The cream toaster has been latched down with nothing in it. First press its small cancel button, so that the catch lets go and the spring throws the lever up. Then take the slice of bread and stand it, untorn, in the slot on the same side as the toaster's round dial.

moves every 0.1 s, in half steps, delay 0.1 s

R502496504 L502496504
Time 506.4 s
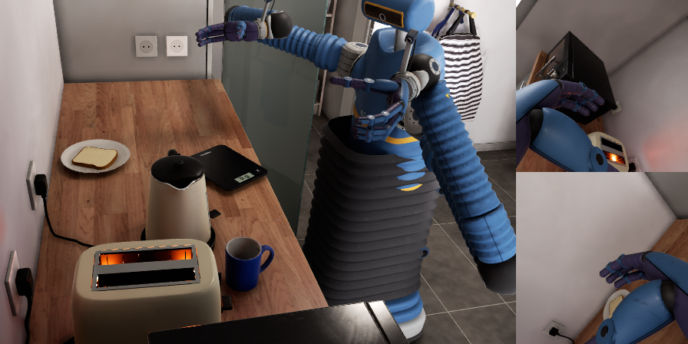C532 R480621638455503411412516545116t515473639i523611642m506611642r489611637e491648785 L550598484404500473474478594116t515527639i523389642m506389642r489389637e654690477

Lt508495502i500496499m500499500
Lt539472504i501482493m500490500r500495499
R501498503 Lt567433490i502471487m499466495r498480496
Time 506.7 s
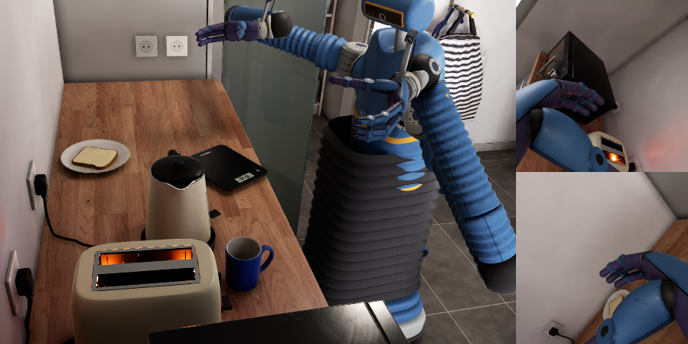C532 R480621638455504411412516545116t515473639i523611642m506611642r489611637e491648785 L550598484404500473474478594116t517526639i523388642m506389642r489389637e654690477

Lt563399465i503460475m499458490r495466488
L501496503t518388446i502475483m498458482r493460480
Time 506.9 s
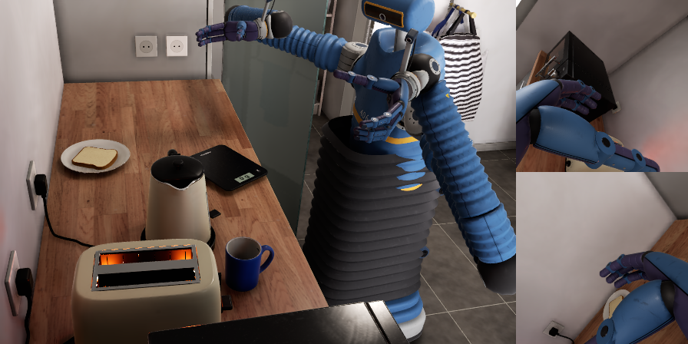C532 R480621638455504411412516545116t515473639i523611642m506611642r489611637e491648785 L550598484404500473474478594111t556500642i524372636m506375642r489381636e654690477

Lt483418455i501487489m499474483r495474484
Lt473458477i501492491m499488489r497487489
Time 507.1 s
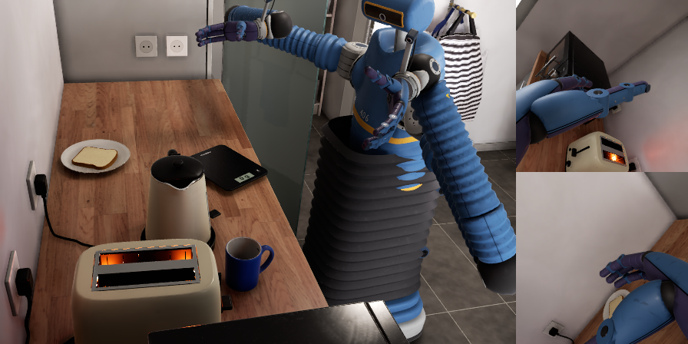C532 R479621638455504411412516545116t515473639i523611642m506611642r489611637e491648785 L550598484404500473474478594064t594424608i526348620m505344632r485354626e654690477

Lt483487495i501495495m500500499r499494494
Lt492502507i502507507m500539522r500512510
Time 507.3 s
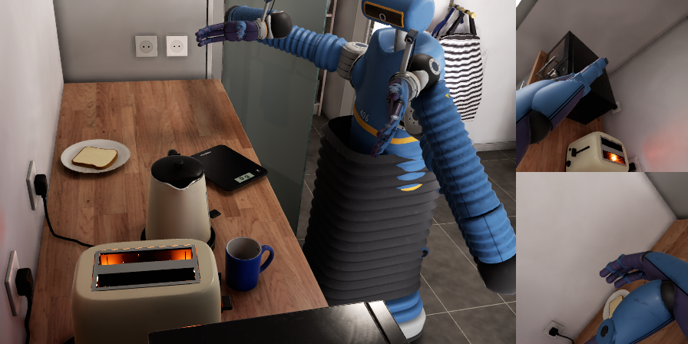C532 R479621638455504411412516545116t515473639i523611642m506611642r489611637e491648785 L550598484404500473474478594032t572386586i526345617m504332623r482342617e654690477

Lt489512515i503522519m500608513r504575526
Lt481520518i503529522m501630459r508626491
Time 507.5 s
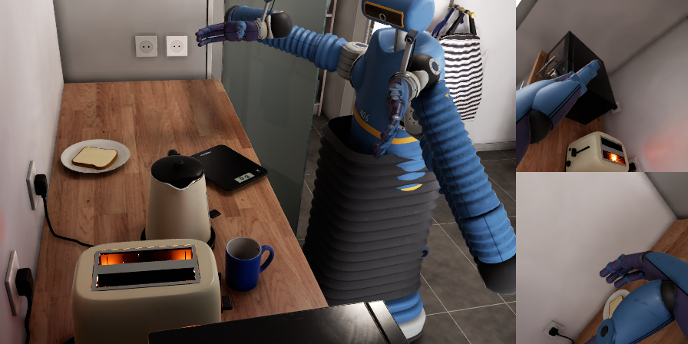C532 R479621638455504411412516545116t515473639i523611642m506611642r489611637e491648785 L550598484404500473474478594026t565383588i527343615m504342630r482342617e654690477

Lt475521513i501529518m502590424r509610436
Lt480514507m501529435r504553422
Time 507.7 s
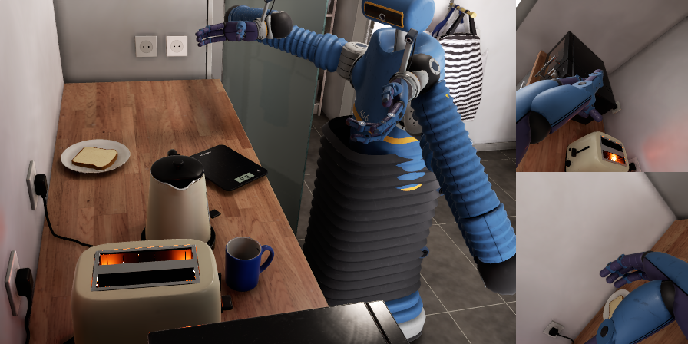C532 R479621638455504411412516545116t515473639i523611642m506611642r489611637e491648785 L550598484404500473474478594000t556394600i530362631m504441634r487418640e654690477

Lt488508502i500510505
Lt496504501i500504502m500499493r500498487
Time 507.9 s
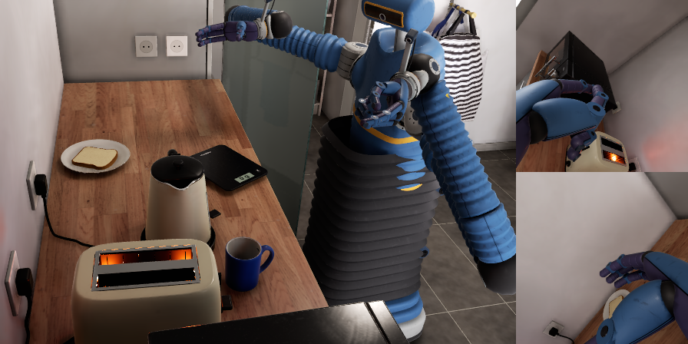C532 R479621638455504411412516545116t515473639i523611642m506611642r489611637e491648785 L550598484404500473474478594000t540406606i530378640m506470574r491473575e654690477

Lt498503501r500500497
L502500501
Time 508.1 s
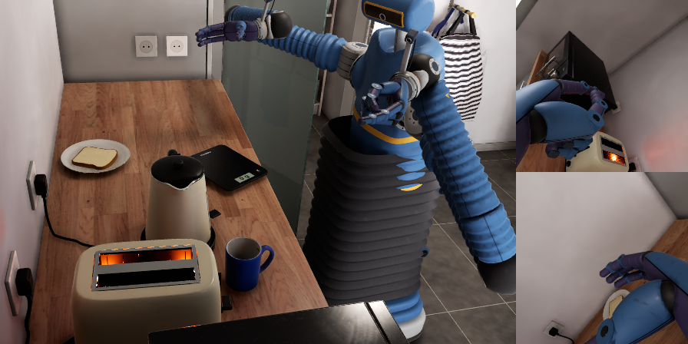C532 R479621638455504411412516545116t515473639i523611642m506611642r489611637e491648785 L550598484404500473474478594000t536409606i530381642m506469569r491471562e654690477

L498506499
L493516493503502499500
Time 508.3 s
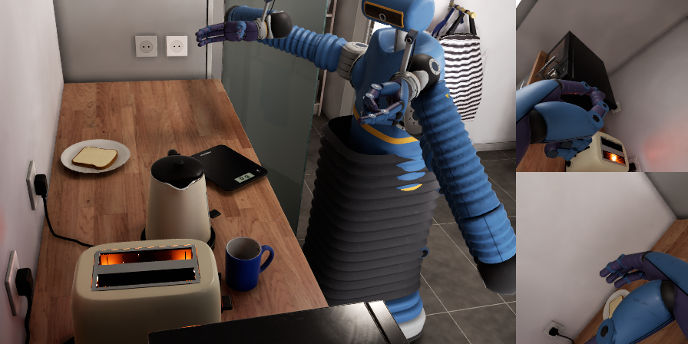C532 R479621638455504411412516545116t515473639i523611642m506611642r489611637e491648785 L550599484404500473474478594000t535410607i530382642m506469568r491471561e654690477

L488528485506504499500
L483542479507504497500
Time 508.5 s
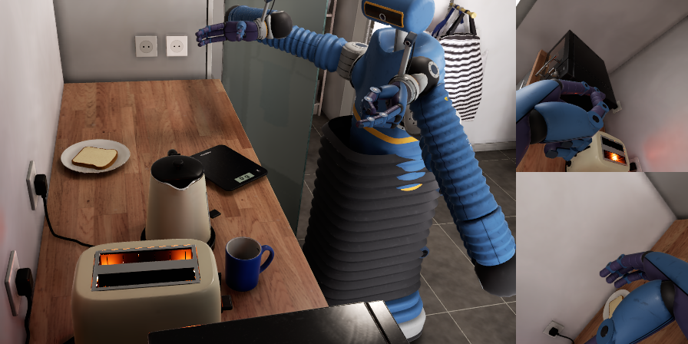C532 R479621638455504411412516545116t515473639i523611642m506611642r489611637e491648785 L550601483404501474474477594000t535410607i530382642m506469568r491471561e653693477

L479552474508504498500
L474562466509504497500e490568522
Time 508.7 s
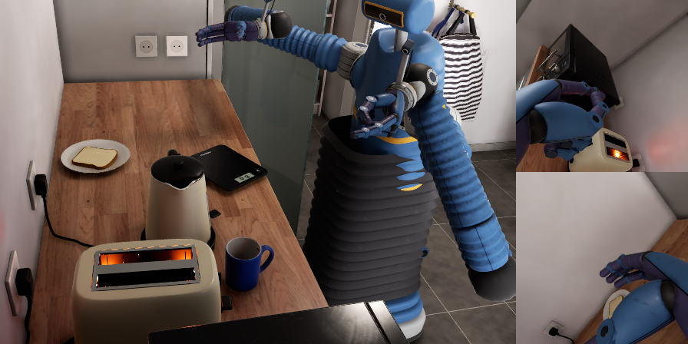C532 R479621638455504411412516545116t515473639i523611642m506611642r489611637e491648785 L548605481403502475476475594000t535410607i530382642m506469568r491471561e651698479

L472570462512506496500e492572526
L469576460512506496500e493572529
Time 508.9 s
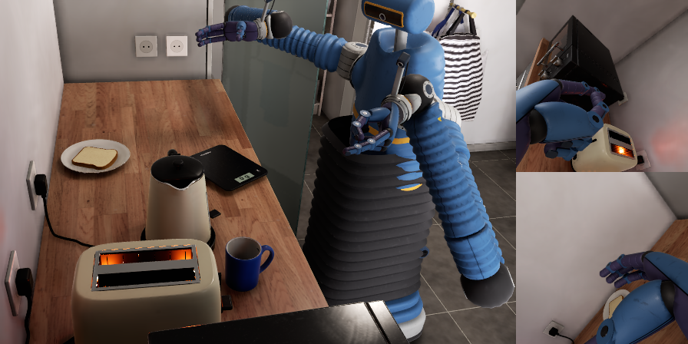C532 R479621638455504411412516545116t515473639i523611642m506611642r489611637e491648785 L545612477403504477477472593000t535410607i530382642m506469568r491471561e650706481

L468578457512506496500e492572531
L467578459511506495500e496566531
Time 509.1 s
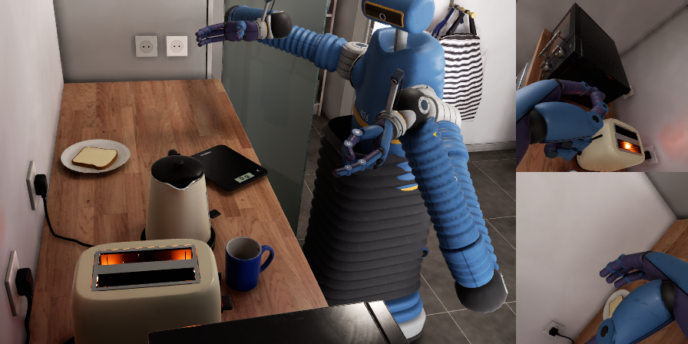C532 R479621638455504411412516545116t515473639i523611642m506611642r489611637e491648785 L541621473402506480479468592000t535410607i530382642m506469568r491471561e649713484

L470576458512506496500e499560531
L470576458512506496500e500554529
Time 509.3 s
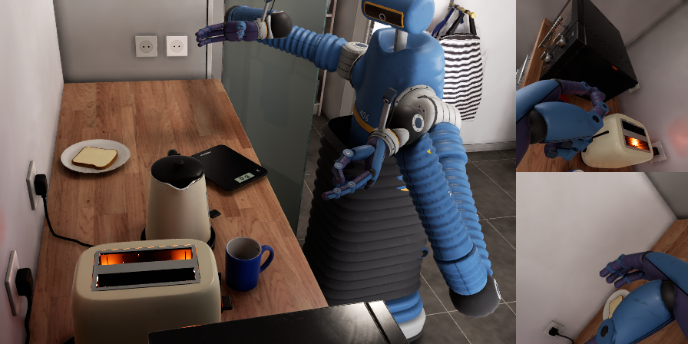C532 R479621638455504411412516545116t515473639i523611642m506611642r489611637e491648785 L538630468402509483481464591000t535410607i530382642m506469568r491471561e648720487

L468578457512506496500e498550528
L466576458512506496500e499544526
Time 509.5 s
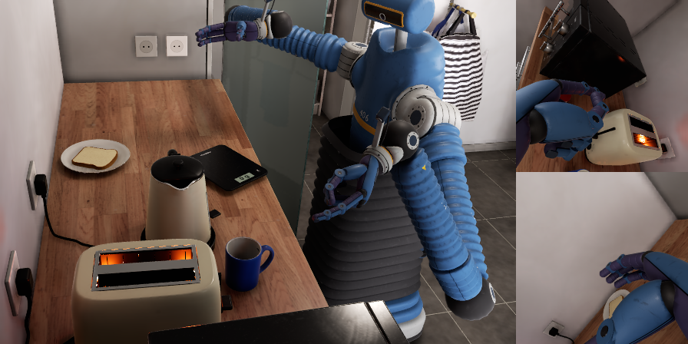C532 R479621638455504411412516545116t515473639i523611642m506611642r489611637e491648785 L534638464402511485482460590000t535410607i530382642m506469568r491472561e648726490

L466574461512506496500e499538523
L466574465512506496500e497534522
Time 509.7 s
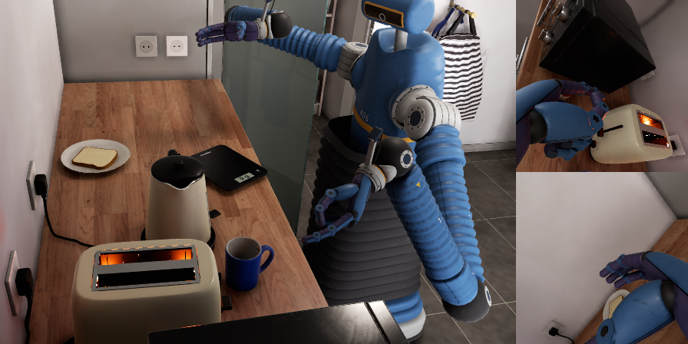C532 R479621638455504411412516545116t515473639i523611642m506611642r489611637e491648785 L531647459402513488484457589000t535410607i530382642m506469568r491471561e648730493

L463574468509504497500e494532520
L460570473509504497500e491526518
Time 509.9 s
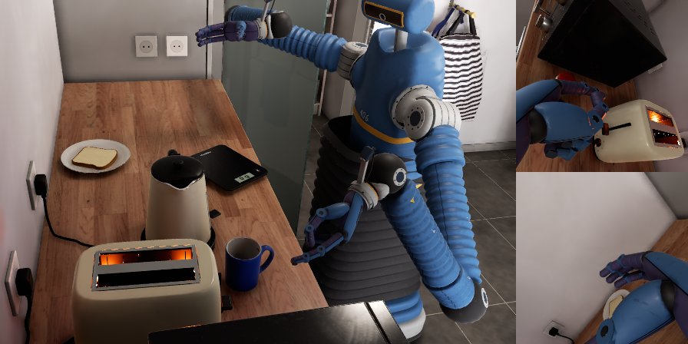C532 R479621638455504411412516545116t515473639i523611642m506611642r489611637e491648785 L527655455401515491485453587000t535410607i530382642m506469568r491471561e648734495

L457570478511506495500e487522516
L455566484509506497500e484520513
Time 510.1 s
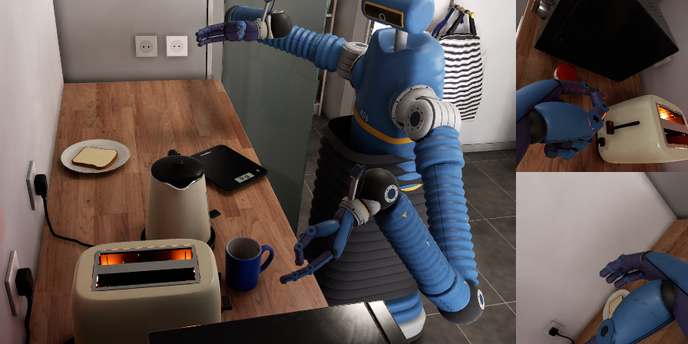C532 R479621638455504411412516545116t515473639i523611642m506611642r489611637e491648785 L522664452402516494486450585000t535410607i530382642m506469568r491471561e647737497

L453564491509504497500e482520512
L454560493509504497500e481516511
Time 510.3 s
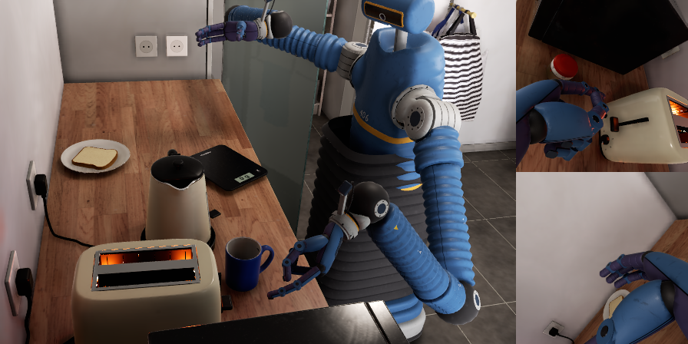C532 R479621638455504411412516545116t515473639i523611642m506611642r489611637e491648785 L518671450402518497488447584000t535410607i530382642m506469568r491472561e646739499

L457552493509504497500e481512511
L466544494508504498500e482512509
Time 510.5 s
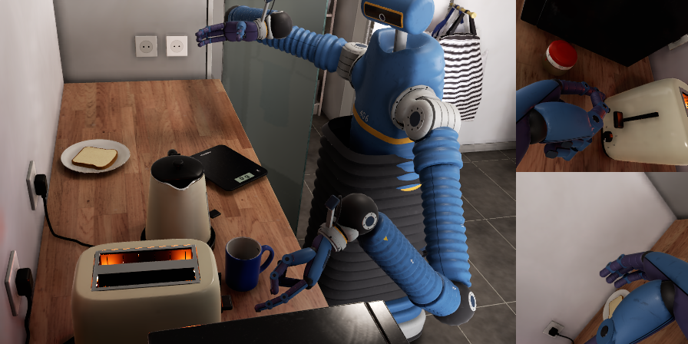C532 R479621638455504411412516545116t515473639i523611642m506611642r489611637e491648785 L512678449402519499488444582000t535410607i530382642m506469568r491471561e644741500

L472536496506502499500e486510507
L479526498504502498500
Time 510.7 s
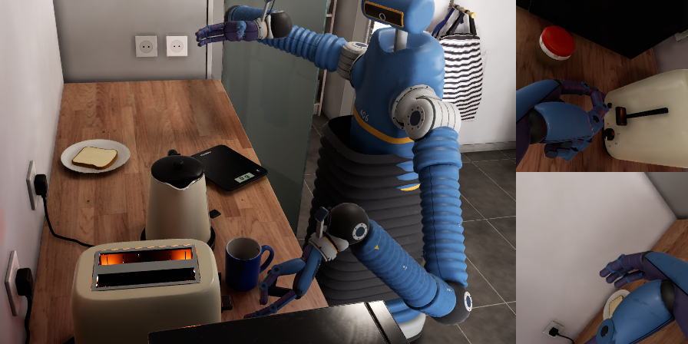C532 R479621638455504411412516545116t515473639i523611642m506611642r489611637e491648785 L508684448402520501489442580000t535410607i530382642m506469568r491472561e642742501

L486514500
L494506501
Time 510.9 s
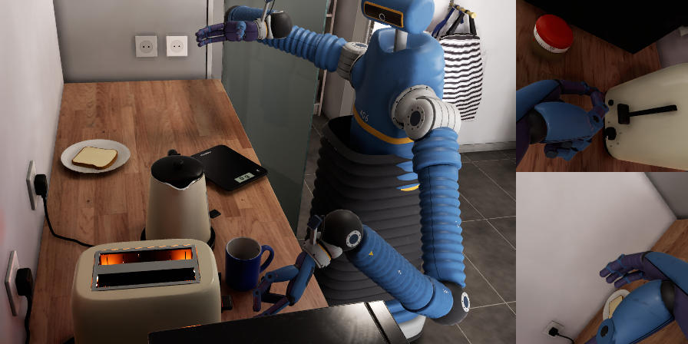C532 R479621638455504411412516545116t515473639i523611642m506611642r489611637e491648785 L506687448402521502489440580000t535410607i530382642m506469568r491471561e641742501

hold
hold
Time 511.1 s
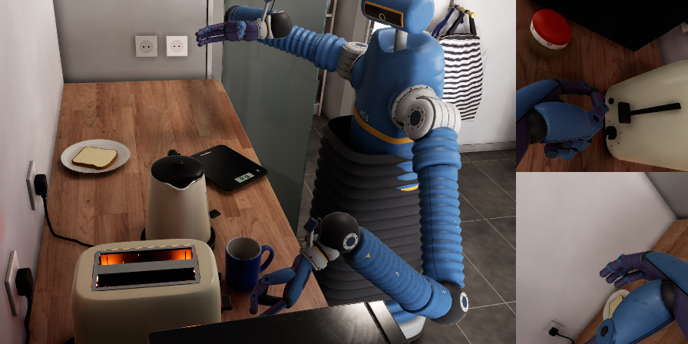C532 R479621638455504411412516545116t515473639i523611642m506611642r489611637e491648785 L505688447402521502489440579000t535410607i530382642m506469568r491471561e641743501

L502496501
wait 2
L502492504
hold
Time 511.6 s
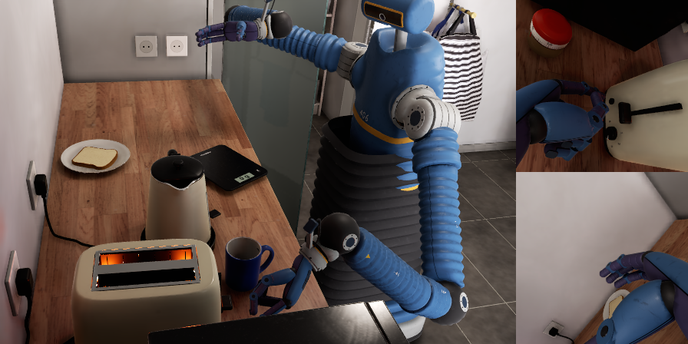C532 R479621638455504411412516545116t515473639i523611642m506611642r489611637e491648785 L505689447402521502489440579000t535410607i530382642m506469568r491471561e641743501

L502492504
hold
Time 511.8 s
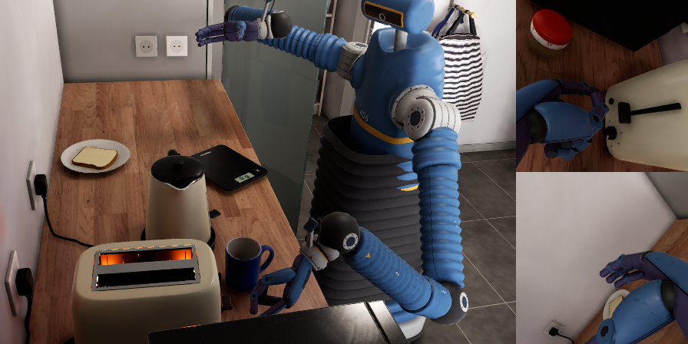C532 R479621638455504411412516545116t515473639i523611642m506611642r489611637e491648785 L505688447402521502489440579000t535410607i530382642m506469568r491472561e641742501

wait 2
L496500502
L492504502
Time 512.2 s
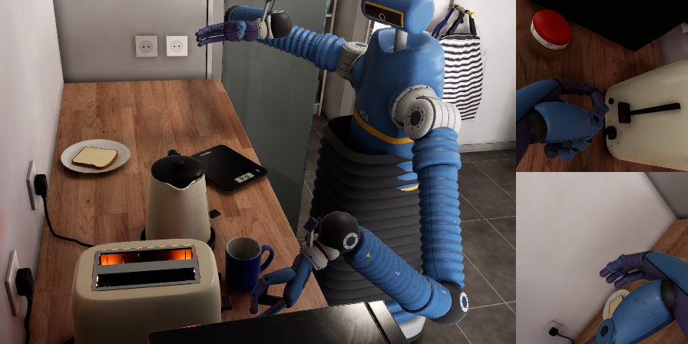C532 R479621638455504411412516545116t515473639i523611642m506611642r489611637e491648785 L505688447402521502489440579000t535410607i530382642m506469568r491471561e641742501

L486508500
L481508499
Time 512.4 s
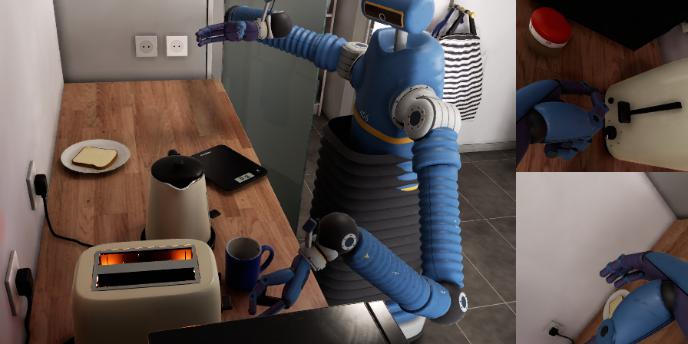C532 R479621638455504411412516545116t515473639i523611642m506611642r489611637e491648785 L504689447402521502489440579000t535410607i530382642m506469568r491471561e640743502

L480504501
L483498501
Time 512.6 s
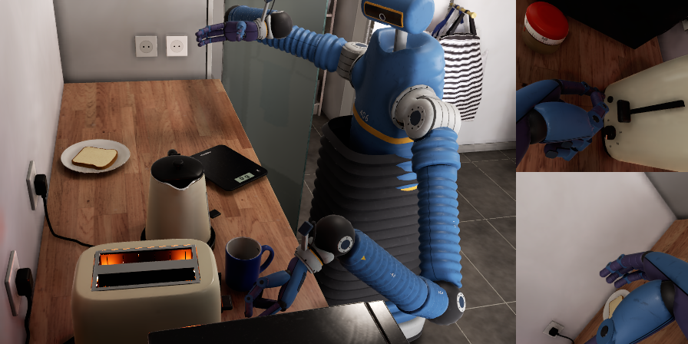C532 R479621638455504411412516545116t515473639i523611642m506611642r489611637e491648785 L502691447402521502489440579000t535410607i530382642m506469568r491471561e639743502

L484496499
L487494498
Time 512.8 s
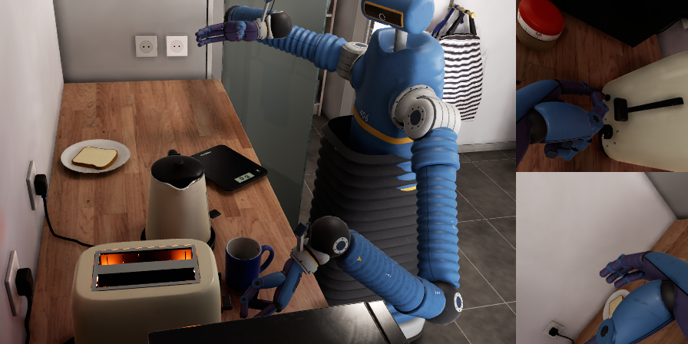C532 R479621638455504411412516545116t515473639i523611642m506611642r489611637e491648785 L500691447402521502489440579000t535410607i530382642m506469568r491471561e637743502

L488494499
L490496501
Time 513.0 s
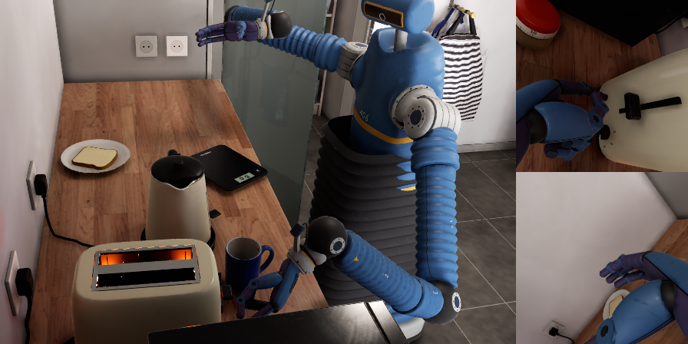C532 R480621638455504411412516545116t515473639i523611642m506611642r489611637e491648785 L498691446402521502489440579000t535410607i529382642m506469568r491471561e636743502

hold
L496498502
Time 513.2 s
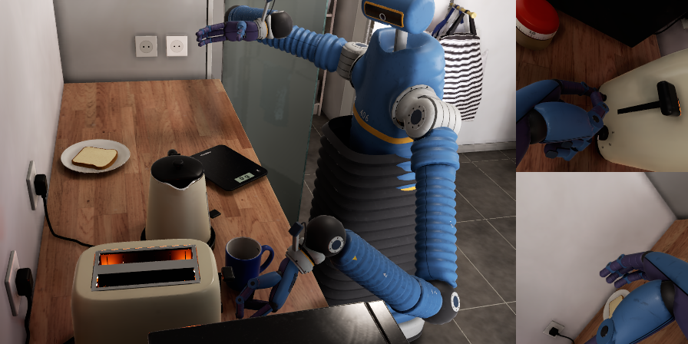C532 R480621638455504411412515545116t515473639i523611642m506611642r489611637e491648785 L498691446402521501488440579000t535410607i528381642m506469568r491471561e635742501

L501496503501504503500i503501500
L507492504
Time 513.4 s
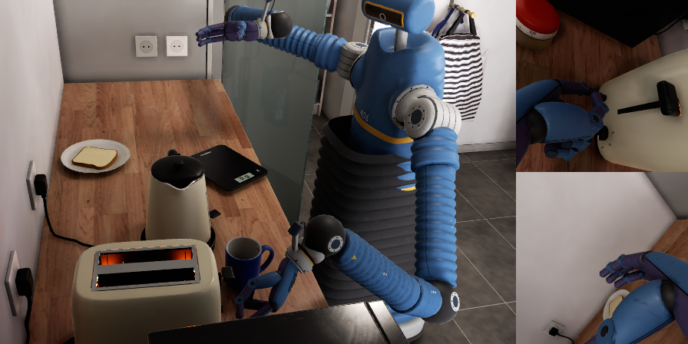C532 R480621638455504411412516545116t515473639i523611642m506611642r489611637e491648785 L498691446402522501487440579000t535410607i528381642m506469568r491471561e635742501

L517488507i503501500
L529484507e523498498
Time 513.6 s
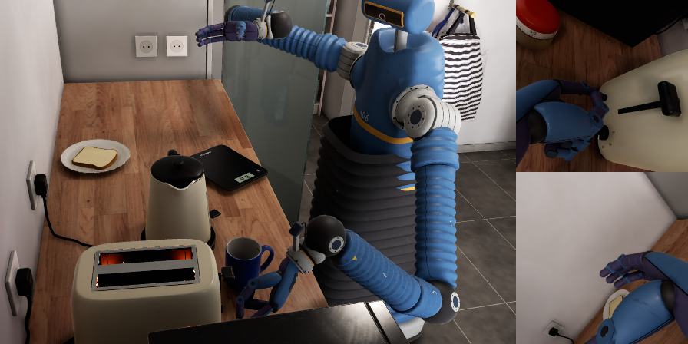C532 R479621638455504411412516545116t515473639i523611642m506611642r489611637e491648785 L498691446402521501488440579000t535410607i529381642m506469568r491471561e635743502

L544476510e533498498
L554472512i499500500e536500500
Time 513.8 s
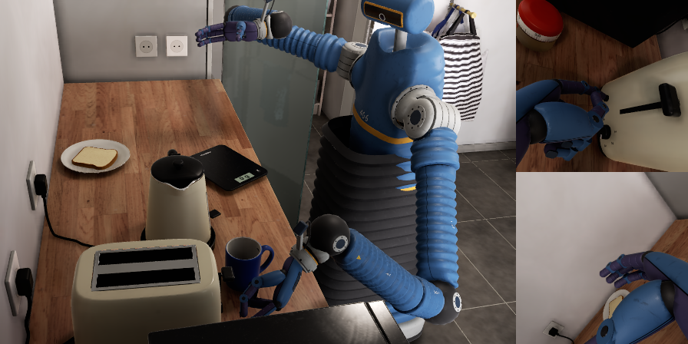C532 R479621638455504411412516545116t515473639i523611642m506611642r489611637e491648785 L501690447402521502489440579000t535410607i531382642m506469568r491471561e637743501

L557472516e533502501
L550472514
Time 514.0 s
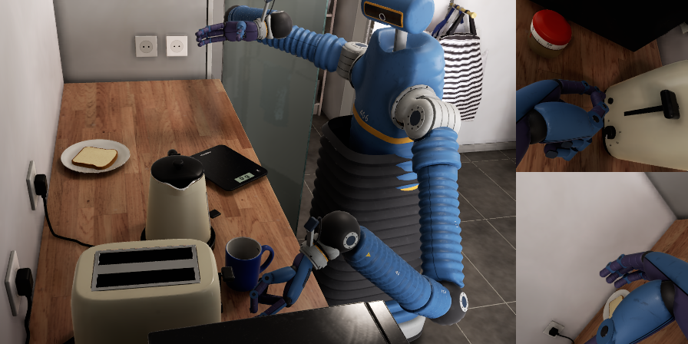C532 R479621638455504411412516545116t515473639i523611642m506611642r489611637e491648785 L506687448402520502489440579000t535410607i531382642m506469568r491471561e641742501

L538476511
L526482508
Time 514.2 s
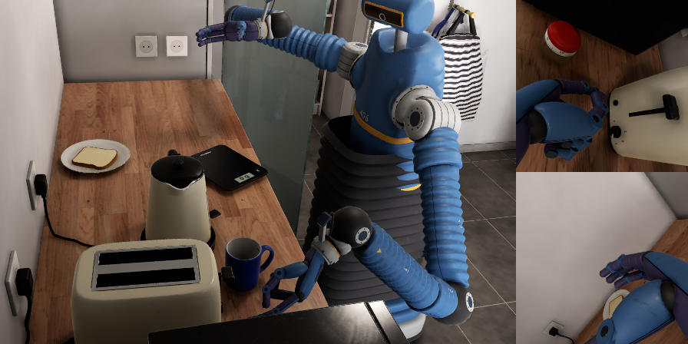C532 R480621638455504411412516545116t515473639i523611642m506611642r489611637e491648785 L512685449402520502489440579000t535410607i530382642m506469568r491472561e645743501

L514490504
hold
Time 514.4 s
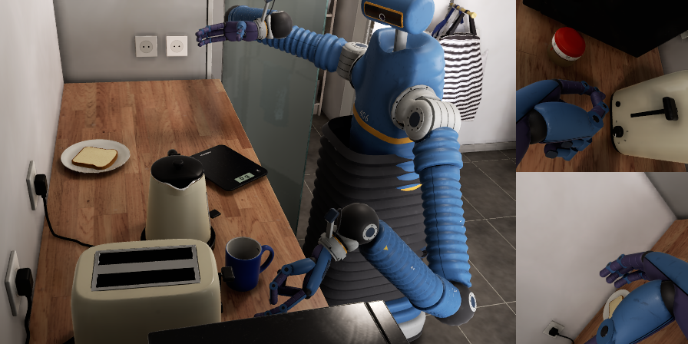C532 R479621638455504411412516545116t515473639i523611642m506611642r489611637e491648785 L515683450402520502489440579000t535410607i530382642m506469568r491471561e646743501

L502494504
hold
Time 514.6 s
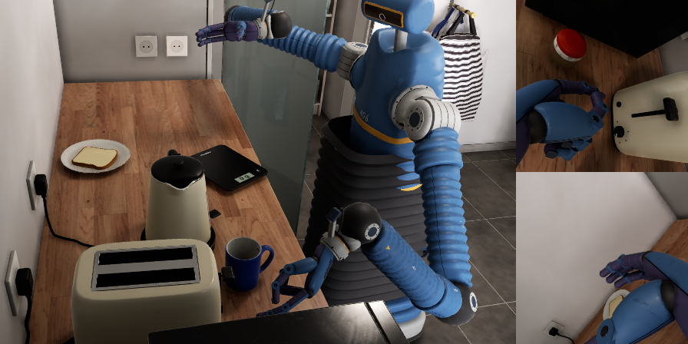C532 R479621638455504411412516545116t515473639i523611642m506611642r489611637e491648785 L515683450402521503489440579000t535410607i530382642m506469568r491471561e646743502

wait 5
R502494504 L501492503
R502484504e494510491 L501482503e479502510
R505472503e493512486 L502470504e465500520
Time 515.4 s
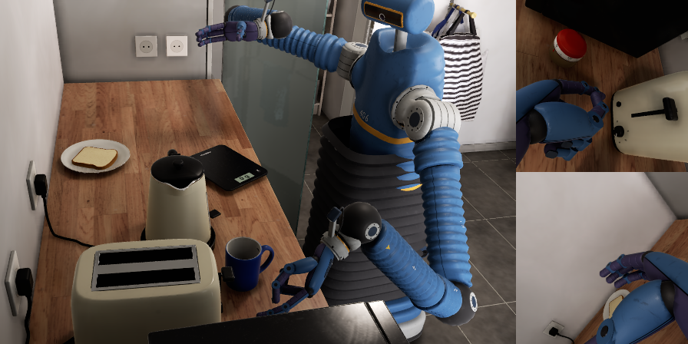C532 R479621638455504411412516545116t515473639i523611642m506611642r489611637e491648785 L515683450402520503489440579000t535410607i530382642m506469568r491471561e646743501

R505462503499500502500e494502487 L502458504e462490525
R504454505e498490489 L502452504e463480523
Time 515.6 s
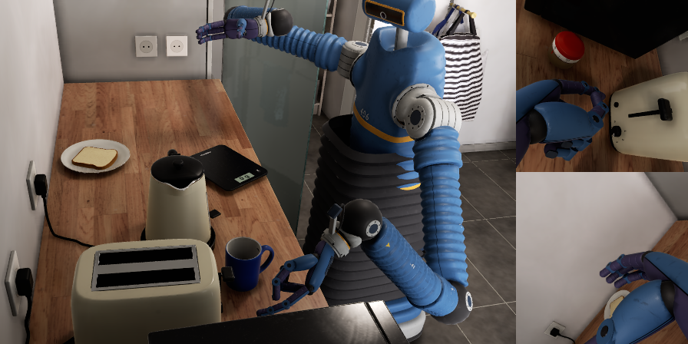C532 R480618638455504411412516545116t515473639i523611642m506611642r489611637e490649784 L515680450402520503490440579000t535410607i530382642m506469568r491471561e643743503

R502446504e498482489 L501444503e459474521
R501446503e499480487 L501444503e463470519
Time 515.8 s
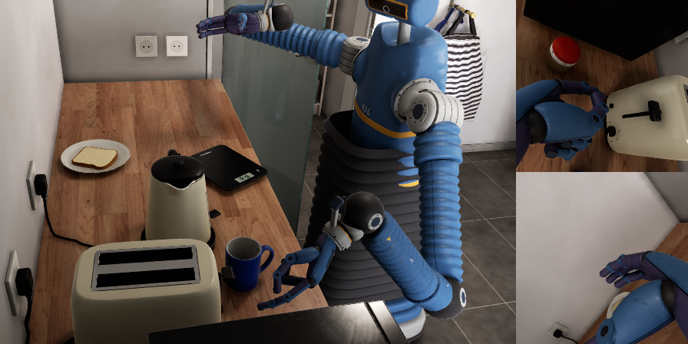C532 R480613638455503411412515545116t515473639i523611642m506611642r489611637e490648783 L515675450402520503490440579000t535410607i530382642m506469568r491471561e639740505

R501448503e499476490 L501450503e471470519
R502454501e502474494 L501452503e476468518
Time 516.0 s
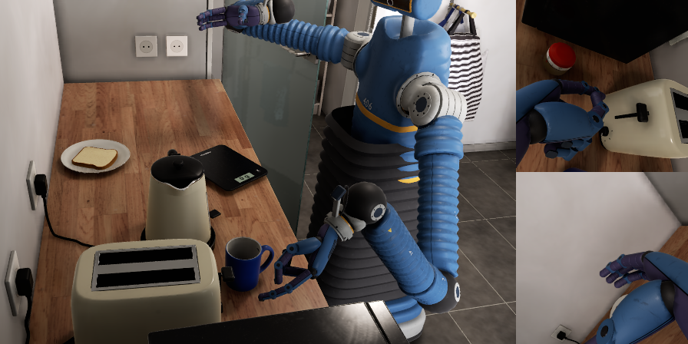C532 R480607638455503411412515545116t515473639i523611642m506611642r489611637e490645782 L515669450402520503490440579000t535410607i530382642m506469568r491471561e635737507

R503456502e502474494 L501454503e479468517
R502456504e502474494 L502452501e480466516
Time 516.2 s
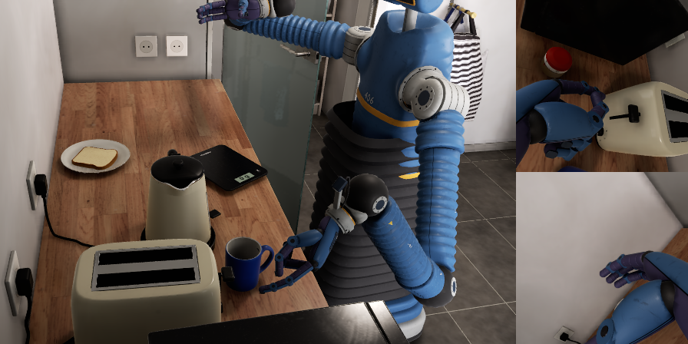C532 R480603638455503411412515545116t515473639i523611642m506611642r489611637e490642781 L515664450402520503490440579000t535410607i530382642m506469568r491472561e632733509

R499456504e502472497 L501454503e479466517
R499454504e502470497 L501452503e479464517
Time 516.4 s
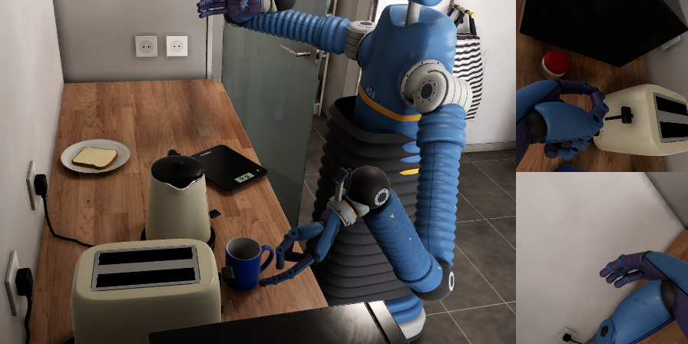C532 R480598638455503411412515545116t515473639i523611642m506611642r489611637e490639781 L515660450402520503490440579000t535410607i530382642m506469568r491471561e630730510

R501452503e502470494 L501452503e482464517
R501454503e502470494 L502454504e482464517
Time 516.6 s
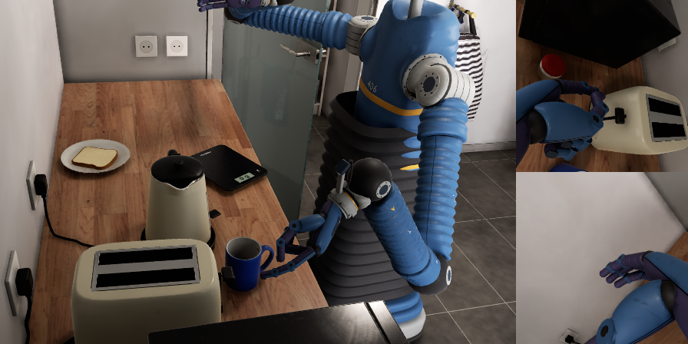C532 R480593638455503411412515545116t515473639i523611642m506611642r489611637e491635781 L515655450402520503490440579000t535410607i530382642m506469568r491471561e628726512

R501456503e501470496 L502454504e482464517
R501458503e501472496 L501456503e482464517
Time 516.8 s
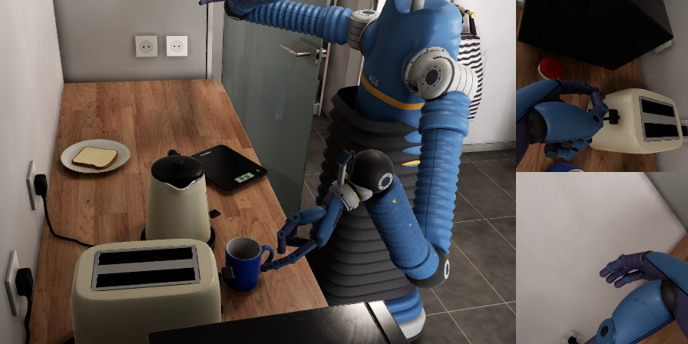C532 R480588638455503411412515545116t515473639i523611642m506611642r489611637e491632780 L515650450402520503490440579000t535410607i530382642m506469568r491472561e626722513

R502456504e500472493 L501454503e479464517
R502456504e500472493 L501454503e477464516
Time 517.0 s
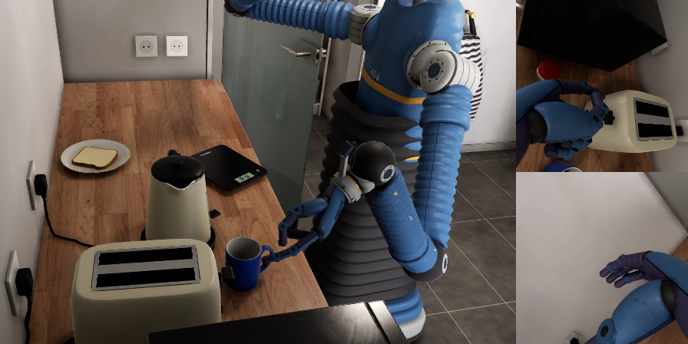C532 R480584638455503411412515545116t515473639i523611642m506611642r489611637e491628780 L515646450402520503490440579000t535410607i530382642m506469568r491472561e624718515

R501456503e500474493 L501454503e477464516
R501458503e500474493 L501458503e476466518
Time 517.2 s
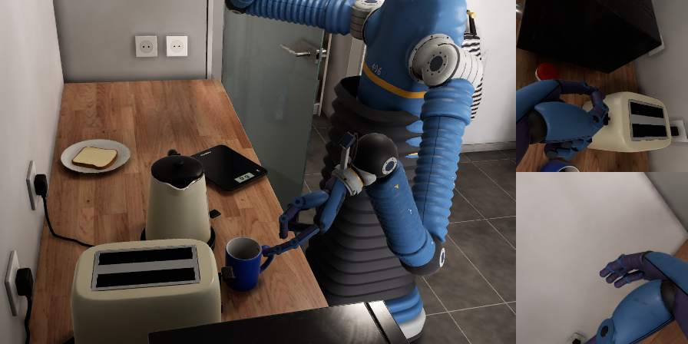C532 R480580638455503411412515545116t515473639i523611642m506611642r489611637e491625779 L515641450402520503489440579000t535410607i530382642m506469568r491472561e622714516

R501460503e500478493 L502458501e474468521
R502464504e500480493 L502462501e473468523
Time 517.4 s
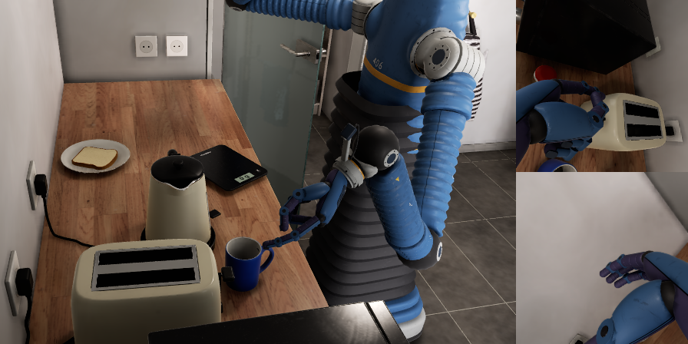C532 R480576638455503411412515545116t515473639i523611642m506611642r489611637e491622779 L515637450402520503490440579000t535410607i530382642m506469568r491471561e620710518

R502470504e501484496 L501468503e475472527
R502480504e500496493 L502478504e471484526
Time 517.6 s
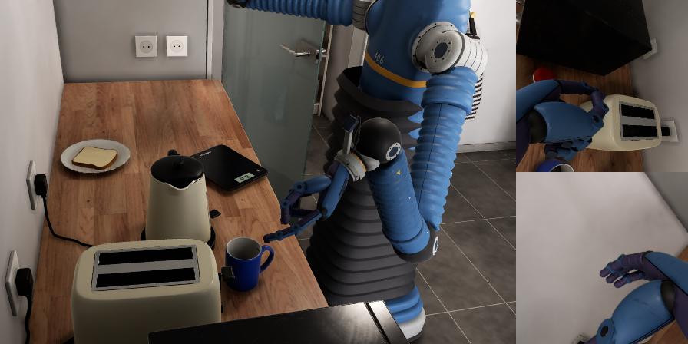C532 R480572638455503411412515545116t515473639i523611642m506611642r489611637e491619778 L515634450402520503490440579000t535410607i530382642m506469568r491471561e617707520

Re498508492 Le472498520
hold
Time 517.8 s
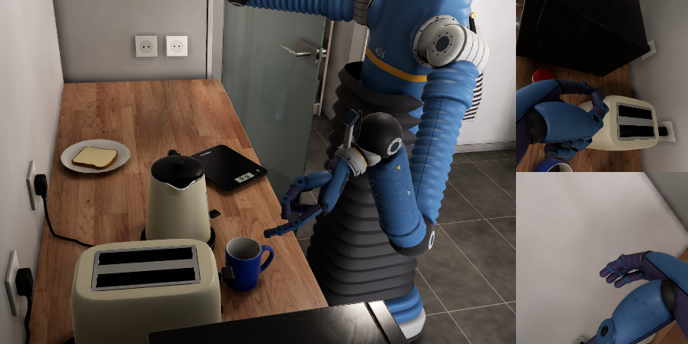C532 R480569638455503411412515545116t515473639i523611642m506611642r489611637e491618778 L515631450402520503490440579000t535410607i530382642m506469568r491472561e614704523

R501496503
hold
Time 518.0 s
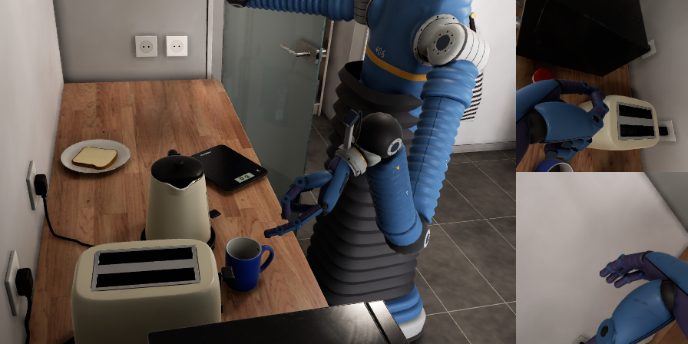C532 R479570638455503411412515545116t515473639i523611642m506611642r489611637e491619777 L515632450402521503489440579000t535410607i530382642m506469568r491471561e613705524

hold
hold
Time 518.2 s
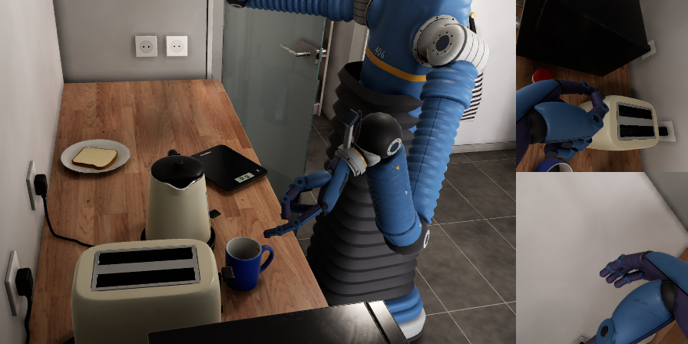C532 R479570638455503411412515545116t515473639i523611642m506611642r489611637e491619777 L515632450402521503489440579000t535410607i530382642m506469568r491471561e613705524

Lt500503504i499498499m500500501
Lt499529528i498493495m500496517r500501508
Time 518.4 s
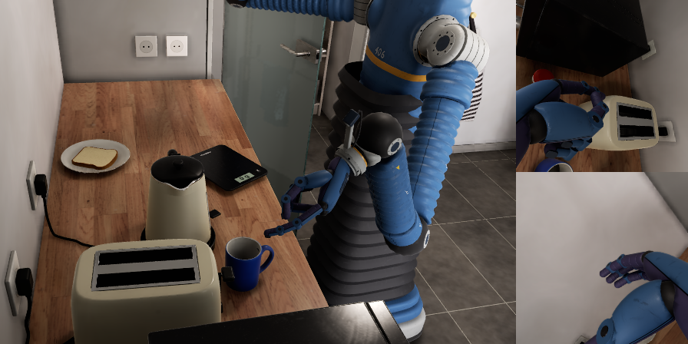C532 R480570638455503411412515545116t515473639i523611642m506611642r489611637e491619777 L515632450402520503489440579000t535410607i530382642m506469568r491471561e613705524

Lt493576540i495492492m499474550r499493536
Lt484617519i494486486m500429560r497456563
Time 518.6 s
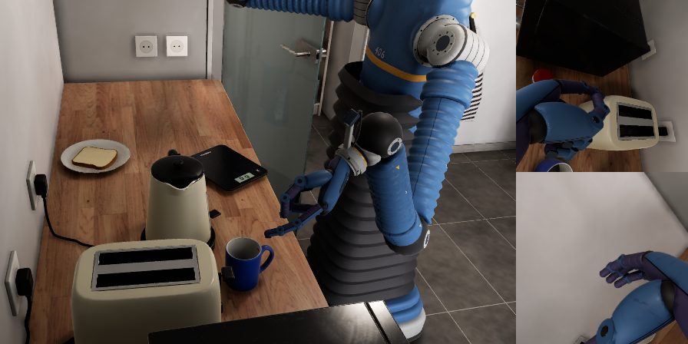C532 R479570638455503411412515545116t515473639i523611642m506611642r489611637e491619777 L515631450402521503489440579000t535416616i529380640m506469572r491472563e613705524

Lt482609488i495490490m500401537r496400551
Lt488564479i498492492r498409525
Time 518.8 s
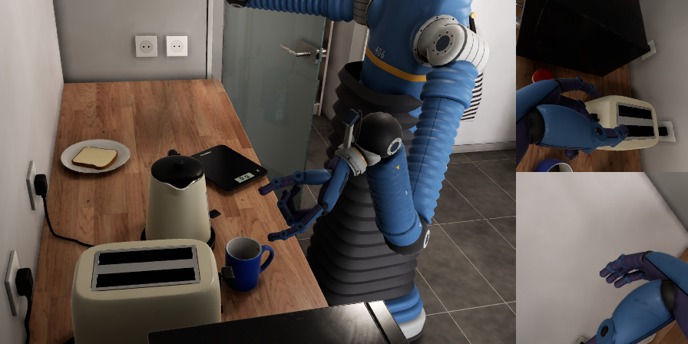C532 R479570638455503411412515545116t515473639i523611642m506611642r489611637e491619777 L515632450402521503489440579057t528481647i525373633m505445618r490465600e613705524

Lt494527483m501465492r502443498
Li500498498m501490496r502482494
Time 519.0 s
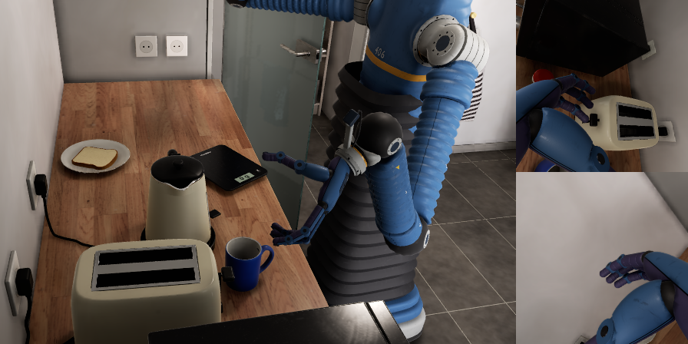C532 R479570638455503411412515545116t515473639i523611642m506611642r489611637e491619777 L515631450402520503489440579116t518534635i523367627m505375629r487387629e613705524

Lr501489495
L499494504t500500501i500502502m500498501r500495499
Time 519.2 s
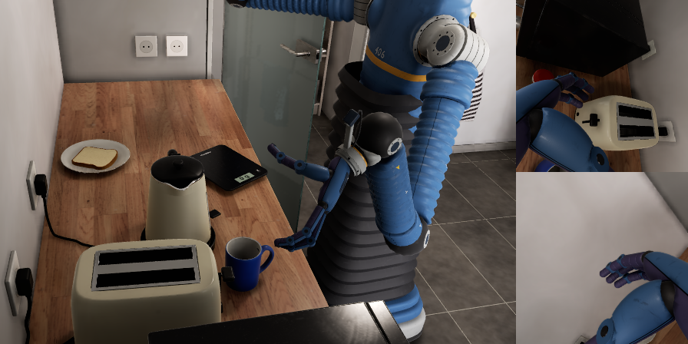C532 R479570638455503411412515545116t515473639i523611642m506611642r489611637e491619777 L515631450402521503489440579116t515548624i523366626m506368625r489372625e613705524

L496496509498502499500t500499501i500502501m500499500
L491496518496504499500t500490507i500509504m500504501
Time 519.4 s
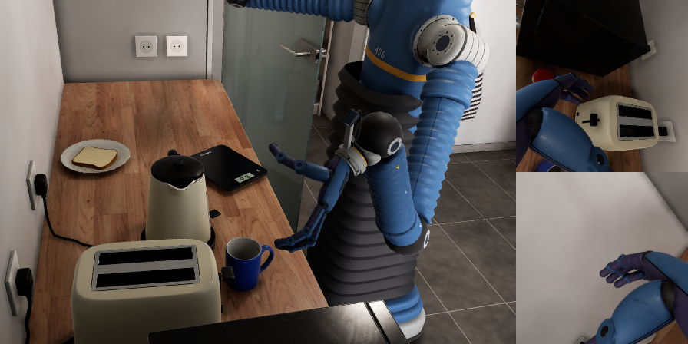C532 R479570638455503411412515545116t515473639i523611642m506611642r489611637e491619777 L515631450402521503489440579116t515548623i523365626m506366625r489366622e613705524

L483496532491508499500t500500501i500502502m500503503
L474496543488512497500t500494505i500504502m500503501
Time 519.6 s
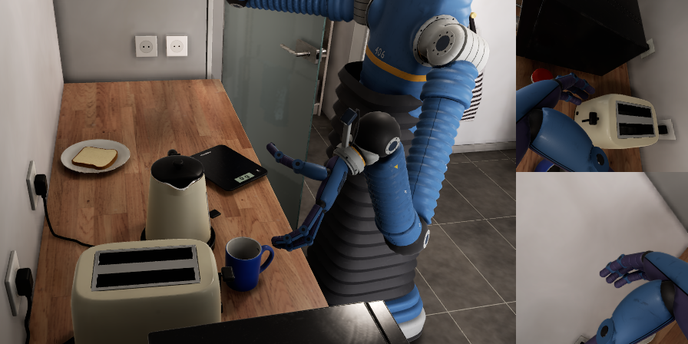C532 R479570638455503411412515545116t515473639i523611642m506611642r489611637e491619777 L514632452402521504490441580116t515546625i523369627m506366626r489367624e613705524

L464494558483518496500t499487508i500509503m500504501
L456494569480522494500t500501499i500500501m500500501
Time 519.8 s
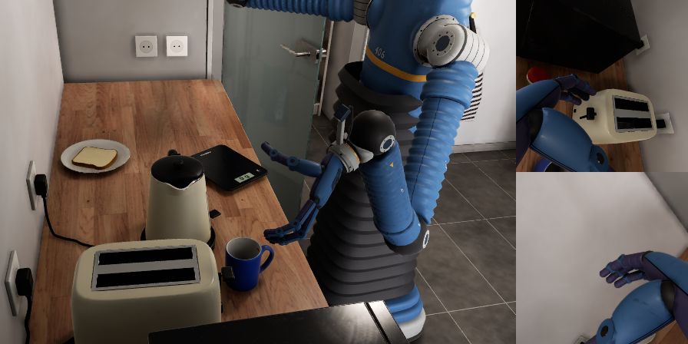C532 R479570638455503411412515545116t515473639i523611642m506611642r489611637e491619777 L511632456403522507493444583116t515544627i523370629m506369628r489367624e613706525

L448496581476524493500t500507495i500495499
L445496586474526495500e503500499
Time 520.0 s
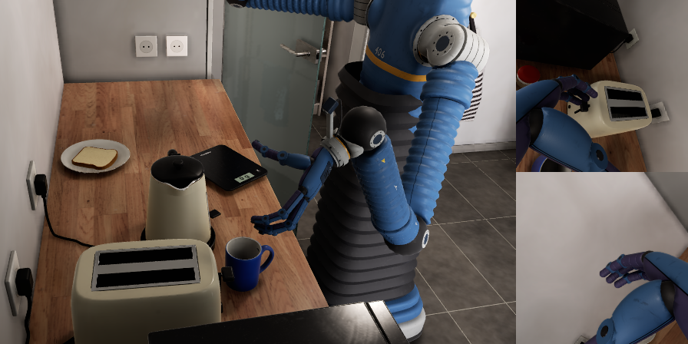C532 R479570638455503411412515545116t515473639i523611642m506611642r489611637e491619777 L507632463404525512498451587116t515536632i523376631m506371628r489367624e613706525

L442498591474528495500i500497498m500499500e501496498
L440498590474528492500t500502499
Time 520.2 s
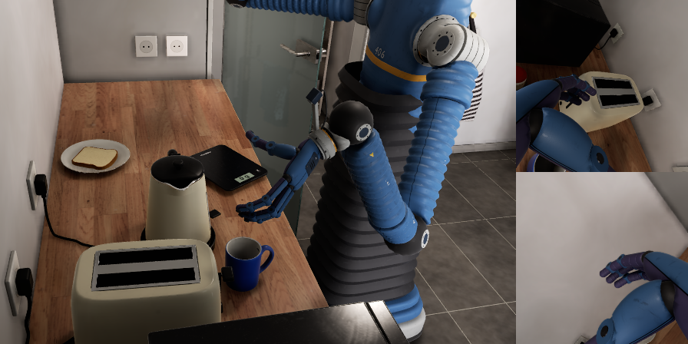C532 R479570638455503411412515545116t515473639i523611642m506611642r489611637e491619777 L501632472406529519505459591116t515546626i523369629m506369629r489367624e613706525

L440496590474528492500
L442496591473528494500
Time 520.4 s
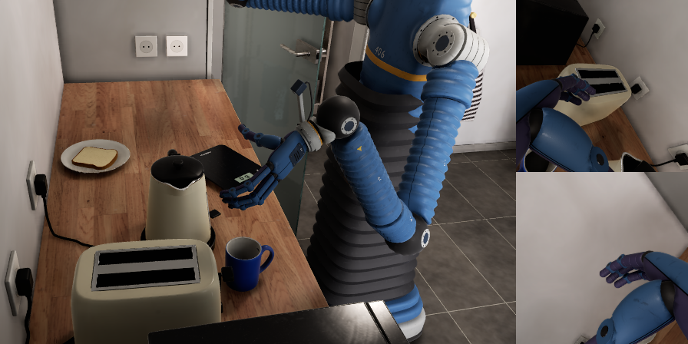C532 R479570638455503411412515545116t515473639i523611642m506611642r489611637e491619777 L494633482409534525514468594116t515547625i523369628m506369629r489367624e613706525

L442496591474526495500
L442496591476526493500
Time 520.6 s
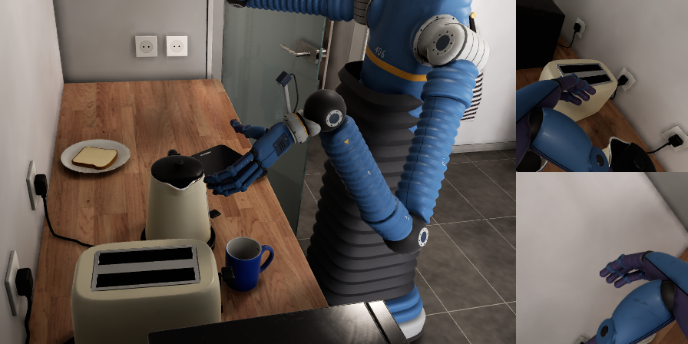C532 R479570638455503411412515545116t515473639i523611642m506611642r489611637e491619777 L488633491413539530522476595116t515547626i523369628m506368628r489367624e611704524

L440496593474528492500e473478487
L440494593473528494500e470476487
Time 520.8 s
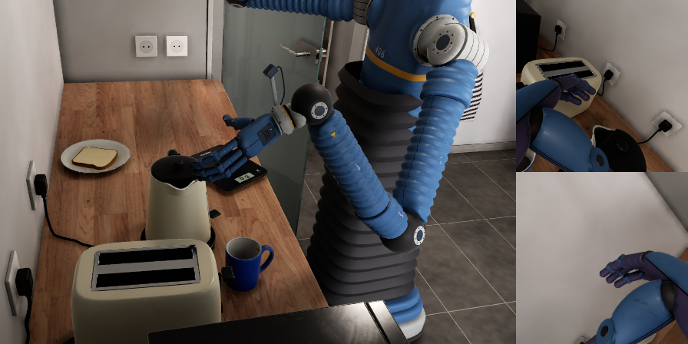C532 R479570638455503411412515545116t515473639i523611642m506611642r489611637e491619777 L482634501417544534531484594116t515547626i523369628m506368628r489367624e608703524

L440496590473528494500e464476493
L440496590476528493500e457474495
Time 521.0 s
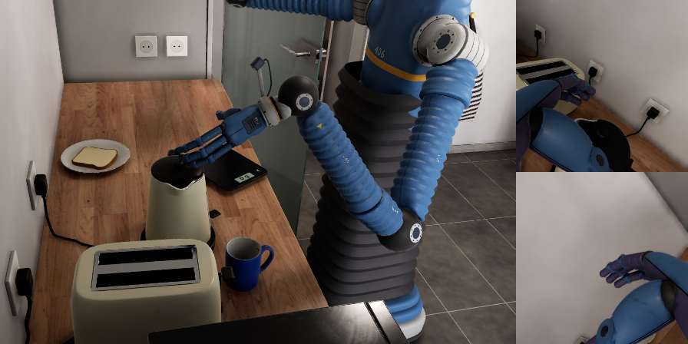C532 R479570638455503411412515545116t515473639i523611642m506611642r489611637e491619777 L475634511422550538540493591116t515547626i523369628m506368628r489367624e606700522

L439502587476528493500
L439510587474526492500
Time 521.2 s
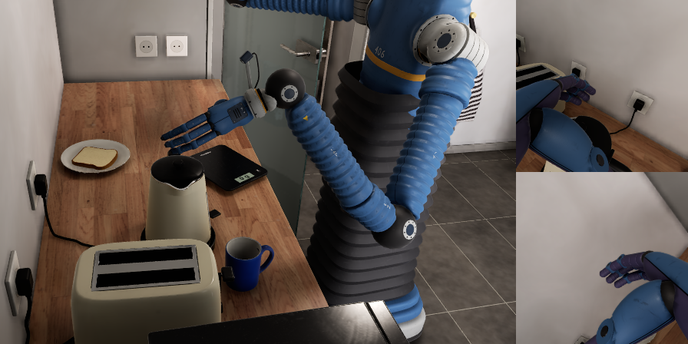C532 R479570638455503411412515545116t515473639i523611642m506611642r489611637e491619777 L469634520428556541549500587116t515547626i523369628m506368628r489367624e601698522

L438518581473526494500
L439526577474526495500
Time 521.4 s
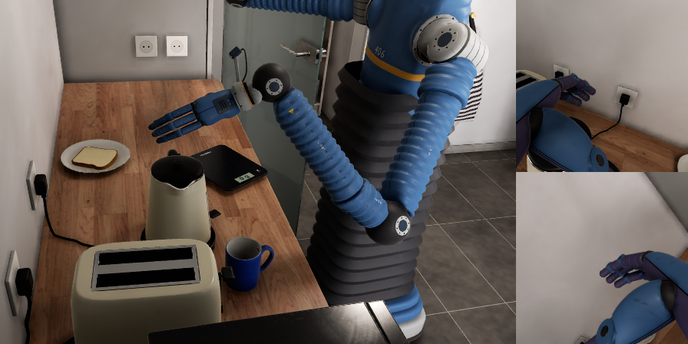C532 R479570638455503411412515545116t515473639i523611642m506611642r489611637e491619777 L463636529433562542557506582116t515547626i523369628m506368628r489367624e597695521

L438538571476526493500
L438546567476526493500
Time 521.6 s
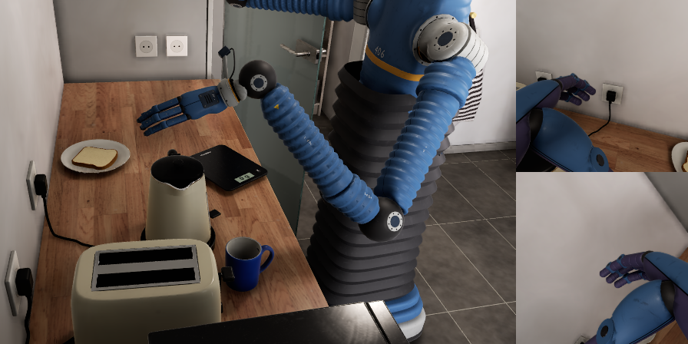C532 R479570638455503411412515545116t515473639i523611642m506611642r489611637e491619777 L456640537439567542565513575116t515547626i523369628m506368628r489367624e592693522

L438552564476528493500
L439556563476526493500
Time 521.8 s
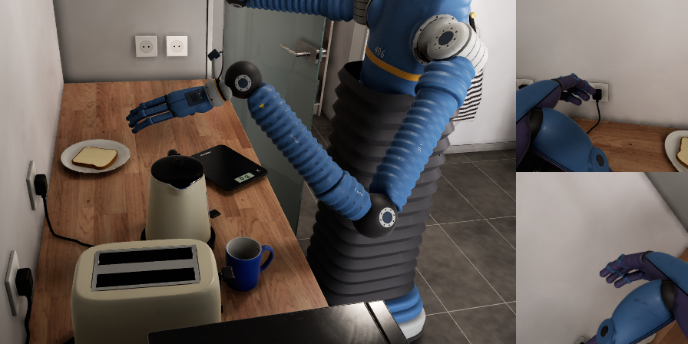C532 R479570638455503411412515545116t515473639i523611642m506611642r489611637e491619777 L450645545445573541572517567116t515547626i523369628m506368628r489367624e588692523

L437560561474526495500
L437560561474526495500
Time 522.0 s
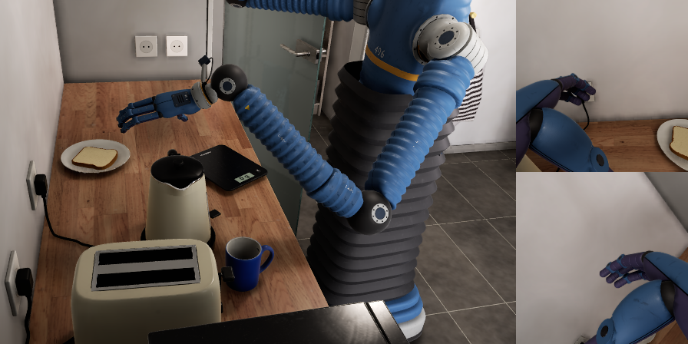C532 R479570638455503411412515545116t515473639i523611642m506611642r489611637e491619777 L443652551451578539579521558116t515547626i523369628m506368628r489367624e585690525

L437560561476526493500
L437558561476526493500
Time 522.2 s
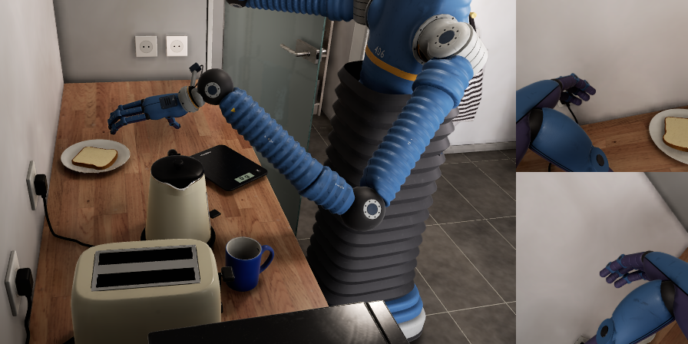C532 R479570638455503411412515545116t515473639i523611642m506611642r489611637e491619777 L436659557457583536585524547116t515547626i523369628m506368628r489367624e580689527

L436560563476526493500
L438560564474526495500e447476529
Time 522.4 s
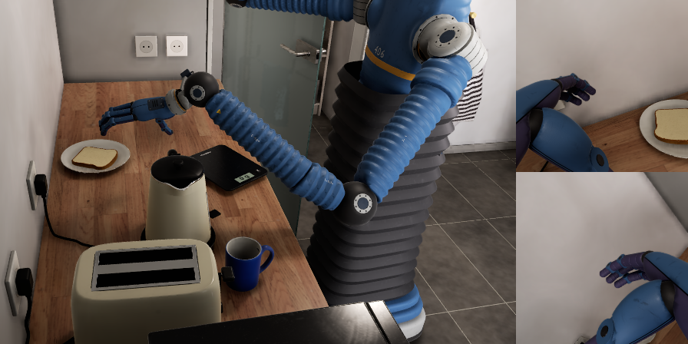C532 R479570638455503411412515545116t515473639i523611642m506611642r489611637e491619777 L430666564462587532590525537116t515547626i523369628m506368628r489367624e575687529

L439558563474526495500
L439560563474526495500
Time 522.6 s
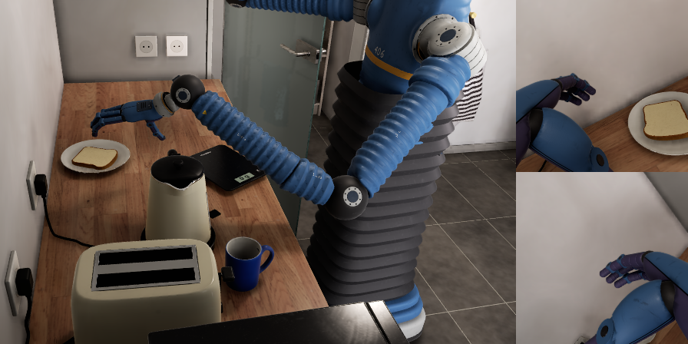C532 R479570638455503411412515545116t515473639i523611642m506611642r489611637e491619777 L423673570468591527593526525116t515547626i523369628m506368628r489367624e570684532

L439560563476526493500
L439558563476524493500
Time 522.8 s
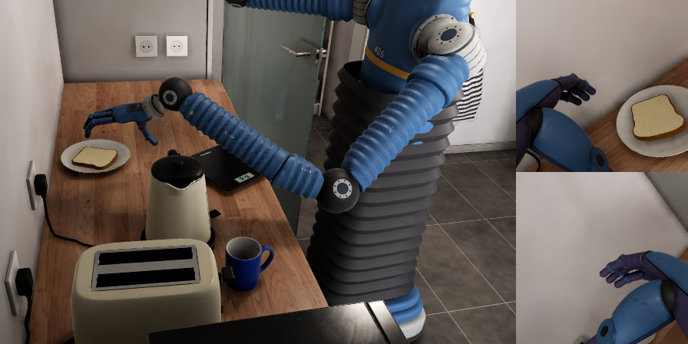C532 R479570638455503411412515545116t515473639i523611642m506611642r489611637e491619777 L417680577472594522596525513116t515547626i523369628m506368628r489367624e564682536

L444554559477522494500
L450550553479522496500
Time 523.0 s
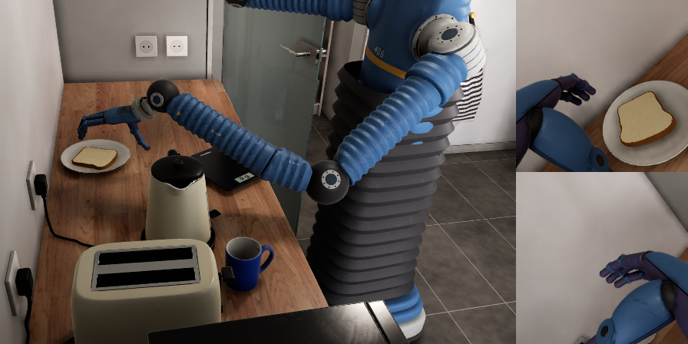C532 R479570638455503411412515545116t515473639i523611642m506611642r489611637e491619777 L410687583477596515597523502116t515547626i523369628m506368628r489367624e557679541

L461540541482518498500
L469530532487514498500
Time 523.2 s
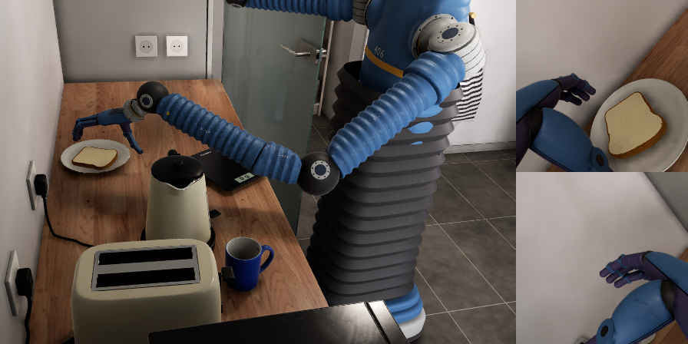C532 R479570639455503411412515545116t515473639i523611642m506611642r489611637e491619777 L404693589480598509598521493116t515547626i523369628m506368628r489367624e552676546

R505496496501500498500 L479520520491510499500
L488510514494506498500
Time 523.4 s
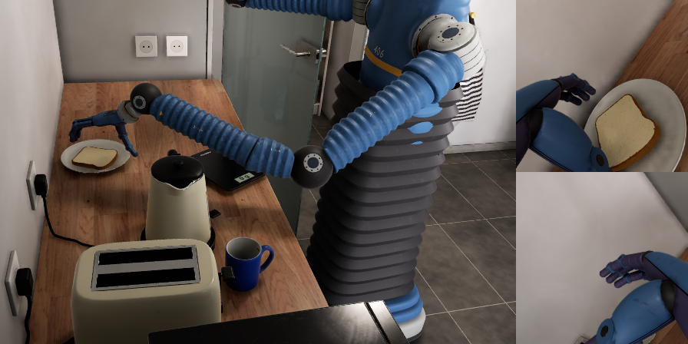C532 R479570639455503411412515545116t515473639i523611642m506611642r489611637e491619777 L401697592481598505597519486116t515547626i523369628m506368628r489367624e548674550

R504496498500500500500 L496502507
hold
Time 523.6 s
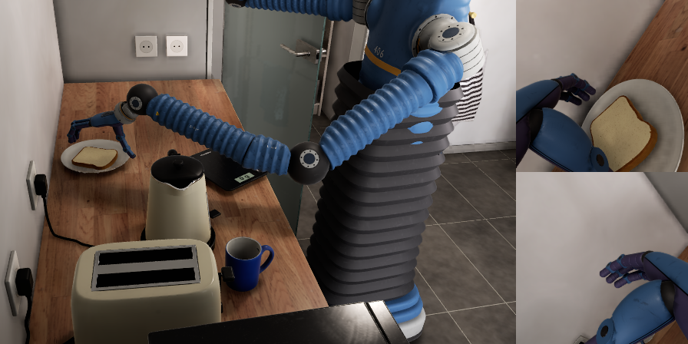C532 R479570638455504411412516545116t515473639i523611642m506611642r489611637e490618776 L399699594482598503597518483116t515547626i523369628m506368628r489367624e547673552

hold
hold
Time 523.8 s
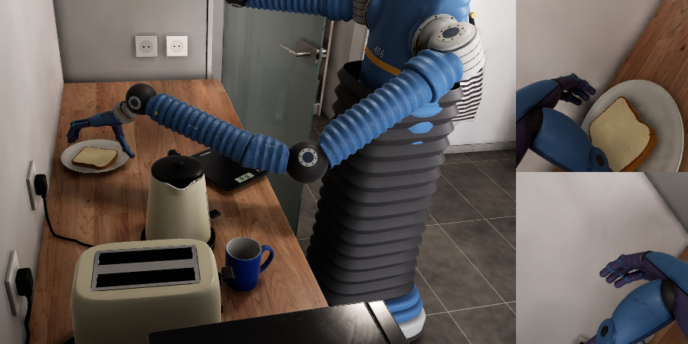C532 R479570638455503411412516545116t515473639i523611642m506611642r489611637e490618777 L399699594482598503597518483116t515547626i523369628m506368628r489367624e546673553

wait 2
L503496495
L504496493
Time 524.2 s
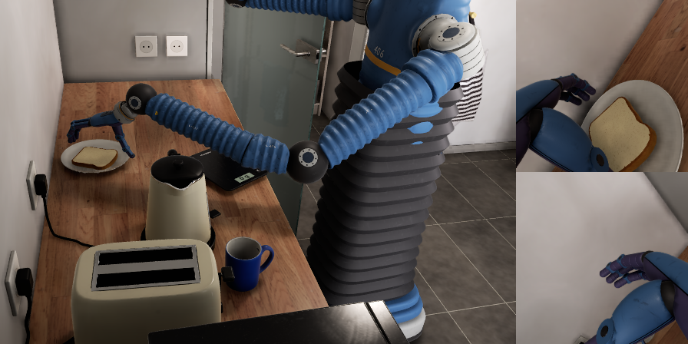C532 R479570639455503411412516545116t515473639i523611642m506611642r489611637e491618777 L399699594482598503597518483116t515547626i523369628m506368628r489367624e546673553

hold
hold
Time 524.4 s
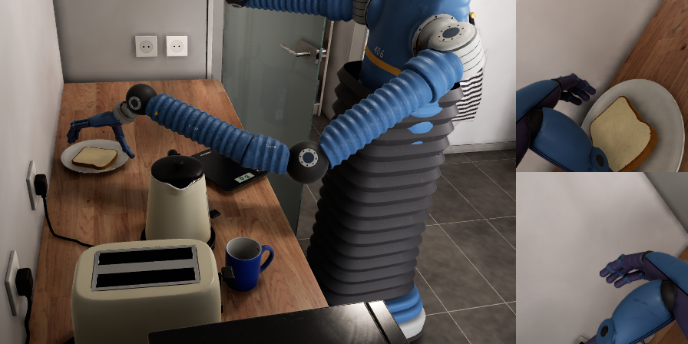C532 R479570638455503411412516545116t515473639i523611642m506611642r489611637e491618777 L399699593482598503597518483116t515547626i523369628m506368628r489367624e547673552

L501498498
L495508497499500494500
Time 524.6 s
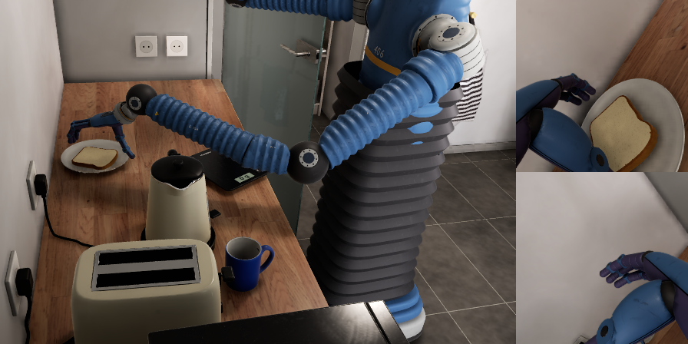C532 R479570638455503411412516545116t515473639i523611642m506611642r489611637e490618777 L399699593482598503597518483116t515547626i523369628m506368628r489367624e547673552

L492518494498500489500
L492524497497500486500
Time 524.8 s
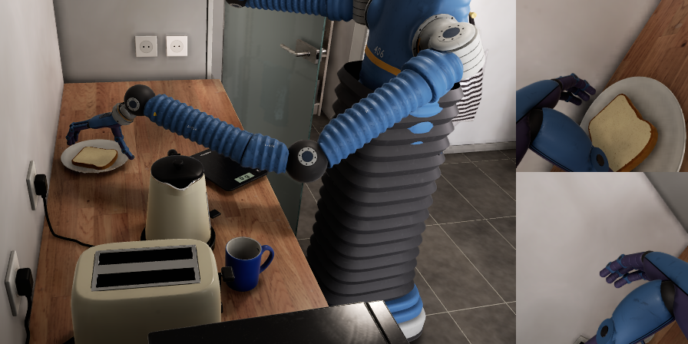C532 R479570638455503411412516545116t515473639i523611642m506611642r489611637e491618777 L398700593485599503597515483116t515547626i523369628m506368628r489367624e546672553

L497524498497500483500i500501501m500501500r500501500
L501520498497500486500
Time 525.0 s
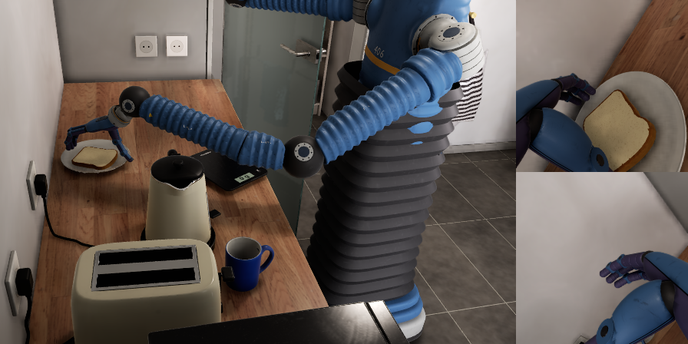C532 R479570638455503411412516545116t515473639i523611642m506611642r489611637e491618777 L397704593491600502598510483116t515547626i523369628m506368628r489367624e544670555

L503512499498500489500t500498502m500502502r500502502
Lt500499500m499500500r500504503
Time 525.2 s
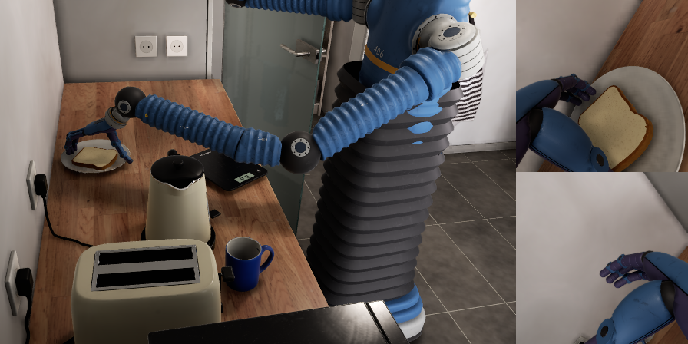C532 R479570639455503411412516545116t515473639i523611642m506611642r489611637e490618777 L397706593496600501598504483116t515547626i523369629m506369628r489368624e541668557

L504494498499500497500t500496503i500502501m500501500r500506505
L505494496t500495503i500503501
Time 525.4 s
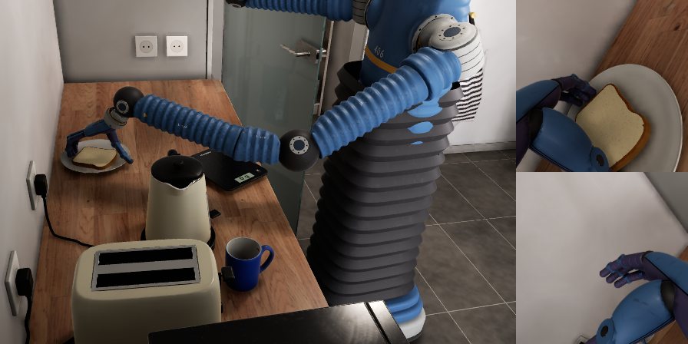C532 R479570638455503411412516545116t515473639i523611642m506611642r489611637e490618776 L398706593498600500598502483116t515546626i523370629m506370629r489371626e540668559

L507490497i500503501
L508490498t500497502i500502501m500501500
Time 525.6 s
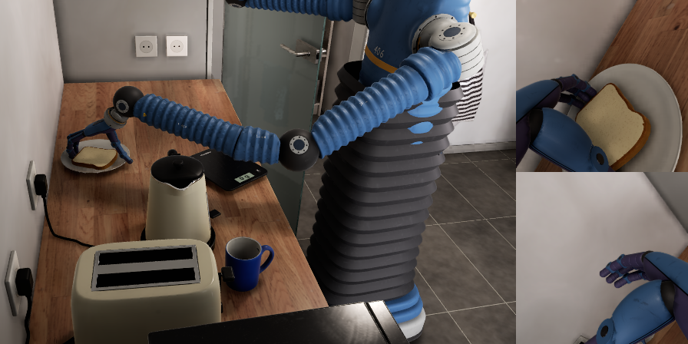C532 R479570638455503411412516545116t515473639i523611642m506611642r489611637e490618776 L398706592498600500598502483116t515544628i523372630m506370629r489374629e540667558

L508490498
L509490497t500498502i500501501m500501501
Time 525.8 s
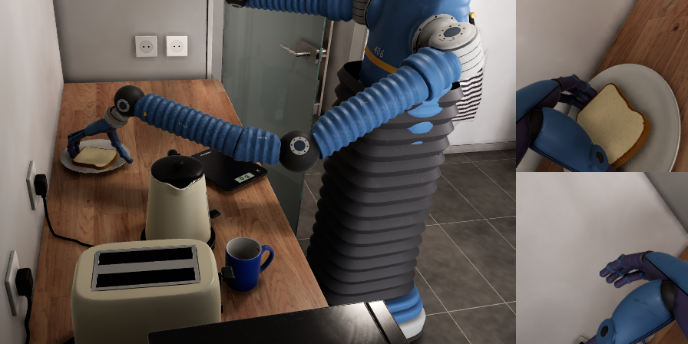C532 R479570638455503411412516545116t515473639i523611642m506611642r489611637e490618777 L399705592498600500598502483116t515542629i523373630m506371629r489374629e541668558

L512490496i500501501m500501501
L514490497t500501500i500500501m500501502r500503502
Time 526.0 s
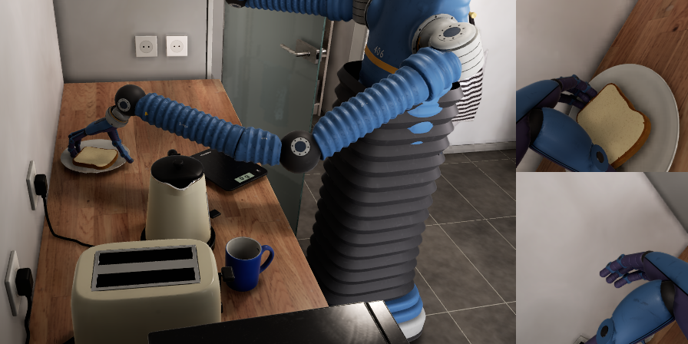C532 R479570639455503411412516545116t515473639i523611642m506611642r489611637e490618777 L399705592498600500598502483116t515541630i523373631m506371629r489374629e541668557

L516490498t500499502i500504504m500504504r500507505
L514492497t500495504i500507506m500507507r500510506
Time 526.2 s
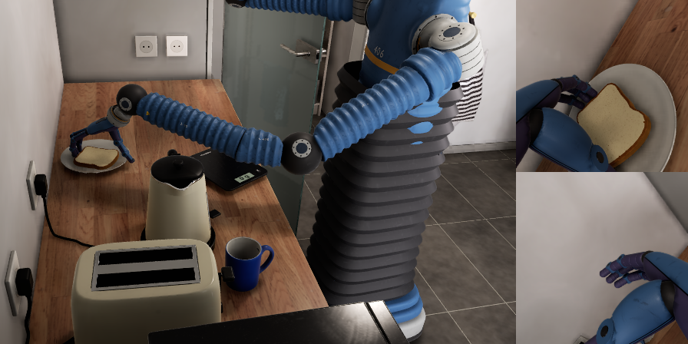C532 R479570638455503411412516545116t515473639i523611642m506611642r489611637e490618777 L400704592498600500598502483116t515541630i523373632m506372630r490376630e542668556

Lt500491505i500510507m500510507r500506503
Lt500491505m500511507r500506503
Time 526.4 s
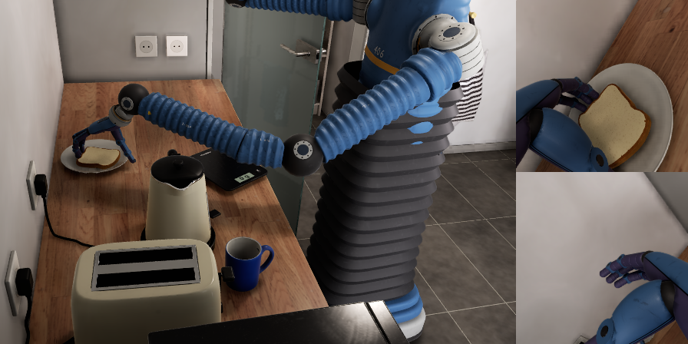C532 R479570638455503411412516545116t515473639i523611642m506611642r489611637e490618777 L402704592498600500598502483116t515538633i523378636m506377635r490382634e543669555

Lt500493503i500506503m500506503r500505503
Lt500496502i500506503m500505503
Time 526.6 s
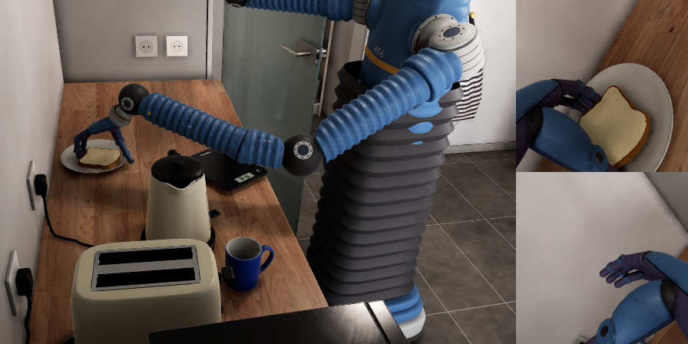C532 R479570638455503411412516545116t515473639i523611642m506611642r489611637e490618777 L402704592498600500598502483116t515531637i523382639m506383639r490384635e543669555

Lt500497502i500505503m500505503r500504502
Lt500507496i500505502
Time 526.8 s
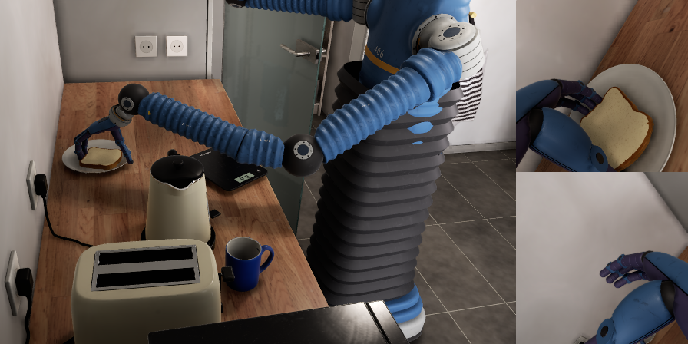C532 R479570638455503411412516545116t515473639i523611642m506611642r489611637e490618777 L402704592498600500598502483116t515530637i523385640m506385640r490387637e543669555

Lt500496502i500502501m500501500r500504500
Lt500492503i500505501m500502499r500504500
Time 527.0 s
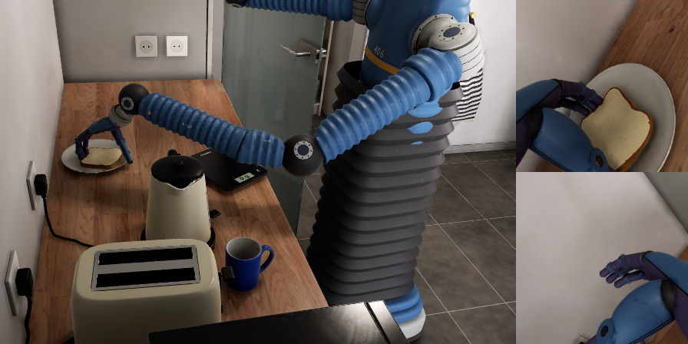C532 R479570638455503411412516545116t515473639i523611642m506611642r489611637e490618777 L402703592498600500598502483116t515532636i523388641m506388642r490389638e543669555

Lt500484506i500506501m500503499
Lt500490504i500504501m500502500
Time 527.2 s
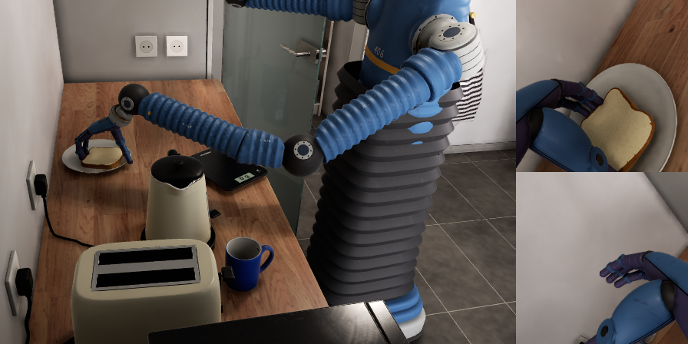C532 R479570638455503411412516545116t515473639i523611642m506611642r489611637e490618777 L402704592498600500598502483116t515527639i522389642m506388641r490391637e543669555

Lt500489503i500508501m500506501r500502500
Lt500505498i501498500m500500501r500497500
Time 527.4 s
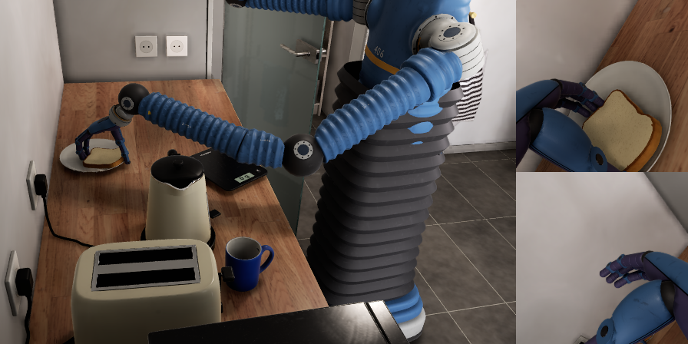C532 R479570638455503411412516545116t515473639i523611642m506611642r489611637e490618777 L402703592498600500598502483115t515521641i523392642m506390641r490392638e543669555

Lt500507497i501496500
Lt500510496i501494499
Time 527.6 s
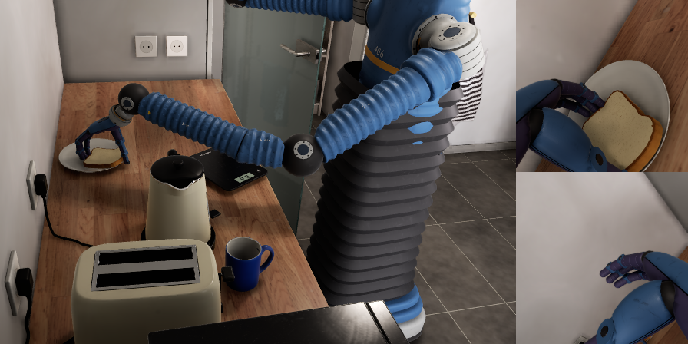C532 R479570638455503411412516545116t515473639i523611642m506611642r489611637e490618777 L402704592498600500598502483113t515521641i523393643m506392642r490391638e543669555

Lt500503499
Li499500500
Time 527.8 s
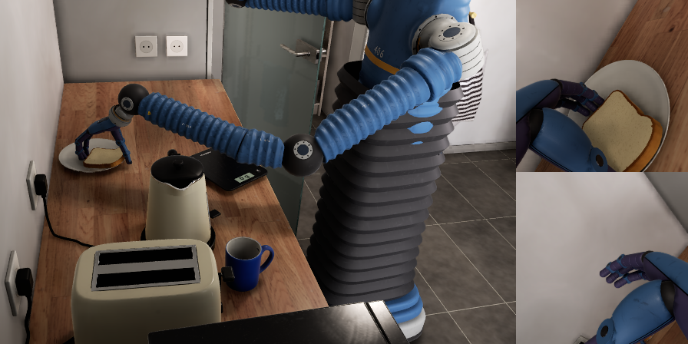C532 R479570638455503411412516545116t515473639i523611642m506611642r489611637e490618777 L402704592498600500598502483116t515527638i524389642m506390642r490389638e543669555

L508496498i499502501
L517496497i499500500m500499500e507502490
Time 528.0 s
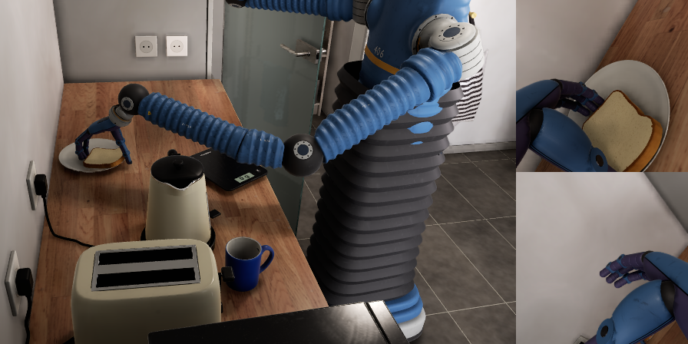C532 R479570638455503411412516545116t515473639i523611642m506611642r489611637e490618777 L402704592498600500598502483116t515526639i523389642m506390642r490389638e543669555

L525496495t500501500i500499500m500498500r500499500
L529496493501500503500
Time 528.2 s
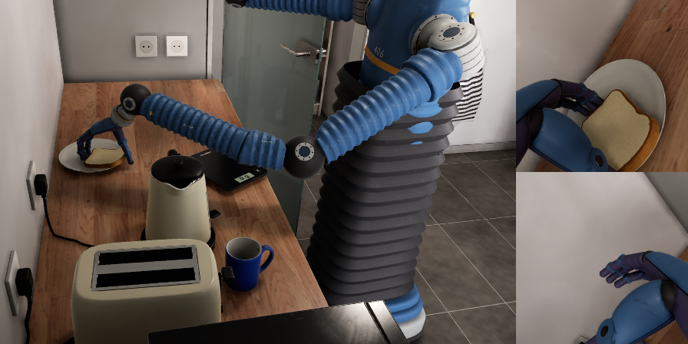C532 R479570639455503411412516545116t515473639i523611642m506611642r489611637e490618777 L403704591498600500598502483116t515526639i523390642m506390642r490389638e544670554

L528496495t500501500i500499500r500498499
L528496495t500501500
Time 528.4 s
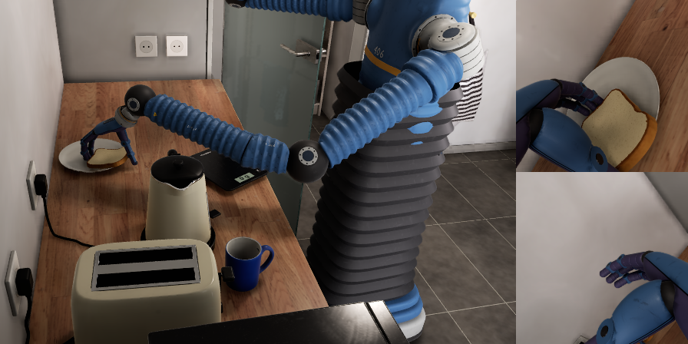C532 R479570638455503411412516545116t515473639i523611642m506611642r489611637e490619776 L406704591497600500598503483116t515527639i523388642m506389642r490389638e546671551

L523496498
hold
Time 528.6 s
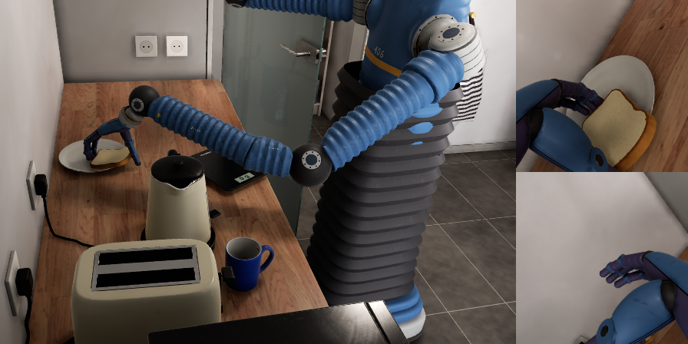C532 R479570638455503411412516545116t515473639i523611642m506611642r489611637e490619777 L409704591497600500598503483116t515528638i523388642m506388642r490387637e548673549

hold
hold
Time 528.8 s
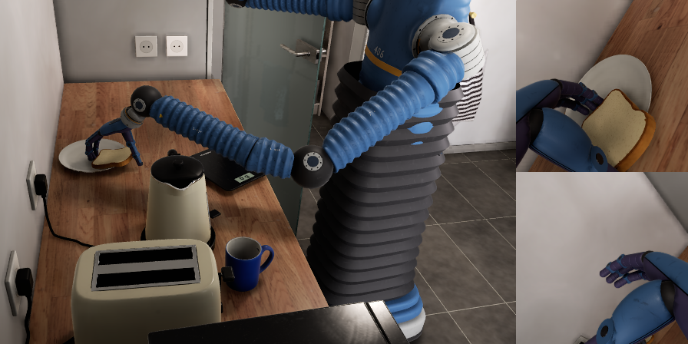C532 R479570638455503411412516545116t515473639i523611642m506611642r489611637e491619777 L409704591497600500598503483116t515528638i523388642m506388642r490387637e549673548

L504492498503500514500t500498501i500501500m500501500r500502501
L505488496505500528500i500503500m500502500r500501501
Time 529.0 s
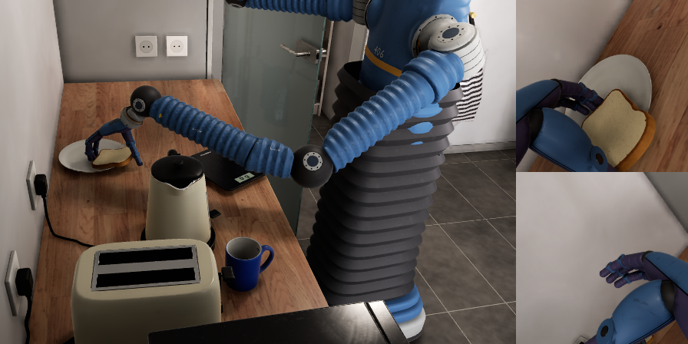C532 R479570639455503411412516545116t515473639i523611642m506611642r489611637e491619777 L409703591496600500598504483116t515528638i523388642m506388642r490387637e549673548

L509488494505500528500i500501500m500501500r500504501
L509488497504500522500t500496501i500503500m500501500r500506500
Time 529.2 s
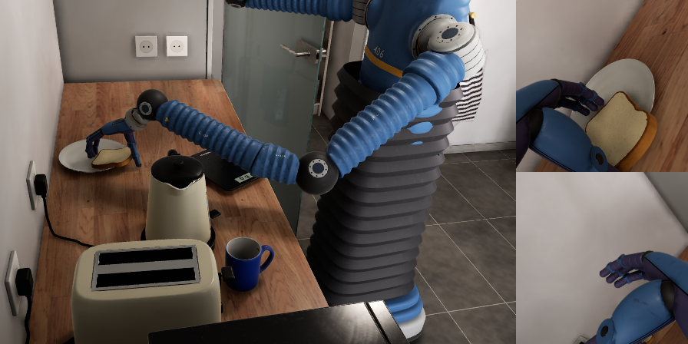C532 R479570638455503411412516545116t515473639i523611642m506611642r489611637e490619776 L409703590485599502597515483116t515526639i523390642m506390642r490388637e553677546

L511492498503500514500t500499500i500501500m500502500r500501500
L512494501502500508500t500498501i500505500m500505500r500502500
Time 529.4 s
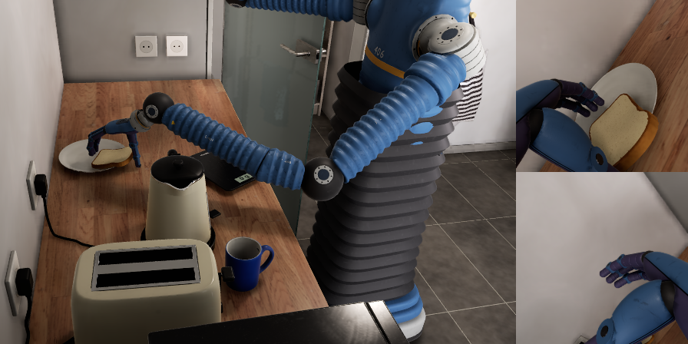C532 R479570638455503411412516545116t515473639i523611642m506611642r489611637e490619777 L409702590478597504596522483116t515524640i523391642m506390642r490393637e556680544

L511494498501500506500t500496501i500505500m500505500r500504500
L512494496502500508500t500492502i500506500m500506500r500507500
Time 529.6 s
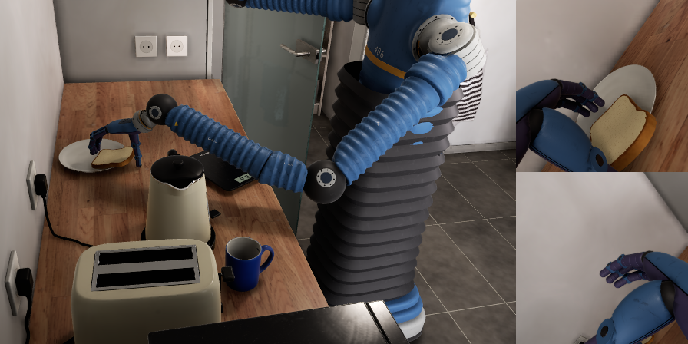C532 R479570638455503411412516545116t515473639i523611642m506611642r489611637e491619777 L410701590476597504595524483116t515524640i523394642m506393642r490392638e558681543

L512492496502500508500t500492501i500505500m500505500r500508500
L515494496503500509500t500494500i501506500m500506500
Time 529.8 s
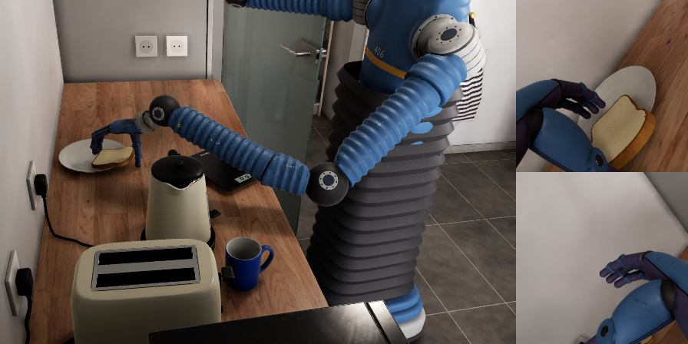C532 R479570639455503411412516545116t515473639i523611642m506611642r489611637e491619777 L411701590473596504595528483106t515518641i522397642m506396642r490397637e560683543

L514494497502500511500t500495500m500508500r500505500
L514496497501500513500t499497503i500506500r500506500
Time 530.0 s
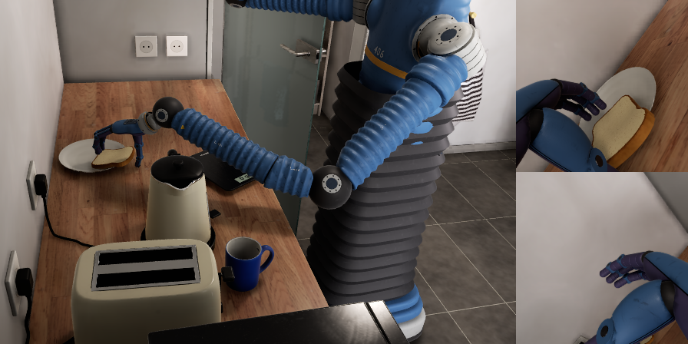C532 R479570638455503411412516545116t515473639i523611642m506611642r489611637e491619777 L412700590470595505594531484099t515514641i523401642m506400642r490401638e562684542

L513494499503500514500t500495500i500507500m500507500
L515496496503500514500t500493499m500506500r500505500
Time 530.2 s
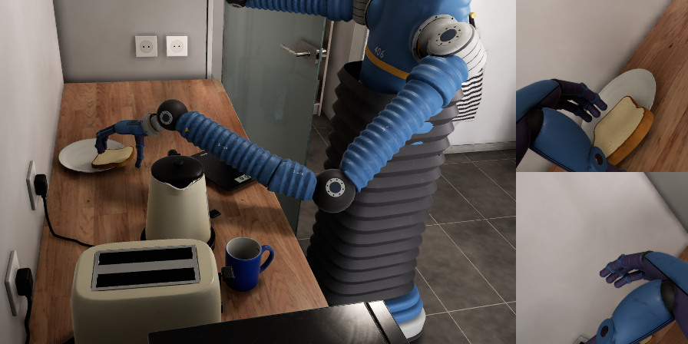C532 R479570638455503411412516545116t515473639i523611642m506611642r489611637e491619777 L413700590465594506592535484094t515513643i523404642m506405642r490405637e564686541

L515496496503500517500t500491499i500507500m500508500r500505500
L515496496503500517500t500492500i500506500r500506500
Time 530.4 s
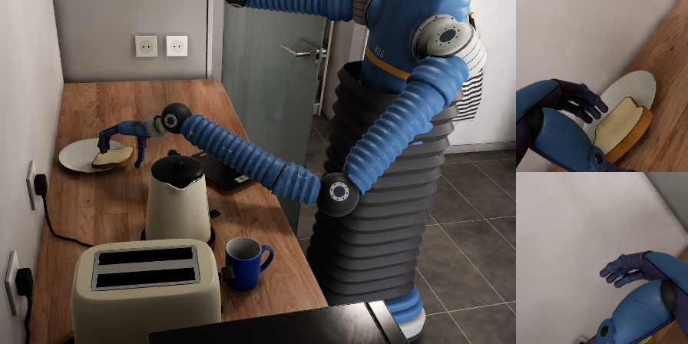C532 R479570639455503411412516545116t515473639i523611642m506611642r489611637e491619777 L414700589460592507590540484083t515507642i523408642m506409642r490407637e567689540

L514498497503500517500i500508500m500505500r500508500
L511498498503500517500m500506500
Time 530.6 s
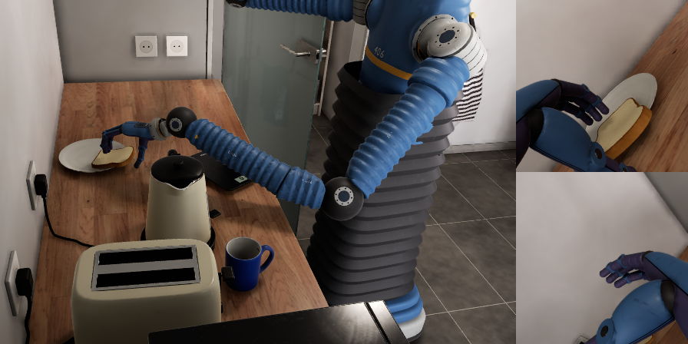C532 R479570638455503411412516545116t515473639i523611642m506611642r489611637e491619777 L415699589455589508588546485077t515505645i523413642m506413642r490411637e571692540

L511500498503500514500t500494498i500505500m500508500r500507500
L511498498503500514500t500495500i500506500m500506500r500506500
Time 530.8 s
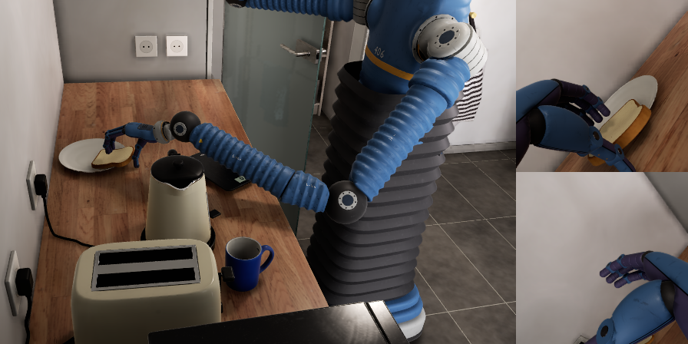C532 R479570638455503411412516545116t515473639i523611642m506611642r489611637e491619777 L416700589450586509585551485069t515501643i523417642m506417642r490416637e573694540

L508500498503500514500t499493501i500508500m500505500r500508500
L508502498502500516500t499494501i500506500m500506500
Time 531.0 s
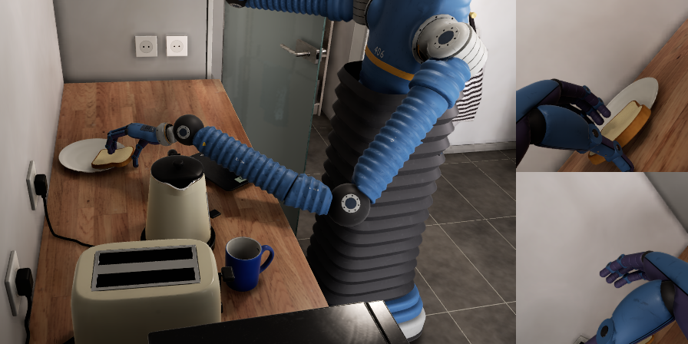C532 R479570638455503411412516545116t515473639i523611642m506611642r489611637e491619777 L416700589446583510582555486061t515497643i523420642m506421642r490420638e576697540

L509500497502500518500t500495501i500505500m500508500r500505500
L509500497504500519500t500494500i500506500r500506500
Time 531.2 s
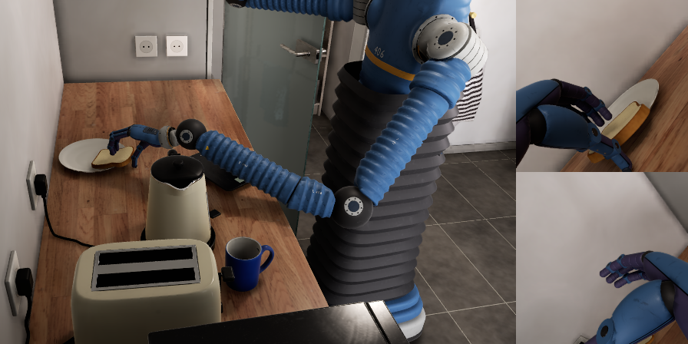C532 R479570638455503411412516545116t515473639i523611642m506611642r489611637e491619777 L417700589441580510579560486053t515493644i523425642m506425642r490424638e578699541

L508502498503500514500t500492500i500508500m500505500r500508500
L506500499502500508500t500490500m500506500
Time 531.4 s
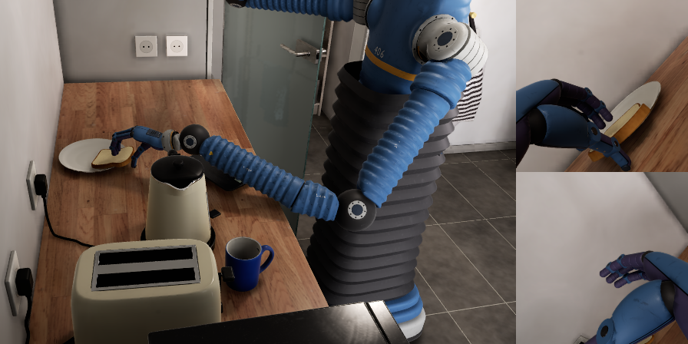C532 R479570638455503411412516545116t515473639i523611642m506611642r489611637e491619777 L417700589436576511575565487046t515489644i523428642m506429642r490428638e581702542

L503498499501500503500t500494500i500505500m500508500r500505500
L503498499501500498500t500495500i500506500m500506500r500506500
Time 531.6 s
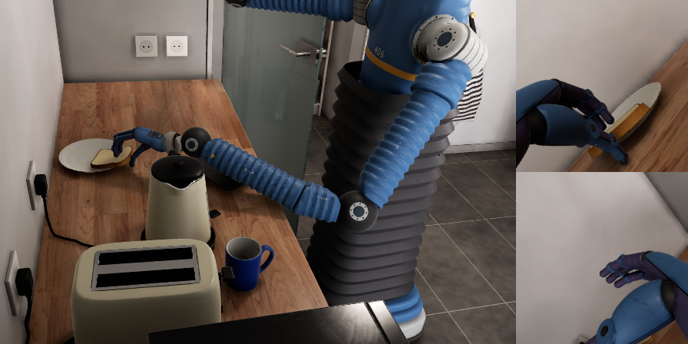C532 R479570638455503411412516545116t515473639i523611642m506611642r489611637e491619777 L417700589434575511573567487035t515482644i523433642m506433642r490432638e583704543

L503498499501500496500t500495500i500508500m500505500
L501498498499500494500t500493500i500506500m500506500r500506500
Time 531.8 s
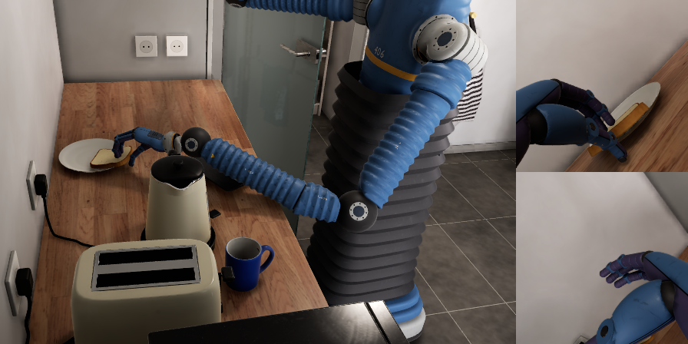C532 R479570638455503411412516545116t515473639i523611642m506611642r489611637e491619777 L417701589435575512574566487028t515480644i523436642m506437642r490436638e583704543

L501496498497500493500t500495500i500505500m500508500r500505500
L503496499499500494500t500495500i500505500m500505500r500505500
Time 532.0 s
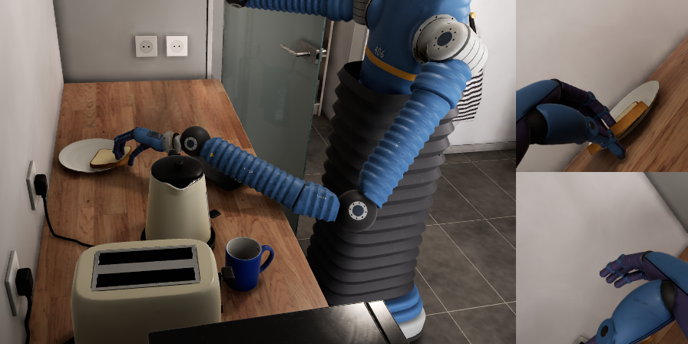C532 R479570638455503411412516545116t515473639i523611642m506611642r489611637e491619777 L417701589437577511576564487020t515476644i523441642m506440642r490439638e582703543

L504496498501500496500t500495500i500505500m500505500r500505500
Li500505500m500504500r500505500
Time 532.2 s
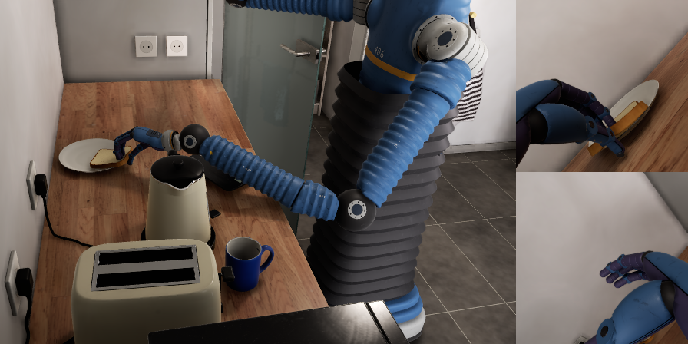C532 R479570638455503411412516545116t515473639i523611642m506611642r489611637e491619777 L417701589438578511577563487016t515474644i523443643m506444642r490442638e581702542

Lt500499500i500502499m500501499r500505500
L503498499t500496500i499504499m500502499r500507500
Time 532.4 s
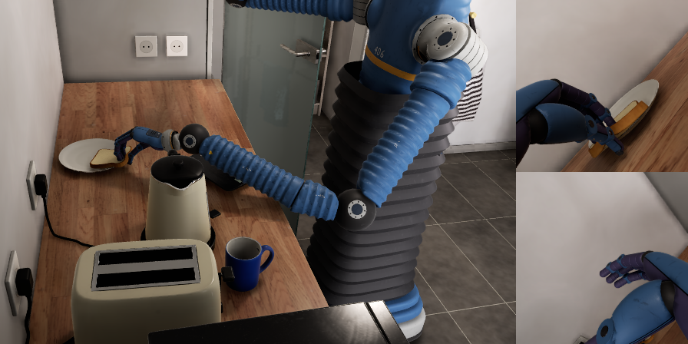C532 R479570638455503411412516545116t515473639i523611642m506611642r489611637e491619777 L417701589439578511577562487011t515472644i523445643m506446643r490445638e581702542

L503496499
L500492500
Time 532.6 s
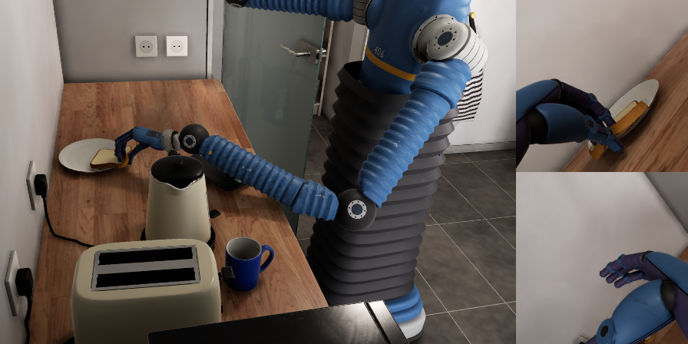C532 R479570638455503411412516545116t515473639i523611642m506611642r489611637e491619777 L417701589439578511577562487010t515471644i523446642m506446642r490449638e581702542

L500488500
L498484499t500497500
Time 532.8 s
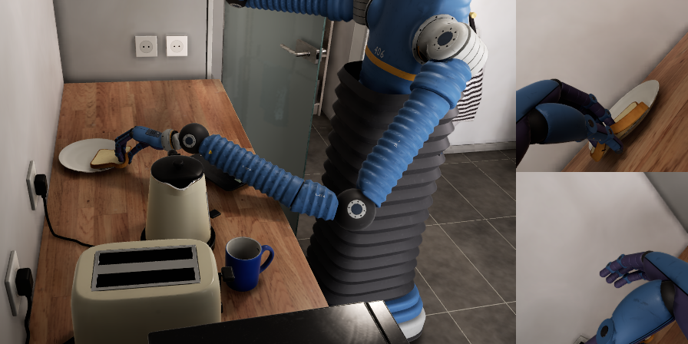C532 R479570638455503411412516545116t515473639i523611642m506611642r489611637e491619777 L417700589439578511577562487008t515470644i523447642m506446642r490451638e581701542

L497476501i500502499m500502500r500501500e486484493
L494466501e481478492
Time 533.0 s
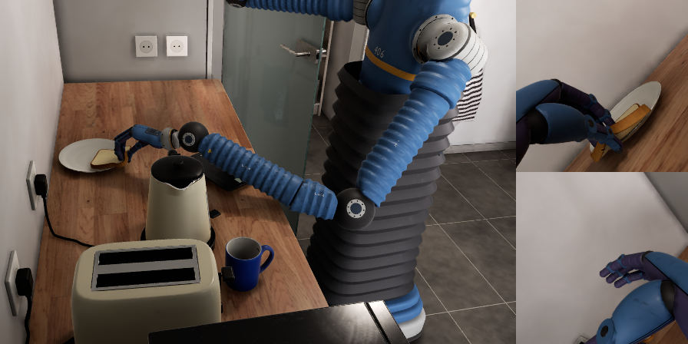C532 R479570638455503411412516545116t515473639i523611642m506611642r489611637e491619777 L417699589439578511577562487008t515470644i523447642m506447642r490451638e580701542

L490452501499500497500e470472494
L484440502498500492500i500502499m500501499r500501499
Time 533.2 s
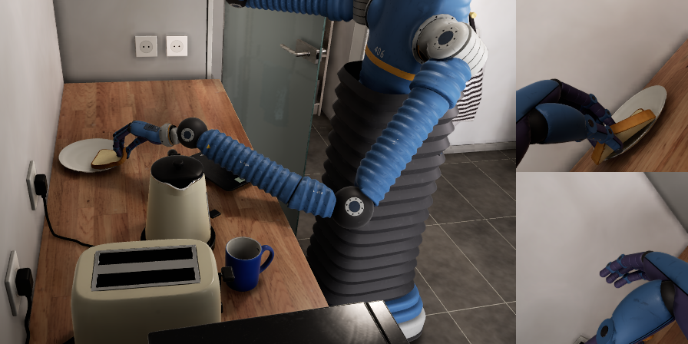C532 R479570638455503411412516545116t515473639i523611642m506611642r489611637e491619777 L416695589439579511577562487007t515469644i523448642m506447642r490451638e579699540

L478426504497500486500
L473416504495500482500
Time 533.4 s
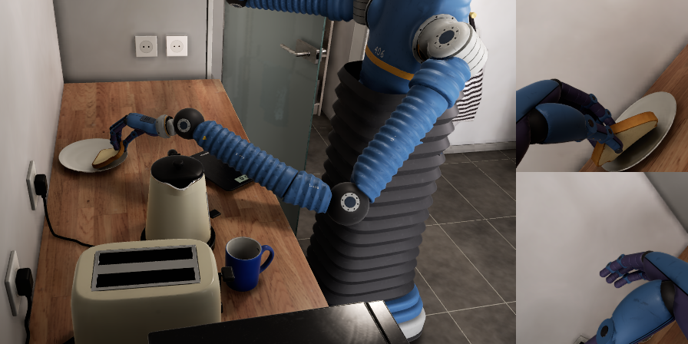C532 R479570638455503411412516545116t515473639i523611642m506611642r489611637e491619777 L414689590442581510580559486007t515469644i523448642m506448642r490452637e575695540

L472414506496500481500
L475422505497500479500
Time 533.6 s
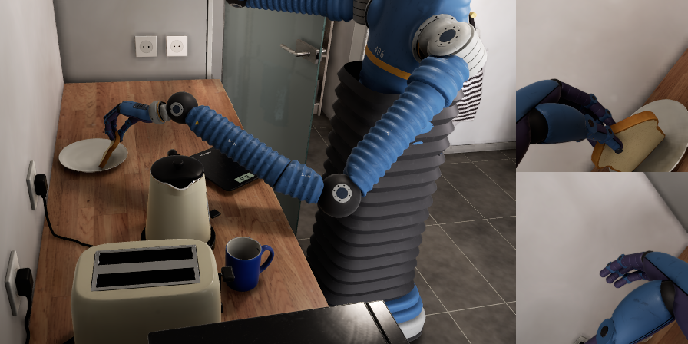C532 R479570638455503411412516545116t515473639i523611642m506611642r489611637e491619777 L411681590448585509583553485006t515469644i523448642m506448642r490452637e568689539

L483442503498500484500
L490460501499500490500
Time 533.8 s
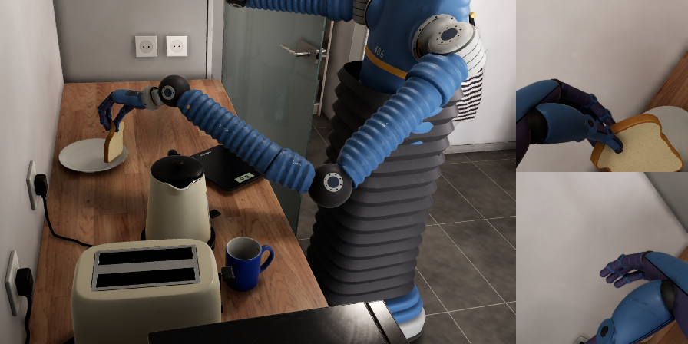C532 R479570638455503411412516545116t515473639i523611642m506611642r489611637e491619777 L408674591454588508587547485006t515469644i523448642m506448642r490452637e561681539

L498480499499500494500
hold
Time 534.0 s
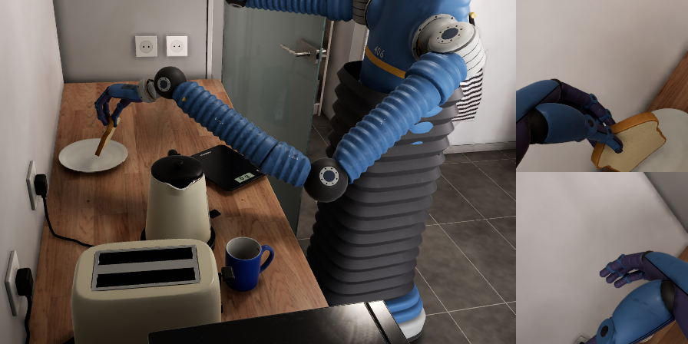C532 R479570639455503411412516545116t515473639i523611642m506611642r489611637e491619777 L407671591457590508589544485006t515469644i523448642m506448642r490452637e558677539

hold
hold
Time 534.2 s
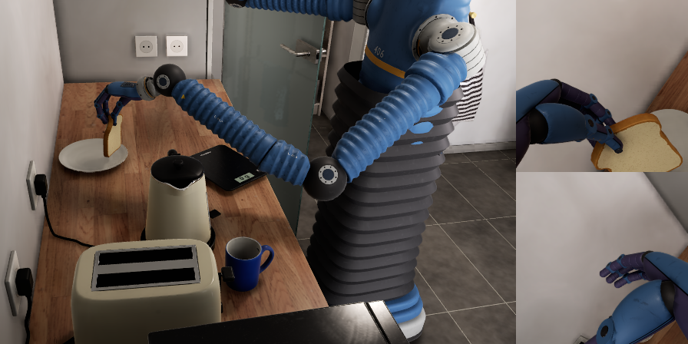C532 R479570638455503411412516545116t515473639i523611642m506611642r489611637e491619777 L407671591457590507589543485006t515469644i523448642m506448642r490452637e557676539

hold
hold
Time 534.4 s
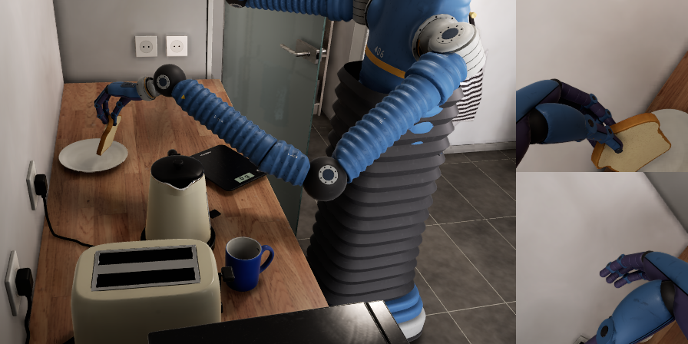C532 R479570638455503411412516545116t515473639i523611642m506611642r489611637e491619777 L407671591457590507589543485006t515469644i523448642m506448642r490452637e557677539

L503496499
hold
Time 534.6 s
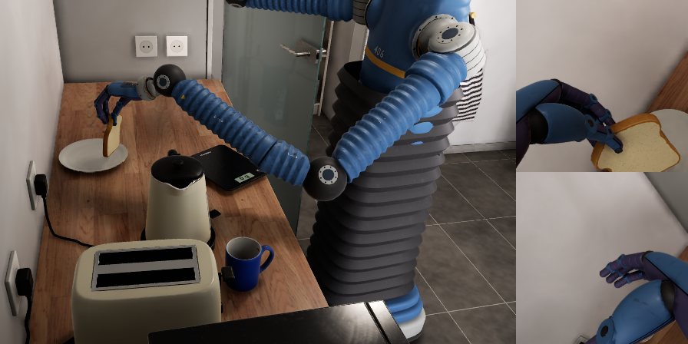C532 R479570639455503411412516545116t515473639i523611642m506611642r489611637e491619777 L407671591457590507589543485006t515469644i523448642m506448642r490452637e557677539

hold
hold
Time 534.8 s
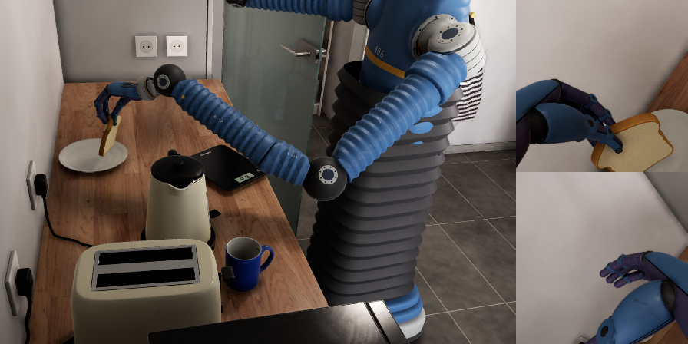C532 R479570638455503411412516545116t515473639i523611642m506611642r489611637e491619777 L407671591457590507589543485006t515469644i523448642m506448642r490452637e557677539

hold
hold
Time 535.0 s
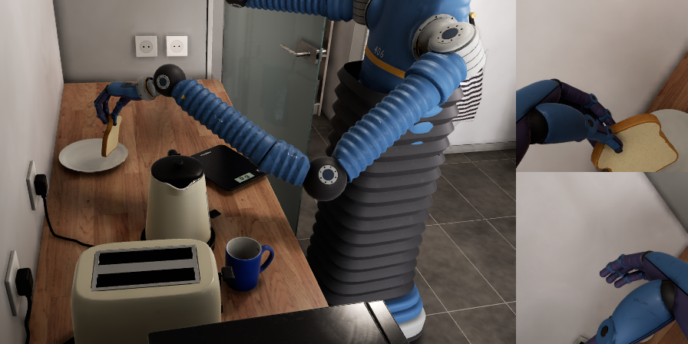C532 R479570638455503411412516545116t515473639i523611642m506611642r489611637e491619777 L407671591457590507589543485006t515469644i523448642m506448642r490452637e557677539

hold
hold
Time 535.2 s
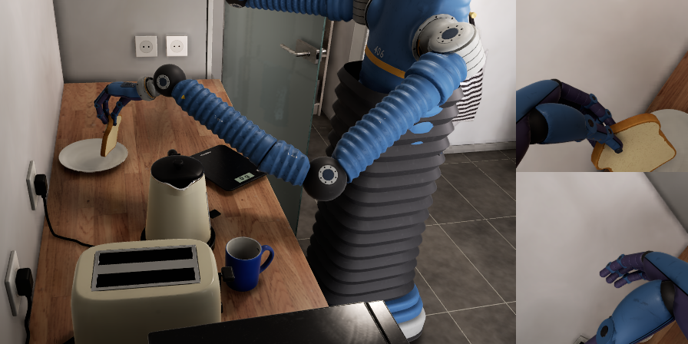C532 R479570638455503411412516545116t515473639i523611642m506611642r489611637e491619777 L407671591457590507589543485006t515469644i523448642m506448642r490452637e557677539

hold
hold
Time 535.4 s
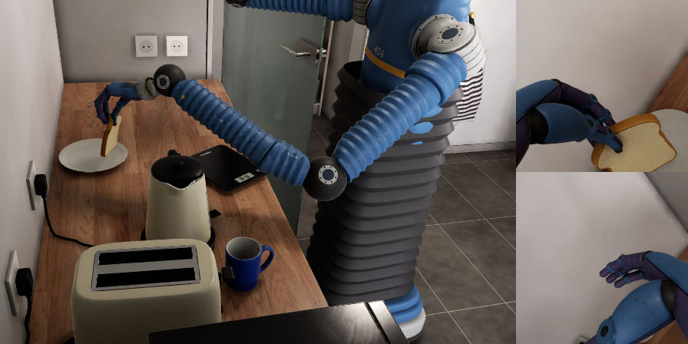C532 R479570638455503411412516545116t515473639i523611642m506611642r489611637e491619777 L407671591457590507589543485006t515469644i523448642m506448642r490452637e557677539

hold
hold
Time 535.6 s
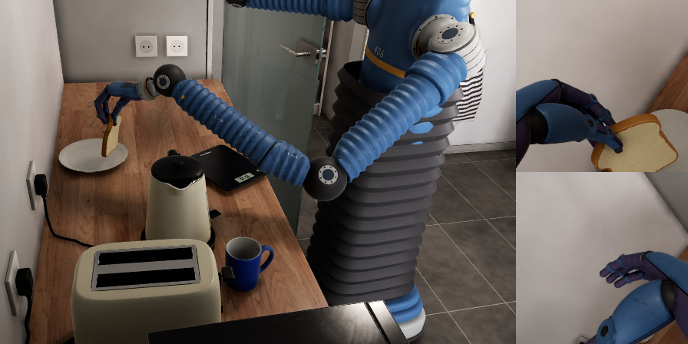C532 R479570638455503411412516545116t515473639i523611642m506611642r489611637e491619777 L407671591457590507589544485006t515469644i523448642m506448642r490452637e557677539

hold
hold
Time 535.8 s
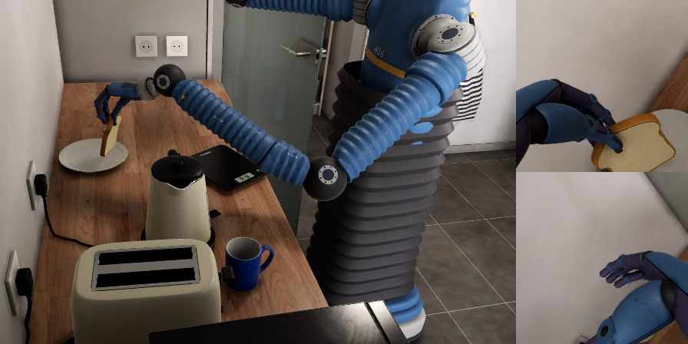C532 R479570638455503411412516545116t515473639i523611642m506611642r489611637e491619777 L407671591457590507589544485006t515469644i523448642m506448642r490452637e557677539

hold
L504492493
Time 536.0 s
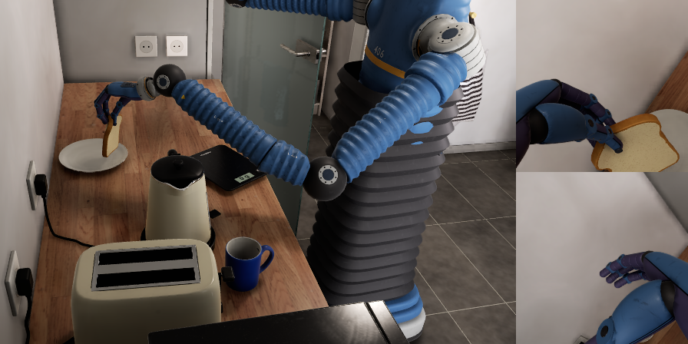C532 R479570638455503411412516545116t515473639i523611642m506611642r489611637e491619777 L407671591457590507589544485006t515469644i523448642m506448642r490452637e557677539

L506488487500496500500
L508480477501492498500
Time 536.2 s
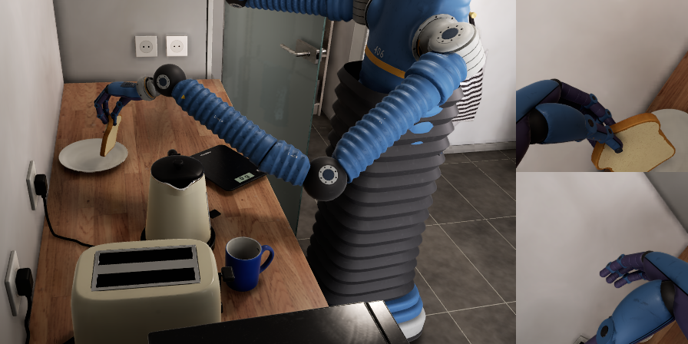C532 R479570638455503411412516545116t515473639i523611642m506611642r489611637e491619777 L408670590457590507589543485006t515469644i523448642m506448642r490452637e557676539

L513474470503490499500
L515466460504486498500
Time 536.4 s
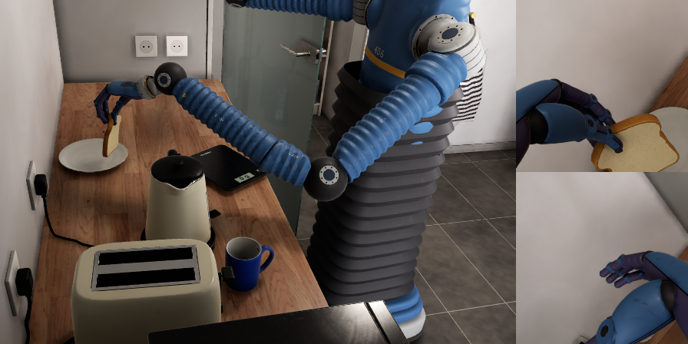C532 R479570638455503411412516545116t515473639i523611642m506611642r489611637e491619777 L408668588458590506590543488006t515469644i523448642m506448642r490452637e557676539

L519462450503484495500
L520452441503480495500
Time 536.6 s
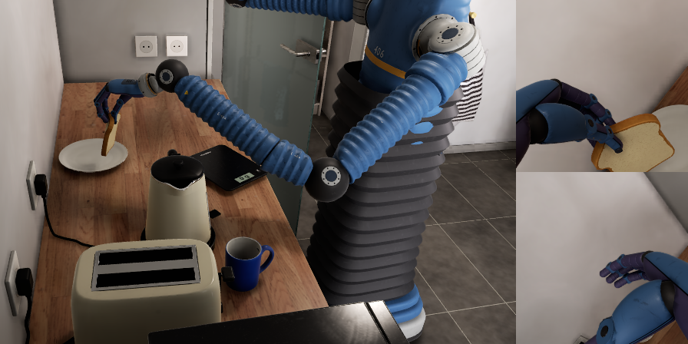C532 R479570638455503411412516545116t515473639i523611642m506611642r489611637e491619777 L410665583458591505590542494006t515469644i523448642m506448642r490452637e558676537

L523446433505476496500e504480476
L526440426505474496500
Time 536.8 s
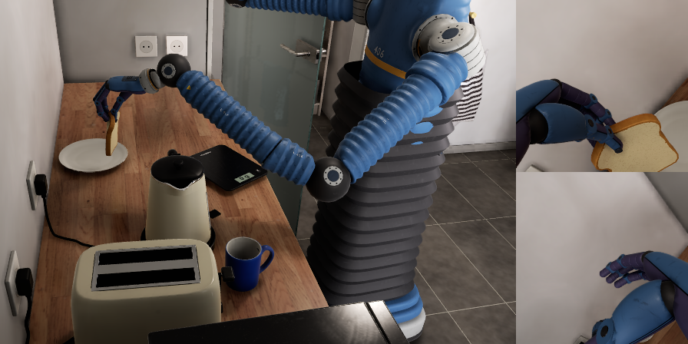C532 R479570638455503411412516545116t515473639i523611642m506611642r489611637e491619777 L412661577459591504591541501006t515469644i523448642m506448642r490452637e559674535

L528436418504472493500
L530434416504472493500
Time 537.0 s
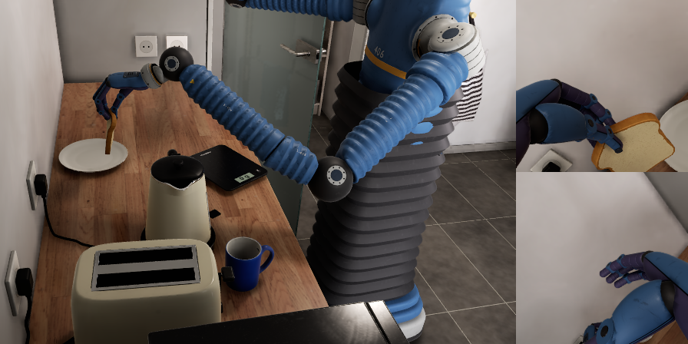C532 R479570638455503411412516545116t515473639i523611642m506611642r489611637e491619777 L414655568460592501591539511006t515469644i523448642m506448642r490452637e559672532

L530436416504470493500
L528434415506470494500
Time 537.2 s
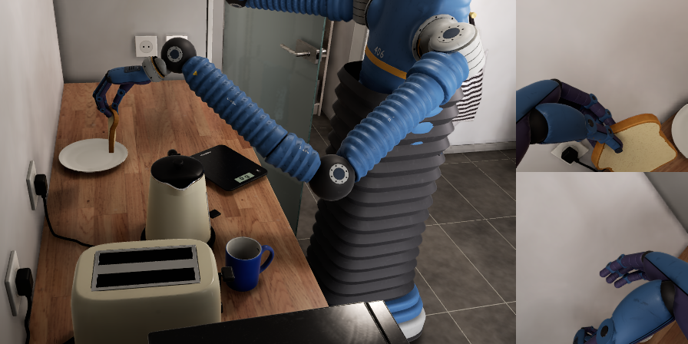C532 R479570638455503411412516545116t515473639i523611642m506611642r489611637e491619777 L417648560463593499591537521006t515469644i523448642m506448642r490452637e560669530

L527434417506472494500
L528434415504472493500
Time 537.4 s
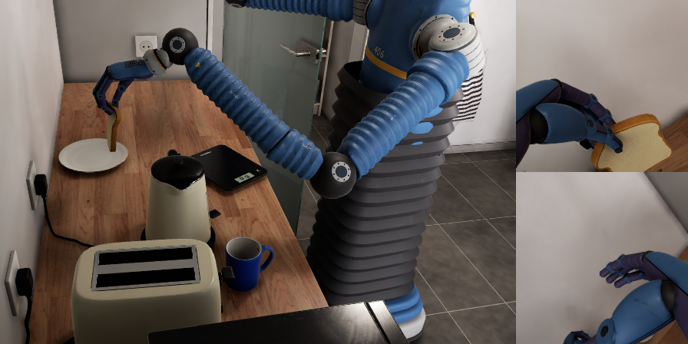C532 R479570638455503411412516545116t515473639i523611642m506611642r489611637e491619777 L420642551465594498588534532006t515469644i523448642m506448642r490452637e560666527

L530434416504470493500e494454477
L530436416504470493500
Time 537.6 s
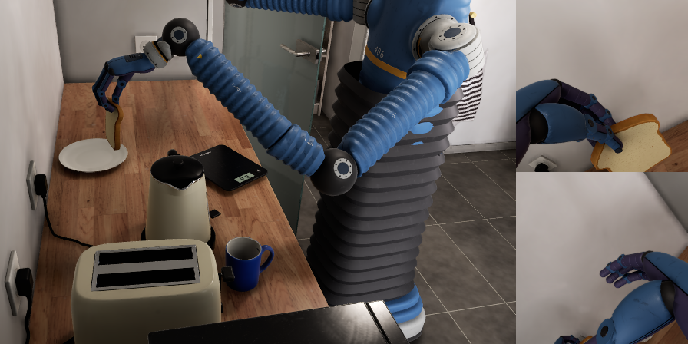C532 R479570638455503411412516545116t515473639i523611642m506611642r489611637e491619777 L423635542467594496586531541006t515469644i523448642m506448642r490452637e559662525

L530436416504470493500
L530442416504470493500
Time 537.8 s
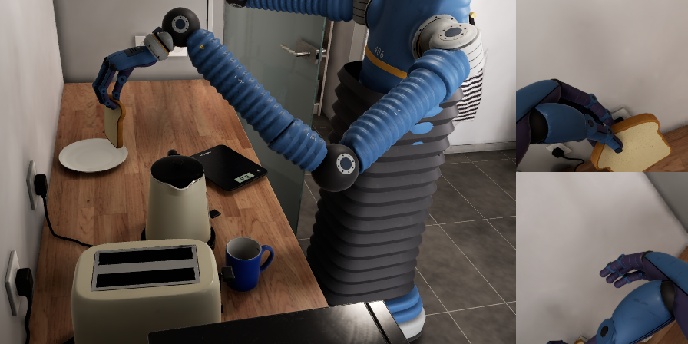C532 R479570638455503411412516545116t515473639i523611642m506611642r489611637e491619777 L426629533470595495581528551006t515469644i523448642m506448642r490452637e559657522

L529450414504470493500
L530458412506468494500
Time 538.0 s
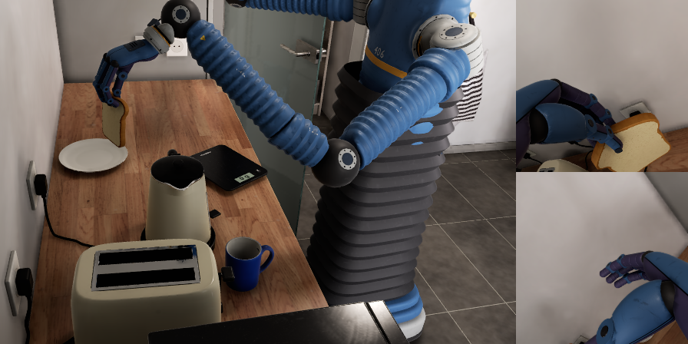C532 R479570638455503411412516545116t515473639i523611642m506611642r489611637e491619777 L429624524473596493576526560006t515469644i523448642m506448642r490452637e558653520

L531468410507468493500e502464482
L534476410506466492500
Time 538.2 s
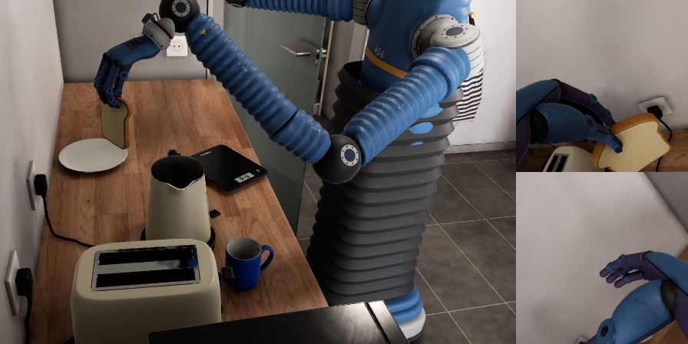C532 R479570638455503411412516545116t515473639i523611642m506611642r489611637e491619777 L432620514476597493568522569006t515469644i523448642m506448642r490452637e558649518

L536484406506466492500
L536492404504464493500
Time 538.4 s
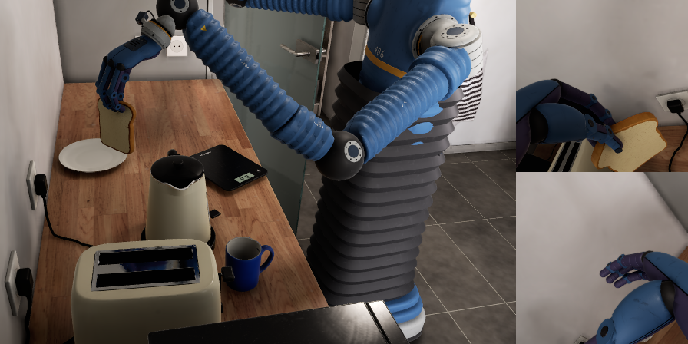C532 R479570638455503411412516545116t515473639i523611642m506611642r489611637e491619777 L436618504480598493560518578006t515469644i523448642m506448642r490452637e559645516

L537500402506464492500
L537506402506464492500
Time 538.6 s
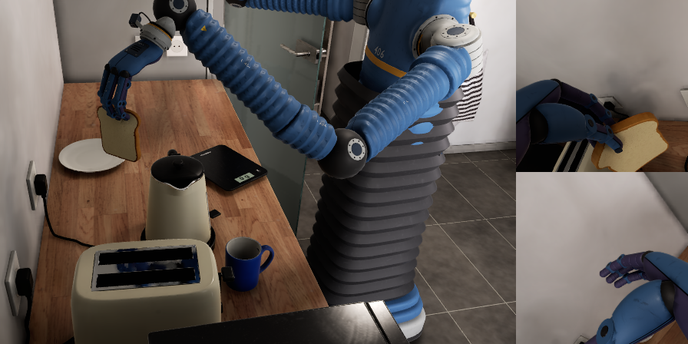C532 R479570638455503411412516545116t515473639i523611642m506611642r489611637e491619777 L439618494483598492550515585006t515469644i523448642m506448642r490452637e560643514

L537508402507462493500e504472486
L538508403507462493500
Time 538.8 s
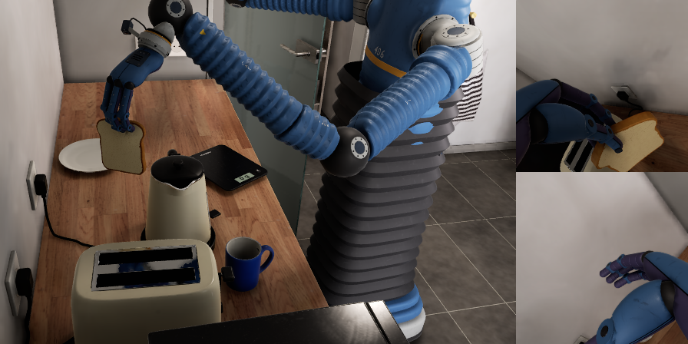C532 R479570638455503411412516545116t515473639i523611642m506611642r489611637e491619777 L443619484487599493538511592006t515469644i523448642m506448642r490452637e561641513

L540508401506464492500
L538508403506464492500
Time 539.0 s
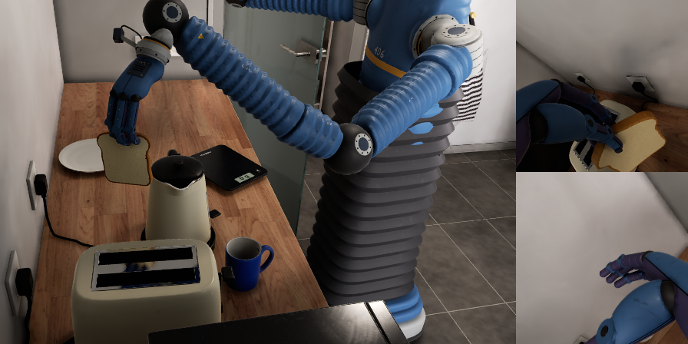C532 R479570638455503411412516545116t515473639i523611642m506611642r489611637e491619777 L447621473491599495526507596006t515469644i523448642m506448642r490452637e562638511

L536508406504466493500
L535510412504470493500
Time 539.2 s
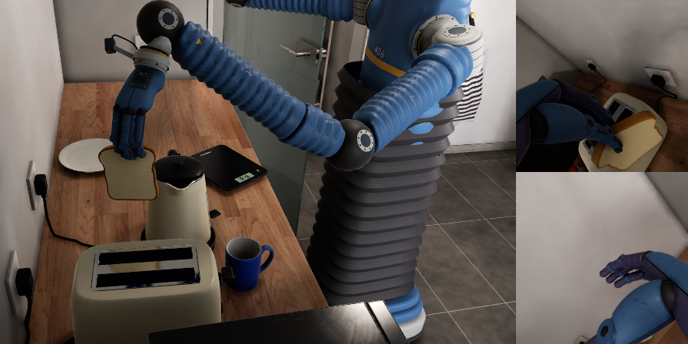C532 R479570638455503411412516545116t515473639i523611642m506611642r489611637e491619777 L451622463494600496513504599006t515469644i523448642m506448642r490452637e562635510

L533508419503474495500
L529508428503476495500
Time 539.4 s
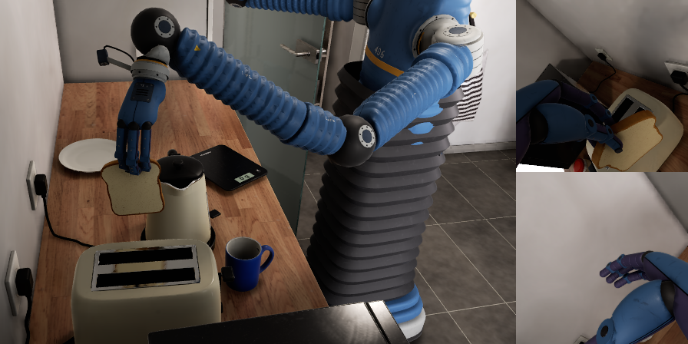C532 R479570638455503411412516545116t515473639i523611642m506611642r489611637e491619777 L455624453497600498503502600006t515469644i523448642m506448642r490452637e562631509

L524508439502480497500e493466500
L521506451501486498500
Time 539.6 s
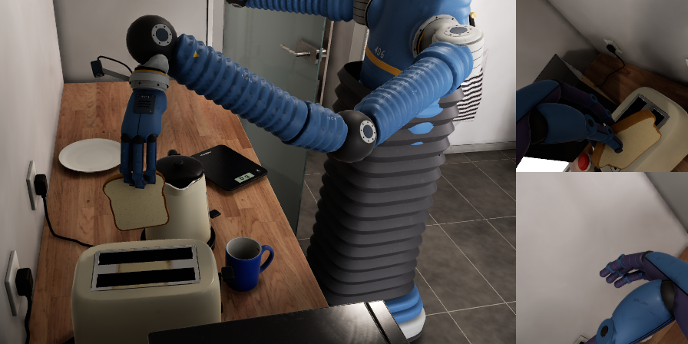C532 R479570638455503411412516545116t515473639i523611642m506611642r489611637e491619777 L457625446499600500494500600006t515469644i523448642m506448642r490452637e561628509

L517504461499490497500
L513502473
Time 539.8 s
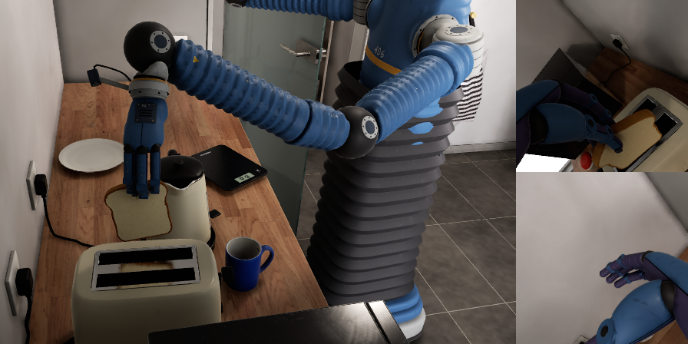C532 R479570638455503411412516545116t515473639i523611642m506611642r489611637e491618777 L459626440499600500489500599006t515469644i523448642m506448642r490452637e562625508

L508502484
L507500490
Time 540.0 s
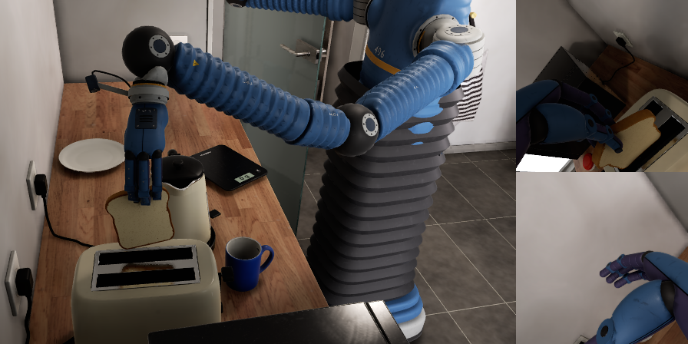C532 R479570638455503411412516545116t515473639i523611642m506611642r489611637e491619777 L461627437501600500488500599006t515469644i523448642m506448642r490452637e562624508

L505498496
hold
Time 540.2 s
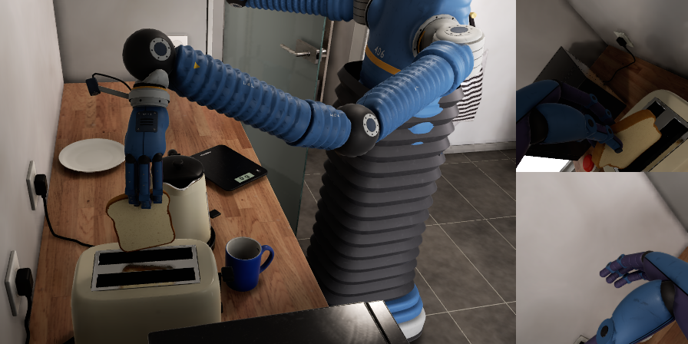C532 R479570638455503411412516545116t515473639i523611642m506611642r489611637e491619777 L461627436501600500488500599006t515469644i523448642m506448642r490452637e562624508

hold
hold
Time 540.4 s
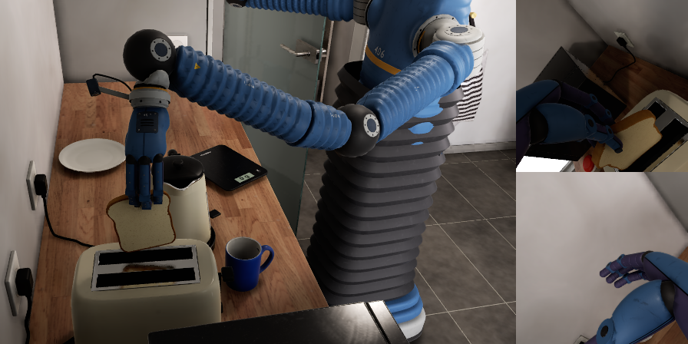C532 R479570638455503411412516545116t515473639i523611642m506611642r489611637e491619777 L461627436500600500488500599006t515469644i523448642m506448642r490452637e562624508

hold
hold
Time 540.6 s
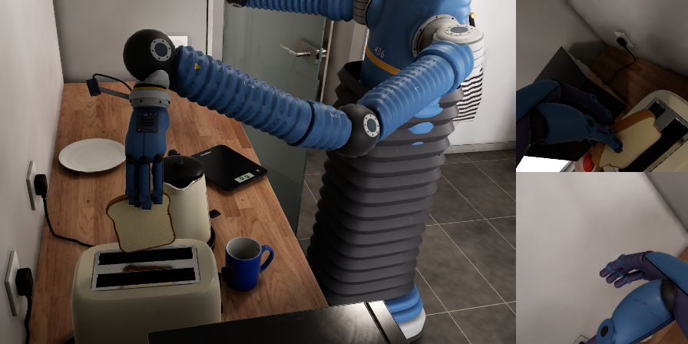C532 R479570638455503411412516545116t515473639i523611642m506611642r489611637e491619777 L461627436500600500488500599006t515469644i523448642m506448642r490452637e562624507

L503494507
L502494508
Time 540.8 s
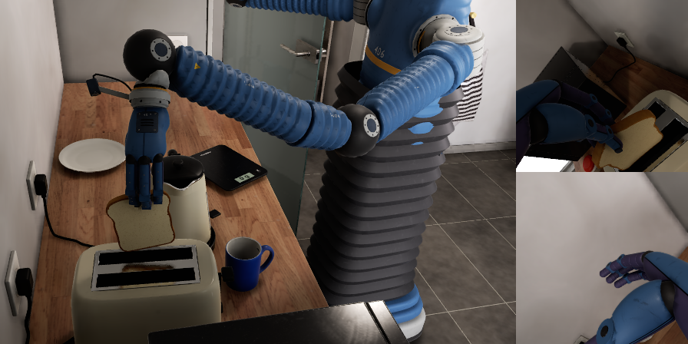C532 R479570638455503411412516545116t515473639i523611642m506611642r489611637e491619777 L461627436500600500488500599006t515469644i523448642m506448642r490452637e562624507

hold
hold
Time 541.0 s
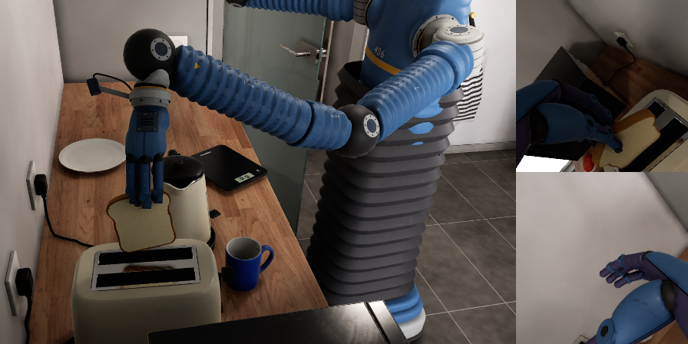C532 R479570638455503411412516545116t515473639i523611642m506611642r489611637e491619777 L461627437500600500488500599006t515469644i523448642m506448642r490452637e562624507

hold
L506500506499500504500
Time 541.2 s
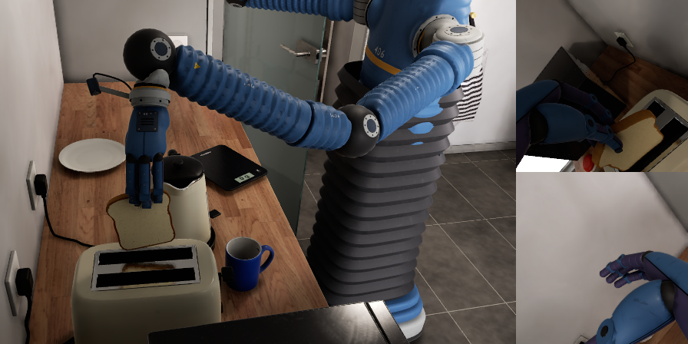C532 R479570638455503411412516545116t515473639i523611642m506611642r489611637e491619777 L461627437500600500488500599006t515469644i523448642m506448642r490452637e562624508

L510504507496502509500
L514514507493504514500
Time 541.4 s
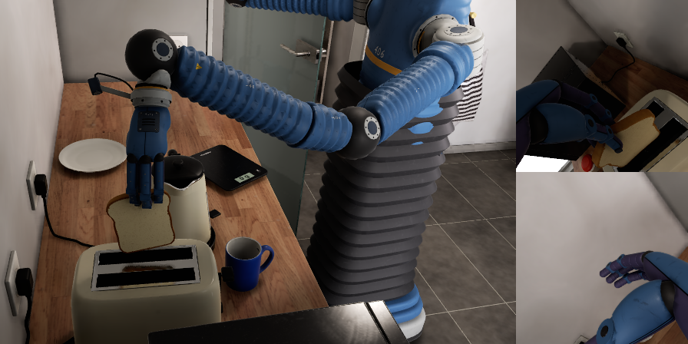C532 R479570638455503411412516545116t515473639i523611642m506611642r489611637e491618777 L461628437498600499488501599006t515469644i523448642m506448642r490452637e563625507

L519520508491504521500
L518530509492504519500
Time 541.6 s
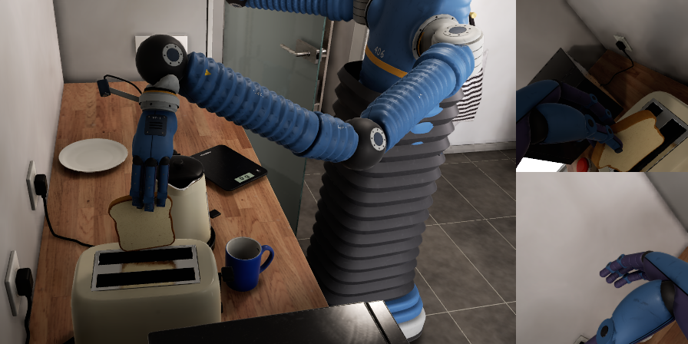C532 R479570638455503411412516545116t515473639i523611642m506611642r489611637e491619777 L462630437492600496490503599006t515469644i523448642m506448642r490452637e567631505

L516538508493502514500
L507544507496502509500
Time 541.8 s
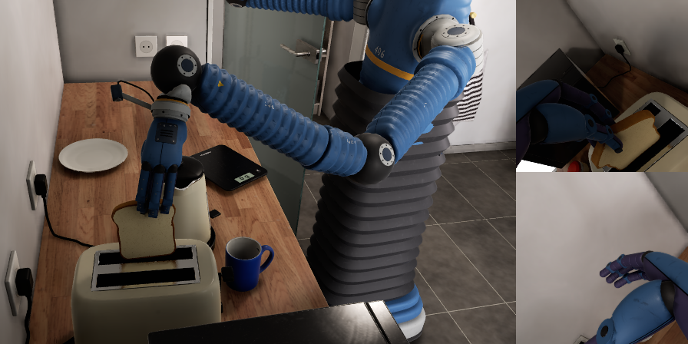C532 R480570638455503411412515545116t515473639i523611642m506611642r489611637e491619777 L463634438486599493491506599006t515469644i523448642m506448642r490452637e572638503

L504548505e516532498
L502548504
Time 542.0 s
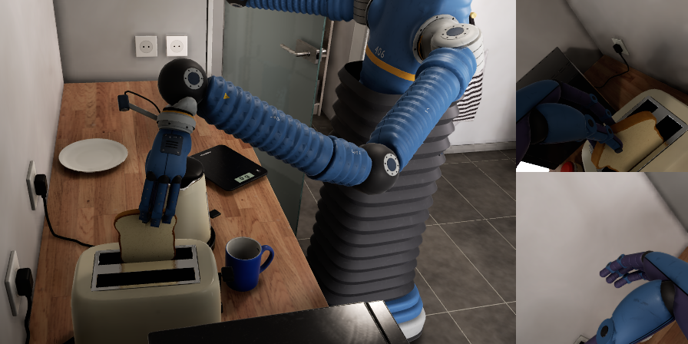C532 R480570638455503411412515545116t515473639i523611642m506611642r489611637e491619777 L464639438483598492492506599006t515469644i523448642m506448642r490452637e576644502

L502548504
L501542503
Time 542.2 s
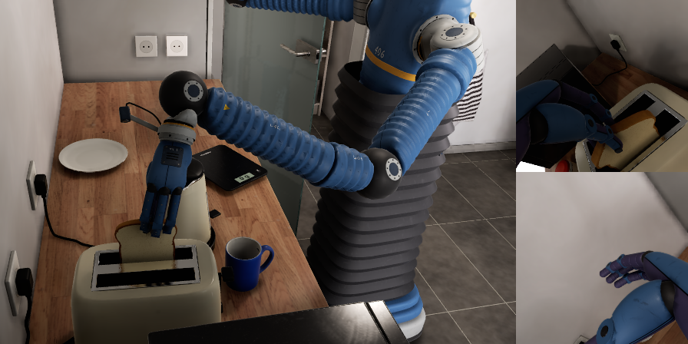C532 R479570638455503411412516545116t515473639i523611642m506611642r489611637e491619777 L464645438483598492492506599006t515469644i523448642m506448642r490452637e578647502

L501536503
L503526502
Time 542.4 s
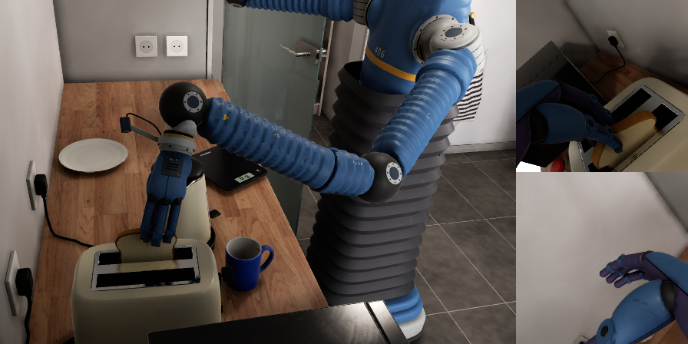C532 R479570638455503411412516545116t515473639i523611642m506611642r489611637e491619777 L464650438483598492491506599006t515469644i523448642m506448642r490452637e579650502

L502520504
L502512504
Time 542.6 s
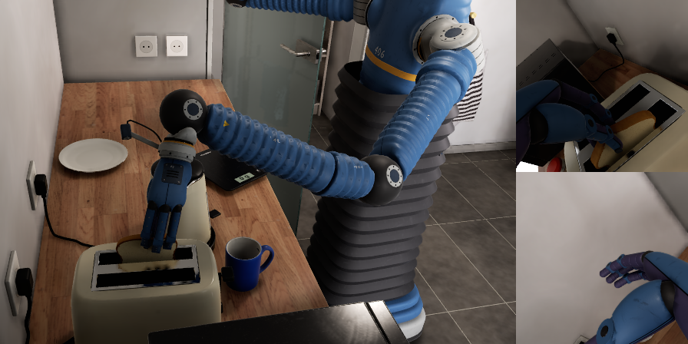C532 R479570638455503411412516545116t515473639i523611642m506611642r489611637e491619777 L464653438483598492491506599006t515469644i523448642m506448642r490452637e579652502

L501506503
hold
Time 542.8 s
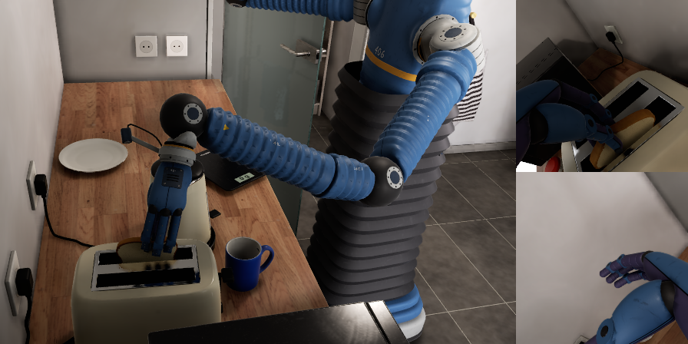C532 R479570638455503411412516545116t515473639i523611642m506611642r489611637e491619777 L464654438483598492492506599006t515469644i523448642m506448642r490452637e580653503

hold
hold
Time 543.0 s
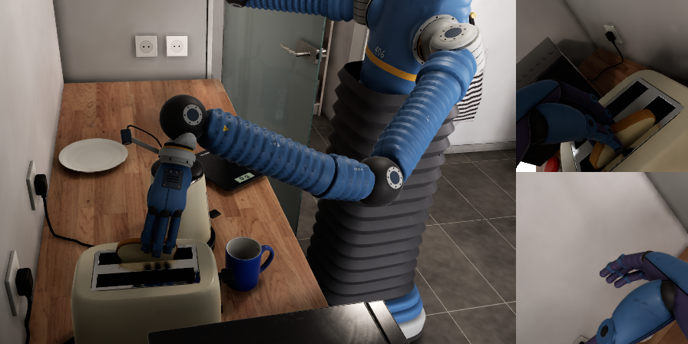C532 R479570638455503411412516545116t515473639i523611642m506611642r489611637e491619777 L464655438483598492492506599006t515469644i523448642m506448642r490452637e580653503

Lt500499500i499500500r500499501
Lt500504500i500496500m500496500r500493501
Lt500508500i500492501m500492501r500489500
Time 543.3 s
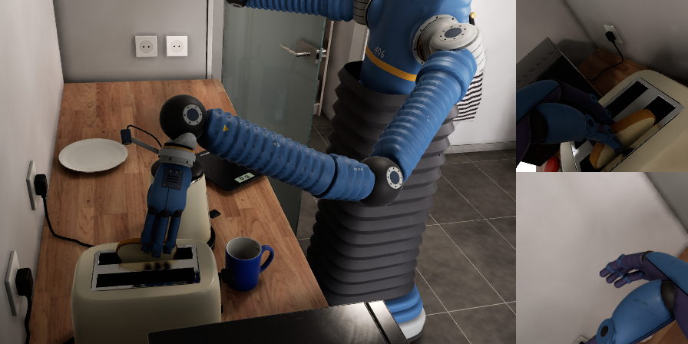C532 R479570638455503411412516545116t515473639i523611642m506611642r489611637e491619777 L464655438483598492492506599006t515469644i523448642m506448642r490452638e580653503

Lt500510500i500491501m500491501r500487500
Lm500494500
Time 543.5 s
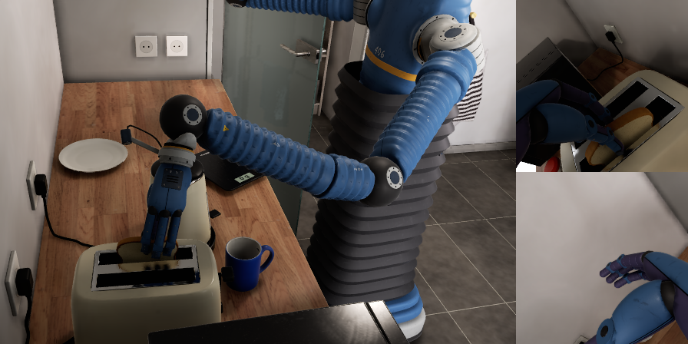C532 R479570638455503411412516545116t515473639i523611642m506611642r489611637e491619777 L464655438483598492492506599017t515474645i523443642m506442642r490444637e580653503

Li500497500
hold
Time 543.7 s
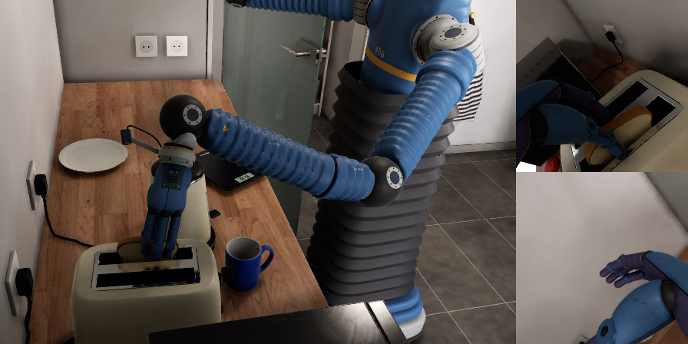C532 R479570638455503411412516545116t515473639i523611642m506611642r489611637e491619777 L464655438483598492492506599025t515478645i523438643m506438642r490438638e580653503

hold
L502492504t500504500i500497500m500497500r500497500
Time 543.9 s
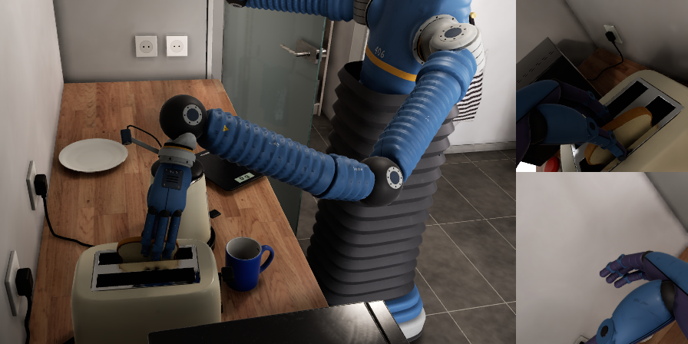C532 R479570638455503411412516545116t515473639i523611642m506611642r489611637e491619777 L464655438483598492492506599026t515479645i523438642m506438642r490437638e580653503

L502484504t500507500i500493500m500493500r500493500
L502470504t500510500i500490500m500490501r500490500
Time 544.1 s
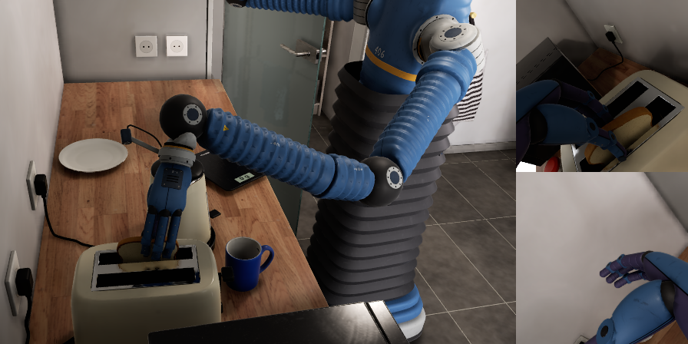C532 R479570638455503411412516545116t515473639i523611642m506611642r489611637e491619777 L464654438483598492492506599029t515481645i523436642m506437642r490436638e580653503

L501456506497500498500m500493500
L500440514493498496500
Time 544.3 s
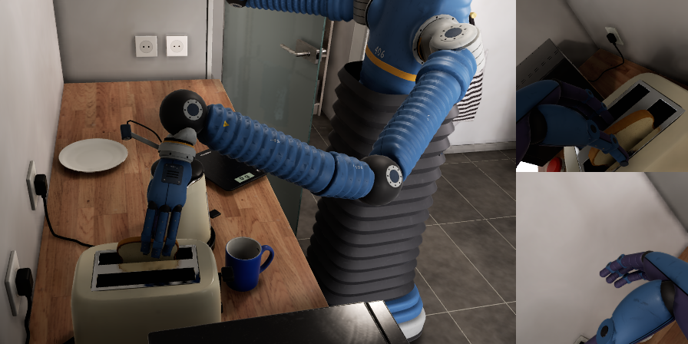C532 R479570638455503411412516545116t515473639i523611642m506611642r489611637e491619777 L464651438483598492491506599042t515487645i523430642m506430642r490429638e579652503

L499424523487498491500e476460501
L496412531482498488500e472454503
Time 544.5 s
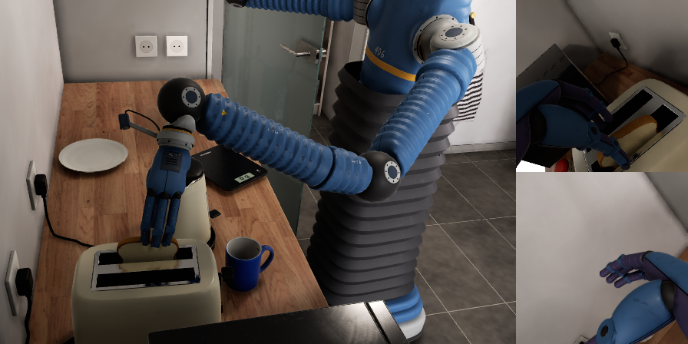C532 R479570638455503411412516545116t515473639i523611642m506611642r489611637e491619777 L464645439485598489491510599046t515489645i523428642m506428642r490427638e578649503

L497414537480498484500e469454506
L497428534483498486500
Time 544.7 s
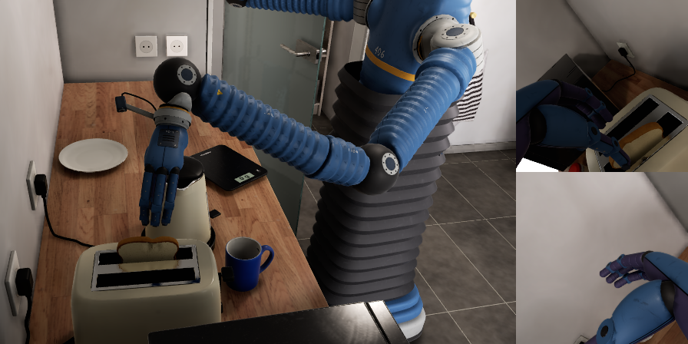C532 R479570638455503411412516545116t515473639i523611642m506611642r489611637e491619777 L463636442490598482491517598047t515489645i523428642m506428642r490427638e576644502

L498448525487498491500
L500470514492498494500
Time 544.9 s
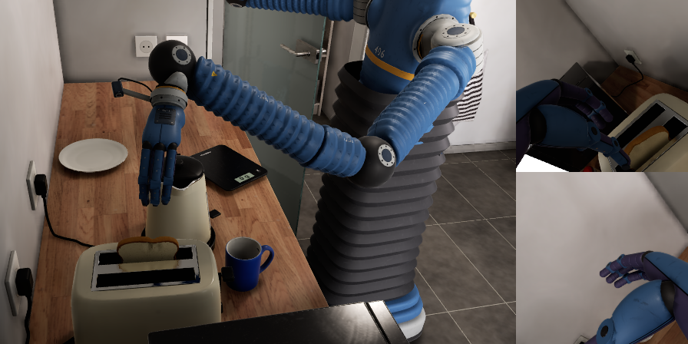C532 R479570638455503411412516545116t515473639i523611642m506611642r489611637e491619777 L463629445495597476491524597047t515489645i523428642m506428642r490427638e573640503

hold
L503494502
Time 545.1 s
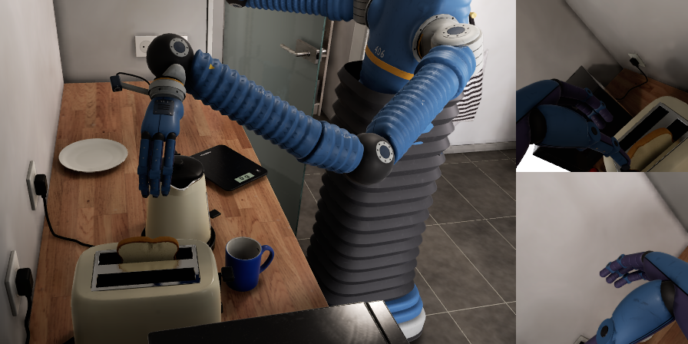C532 R479570638455503411412516545116t515473639i523611642m506611642r489611637e491619777 L463627446497596473491526596047t515489645i523428642m506428642r490427638e572639503

hold
hold
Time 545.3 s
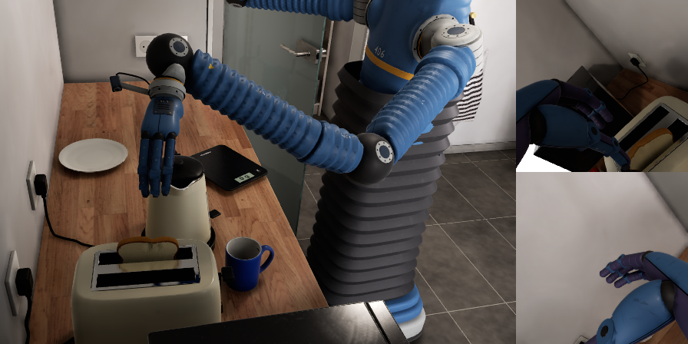C532 R479570638455503411412516545116t515473639i523611642m506611642r489611637e491619777 L463627446497596473491526596047t515489645i523428642m506428642r490427638e572639503

hold
hold
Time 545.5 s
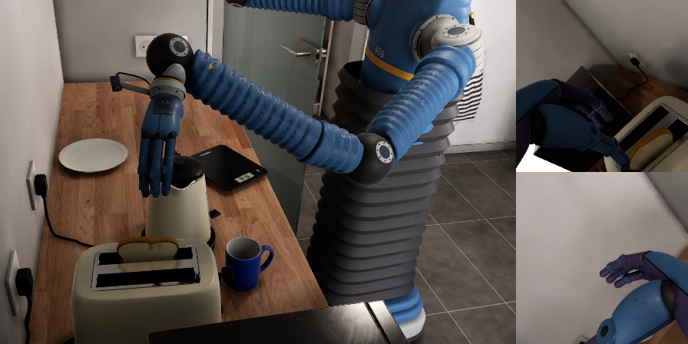C532 R479570638455503411412516545116t515473639i523611642m506611642r489611637e491619777 L463627446497596473491526596047t515489645i523428642m506428642r490427638e572639503

hold
hold
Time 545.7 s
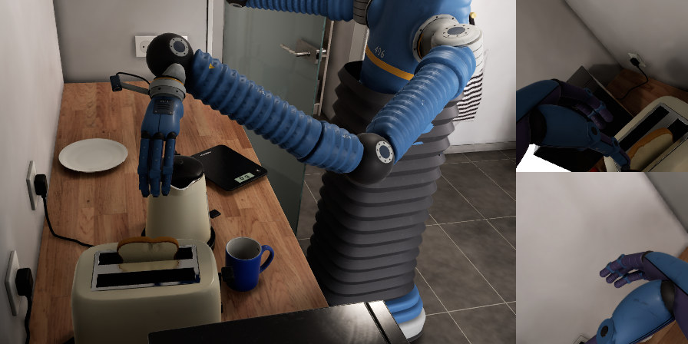C532 R479570638455503411412516545116t515473639i523611642m506611642r489611637e491619777 L463627446497596473491526596047t515489645i523428642m506428642r490427638e572639503

hold
hold
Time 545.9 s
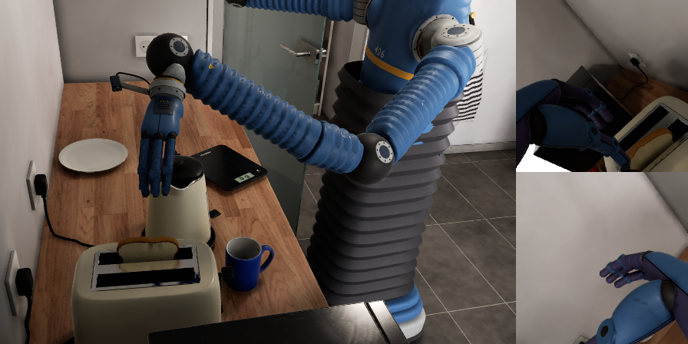C532 R479570638455503411412516545116t515473639i523611642m506611642r489611637e491619777 L463627446497596473491526596047t515489645i523428642m506428642r490427638e572639503

done
